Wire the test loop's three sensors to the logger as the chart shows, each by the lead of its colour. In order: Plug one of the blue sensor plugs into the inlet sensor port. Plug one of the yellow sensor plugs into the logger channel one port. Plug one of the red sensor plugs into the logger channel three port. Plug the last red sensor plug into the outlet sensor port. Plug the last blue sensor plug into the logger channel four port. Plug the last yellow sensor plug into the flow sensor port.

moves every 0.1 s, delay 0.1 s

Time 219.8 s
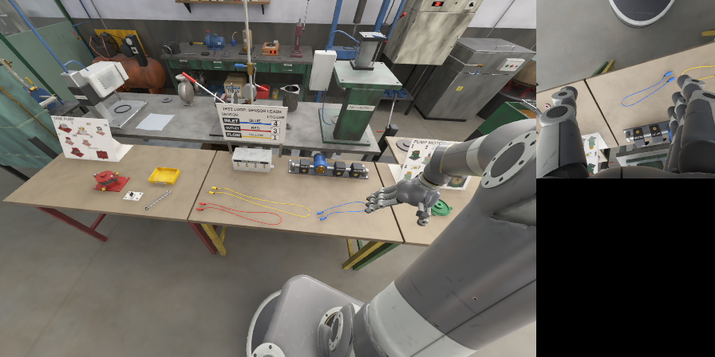C550 R617654334500600500410500544152t500408676i530590678m500590678r470590678e561531272

hold
B503500503
B513500509
B525500518
B537501527
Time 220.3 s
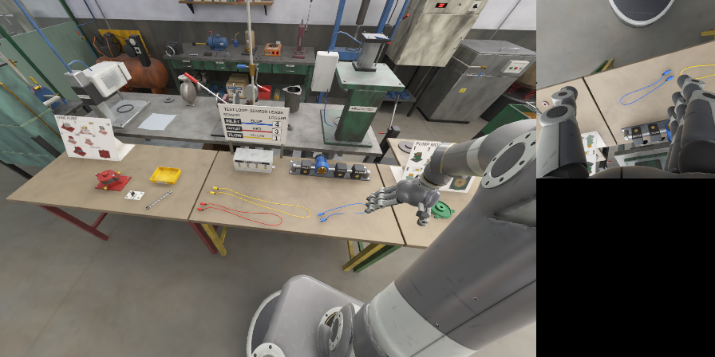C550 R617654334500600501410500544152t500408676i530590678m500590678r470590678e561531272

B546502536
R499500502 B554502540
B559502542
B563503546
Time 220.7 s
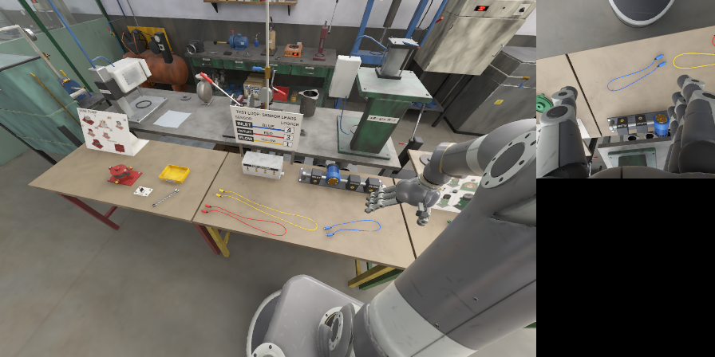C550 R617654334500600500410500544152t500408676i530590678m500590678r470590678e562531273

B563503547
R499500500 B560503544
B555502540
B549502534
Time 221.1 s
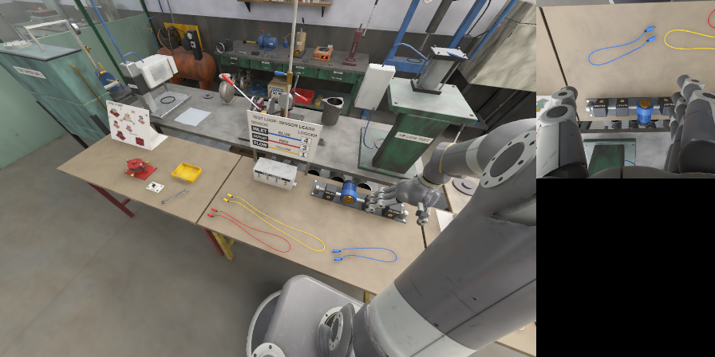C550 R617654334500600500410500543152t500408676i530590678m500590678r470590678e561531269

B539501528
B528501520
B515500511
R500499497
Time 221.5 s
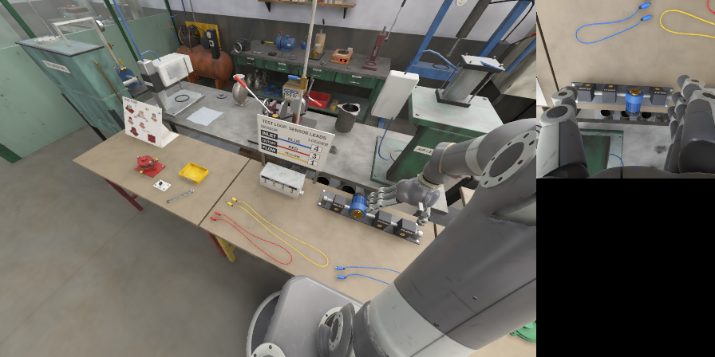C550 R617654334500600500410500544152t500408676i530590678m500590678r470590678e561531271

hold
hold
hold
hold
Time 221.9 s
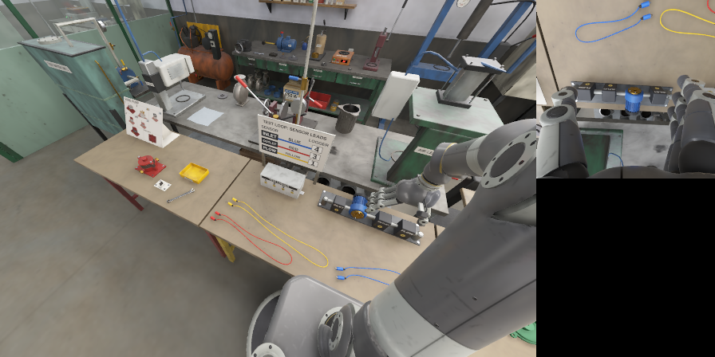C550 R617654334500600500410500544152t500408676i530590678m500590678r470590678e561531272

hold
hold
Ri500505498r500505498
Ri500516492r500516492
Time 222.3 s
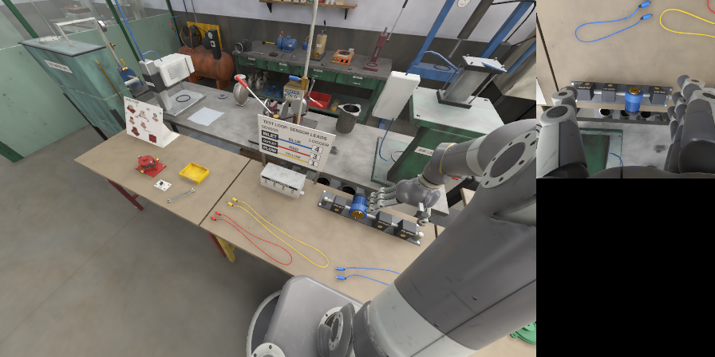C550 R617654334500600500410500544152t500408676i530590678m500590678r470590678e561531272

Ri500522488r500522488
Ri500522486r500522486
Ri500516489r500516489
Ri500512491r500512491
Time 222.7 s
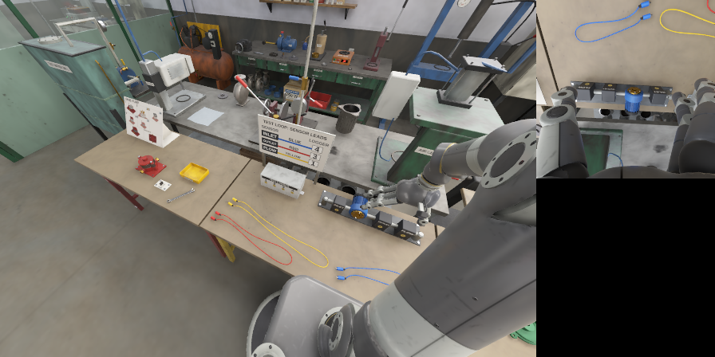C550 R617654334500600500410500544152t500407676i530614665m500590678r470614665e561531272

Ri500508494r500508494
Ri500505496r500505496
R499501499500499500500t500503500m500497500
R495508496500493500500t500512500m500489500
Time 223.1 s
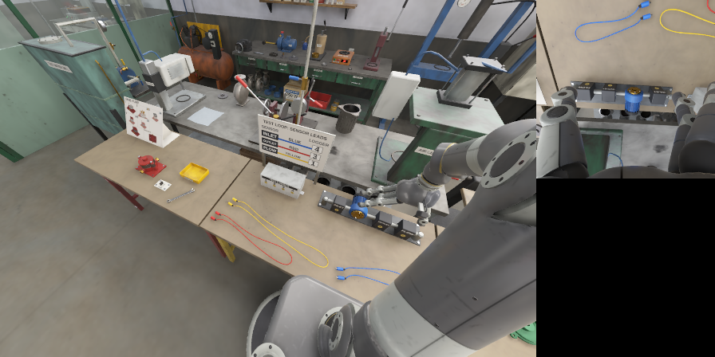C550 R617654334500600500410500543152t500407676i530624657m500590678r470624657e561531272

R491516491501486501500m500489500
R487523487502481501500t500510499m500490499
R484526486502478501500t500508499m500490499
R484527485502477501500t500507500m500489500
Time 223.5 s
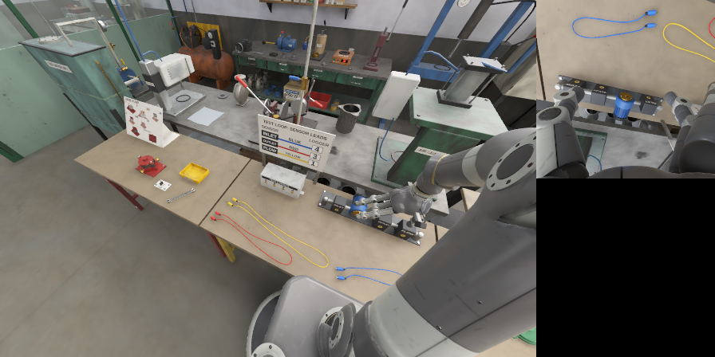C550 R612662330499600502402499522132t500421676i530624657m500576678r470624657e562531272

R484527485502477501500t500507500m500488500
R485526485502477502500t500507500m500488500
R484526485502477502500t500507500m500488500
R484527485502477501500t500508500m500488500
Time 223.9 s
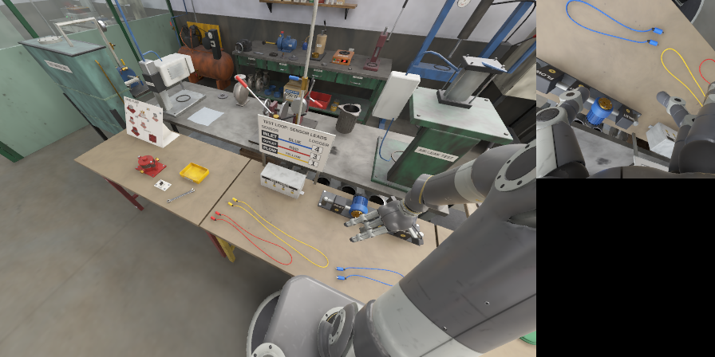C550 R605674323496600503401496485109t500429676i530624657m500561678r470624657e564531271

R484527485502477501500t500508499m500488500
R485524486501479501500t500509500m500488496e516505501
R488522487501481501500t500509500m500488490e521505497
R488522488501482501500t500510500m500487483e527507494
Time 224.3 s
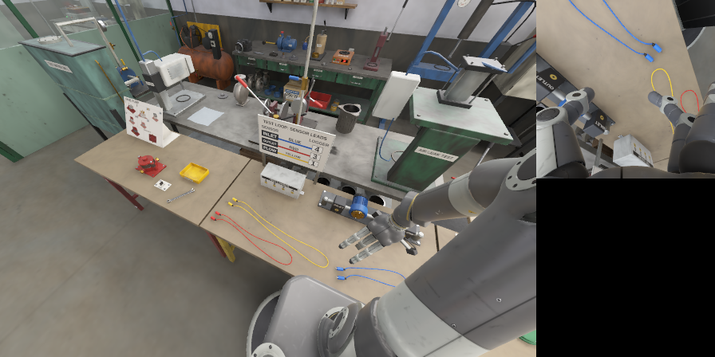C550 R599684318494600504410496456088t500437676i530624657m500548677r470624657e570533272

R486524487502480502500t500510500m500488487e532510492
R485526486502478502500t500510500m500489493e534512494
R485527486502477501500t500511493m500490498e532514498
R484528486502477501500t500512488m500494499e529516504
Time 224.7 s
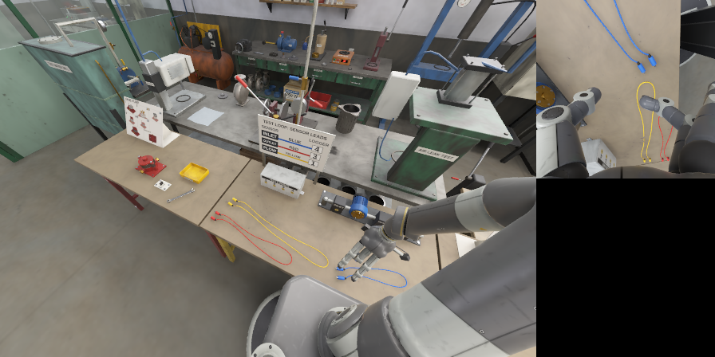C550 R592697311490599503431495427058t500449676i530624657m500530661r470624657e583538270

R484531486502477502500t500512484m500495499e527519511
R486534487502477501500t500512487e525523518
R487537488502478501500t500509493m500498500e523527525
R488537490501480501500t500507497e517528530
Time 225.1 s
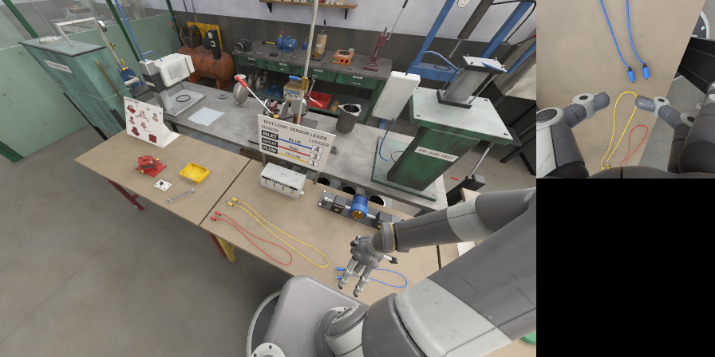C550 R586711305487599502462497408035t500466659i530624657m500524660r470624657e595546274

R491532492501484500500t500505500e508525532
R494523495501489500500t500505501e501518527
R498510497t500504500m500498499e497508515
R500502499t500505499i500496503m500494498r500497503
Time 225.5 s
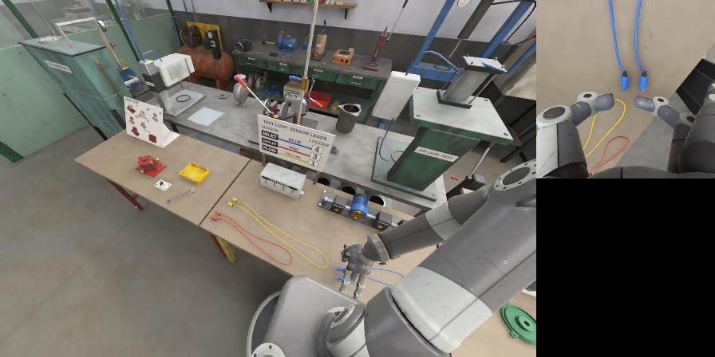C550 R582724302485599501483498402028t500472658i530624657m500524660r470624657e601558286

Rt500500499i500500499m500499500r500500499
Rt500501501i500501499m500502501
R501504500499499500500t500500501r500502498
R502516501496497501500r500503497
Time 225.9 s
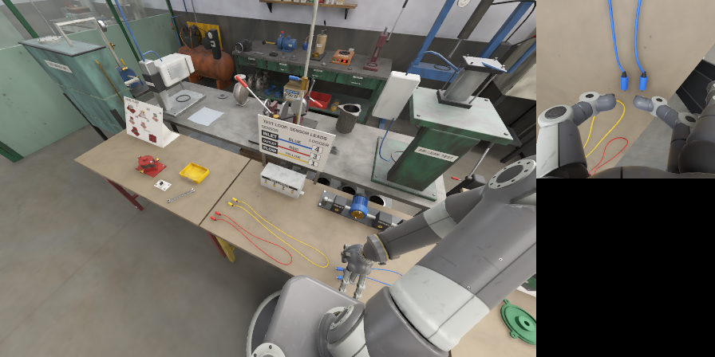C550 R582724302486599501482498402025t500474658i530624657m500522660r470621661e600558288

R502526502493496501500r500503497e519529512
R502526502493498501500r500505496e520530510
R501520501494500500500e514524509
R501513503497500500500r500505496e505515509
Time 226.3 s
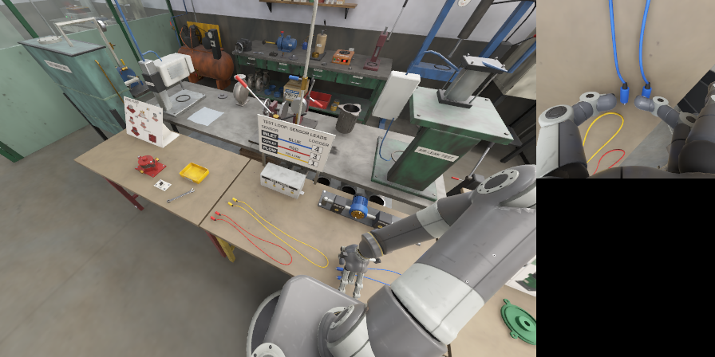C550 R583734302484598491486489402026t500474658i530624657m500523660r470621660e607568291

R501509507e500508508
R502505510502500499500r500501499e497503506
R502502510505500499500e492498508
R502503508508500499500e481496518
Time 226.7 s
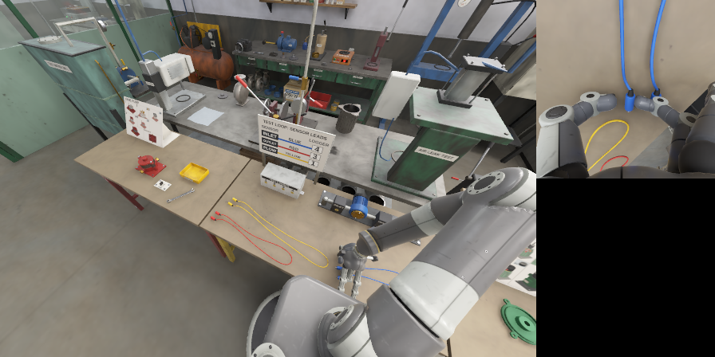C550 R584737306485598491486489402025t500475658i530624657m500523660r470625657e609573295

R501504506508500499500e472495526
R500503503e478498520
R500502500502500500500e488500511
Re492500507
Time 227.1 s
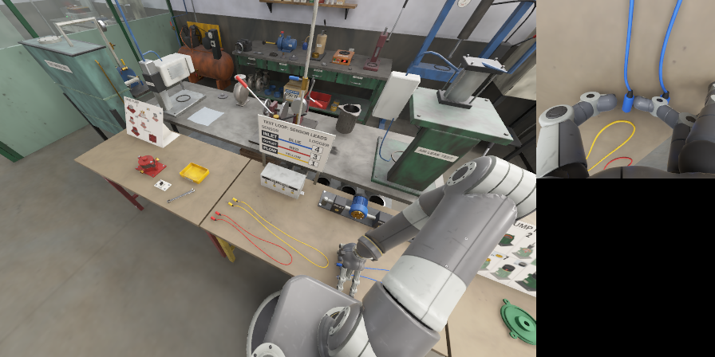C550 R584738308486599499487497401024t500475657i530624657m500522659r470625657e602572301

Re495500504
hold
hold
R501501500500505500500t500504501m500496501
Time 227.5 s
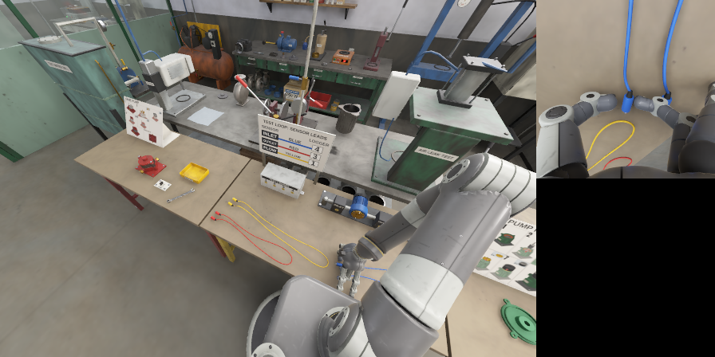C550 R584738308486599500487498401024t500475657i530624657m500523660r470625657e600571303

R501501500500509500500
R500501500500511500500m500495500
R500501499500510500500t500503500m500495500
R500501499500506500500t500503500m500495500
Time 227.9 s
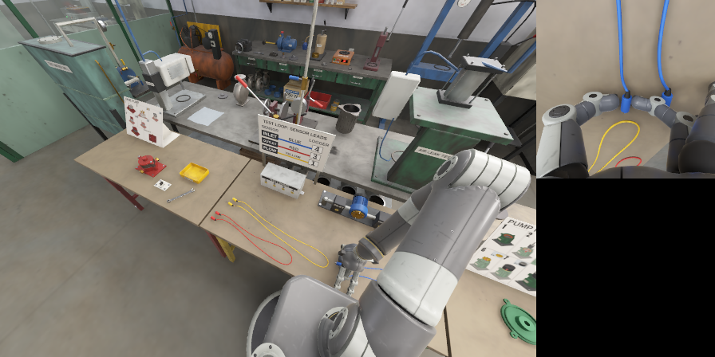C550 R584738308486599502474498403016t500479657i530624657m500518660r470625657e597571305

Rm500495500
Rt500503500m500495500
Rt500501499i500499501m500496498r500499501
Rt500507496i500494505m500487492r500496504
Rt500513492i500493506m500478485r500493506
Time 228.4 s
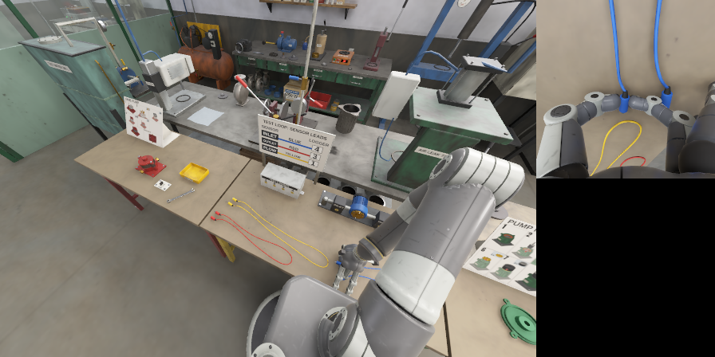C550 R584738308486599503471499404010t500481658i530624657m500514660r470625657e595571306

Rt500515492i500492506m500477485r500491508
Rt500516492i500492506m500477486r500491507
R500494502500501501500t500516491m500477486r500493505
R500488503i500492506r500494504
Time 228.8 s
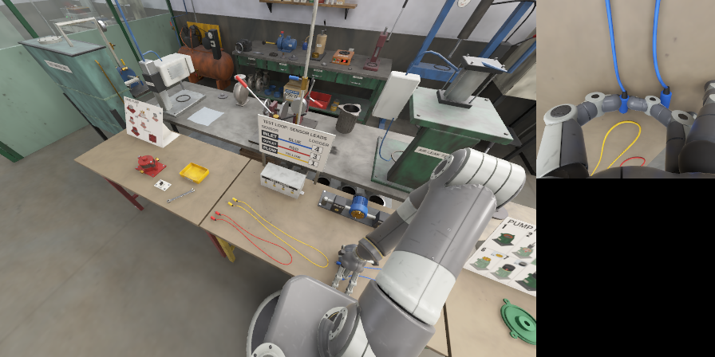C550 R584738308486599502471498404007t500482657i530621660m500512658r470615666e596571306

R501485503500502501500i500492506r500495503
R500486504500502502500i500492505m500476485r500495503
R501486508499503503500i500492505r500494503
R500487510499504504500i500492505r500494503
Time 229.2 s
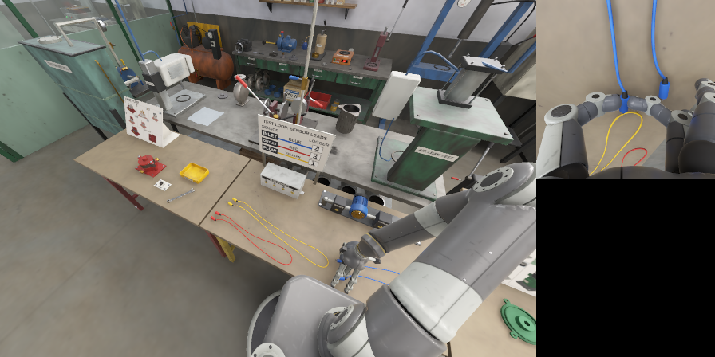C550 R584732310485599502469497405007t500482657i530610668m500512659r470607670e608568290

R499488511499505505500i500492505r500494503
R498488511498505505500i500492504r500494503
R499487512498505505500i500492504r500494503
R499487514498508506500
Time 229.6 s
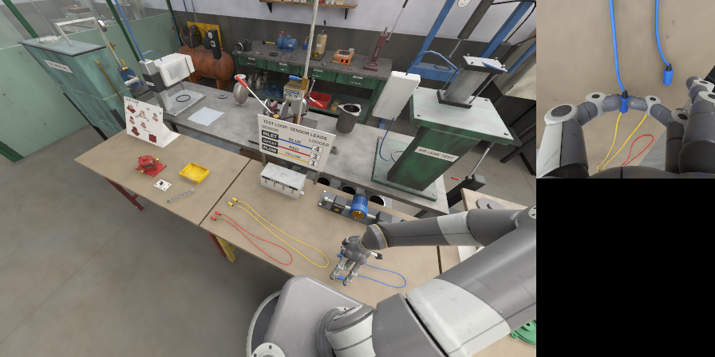C550 R584726314479598500462492408007t500482657i530601674m500512659r470600674e618570276

R498485520496513509500
R498485524495517511500
R499490523495518511500
R499496520495519510500
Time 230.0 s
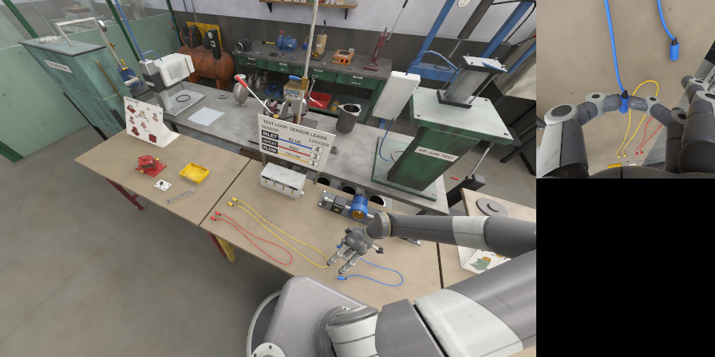C550 R583720322467594500447482417007t500482657i530595676m500512659r470596676e624575268

R499499517496520510500
R499501516496519509500
R499501516495519509500
R498501517495520509500
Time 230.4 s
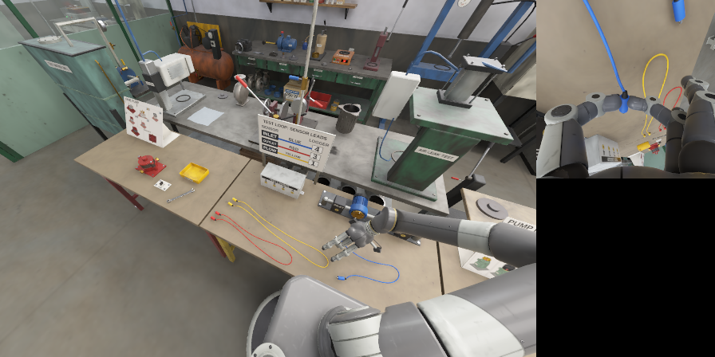C550 R582718330456590504431469434007t500482657i530595676m500512659r470596676e629583264

R499501516496520509500
R499501515496519509500
R499501515496519509500
R498501516495520509500
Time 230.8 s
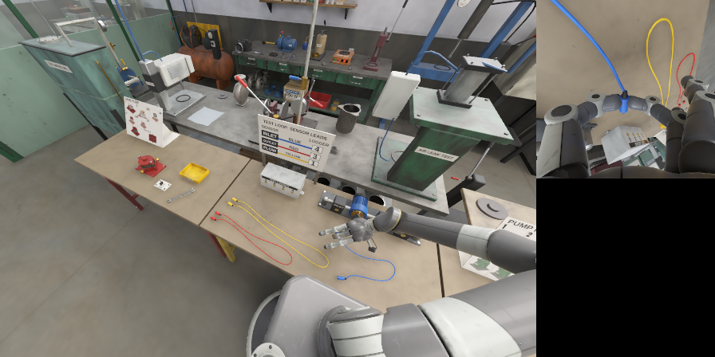C550 R581719338445583513420453463007t500482657i530595676m500512659r470596676e633590262

R498501515495520509500
R500501516496519509500
R501503518496519509500
R502504520496520509500
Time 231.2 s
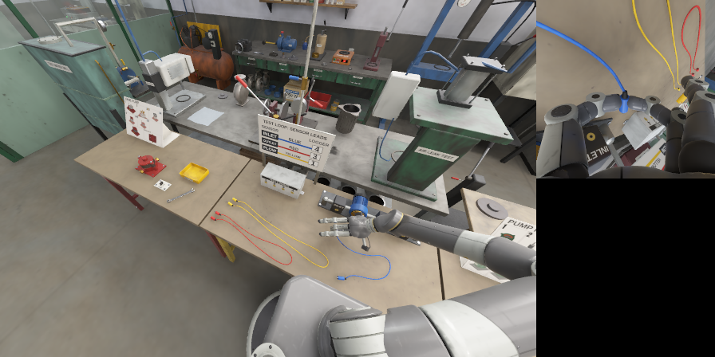C550 R581719345440576525421440492007t500482657i530595676m500512659r470596676e635597260

R503506523496520509500
R506509526496519509500
R509512529496517508500t500516490i500499500m500477486r500498500
R511513528497515506500
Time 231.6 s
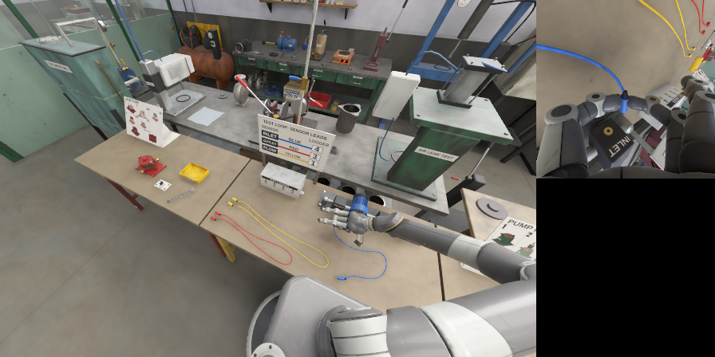C550 R582721354439570536430431516007t500482657i530595676m500512659r470596676e637605260

R510511524498511504500
R507508516499507503500
R504504507
hold
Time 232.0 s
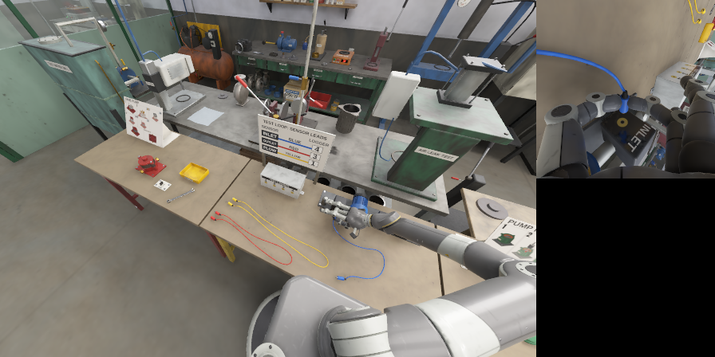C550 R586726366440567544441426532007t500482657i530594676m500512659r470594676e638613263

hold
R499500500
R501500503501499499500
R503499507503497498500
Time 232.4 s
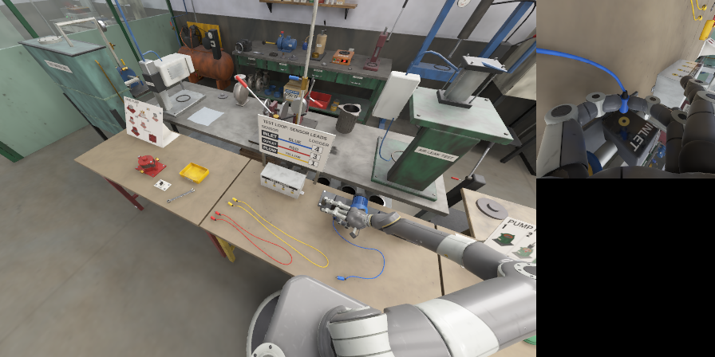C550 R587727367441566546442426533007t500482657i530594676m500512659r470594676e638614263

R504499509504496498500
R504500509
R504500508
R504500507
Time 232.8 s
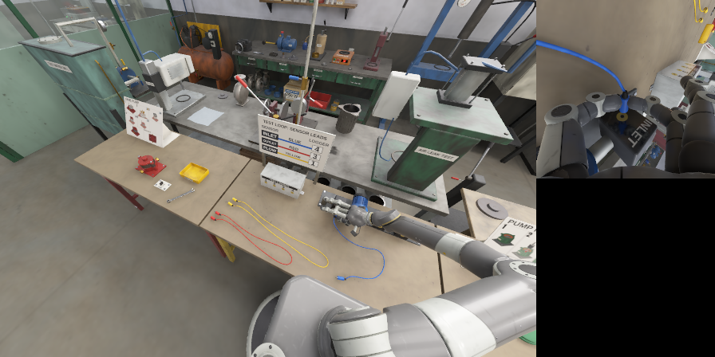C550 R588727370440566546439426527007t500482657i530594676m500512659r470594676e638616265

R503500506
R503500506
R503500508
R504499509
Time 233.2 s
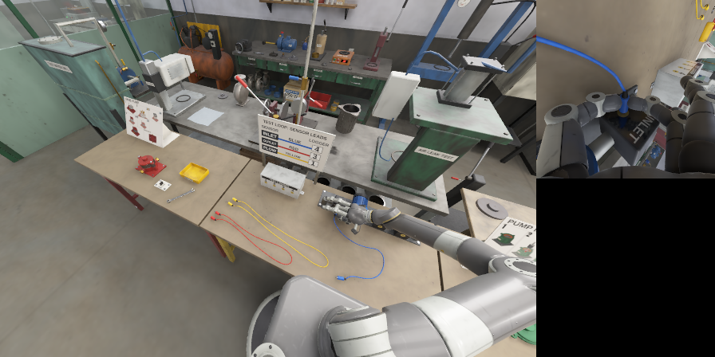C550 R590727372440566546439426528007t500482657i530594676m500512659r470594676e637616267

R504499509
R504499508
R502500505
hold
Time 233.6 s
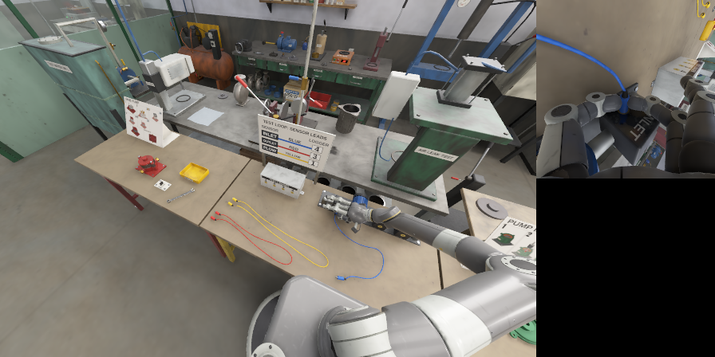C550 R590727374440566546439426528007t500482657i530594676m500512659r470594676e637617268

hold
R500499501
R499499498
R498500498
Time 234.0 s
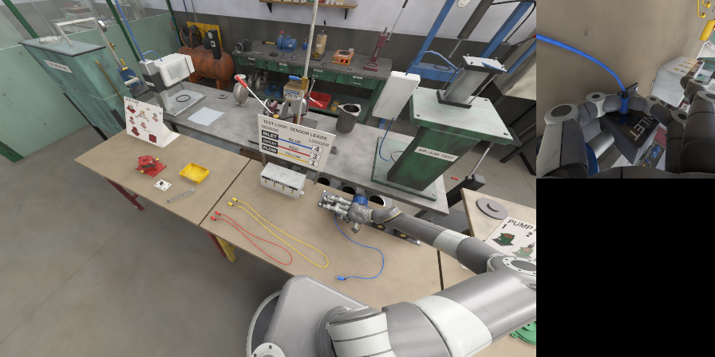C550 R590727373441566546439426528007t500482657i530594676m500512659r470594676e637617267

hold
hold
Rt500508495m500488494
R498499499499500499500t500500501m500499500
R499499498t500498500m500501500
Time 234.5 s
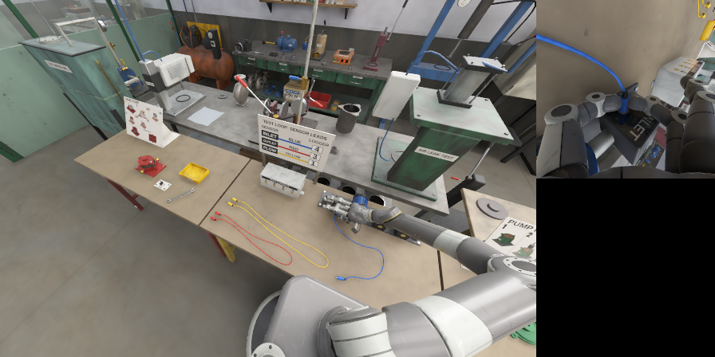C550 R590727373441566546439426528007t500482657i530594676m500512659r470594676e637617267

Rt500498500m500502500
R500498496t500497499m500503500
R501496493t500493501i500509496m500509500r500509496
R502490487501498499500t500493500i500519490r500519490
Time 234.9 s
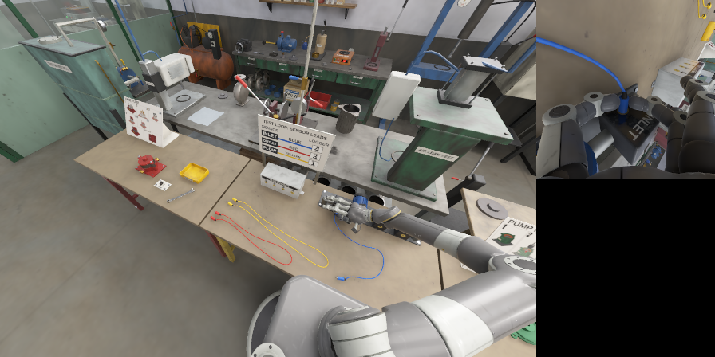C550 R590726372441567545438427528012t500479658i530594676m500515660r470594676e637615267

R501483479501496499500t500497500i500520489r500517490
R494476472501492496500i500517488r500516489
R484472470502488493500i500512491r500512491
R468476479502486491500i500508493r500511492
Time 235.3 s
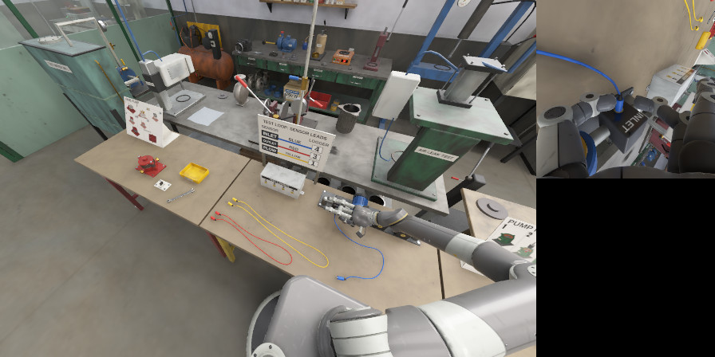C550 R590719364440568543434428523025t500474658i530615665m500523660r470613666e637607260

R453483491502484489500i500505496r500506496e483460526
R443492506502484490500i500502498r500504497e478468545
R441498516501486491500i500504496r500501499e474477554
R441501519501487491500i500503497
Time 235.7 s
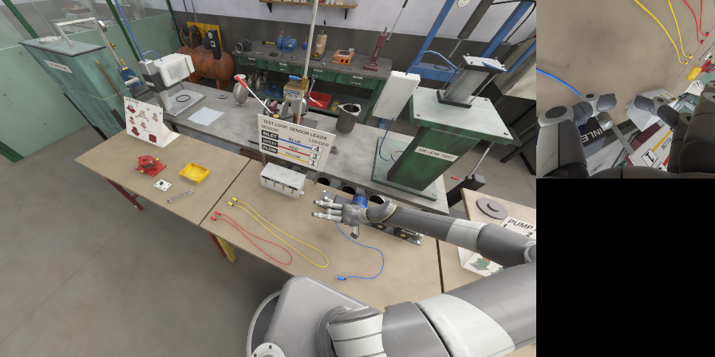C550 R571712359443576532421439504025t500474658i530622659m500523660r470624657e631591269

R441501520502487491500i500503497r500501498
R440501519502487492500r500503497
R440501519502487492500r500503497
R442501519502488491500r500503497
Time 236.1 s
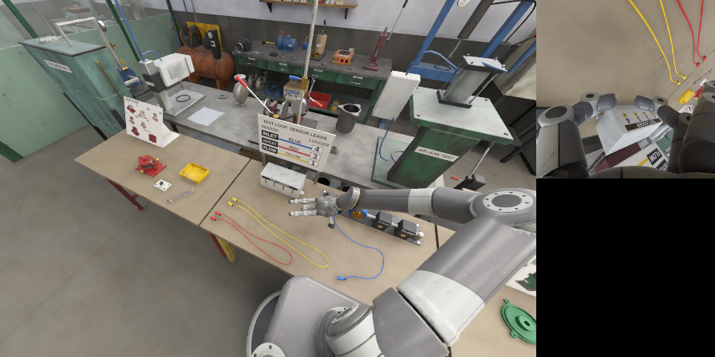C550 R545712368448582523415450486025t500474658i530622659m500523660r470621660e616583294

R443500519502488491500
R443500519502488491500
R444501518502488491500r500503497
R443501518502488491500
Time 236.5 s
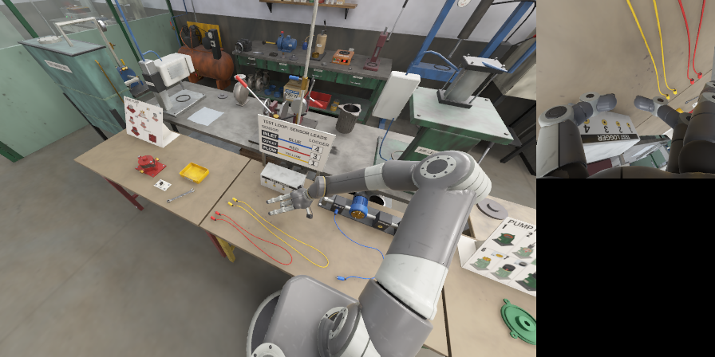C550 R520713376455588516413461469025t500474658i530622659m500523660r470620661e591578314

R442501519502487491500r500503497
R440501520503487491500r500503497e431500521
R440501519503488491500r500503497e431503516
R440501519502488491500r500503497e435509512
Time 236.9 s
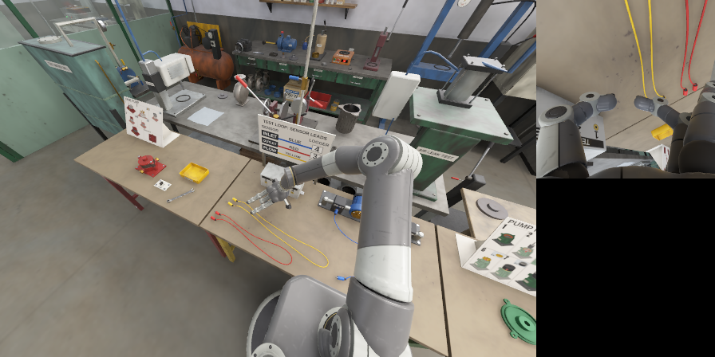C550 R495714385464593511417474451025t500474658i530622659m500523660r470618663e562577326

R441501519502487491500e438516510
R443504518503487491500r500505496e440521507
R444507517503488491500r500506495e441527505
R448512516503488492500r500505496e445533503
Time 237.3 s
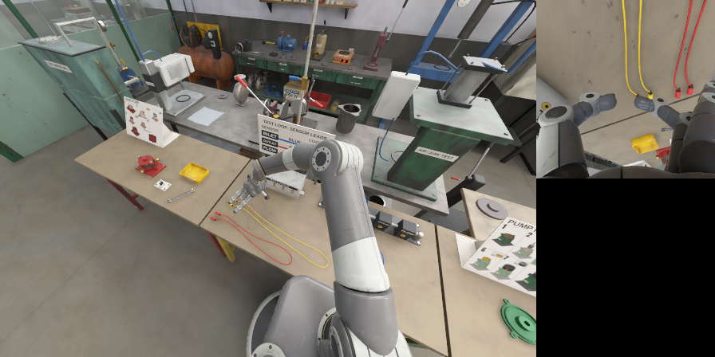C550 R472715392474596507424484436025t500474658i530622659m500523660r470616665e535585331

R455516515503489492500r500505496
R465517511502491493500r500505496
R475515508502493495500r500505496
R487510505502496498500
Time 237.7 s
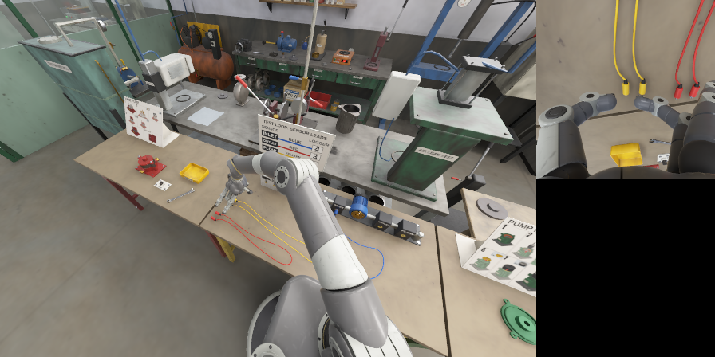C550 R449722400486599506437496423025t500474658i530622659m500523660r470622660e514601332

R496503502
hold
R501500500500500500500r500502498
hold
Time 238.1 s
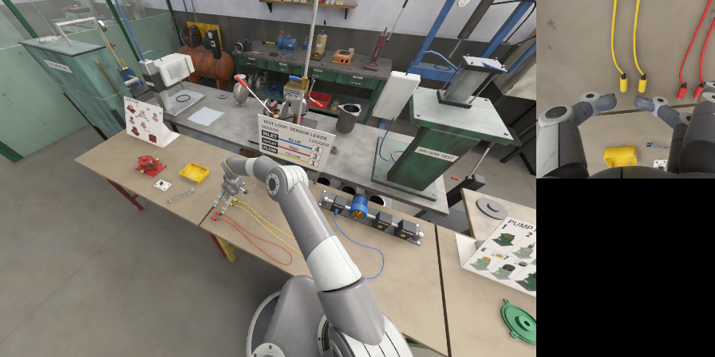C550 R445724401488599507440498420025t500474658i530622659m500523660r470623659e509605331

hold
Rr500503497
hold
R500499500
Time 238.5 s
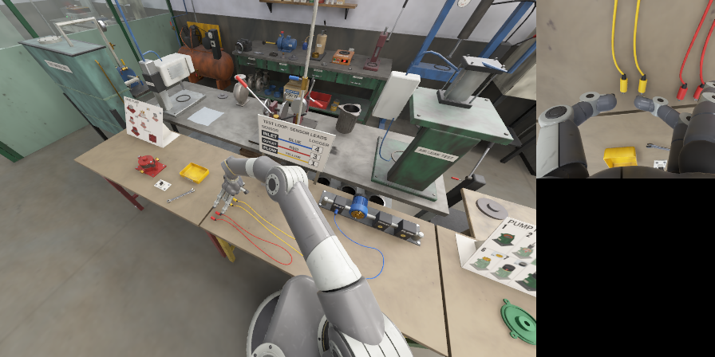C550 R445724401488599507440498420025t500474658i530622659m500523660r470623659e509606331

R501499500
hold
hold
hold
R501512501498499502500
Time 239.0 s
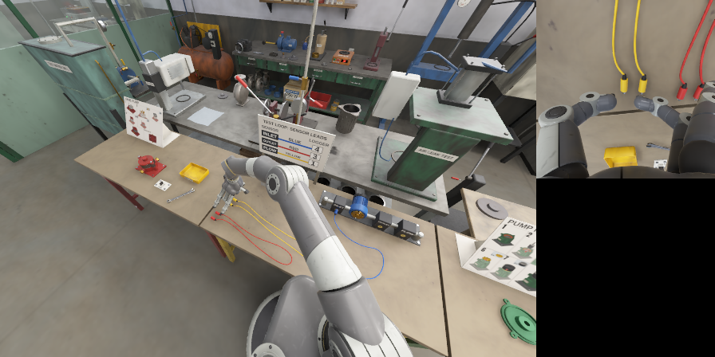C550 R446724401488599507440498420025t500474658i530622659m500523660r470622659e509605331

R501524502495498504500
R502527502494499504500
R501522502495500504500
R501515502497500503500
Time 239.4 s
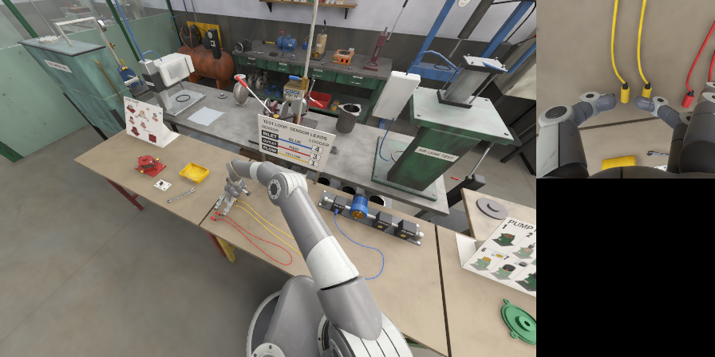C550 R446733401483599500441490420025t500474658i530622659m500523660r470622659e511615333

R504510504
R505506507502500499500
R506503508504500498500
R505503507506500496500
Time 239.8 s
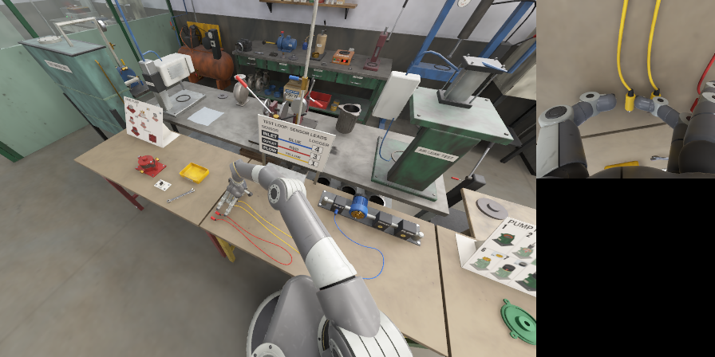C550 R447737403482598499441488420025t500474658i530622659m500523660r470622659e511623333

R504503505507500495500
R502502503m500500501
Rm500501501
hold
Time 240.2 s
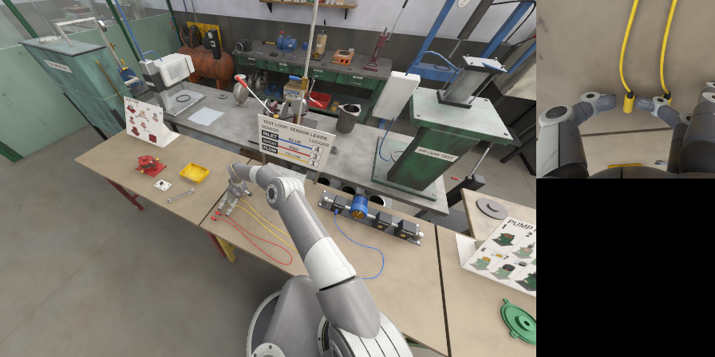C550 R449738406487599506441497419025t500475657i530622659m500523660r470622659e509620333

Rt500499501
Rt500503501i500503498m500496500r500502498
R501501500501503500500t500504501m500495500
R501502499500506500500m500495500
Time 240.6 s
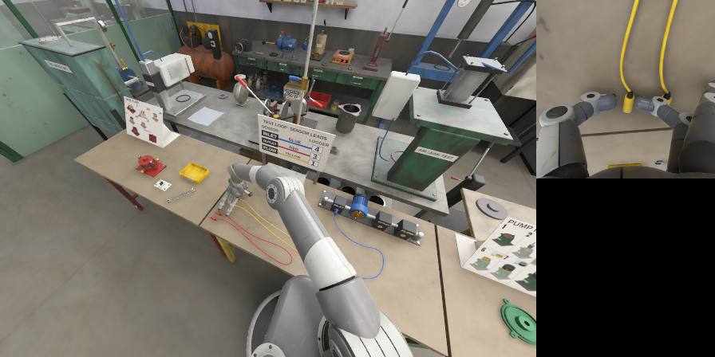C550 R449738406487599506441498419024t500475657i530623659m500523660r470622659e509620333

R500502499500507500500t500503500m500495500
R500502499500506500500t500503500m500495500
Rm500495500
R500501499t500503501m500496501
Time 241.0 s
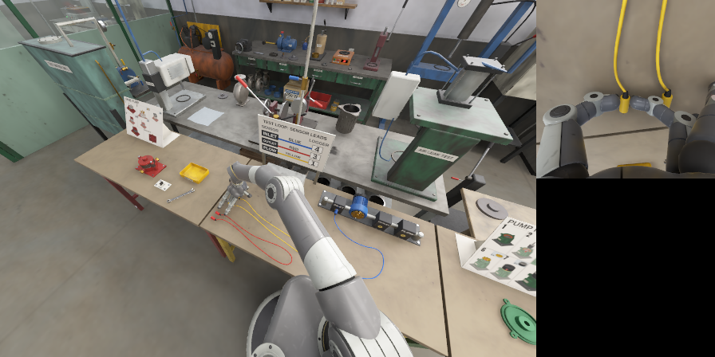C550 R449738406488599508434498425012t500480657i530625657m500516660r470621660e509619333

R500501499500501500500t500501499i500499501m500496498
Rt500508496i500494505m500486492r500499500
Rt500513492i500493506m500477485r500496503
Rt500516491i500493506m500475484r500493505
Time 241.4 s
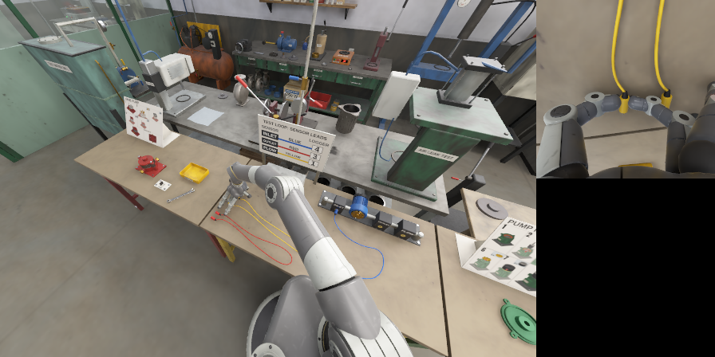C550 R449738406488599508433498426008t500481657i530623658m500513659r470619662e509618333

Ri500492506r500495504
R500499501m500476485r500497502
R503488501500501500500i500492506r500498501
R506476501500502502500t500516491i500492506
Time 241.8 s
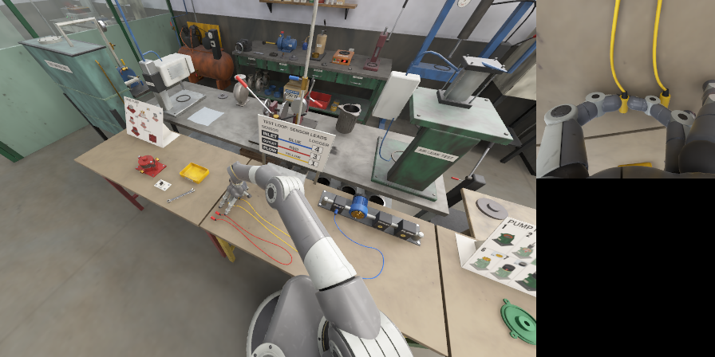C550 R449737406488599507433497426007t500482657i530618662m500512659r470610669e509619333

R514465500499507508500i500492505r500496503
R521462497497511513500i500492505r500494504
R524468498497514515500i500492505m500475484r500495503
R522479498496516516500i500492505r500500499
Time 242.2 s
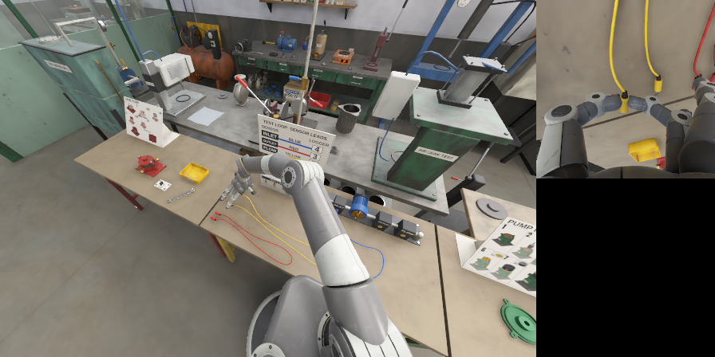C550 R455725405478597508426489433006t500482657i530609668m500512659r470607671e521604335

R519489498496517515500i500492505r500500499
R517495498496517514500i500491504r500497501
R516498498496517514500i500493504r500493503
R515500498496518514500i500495502r500493504
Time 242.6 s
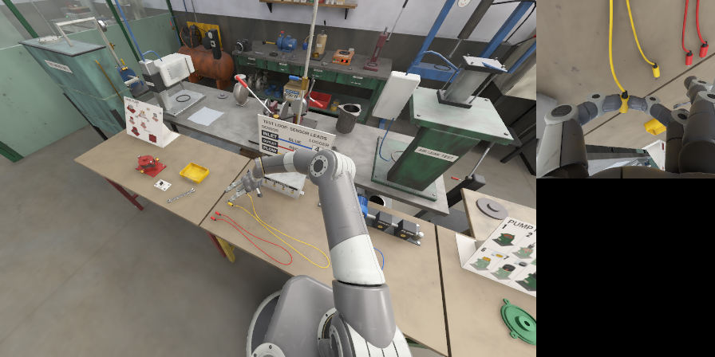C550 R463718404458590512416466458006t500482657i530598675m500512659r470602673e540596336

R515501497496518514500r500493503
R515501497496517514500
R515501498497517514500
R515502498497518514500
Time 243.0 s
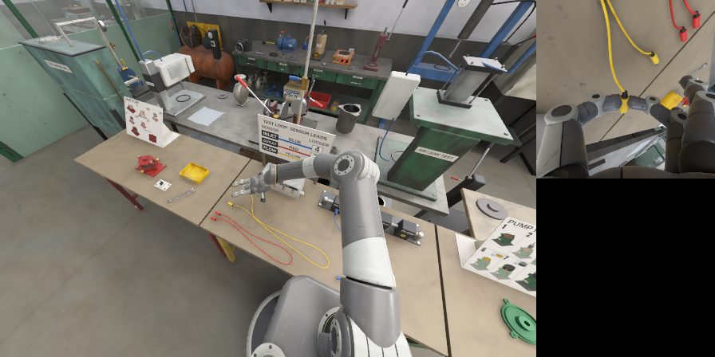C550 R469718404446582520416449480006t500482657i530594676m500512659r470595676e557598335

R515502499496518513500
R516503502497517513500
R517505506497517514500
R518508511497518514500
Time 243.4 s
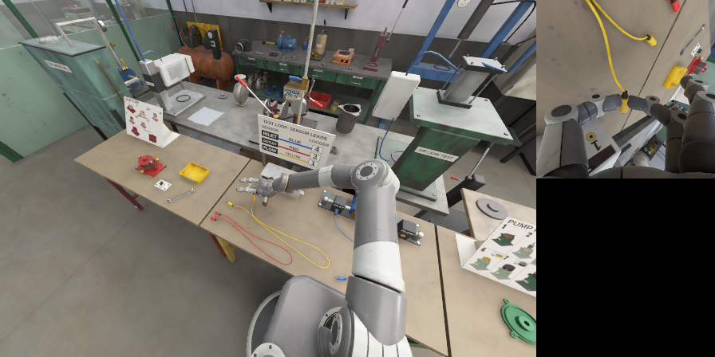C550 R476720404437570534428431508006t500482657i530594676m500512659r470594676e574604333

R519511517497516513500
R519514522498514511500
R516514523498511508500
R511511519499507505500
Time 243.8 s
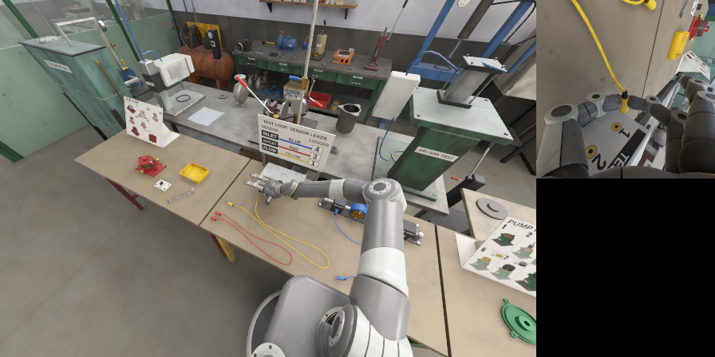C550 R484724413435561546445421527006t500482657i530594676m500512659r470594676e588621328

R505506511
hold
hold
hold
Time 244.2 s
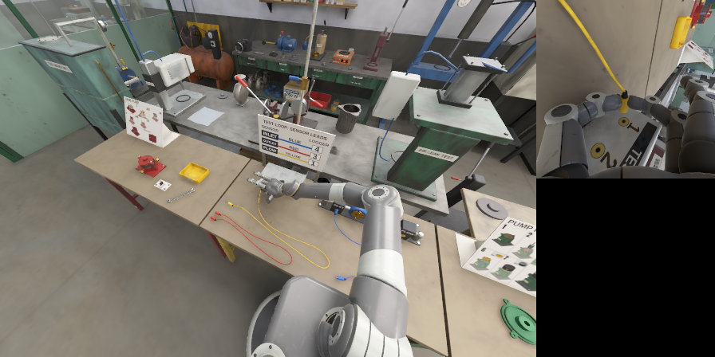C550 R486726417435559548449419529006t500482657i530594676m500512659r470594676e589628327

hold
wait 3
R502500505502499499500
R505500510505497498500
R505500510
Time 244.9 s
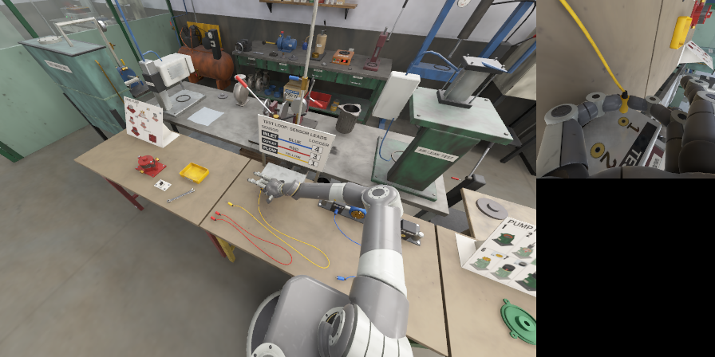C550 R486726417435559548448419529006t500482657i530594676m500512659r470594676e589629327

R505500508
R504499508
R504500507
R504500507
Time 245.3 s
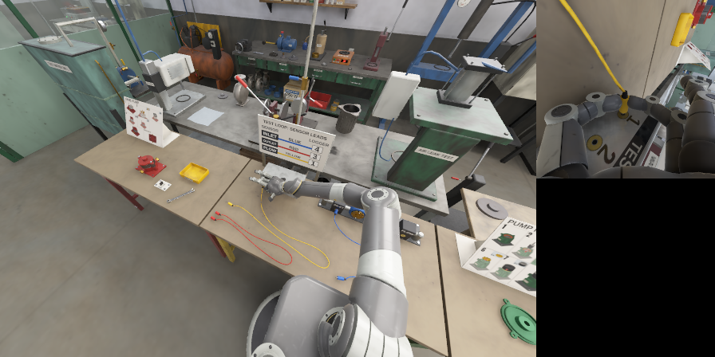C550 R489726422435558549446419524006t500482657i530594676m500512659r470594676e589631327

R505499508
R506500509
R507500511
R507499510
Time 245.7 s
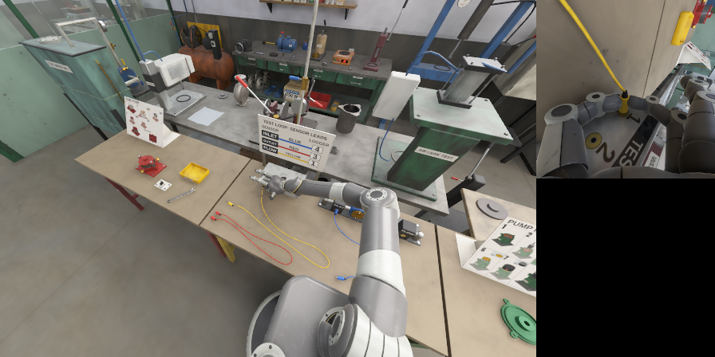C550 R490727423434558548447419524006t500482657i530594676m500512659r470594676e589632328

hold
R505500507
hold
R505500506
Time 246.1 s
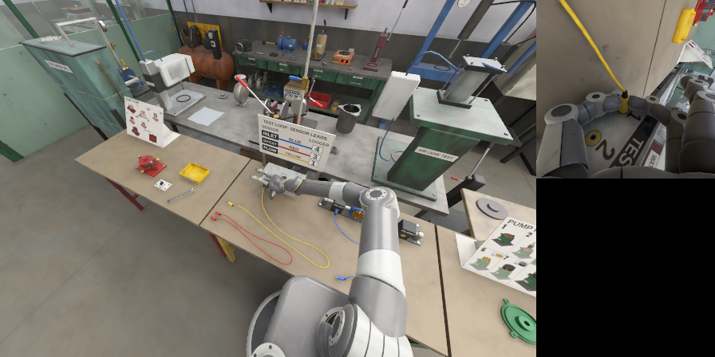C550 R490726424435558549446419525006t500482657i530594676m500512659r470594676e588631328

R502500502
R500500498
R500500498
R499500498
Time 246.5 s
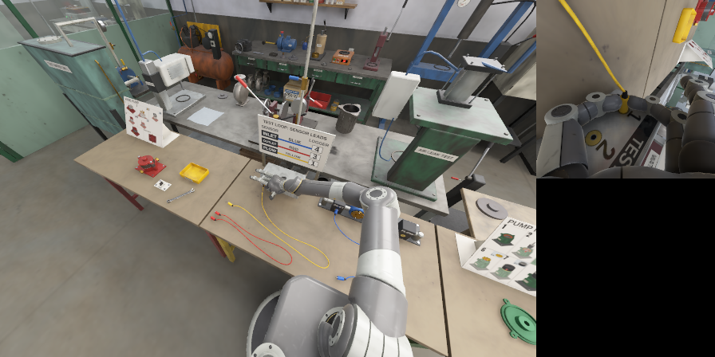C550 R490726424435558549446419524006t500482657i530594676m500512659r470594676e588631328

hold
hold
R499500498500499500500t500508496m500486493
Rt500500501m500499500
R499499498t500499500m500501500
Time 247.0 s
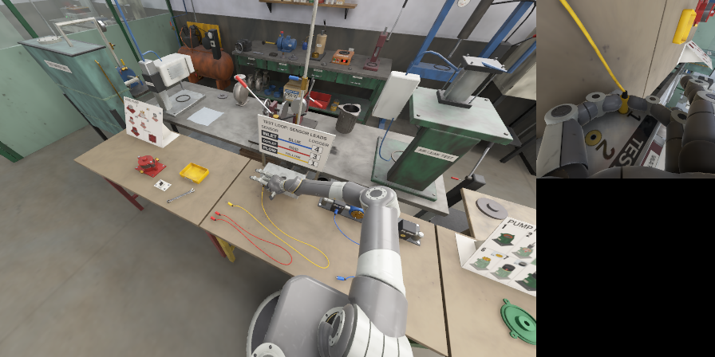C550 R490726424435558549446420524007t500482657i530594676m500512660r470594676e588631328

R500499498499500500500t500498499m500502499
R500498496t500497499m500503499
R501496493t500492499i500509496m500509499r500509496
R503490486501498500500t500492500i500519490m500509500r500519490
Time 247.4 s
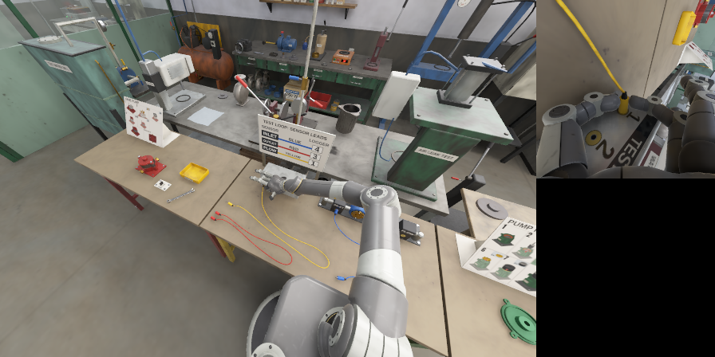C550 R490726422435559548445420525013t500479657i530594676m500516660r470594676e588629328

R502483479502496498500t500496500i500520489r500520489
R495476471502492494500t500500501i500517488m500502501r500516489
R486473467502487491500i500512491r500512491
R478478469503483488500i500508493r500509493
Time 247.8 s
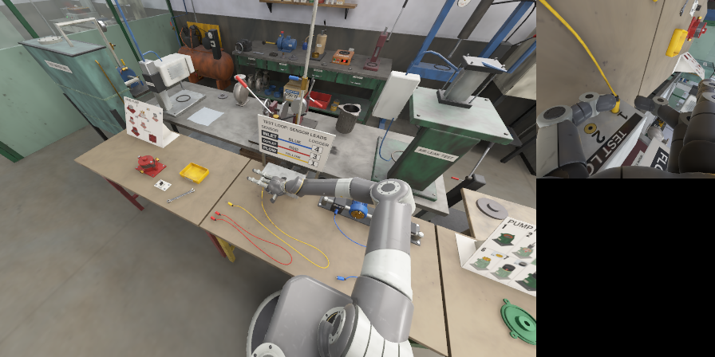C550 R489718412435561544439423517026t500474658i530617663m500523660r470617664e592619326

R473485473503481487500i500505495r500506495
R469492479503481486500
R467497484503481486500i500502498r500502498
R466500486503481486500
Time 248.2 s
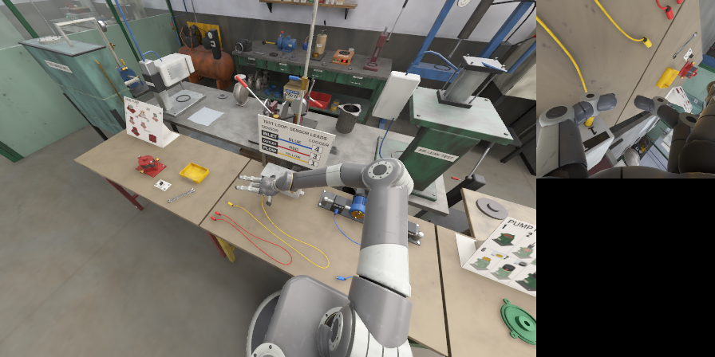C550 R477712401437572530423436494025t500475658i530623657m500523660r470623658e579600330

R466501486503481486500
R466501487503481486500
R466501487503481485500e441482501
R466501486503482485500e440484498
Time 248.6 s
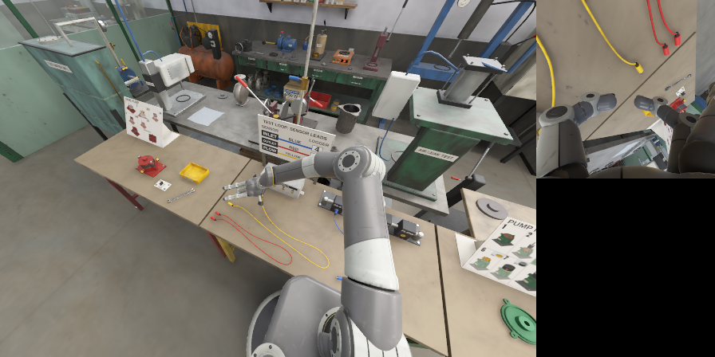C550 R462713395447583517418454467025t500475658i530625656m500523660r470623659e557591333

R466501486504482486500e444489496
R467502486504482486500
R466502486504482486500
R464505485504481486500
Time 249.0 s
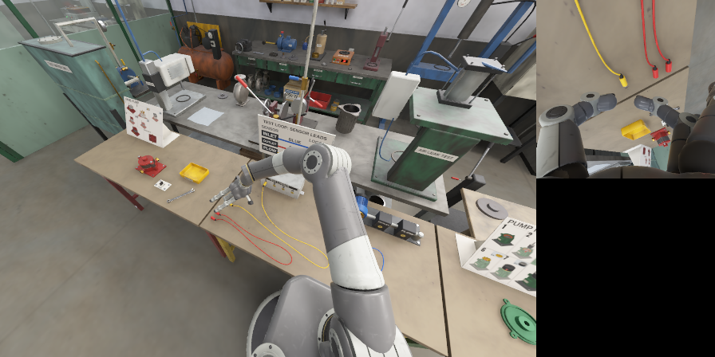C550 R448714388462592509423473442025t500475658i530625656m500523660r470623659e533587332

R463509484503481486500
R461513483503483486500
R461516483504484487500
R468516486503487490500
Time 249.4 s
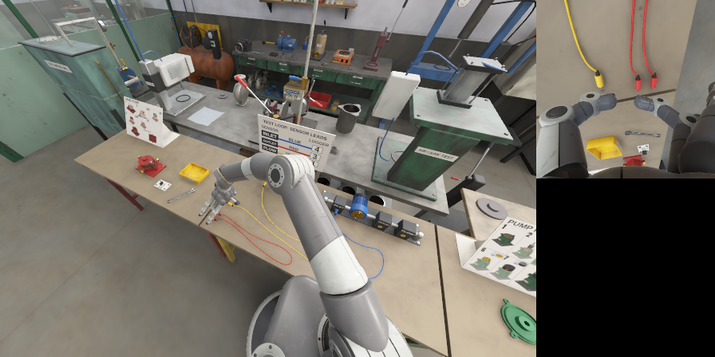C550 R433718382477597505436489424025t500475658i530625657m500523660r470623659e510592328

R477514490502492493500
R489508495502496497500
hold
R501500500
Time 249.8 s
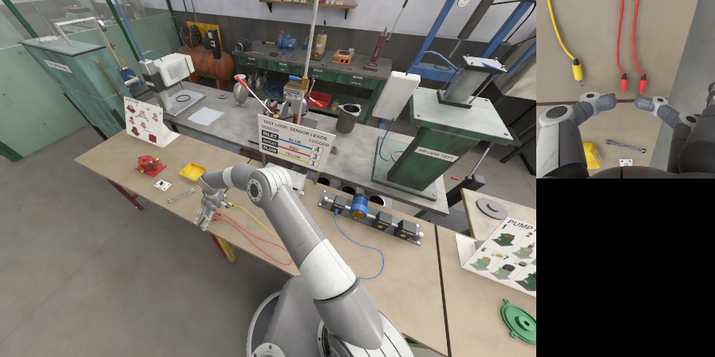C550 R423724378487599506447498415025t500475658i530625656m500523660r470623659e497600324

hold
hold
hold
R501512501497501502500
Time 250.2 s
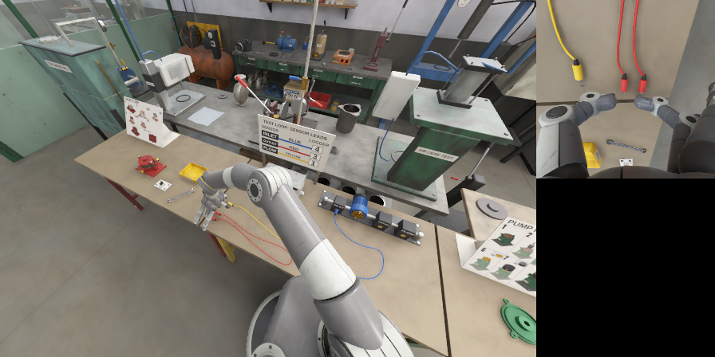C550 R423724378487599506447498415025t500475658i530625656m500523660r470623659e497599324

R501524502494501503500
R502528502493501504500
R500522501495501504500
R503515502497501503500
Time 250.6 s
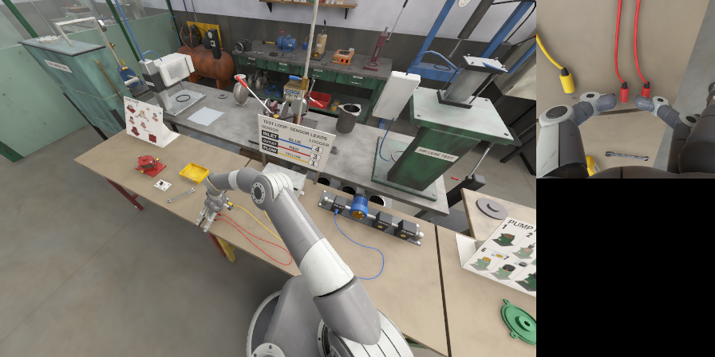C550 R424734378483599498446489416025t500475658i530625656m500523660r470623659e499609327

R503509504499500501500
R505505508502500499500
R506503508504500498500
R505502507506500497500
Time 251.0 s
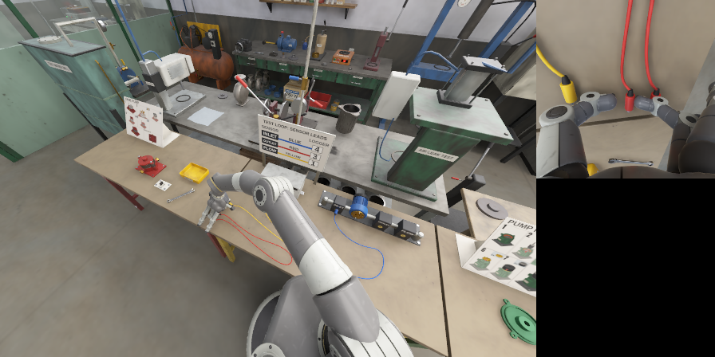C550 R425737381483598499446489417025t500475658i530625656m500523660r470623659e500614328

R503504505507500496500
R502503503505500497500
Rt500499500m500501500
hold
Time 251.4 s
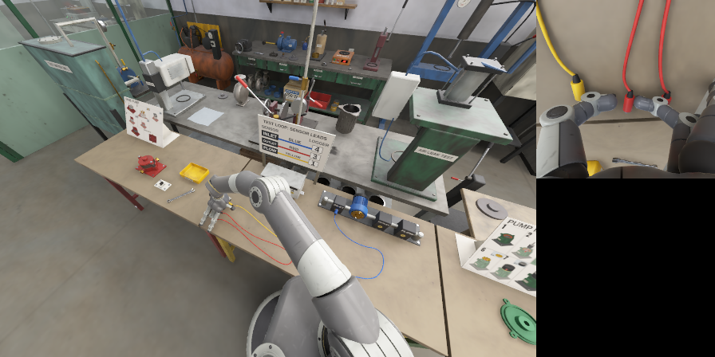C550 R426738383487599506446498416024t500476657i530625656m500523660r470623659e497612327

hold
Rt500498501
Rt500504501m500496500r500502498
R501501500500503499500
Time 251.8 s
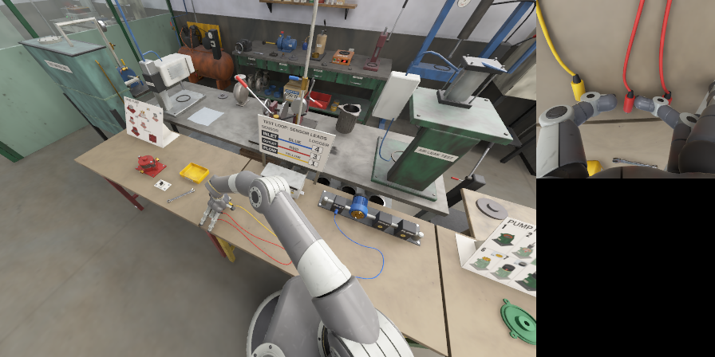C550 R426738383487599506446498416025t500475657i530625656m500523660r470623659e497612327

R501501499500506499500m500495500
R500501498500507500500t500503500m500496500
R500501499500507500500t500503500m500496500
Rm500496500
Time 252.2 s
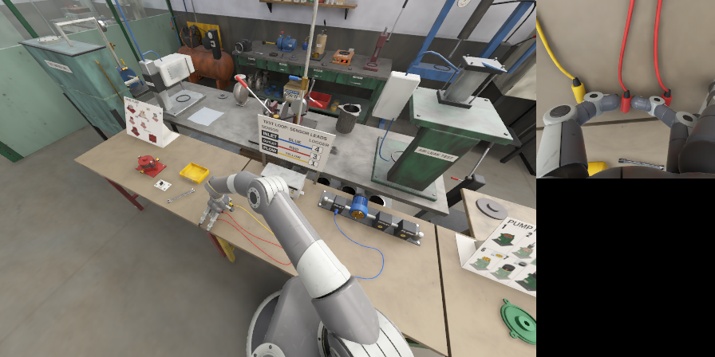C550 R427738383488599508439499421015t500480657i530625656m500518660r470622660e496611326

Rt500503501m500496501
Rt500499500m500499500
Rt500505497i500497503m500490494r500500499
Rt500511493i500494505m500481488r500497503
Rt500515491i500493506m500476484r500494505
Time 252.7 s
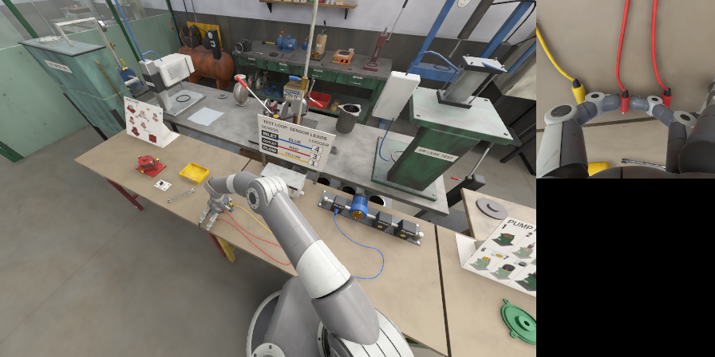C550 R427738383488599508437499422010t500481657i530624657m500515659r470621660e495611326

Rt500514492i500492506m500478486r500493505
R502497501500500501500t500516492i500492506m500477487r500492505
R504487501500501501500r500493505
R510476502500503503500i500492506m500477486r500492505
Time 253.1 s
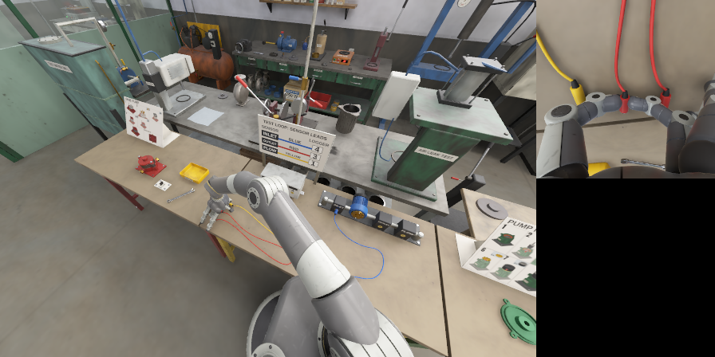C550 R427738383488599507437498422007t500483657i530619661m500513658r470612667e496611326

R523468502499506507500t500515491i500492505r500492505
R536467503497509511500i500492505m500476485r500495503
R543471504496513513500i500492505r500495502
R545478504496515514500i500493504r500496502
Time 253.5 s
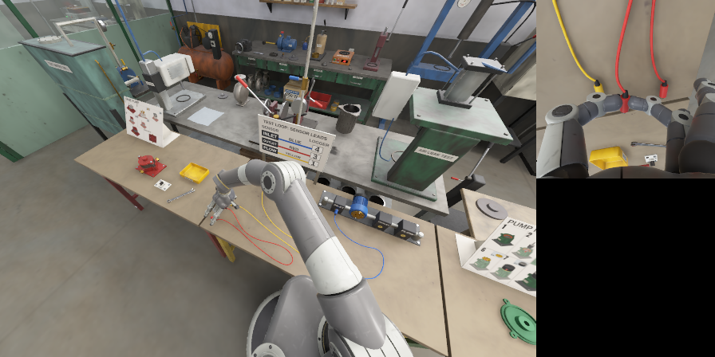C550 R436726384479597507431490428007t500483657i530609668m500513659r470604672e509596329

R543486503496516514500i500493504r500496502
R543492503495516514500i500493504r500495502
R542497504495517513500
R541500504496517513500i500494503r500497501
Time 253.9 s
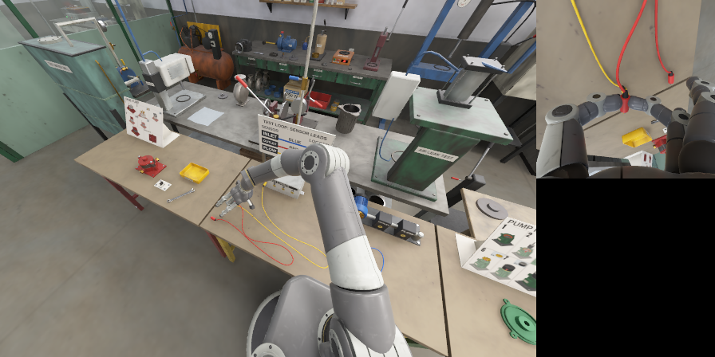C550 R452719385463592509421474445007t500483657i530602672m500513659r470599674e535587332

R539501502496517513500
R540501502496518513500
R540501503496518513500
R540501502496517513500
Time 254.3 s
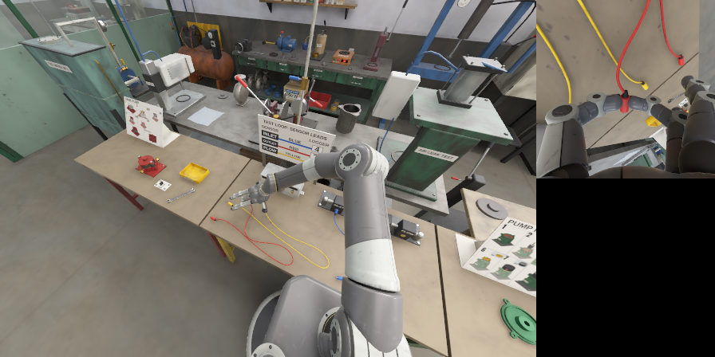C550 R472719387448584517416453472007t500483657i530595676m500513659r470595676e560589332

R540501502496517513500
R539502503496517513500
R539502504497517513500
R539504507497517513500
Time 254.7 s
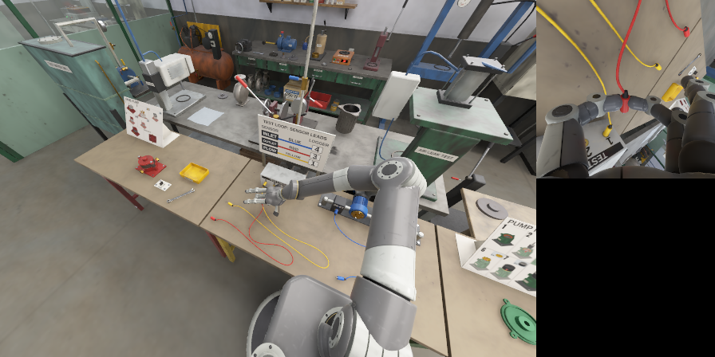C550 R489719388439574528422437497006t500483657i530595676m500513659r470595676e587598326

R537507512496517513500
R534510518497516512500
R529512523498514510500
R522513524498511508500
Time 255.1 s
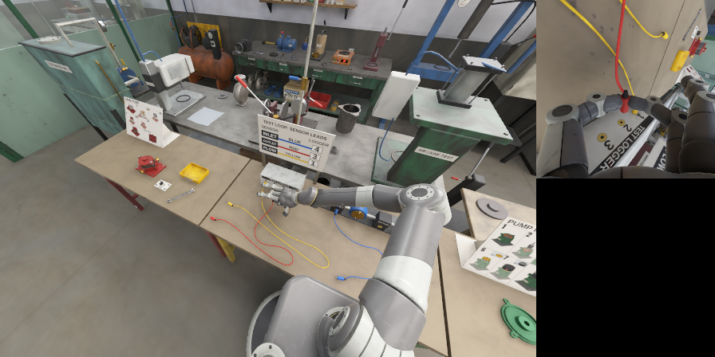C550 R505721394435564541438424519006t500483657i530595676m500513659r470595676e607615315

R515513522498508506500
R510510517499506504500
R505505508
hold
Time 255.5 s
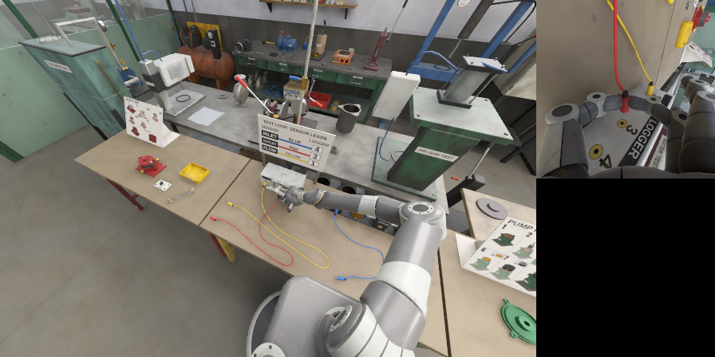C550 R513726403435559547449419529007t500483657i530595676m500513659r470595676e612628310

hold
hold
R503500505502499499500
R506500510504498498500
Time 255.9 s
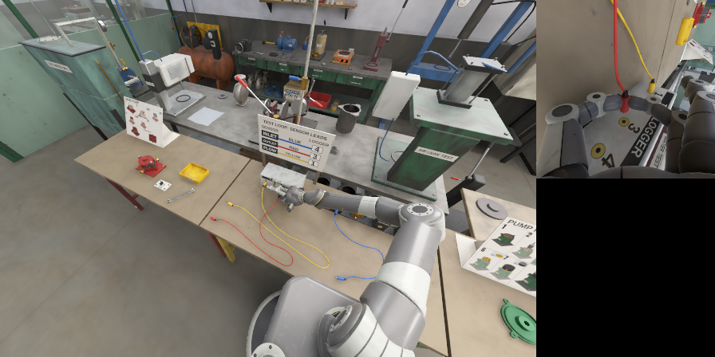C550 R513727403435559548449419529007t500483657i530595676m500513659r470595676e612629310

R506500510
R504500508502500499500
R504500508501500500500
R503500507
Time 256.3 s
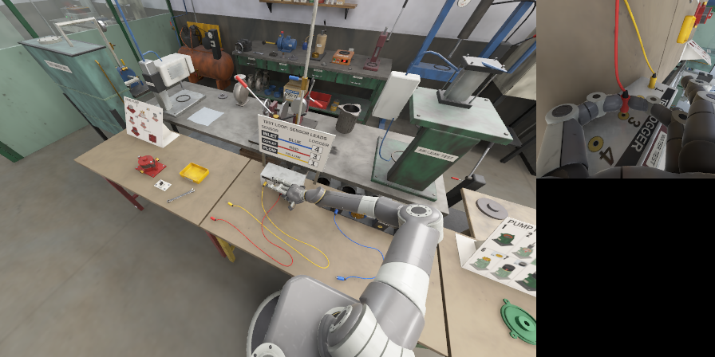C550 R515727407435558549447419526007t500483657i530595676m500513659r470595676e612630310

R504500506500500500500
R505499508
R505499509
R506500510
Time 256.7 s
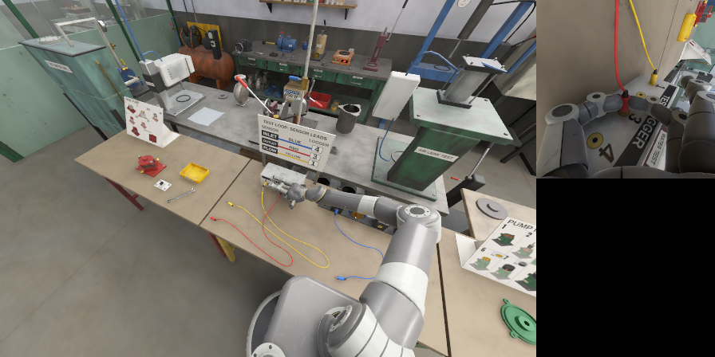C550 R517727410435558549447419525006t500483657i530595676m500513659r470595676e611632311

R506499510
R506499509
R505500507
hold
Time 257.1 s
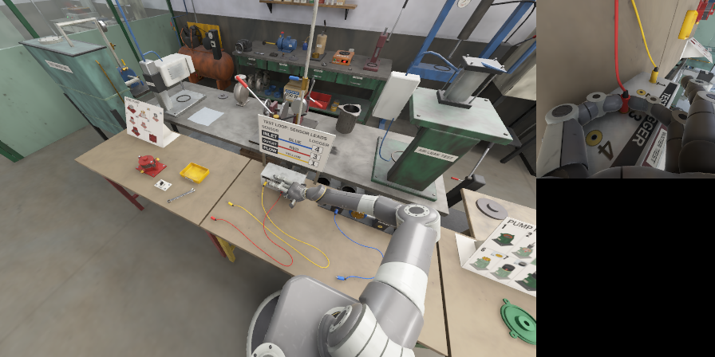C550 R517727411436558550447419525006t500483657i530595676m500513659r470595676e611631312

R504500506
R502500502
R500500499
R499500498
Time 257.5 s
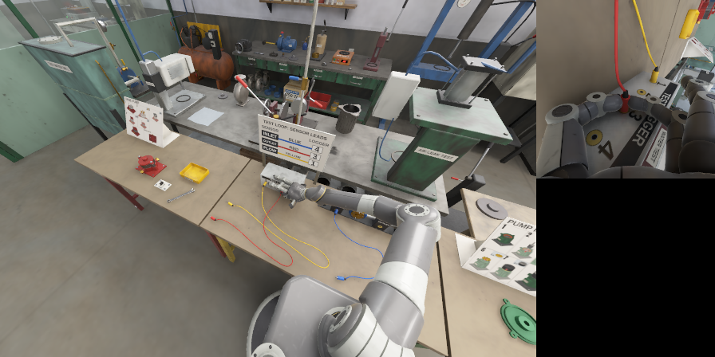C550 R517727411436558551446419525007t500483657i530595676m500513659r470595676e611631312

R499500498
hold
hold
Rt500508496m500487493
R499500499499499500500t500500499m500499500
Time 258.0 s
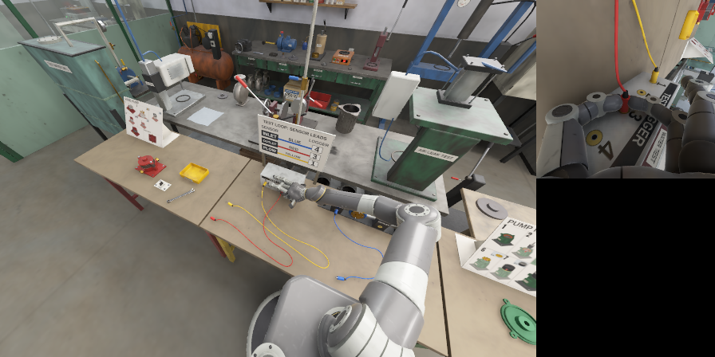C550 R517727410436558550446420525007t500483657i530595676m500513659r470595676e611630311

R499499498t500499500m500501500
R500499498t500498500m500502500
R501498496t500497499m500503499
R502496494t500492501i500508496m500508500r500508496
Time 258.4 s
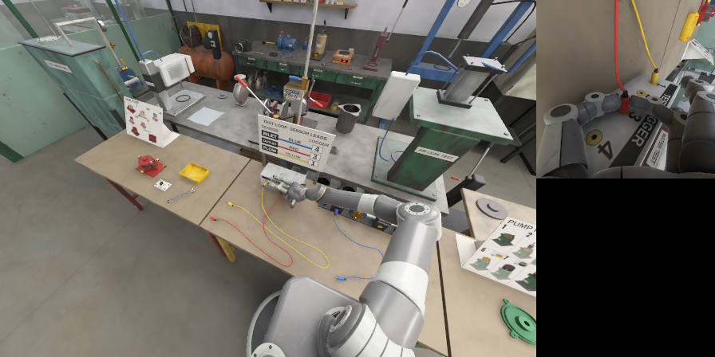C550 R517727410436559549446420526011t500481658i530595676m500515660r470595676e611629312

R503491488501499500500t500494500i500519490r500518490
R502485480501497498500i500520488r500520488
R496478473502492495500i500518488r500518488
R487474469503488492500i500512491r500512491
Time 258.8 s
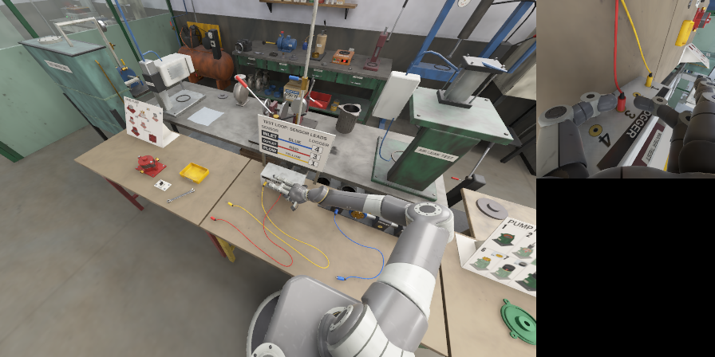C550 R517722403435560548443421523024t500475658i530613666m500523660r470614666e614625309

R477476470503485490500i500508494r500507494
R468482473502483488500i500504497r500503497
R459490480502482487500r500504496
R452496486503482487500
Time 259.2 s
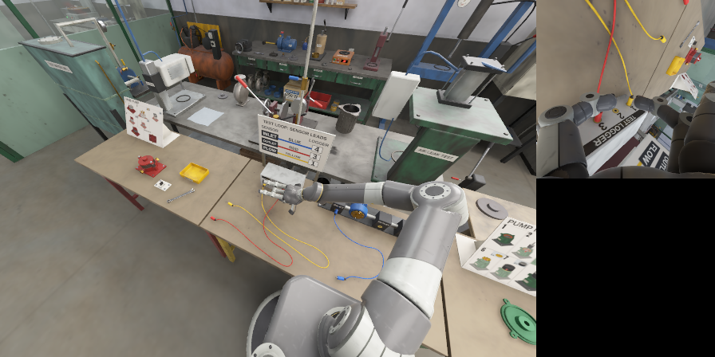C550 R506713390436568536428430504025t500474657i530623658m500523660r470620661e608605312

R450500489503482487500i500501499
R451501490503482487500
R451501489503482487500
R450501489503483487500e425474516
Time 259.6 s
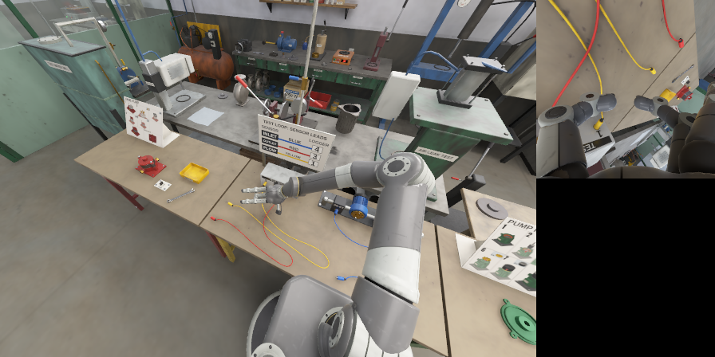C550 R488713386441577524419444483025t500474658i530624657m500523660r470621660e584591325

R450500489503483487500
R450500489504482486500
R451501489504482486500
R450501489503483487500
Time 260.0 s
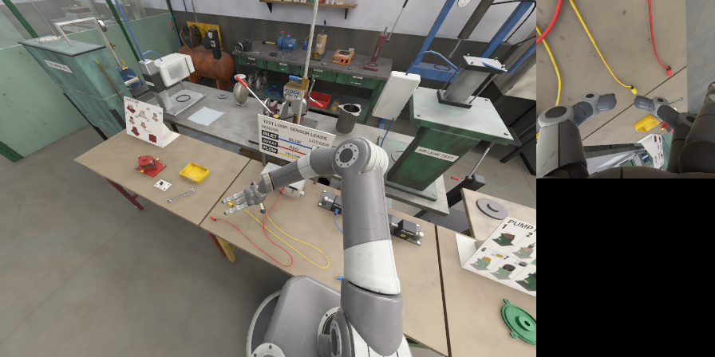C550 R463714380454588512419464454025t500474658i530624657m500523660r470621660e552582330

R450501489503483487500
R451502489504483487500
R450505488504483487500
R450509488504484487500
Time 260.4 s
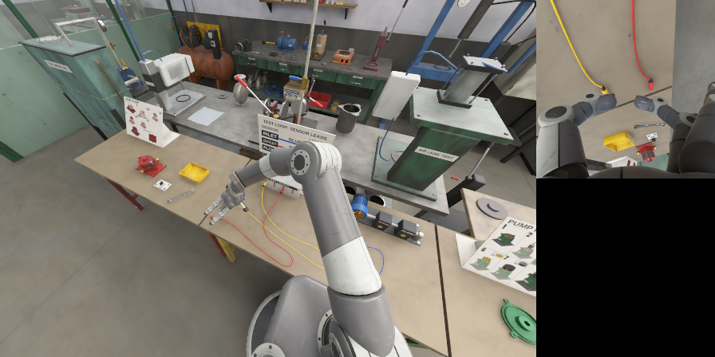C550 R441715375469595506429481433025t500474658i530624657m500523660r470621660e524581328

R454513489503485488500
R459516490503487490500
R469516492503490493500
R478513494502493495500
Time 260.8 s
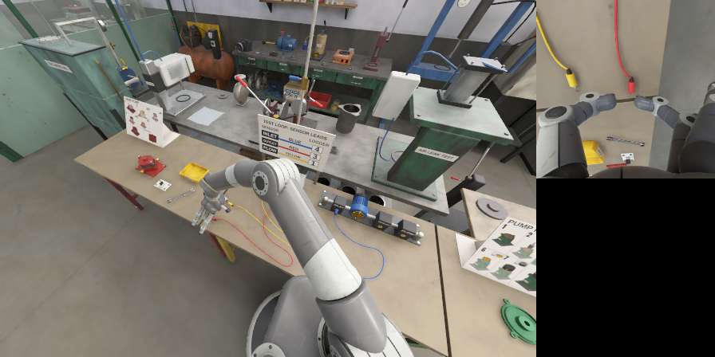C550 R422721371484599505443495418025t500474658i530624657m500523660r470621660e500591324

R489507497501496497500
R497502499
hold
hold
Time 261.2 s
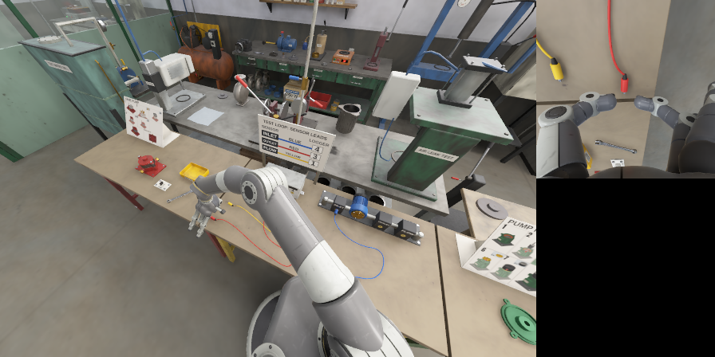C550 R418724370488599505447498415025t500474658i530624657m500523660r470621660e493597321

R500510500
R500521500
R500524500
R500520500
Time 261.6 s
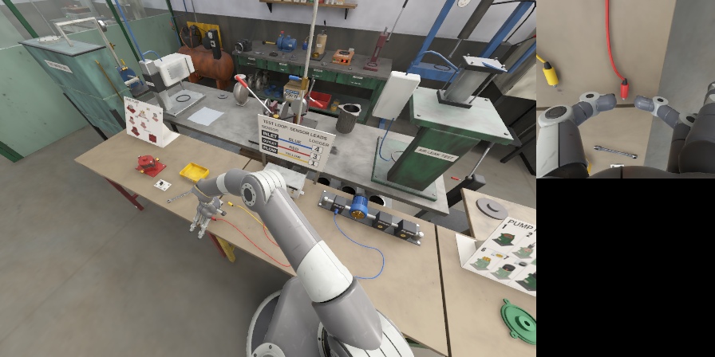C550 R418730370488599505447498415025t500474658i530624657m500523660r470621660e493600322

R500516499
R500513500
R500510500
R501508500
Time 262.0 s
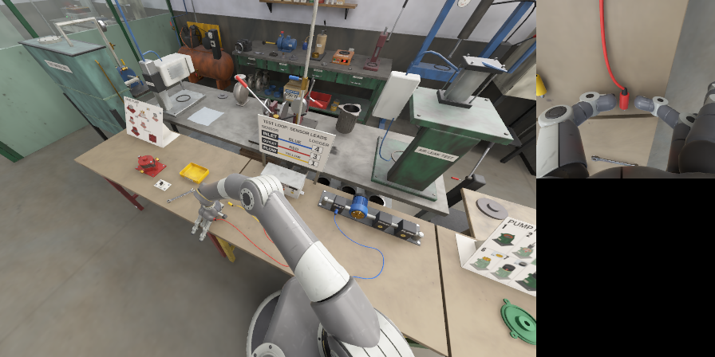C550 R418737370488599505447498415025t500474658i530624657m500523660r470621660e491606322

R501504500
hold
Rt500500501
hold
Rt500504501m500496501r500504497
hold
Rt500504500m500495500
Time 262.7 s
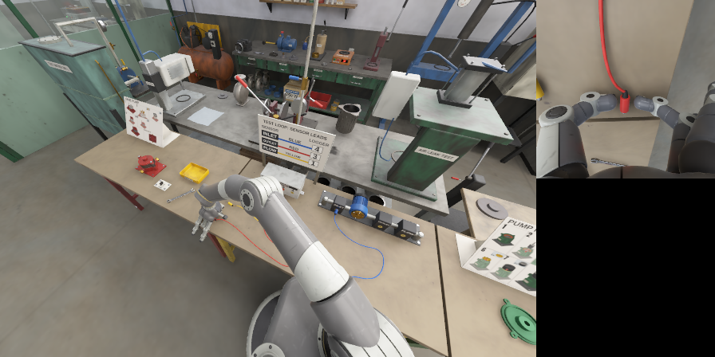C550 R418738370487599506447498415024t500475657i530624657m500522660r470622660e491608323

Rt500504500m500495500
Rm500495500
Rt500503500m500495500
Rt500503500m500495500
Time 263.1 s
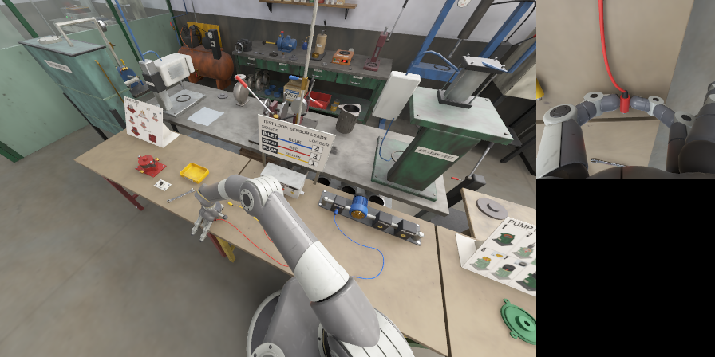C550 R418738370487599506447498415013t500480657i530624657m500516660r470625657e491608323

Rt500501499i500499501m500496498r500499501
Rt500507496i500495505m500486492r500495505
Rt500513492i500493506m500478485r500493506
R501499499t500514491i500492507m500477484r500492507
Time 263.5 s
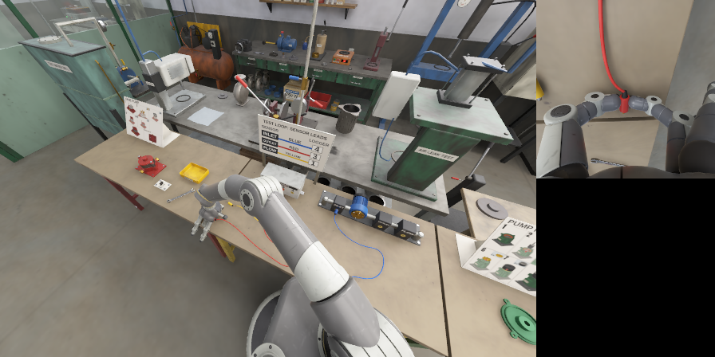C550 R418738370487599506447498415009t500481657i530623658m500513659r470624658e491608323

R504488499500502501500t500516492i500491507m500476485r500491507
R509475499500504503500i500493505r500493505
R522466497498510507500r500494504
R535466493497515510500i500496502m500475484r500496503
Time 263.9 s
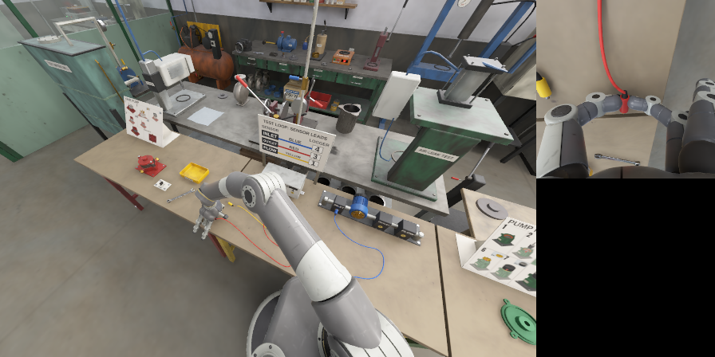C550 R420733369486599506445497417007t500483656i530612667m500513659r470612667e494602323

R547470491496517510500i500496503r500495503
R553476489496516510500i500495503r500496502
R558485489497513509500i500495503r500498501
R562494488497511507500i500500499r500497502
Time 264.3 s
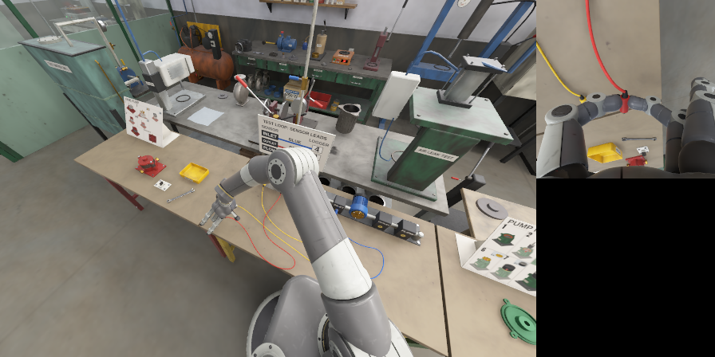C550 R438720366473596508428485433006t500483657i530608670m500513659r470605672e513580325

R562499487497509506500i500506496r500495502
R562500487497509506500r500497502
R562501488498509505500r500498501
R562501488498508505500r500497501
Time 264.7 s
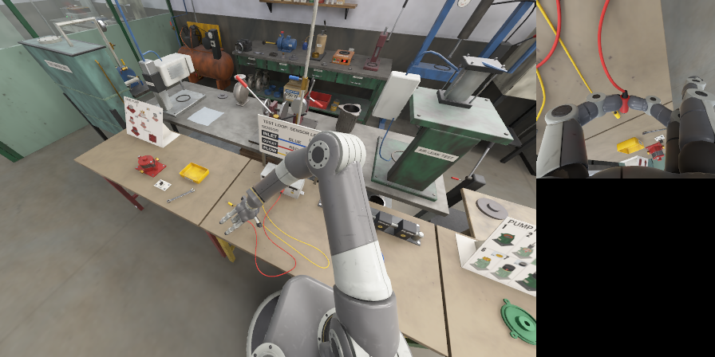C550 R462718361465593509421476444006t500483657i530602674m500513659r470601674e536571325

R561501488498508505500r500499500
R560500488498508506500r500498501
R558501488498508505500r500497501
R555501489498508505500
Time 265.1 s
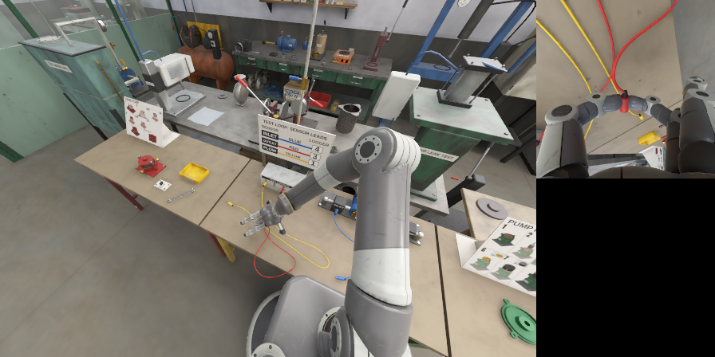C550 R492718355458590513416467456006t500483657i530603673m500513659r470600674e563570322

R552501490498507505500
R552501490498507505500r500498501
R552501489498507505500
R552501489498507505500e560515460
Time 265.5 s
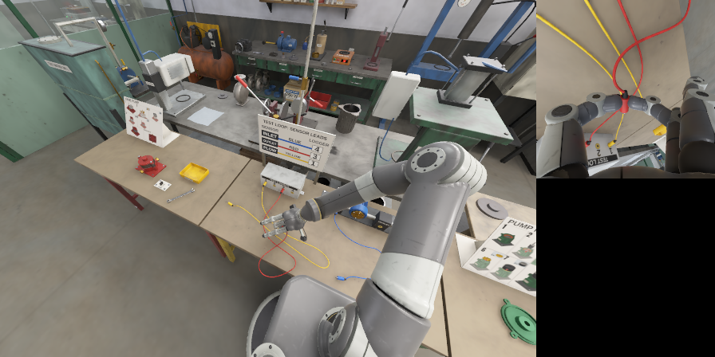C550 R516718350454587516414460467006t500483657i530603673m500513659r470596676e591574311

R551500490498507505500e554515456
R552500490499508505500e552518450
R554501490499508505500e549520445
R555501489498508505500e544522441
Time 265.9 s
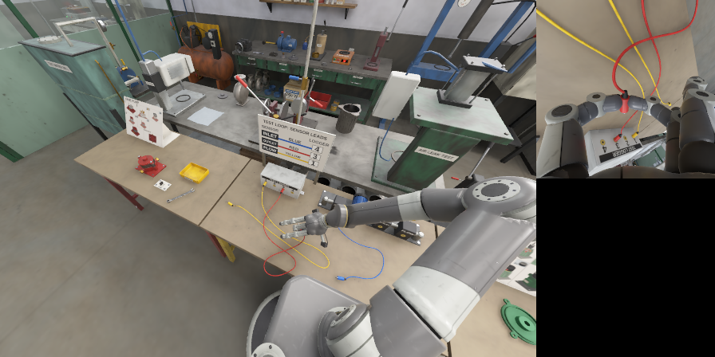C550 R539718345449584519414453478006t500483657i530603673m500513659r470595676e616580292

R558501488498508505500e538522437
R561501488498508505500
R562501488498509505500
R562501488498509506500
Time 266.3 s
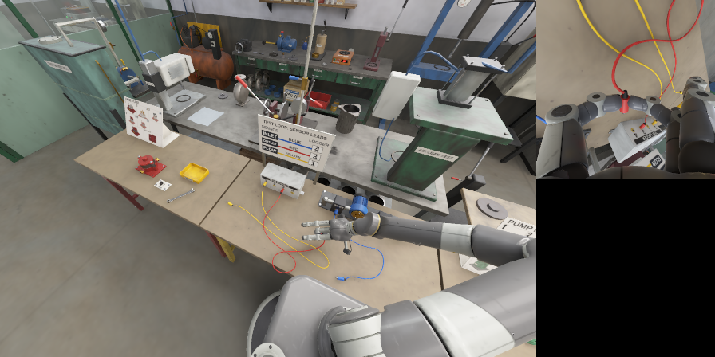C550 R564719340446581524416447490006t500483657i530603673m500513659r470595676e632590265

R561501488499509506500
R561501488499509505500
R561501488498509505500
R561501488498509505500
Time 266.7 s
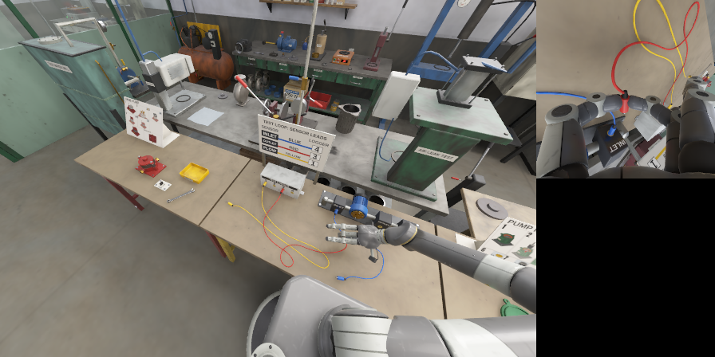C550 R588719335443577529420440501006t500483657i530603673m500513660r470595676e638599242

R561502488498508505500
R560503492498509506500
R556506500498510506500
R549510509498511506500
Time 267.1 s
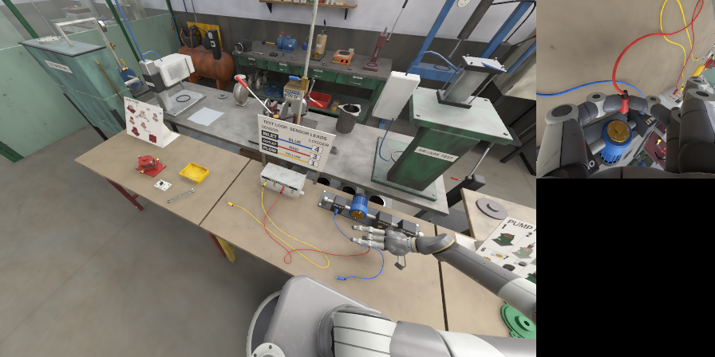C550 R618719329441572536427433514006t500483657i530603673m500513660r470595676e639606232

R538513518498510506500
R525514524498509505500
R516513524498508504500
R509510518499506502500
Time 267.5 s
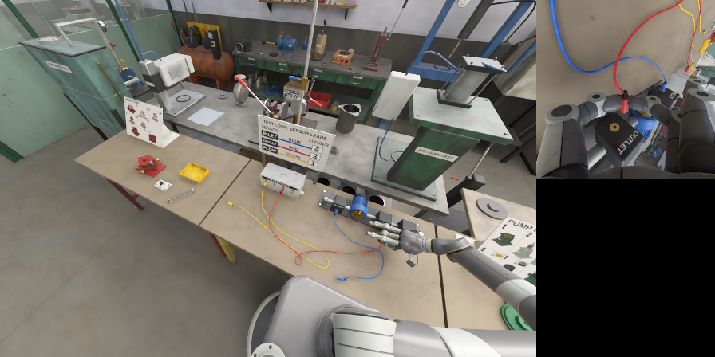C550 R635724336440567543437427526006t500483657i530603673m500513660r470595676e640617237

R503505509
hold
R500499500
R500499500500500500500
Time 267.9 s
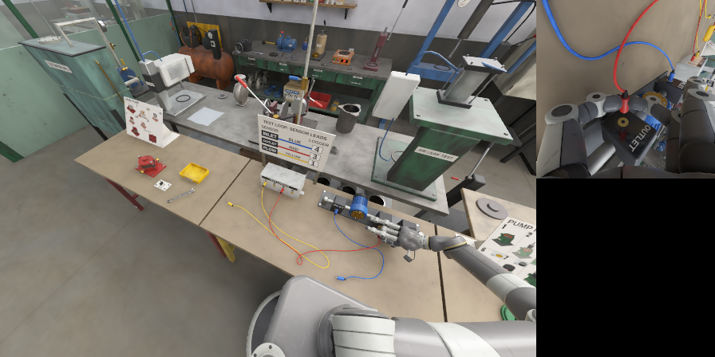C550 R638727341440566545440426530006t500483657i530603673m500513660r470595676e640621241

hold
hold
R503500505
R505500511500499500500
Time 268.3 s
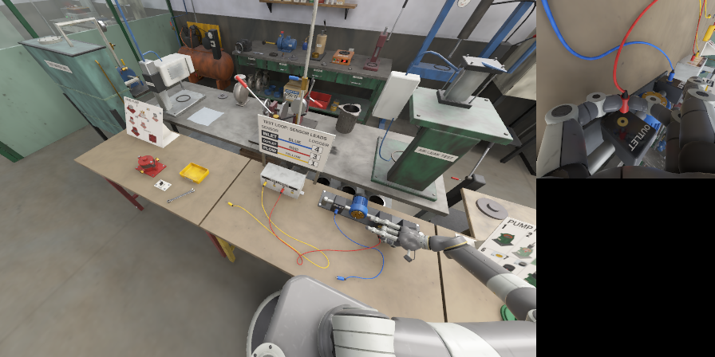C550 R638727341440566545440426530006t500483657i530603673m500513660r470595676e640621241

R505501512
R504500509
R504500506
R503500506
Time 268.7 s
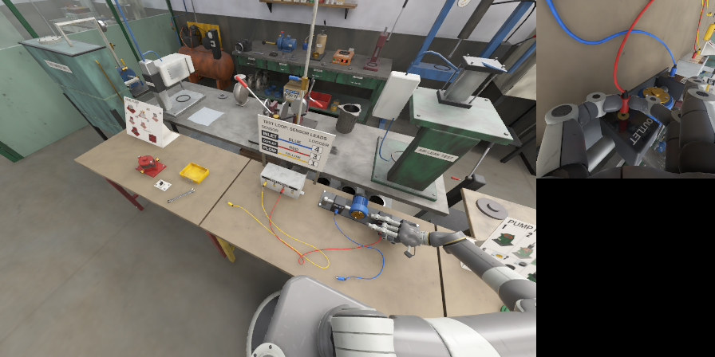C550 R641727345440566545440426530006t500483657i530603673m500513660r470595676e640623246

R502500507
R503500508
R504500509501501499500
R504500510
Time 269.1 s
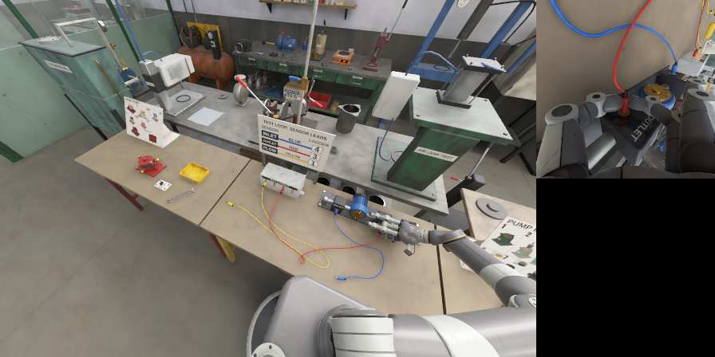C550 R642727347440566545440426530006t500483657i530603673m500513659r470595676e640624248

R503499508500500500500m500475482
Rm500475484
hold
hold
R500500502
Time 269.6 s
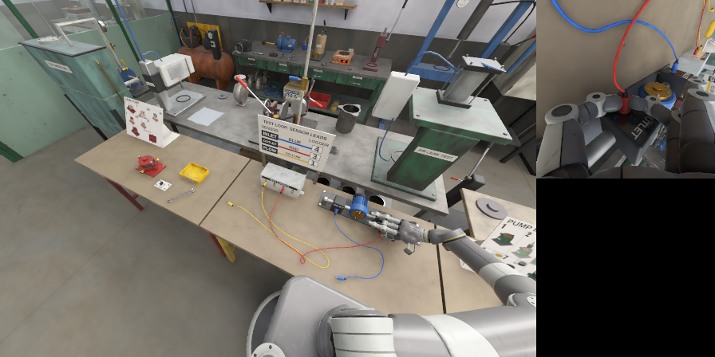C550 R642727348440566545440426530006t500483656i530603673m500513659r470595676e640624249

R499500499
R499500499
hold
hold
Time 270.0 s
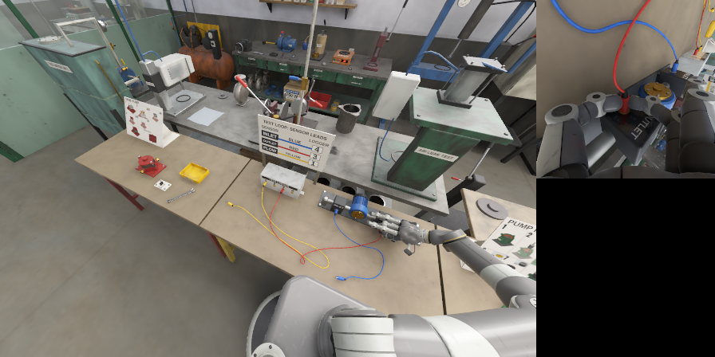C550 R642727347440566545440426530006t500483657i530603673m500513660r470595676e640624248

R499500499
Rt500511494i500504498m500480488
Rt500504498i500501499m500493497
R499500499499500499500t500499500i500499500m500501500
Rt500498500m500502500
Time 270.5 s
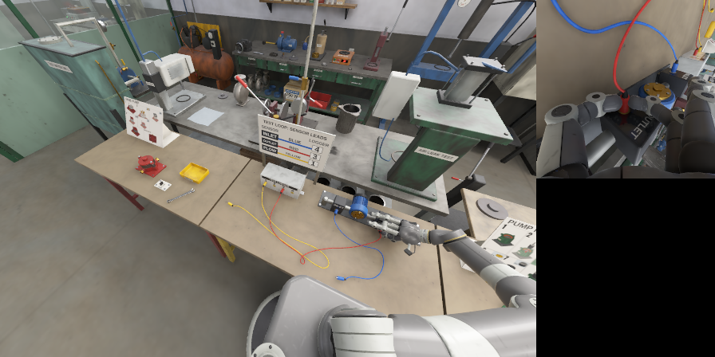C550 R642727347440566545440426530007t500483657i530604673m500513660r470595676e640624248

R499499498t500497499i500500501m500502499
R501498497t500496500i500501500m500503500
R502496495t500491502i500511493m500509500r500515492
R502490488501498499500t500495501i500514491m500507500r500517491
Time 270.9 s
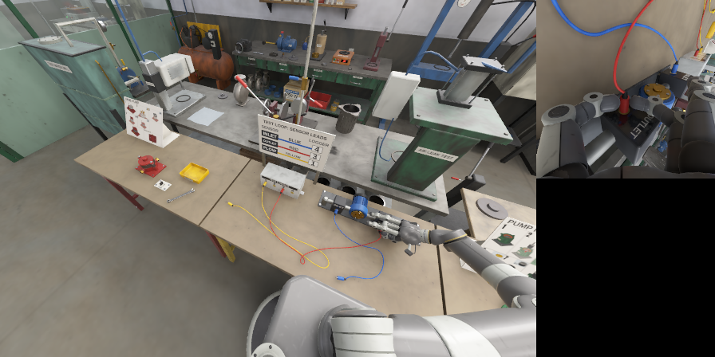C550 R642726346441567545439426530015t500479657i530605672m500517660r470595676e640623248

R501483479502495499500i500508494r500516490
R495476472503490496500i500511491r500515489
R488474469504485493500i500510492r500513490
R483478470505481492500i500508493r500510492
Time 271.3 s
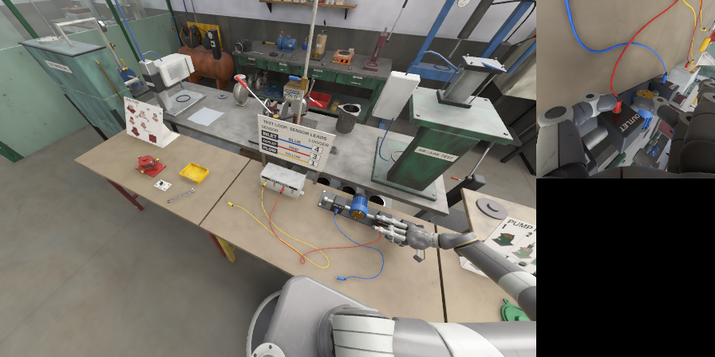C550 R641718337440569541433429520025t500474657i530618663m500523660r470617663e640616241

R480484473504479491500i500504496
R479491478504479491500
R477496483504479491500r500501499
R477499485505480491500
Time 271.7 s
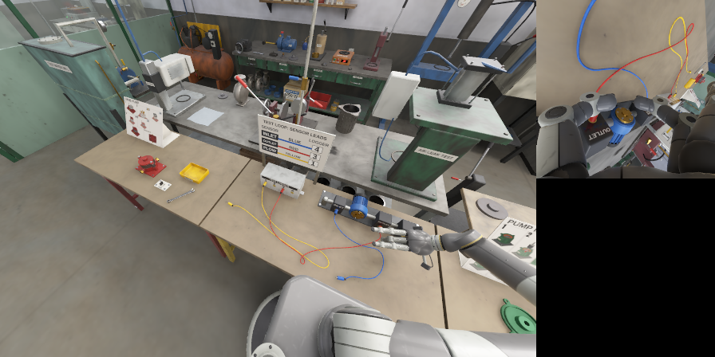C550 R632712325440575528421439493025t500474658i530624657m500523660r470624657e638604234

R477500486505480492500
R477501485504480491500
R476501486504480491500
R476501486504480491500
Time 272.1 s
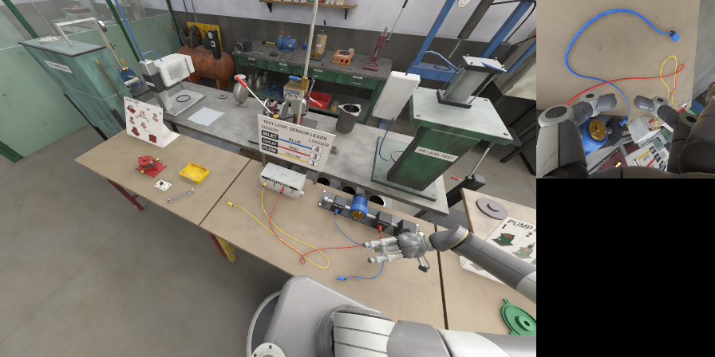C550 R623713319443581517419450468025t500474658i530624657m500523660r470624657e637596234

R477501486504480491500
R477501486505480491500
R476501486505480491500
R476502485504480491500
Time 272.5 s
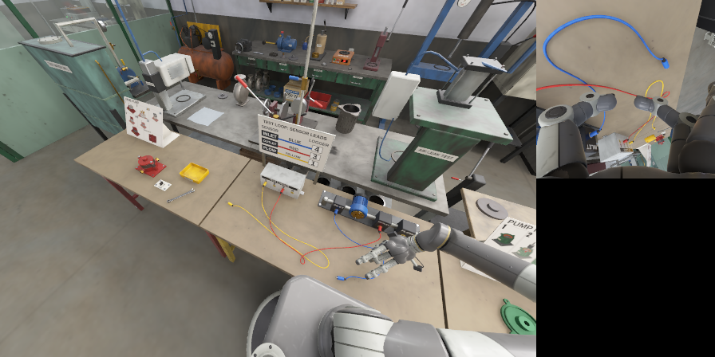C550 R612714312453588506429467438025t500474658i530624657m500523660r470624657e634588234

R476502485504480491500e493483504
R476502485505481491500
R475503484505481491500
R473505483504480490500
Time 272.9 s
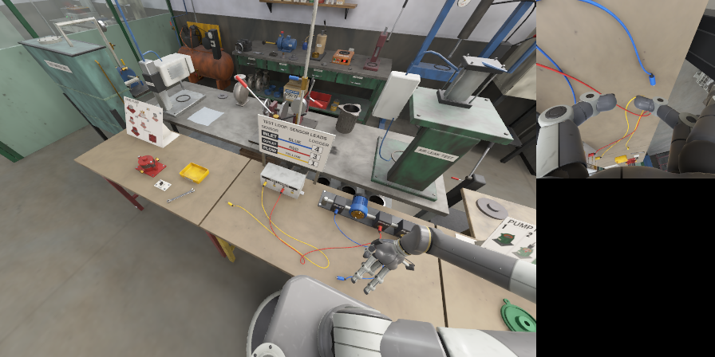C550 R602715306464593501445480419025t500474658i530624657m500523660r470624657e631580235

R473508483504480490500
R471512482505481491500
R470515481505482491500e490486532
R473515483503485493500
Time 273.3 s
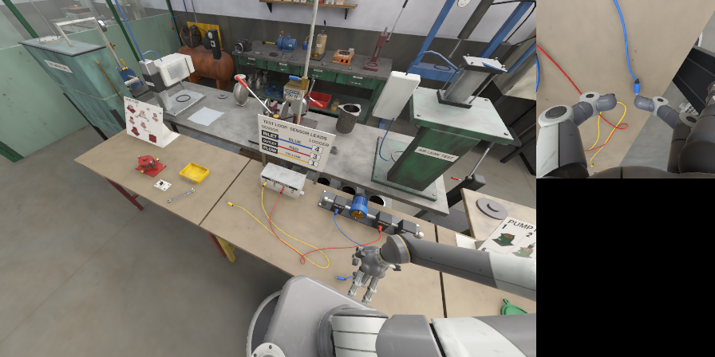C550 R589720297480598500473494404025t500474658i530624657m500523660r470624657e626571244

R480512487502490495500
R490507493501495497500
hold
R500500500
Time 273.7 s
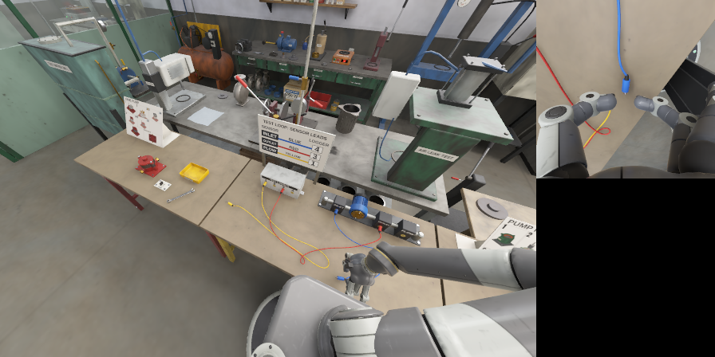C550 R582724293486599500486498401025t500474658i530624657m500523660r470624657e625570255

hold
R500501500
R499510499500502500500
R499520498500504500500
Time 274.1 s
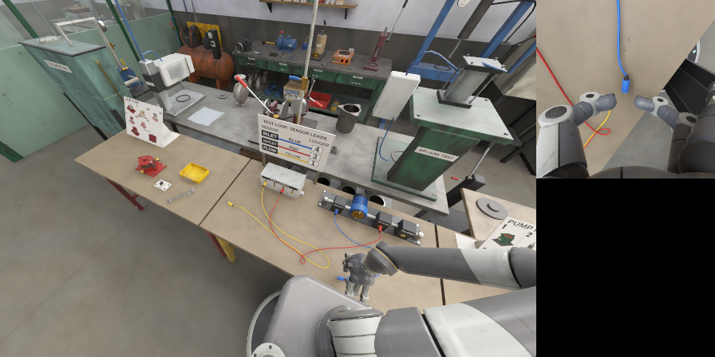C550 R582724293486599500486498401025t500474658i530624657m500523660r470624657e625571255

R499523499500504500500
R499520499500503500500
R500516500
R500513500
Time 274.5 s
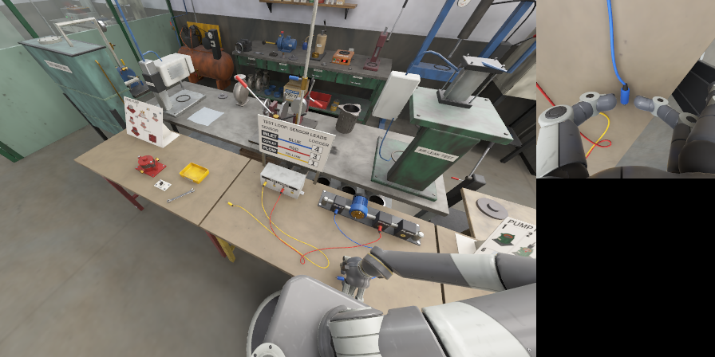C550 R581734292486599501480498402025t500474658i530624657m500523660r470624657e630581256

R500510500
R500508500
hold
hold
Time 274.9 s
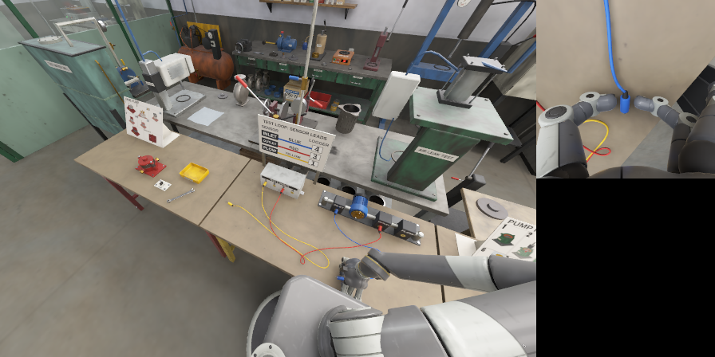C550 R582738293486599501480498402025t500475657i530624657m500523660r470624657e633587257

Rt500504501m500496501
hold
Rt500504500m500495500
Rt500504500m500495500
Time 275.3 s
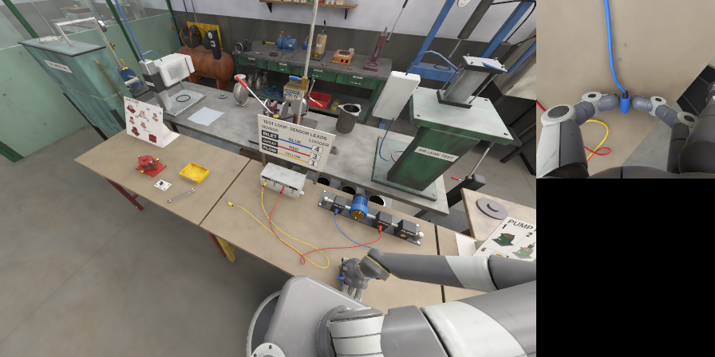C550 R582738292486599501480498402019t500478658i530624657m500520660r470624657e633587257

Rm500495500
Rt500503500m500495500
Rt500503500m500495500
Rt500501499i500500501m500496498
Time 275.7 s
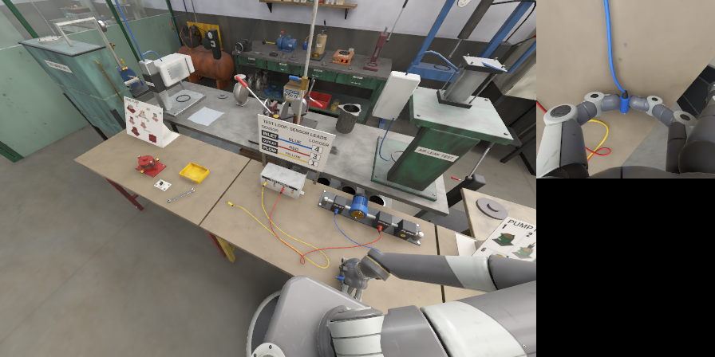C550 R582738292486599501480498402012t500480657i530624657m500515660r470624657e633587257

Rt500507496i500496504m500487492r500494505
Rt500513492i500493506m500478485r500493506
R500499500t500515491i500493506m500477484r500492506
R498488503500502501500t500516491i500492506m500477485r500492506e496488496
R495476507499505503500i500492506m500477486r500492506e491477494
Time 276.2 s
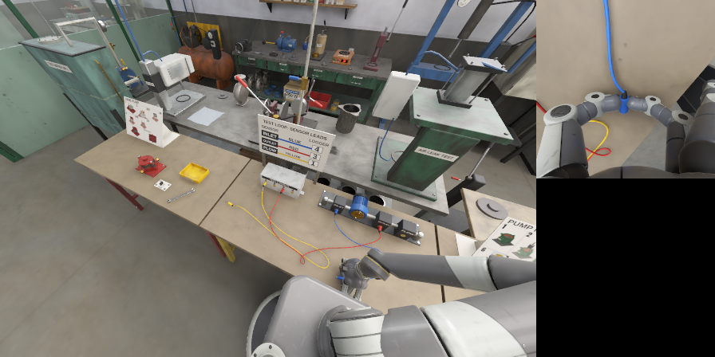C550 R582738292486599501480498402007t500482657i530620661m500512658r470619662e633587257

R490471515497510506500i500492506r500492505e495483488
R485472522496515509500i500492505r500492505e499495486
R482475528495518511500i500492505r500492505e501500493
R480478532495519511500i500493504m500476485r500492505e502505499
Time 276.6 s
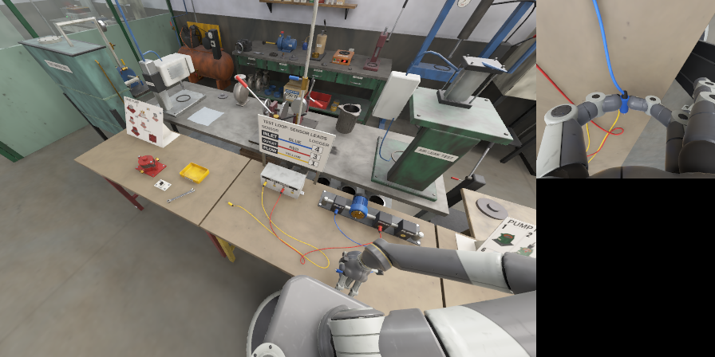C550 R577726298478598500466492406007t500482657i530609669m500512659r470608669e630580253

R476483535495519511500i500493504r500492504
R474489538495519512500i500494503r500493504
R472495541495519512500i500495502r500494503
R471499542495520512500
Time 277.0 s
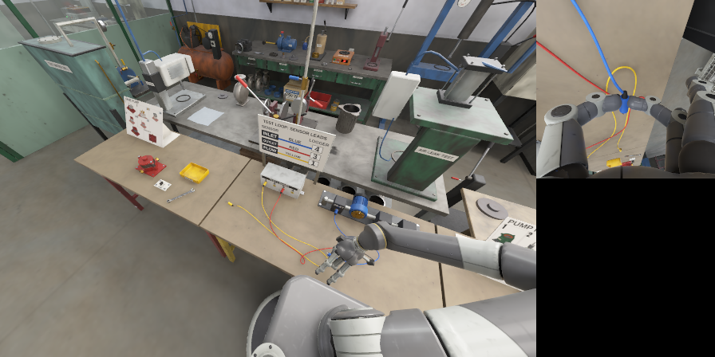C550 R567719314463593501443478421007t500482657i530601674m500512659r470599675e632585255

R470501543495520512500i500496501
R470501543495520512500
R470501543495520512500
R470501543495520511500e500532522
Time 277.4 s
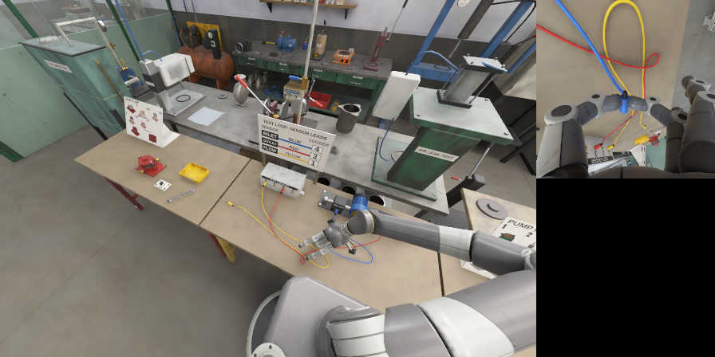C550 R554718333448585506428460443007t500482657i530595676m500512659r470595676e634598265

R469501543496520511500
R469501542496520511500
R470501542495520511500
R470502543495520511500
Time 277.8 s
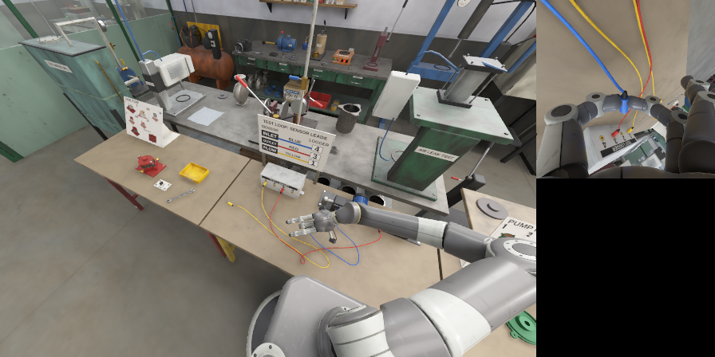C550 R540718352438577517423444470007t500482657i530595676m500512659r470595676e633609276

R470502543496520511500
R470502542496520511500
R476504543496520511500
R483508545496520511500
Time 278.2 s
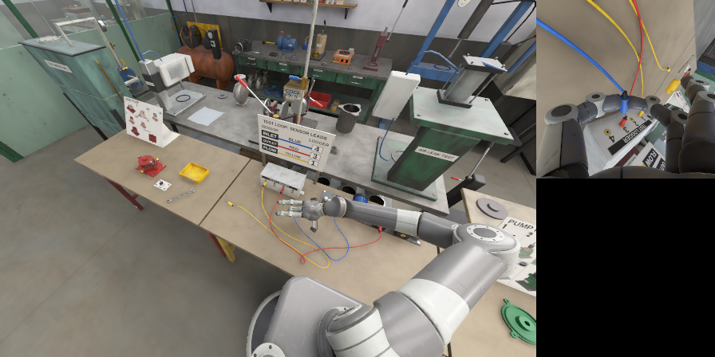C550 R527719371433568530428430498007t500482657i530595676m500512659r470595676e628617289

R494511543496518510500
R503514538497515508500
R508513530498512506500
R509512523499510505500
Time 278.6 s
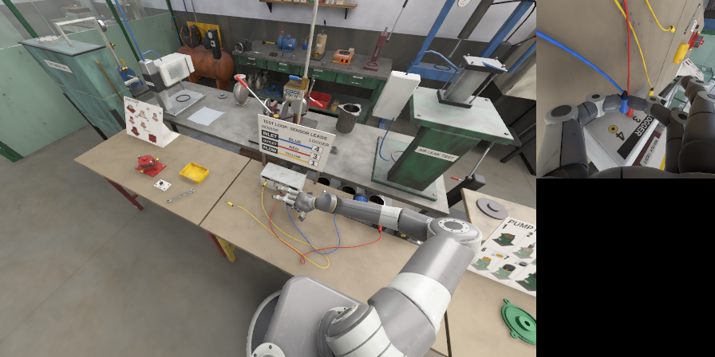C550 R523723390433561543442421520007t500482657i530595676m500512659r470595676e624628296

R507508514500506503500
hold
hold
R500500500
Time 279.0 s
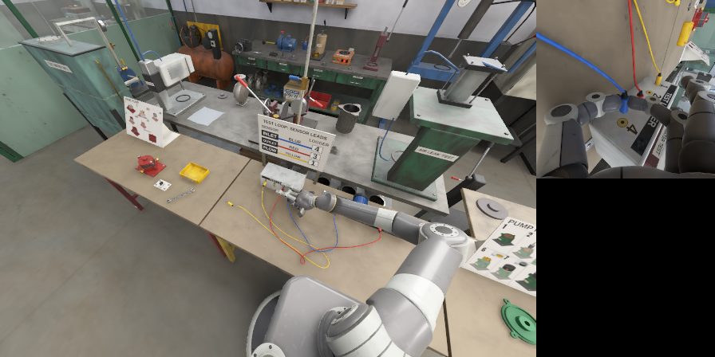C550 R526726396434558548448419526007t500482657i530595676m500512659r470595676e623634296

hold
R502500504
R505500509
R506500511i500500501m500477486
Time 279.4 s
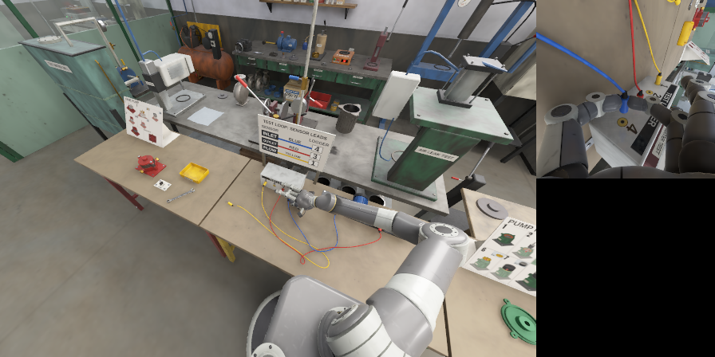C550 R527726397435558549448419526007t500482657i530595676m500512659r470595676e623635296

R505500509
R504500508501501499500
R503500507
R504500507
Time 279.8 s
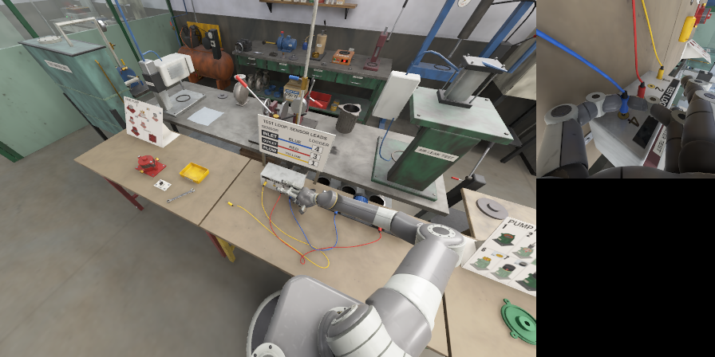C550 R529726401435558549448419526007t500482657i530595676m500512659r470595676e622636297

R505499507500500500500
R505499509
R506500510
R507500510
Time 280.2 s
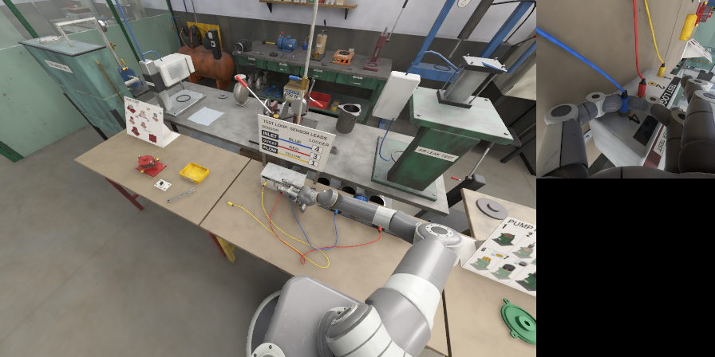C550 R530726403435558549447419526007t500482657i530595677m500512659r470595676e622638298

R506499508
hold
hold
R502499502
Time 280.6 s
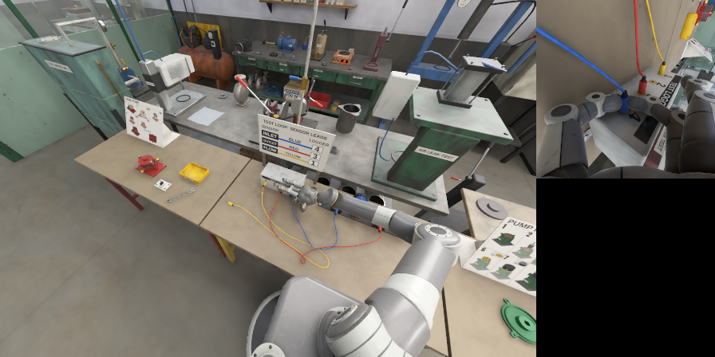C550 R530726404435558549447419526007t500482657i530595677m500512659r470595676e622638298

R500499498
R500500498
R499500498
hold
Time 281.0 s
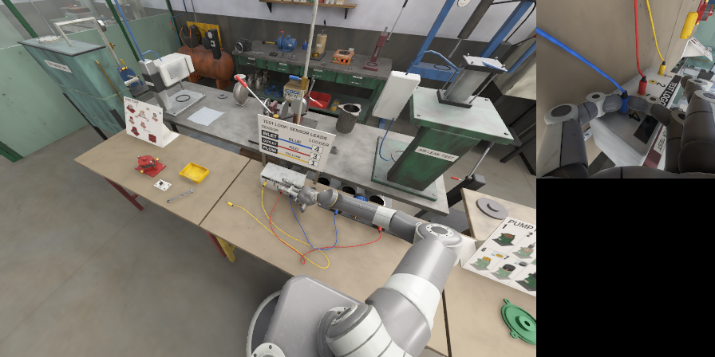C550 R530726403435558549447419526007t500482657i530595677m500512659r470595676e622637297

hold
Rt500508496m500487494
R499499499499500499500t500499500m500499500
R499499498t500499500m500501500
R500499498t500498499m500502499
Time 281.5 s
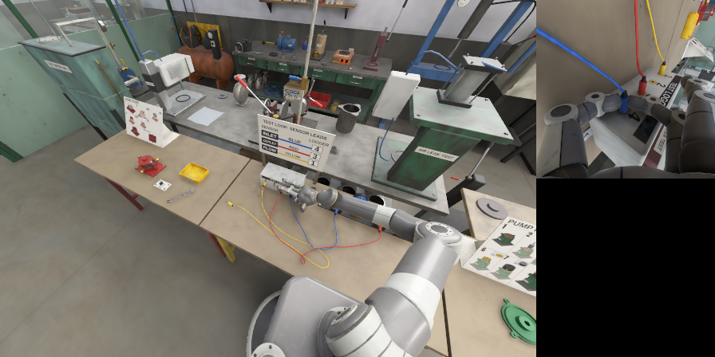C550 R530726403436559549447420527009t500481658i530595677m500513660r470595676e621636298

R501498496t500497499m500503499
R502496493t500492501i500509496m500509500r500508496
R503490486501498499500t500494501i500517491r500517491
R501484478501496498500t500497501i500521487r500522486
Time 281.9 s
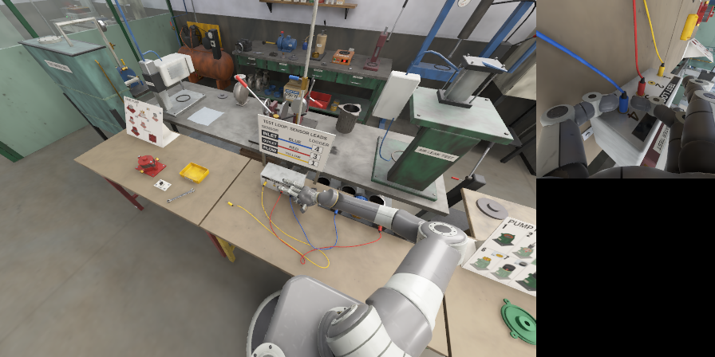C550 R530725402436559549447420527016t500478657i530597676m500517659r470596676e622634297

R494477471502492495500i500516488r500519487
R485473469502487491500i500513490r500512490
R473477475502484488500i500508493r500507494
R463484483503482487500i500505495r500503497
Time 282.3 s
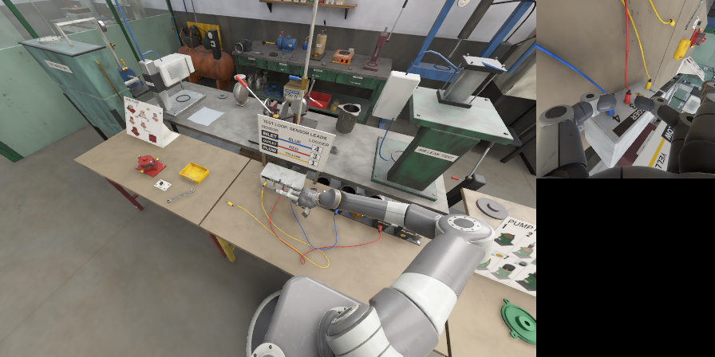C550 R526715389436564541435425515026t500474658i530621660m500523660r470621660e624620295

R456492494503481486500i500503498
R453497502503481486500
R452501505503481486500r500505496
R452501505503481486500
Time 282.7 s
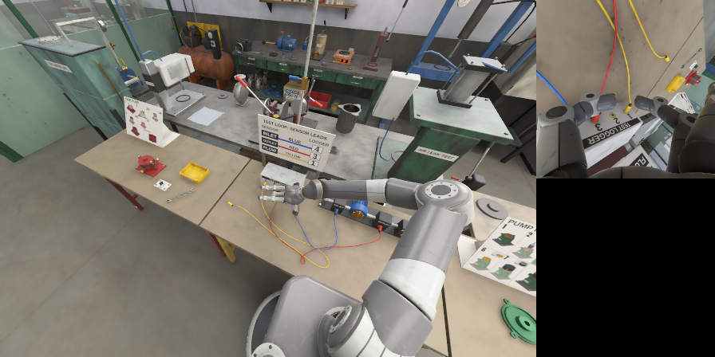C550 R507712386440575527420440491026t500474658i530625657m500523660r470621660e609602311

R451500506503481486500
R451501505503482486500r500501499
R451502505503482486500
R451501505504482485500
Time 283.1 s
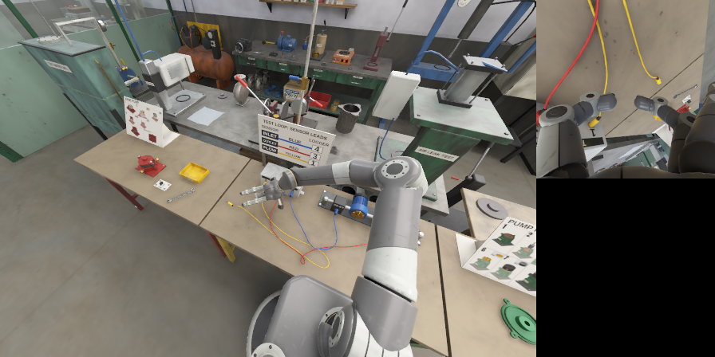C550 R486713388451586515416459465026t500474658i530625657m500523660r470625657e584595326

R452501505504482485500
R451501505504482486500e437505515
R451505505503482486500
R450508505504482486500
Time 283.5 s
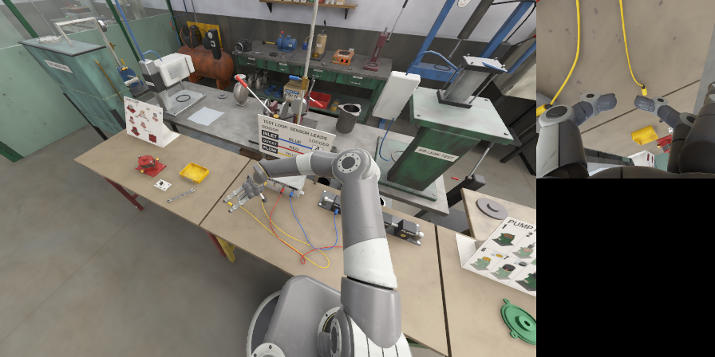C550 R465715391468594508423479440026t500474658i530625657m500523660r470625657e557595334

R450513504504483487500
R454516503503486488500
R465517503503489491500
R475514502503492494500
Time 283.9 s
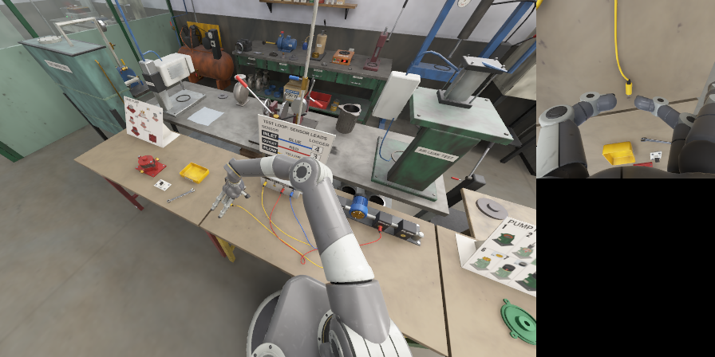C550 R445721393484599505438494422026t500474658i530625657m500523660r470625657e528604336

R488508501
hold
R501500500500500500500
hold
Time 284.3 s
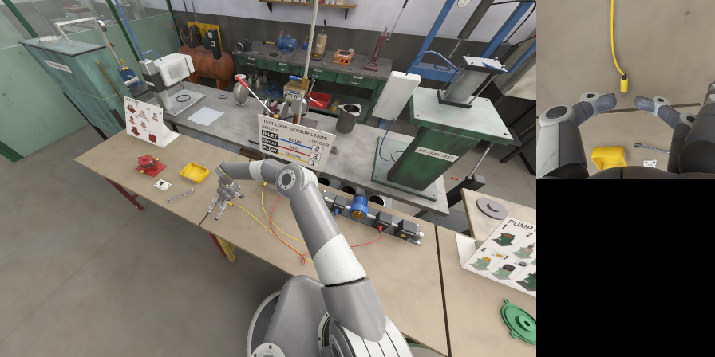C550 R440724393488599507442498419026t500474658i530625657m500523660r470625657e518609335

hold
R500511500
R500521501
R500524501
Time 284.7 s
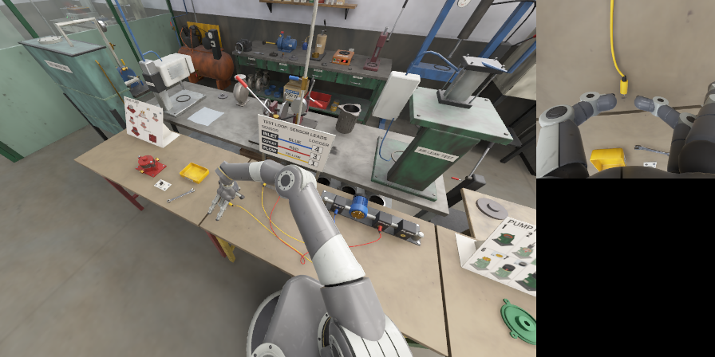C550 R440727393488599506442498419026t500474658i530625657m500523660r470625657e517611335

R500520500
R501515500
R501513500
R500510500
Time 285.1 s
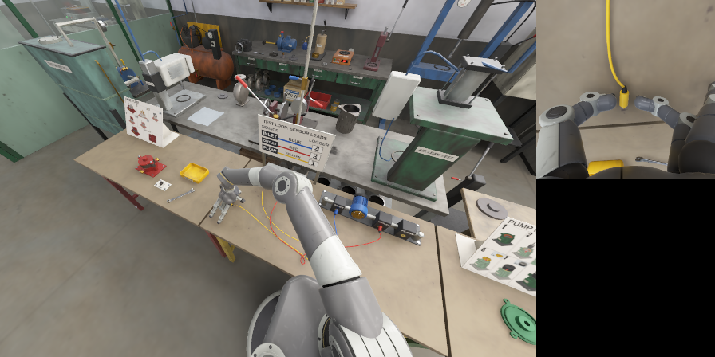C550 R440735393488599506442498419026t500474658i530625657m500523660r470625657e515617335

R500508499
R500504500
hold
hold
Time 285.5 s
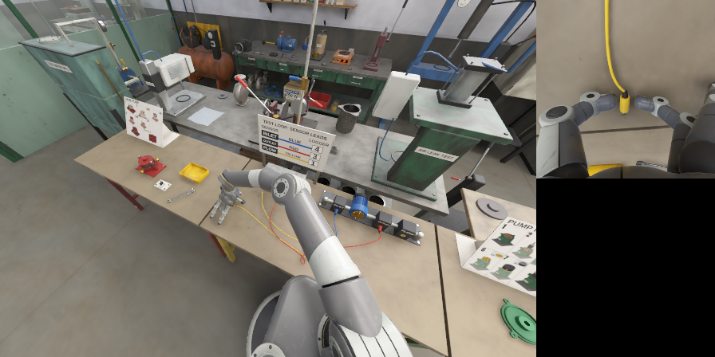C550 R440738394488599506442498419025t500475657i530625657m500523660r470625657e514620335

Rt500503500m500496500
Rt500504500
Rm500495500
Rt500503501m500496501
Rt500503501m500496501
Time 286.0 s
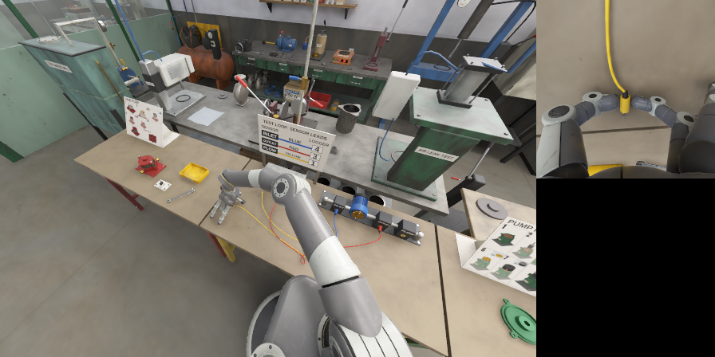C550 R440738394488599507442498419017t500478657i530625657m500519660r470625657e514620335

Rm500495501
R500502499500499500500t500503500m500495500
Rt500500501m500499500
Rt500504497i500497502m500491495r500497502
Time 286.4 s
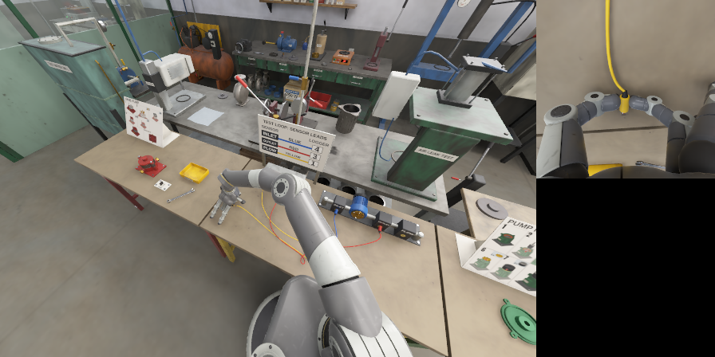C550 R440738394488599507442498418011t500481658i530625657m500515660r470625657e514620335

Rt500510494i500493506m500482489r500494505
R501499499t500515491i500493506m500475483r500493506
R503488498500502501500i500492506m500477485r500492506e512491503
R509476497500504503500t500516492i500492506m500476485r500492506e522477505
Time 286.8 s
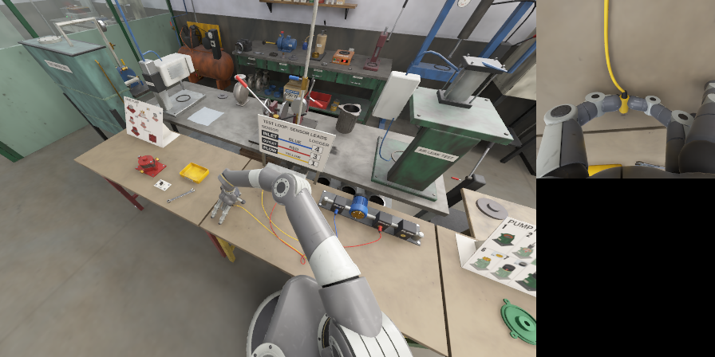C550 R440737393488599506442498418007t500482656i530620661m500512659r470618662e515620335

R521468494499509506500i500492506r500492506
R534466489497514509500i500492505r500492505
R545470485497516511500i500492505m500475484r500492505
R551475482496516511500i500492505r500492505
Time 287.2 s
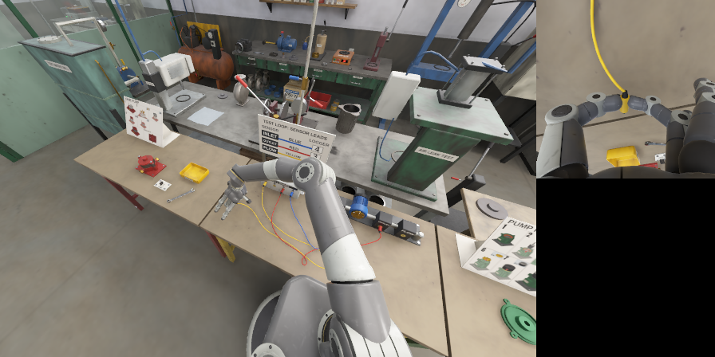C550 R451724390479597508430490429006t500483657i530609669m500513659r470608670e530605337

R555484479496513509500i500492505r500492505
R558493478497510507500i500492505e560477488
R560499478498508506500e558484486
R560500479498508505500e555487483
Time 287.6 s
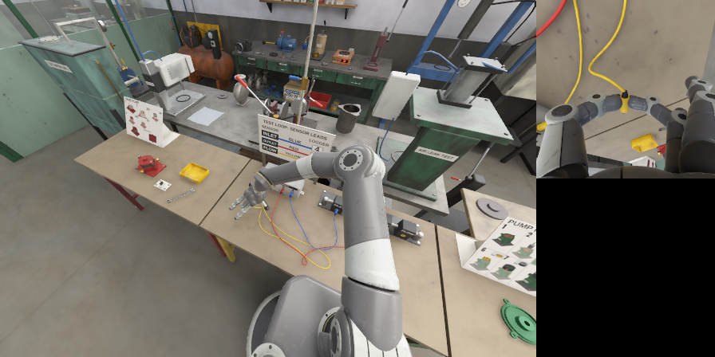C550 R475718381468594510420479444006t500483657i530600674m500513659r470600675e557590333

R559501479498508505500
R559501478498508505500
R559501478498507505500
R559501479498507505500
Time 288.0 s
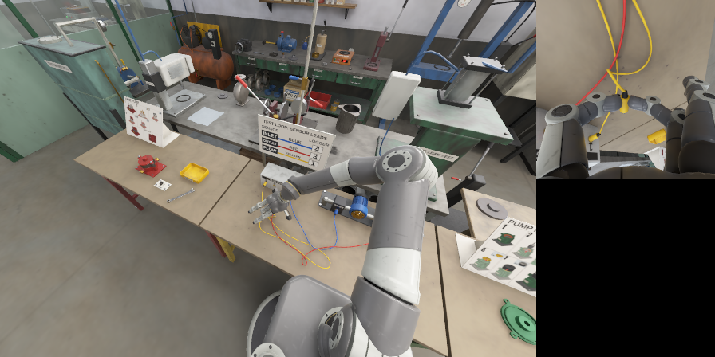C550 R498718372463592512416472453006t500483657i530598676m500513659r470599675e580584324

R559501479497508505500
R558501479498508505500
R559501479498508505500
R559500479498507505500
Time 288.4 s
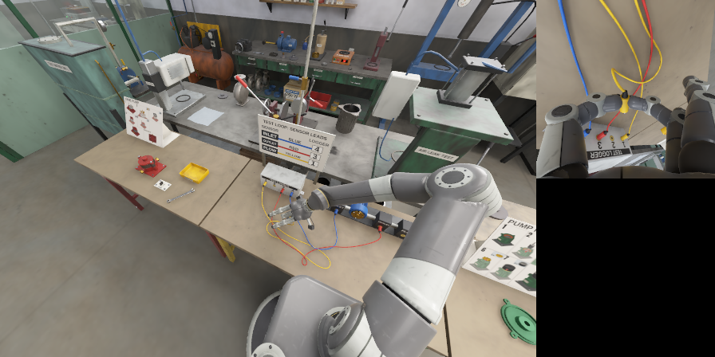C550 R523719363457589515414465464006t500483657i530598676m500513659r470599675e604584308

R558501479498507506500
R558501479498508506500
R559501478498508505500
R558501478498508505500
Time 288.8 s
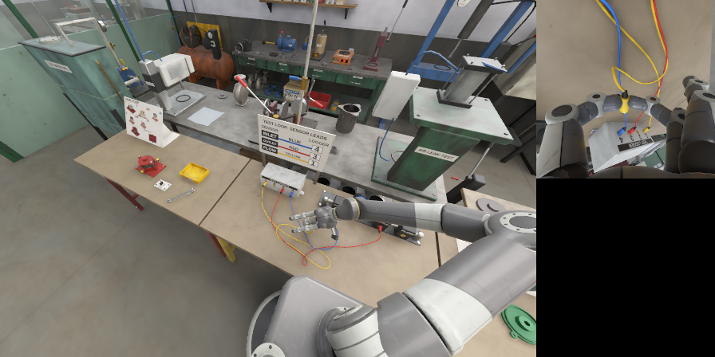C550 R552718352451585518413456477006t500483657i530598676m500513659r470599675e626592283

R558501479499508505500
R559501480499508505500
R559501479498508505500e512520444
R558501479498508505500e508519448
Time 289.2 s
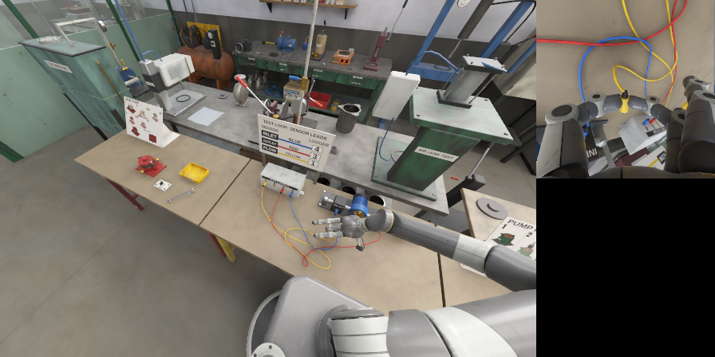C550 R578719342447582523415449488006t500483657i530598676m500513660r470599675e637600255

R558501479498508505500
R558501479498508505500
R558501479498507505500
R558501479498507505500
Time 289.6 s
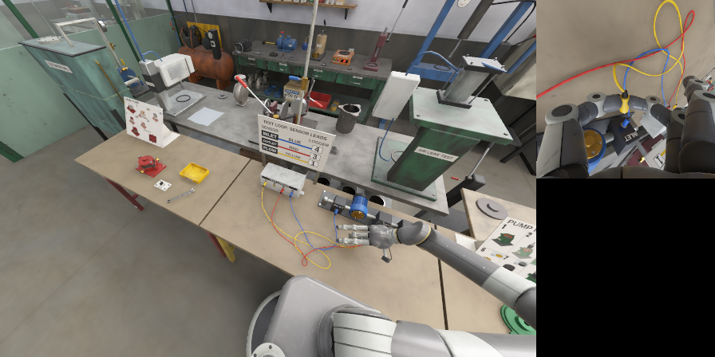C550 R604719333444578528419442499006t500483657i530598676m500513660r470599675e639608234

R559501479498508505500
R558501479499508505500
R558501479499508504500e499514487
R558502480498508504500
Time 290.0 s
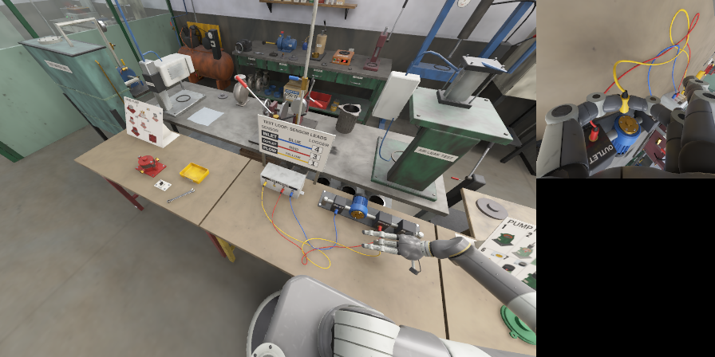C550 R630719323442574534424436510006t500483657i530598676m500513660r470599675e638613224

R556504487498509505500
R554508497498510506500
R543513509498510506500
R532515520498509506500
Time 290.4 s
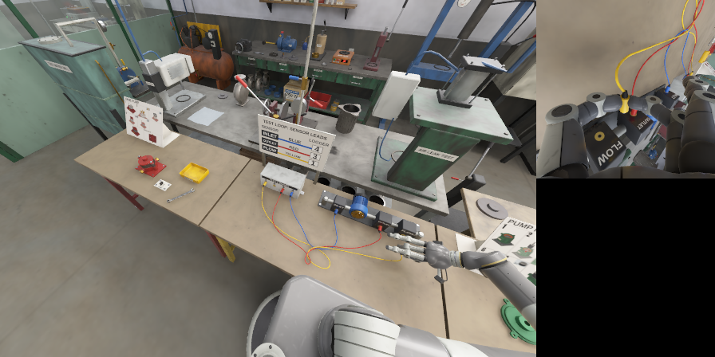C550 R654721319440569540432430521006t500483657i530598676m500513660r470599675e639620226

R521514524498508505500
R512512522498506503500
R505508513499504501500
R501503505
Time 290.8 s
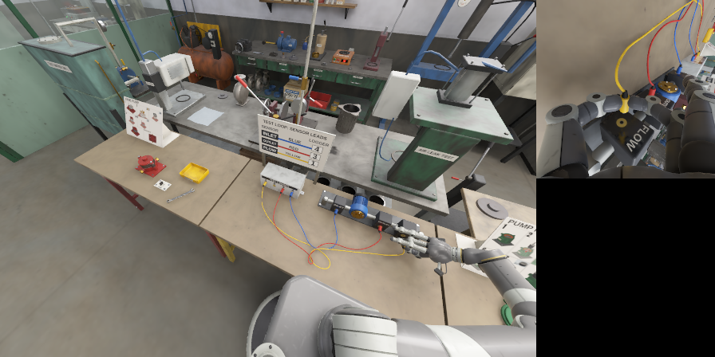C550 R662726327440566545441425530006t500483657i530598676m500513660r470599675e640631239

hold
hold
R503500506
R506500511500499499500
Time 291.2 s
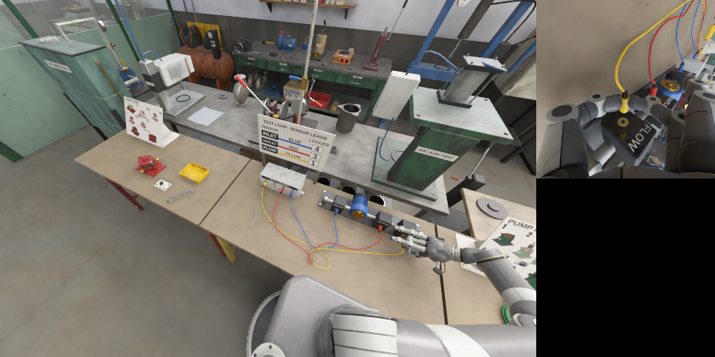C550 R663726328440566546441426530006t500483657i530598676m500513660r470599675e640632239

R505501512
R504501510
R504500507
R503499506
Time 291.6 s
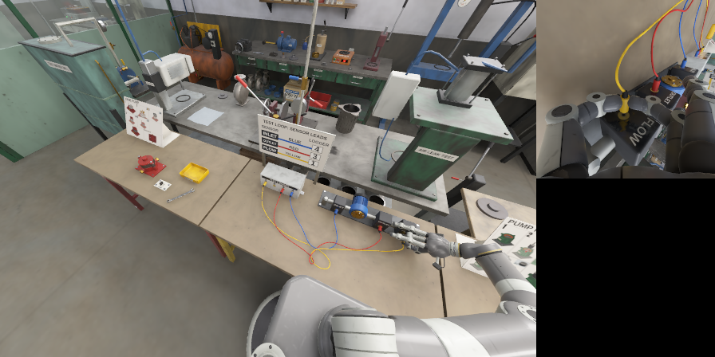C550 R665727333440567545440426530006t500483657i530598676m500513660r470599675e640634246

R502500506
R503500508
R504500509
R503500510
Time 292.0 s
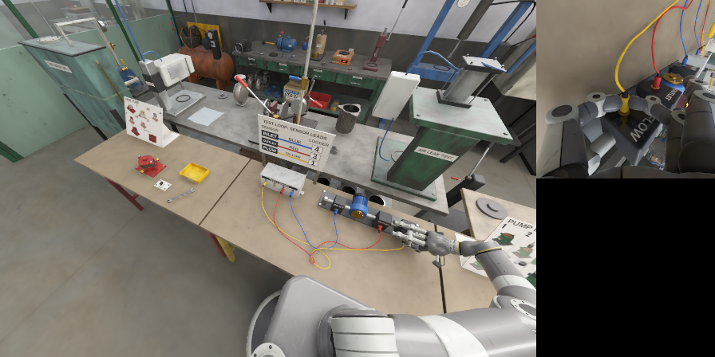C550 R666727335440567545440426530006t500483657i530598676m500513659r470599675e640635249

R502500508
hold
R502500506
hold
R501500505
R500500502
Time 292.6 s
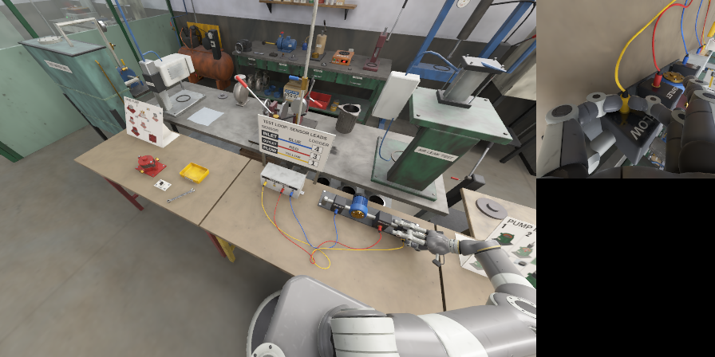C550 R667727336441567545440426530006t500483657i530598676m500513659r470599675e640635251

R499500499
R499500499
hold
R499500499
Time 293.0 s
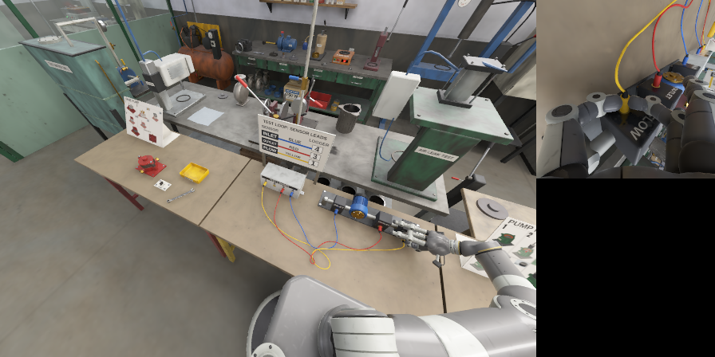C550 R666727335441567545440426530006t500483657i530598676m500513660r470599675e639635249

hold
Rt500511494m500480488
Rt500504498m500493497
Rt500499500m500501500
Rt500498500m500502500
R500500498t500497499m500502499
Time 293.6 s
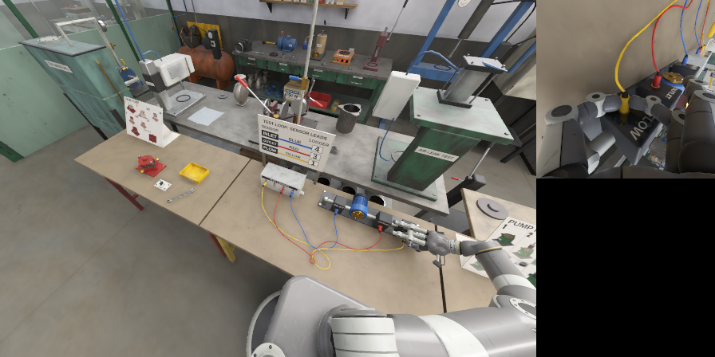C550 R666726335441567545440426530009t500482657i530598676m500514660r470599675e639635249

R501498497t500496499m500503499
R501496495t500487501i500513492m500513499r500512492
R502490488i500520487m500515500r500519488
R502484481i500520487r500520487e503489479
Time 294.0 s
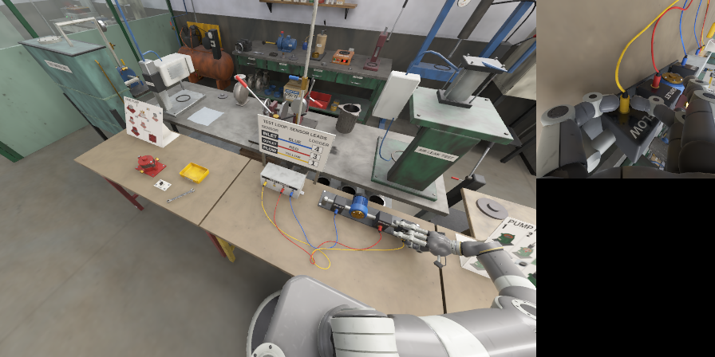C550 R667726334441567545440426530019t500477657i530600674m500519659r470601674e639634248

R497479474i500514489r500513490
R490475470i500508493m500501500r500507494
R487471469499500499500i500505496
R486470470498500497500i500503497r500505496
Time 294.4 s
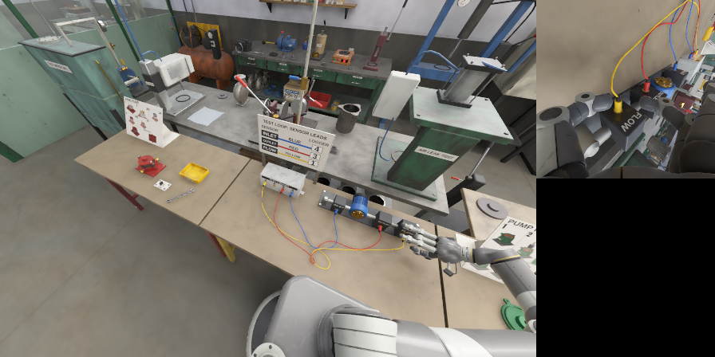C550 R665717323441567545439426530039t500468658i530621660m500531660r470619662e640625234

R486468472497499494500r500504496
R486466473495499491500r500502498
R486464475494500489500i500503497
R486464476494500488500i500503497e479447474
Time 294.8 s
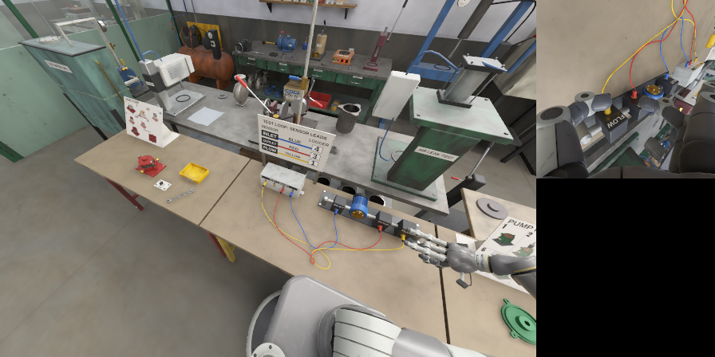C550 R659704311448575542433434534040t500467658i530620661m500530660r470624658e636605218

R486465476494500488500i500503497
R487467477494499489500
R489473481495499491500i500503497
R492481487496500494500i500503497
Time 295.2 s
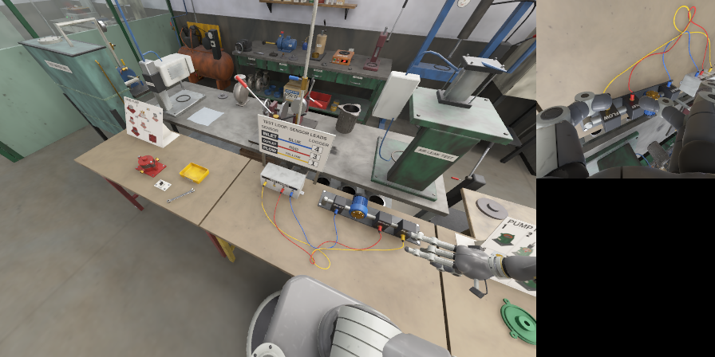C550 R654691301462585536423449539040t500467658i530618663m500530660r470624657e625582208

R496490493i500503497
Ri500505496
R501500500500499500500
hold
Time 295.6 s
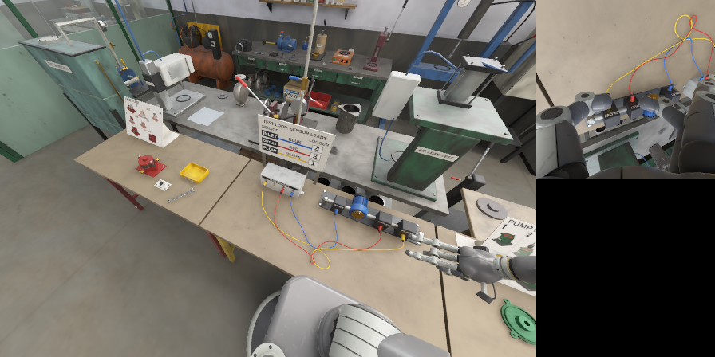C550 R651684296469590532419457541040t500467658i530616664m500530660r470624657e620574206

Ri500505495
Ri500504496
Ri500504496
Ri500503497
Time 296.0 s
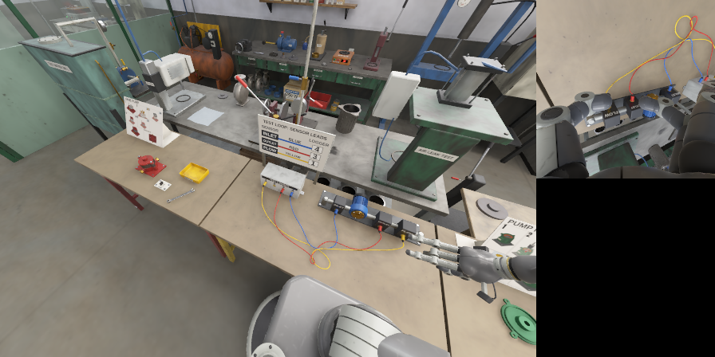C550 R651684296469590531419458540040t500467658i530620661m500530660r470624657e620574206

hold
hold
Ri500503497
Ri500503497
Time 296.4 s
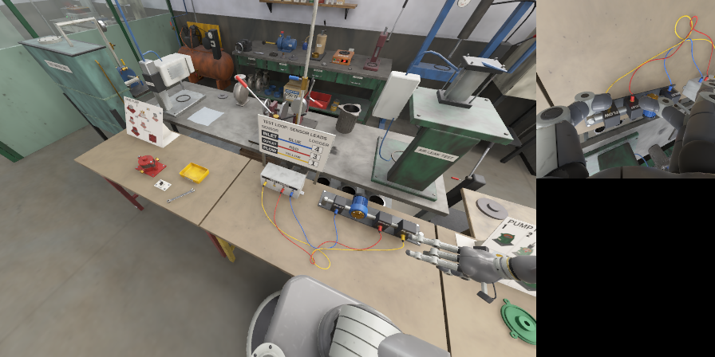C550 R651684296469590531419458540040t500467658i530619662m500530660r470624657e620574206

Ri500503497
Ri500503497
hold
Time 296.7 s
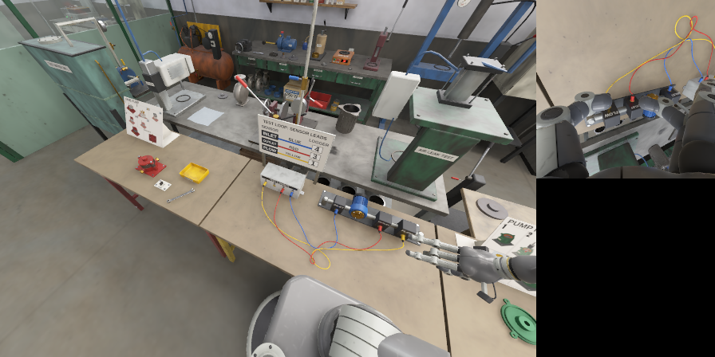C550 R651684296469590531419458540040t500467658i530617663m500530660r470624657e620574206

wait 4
Ri500506495
hold
hold
Ri500505496
Ri500505496
Ri500505496
Ri500504496
hold
Ri500503497
hold
Ri500505496
hold
Ri500502498
done
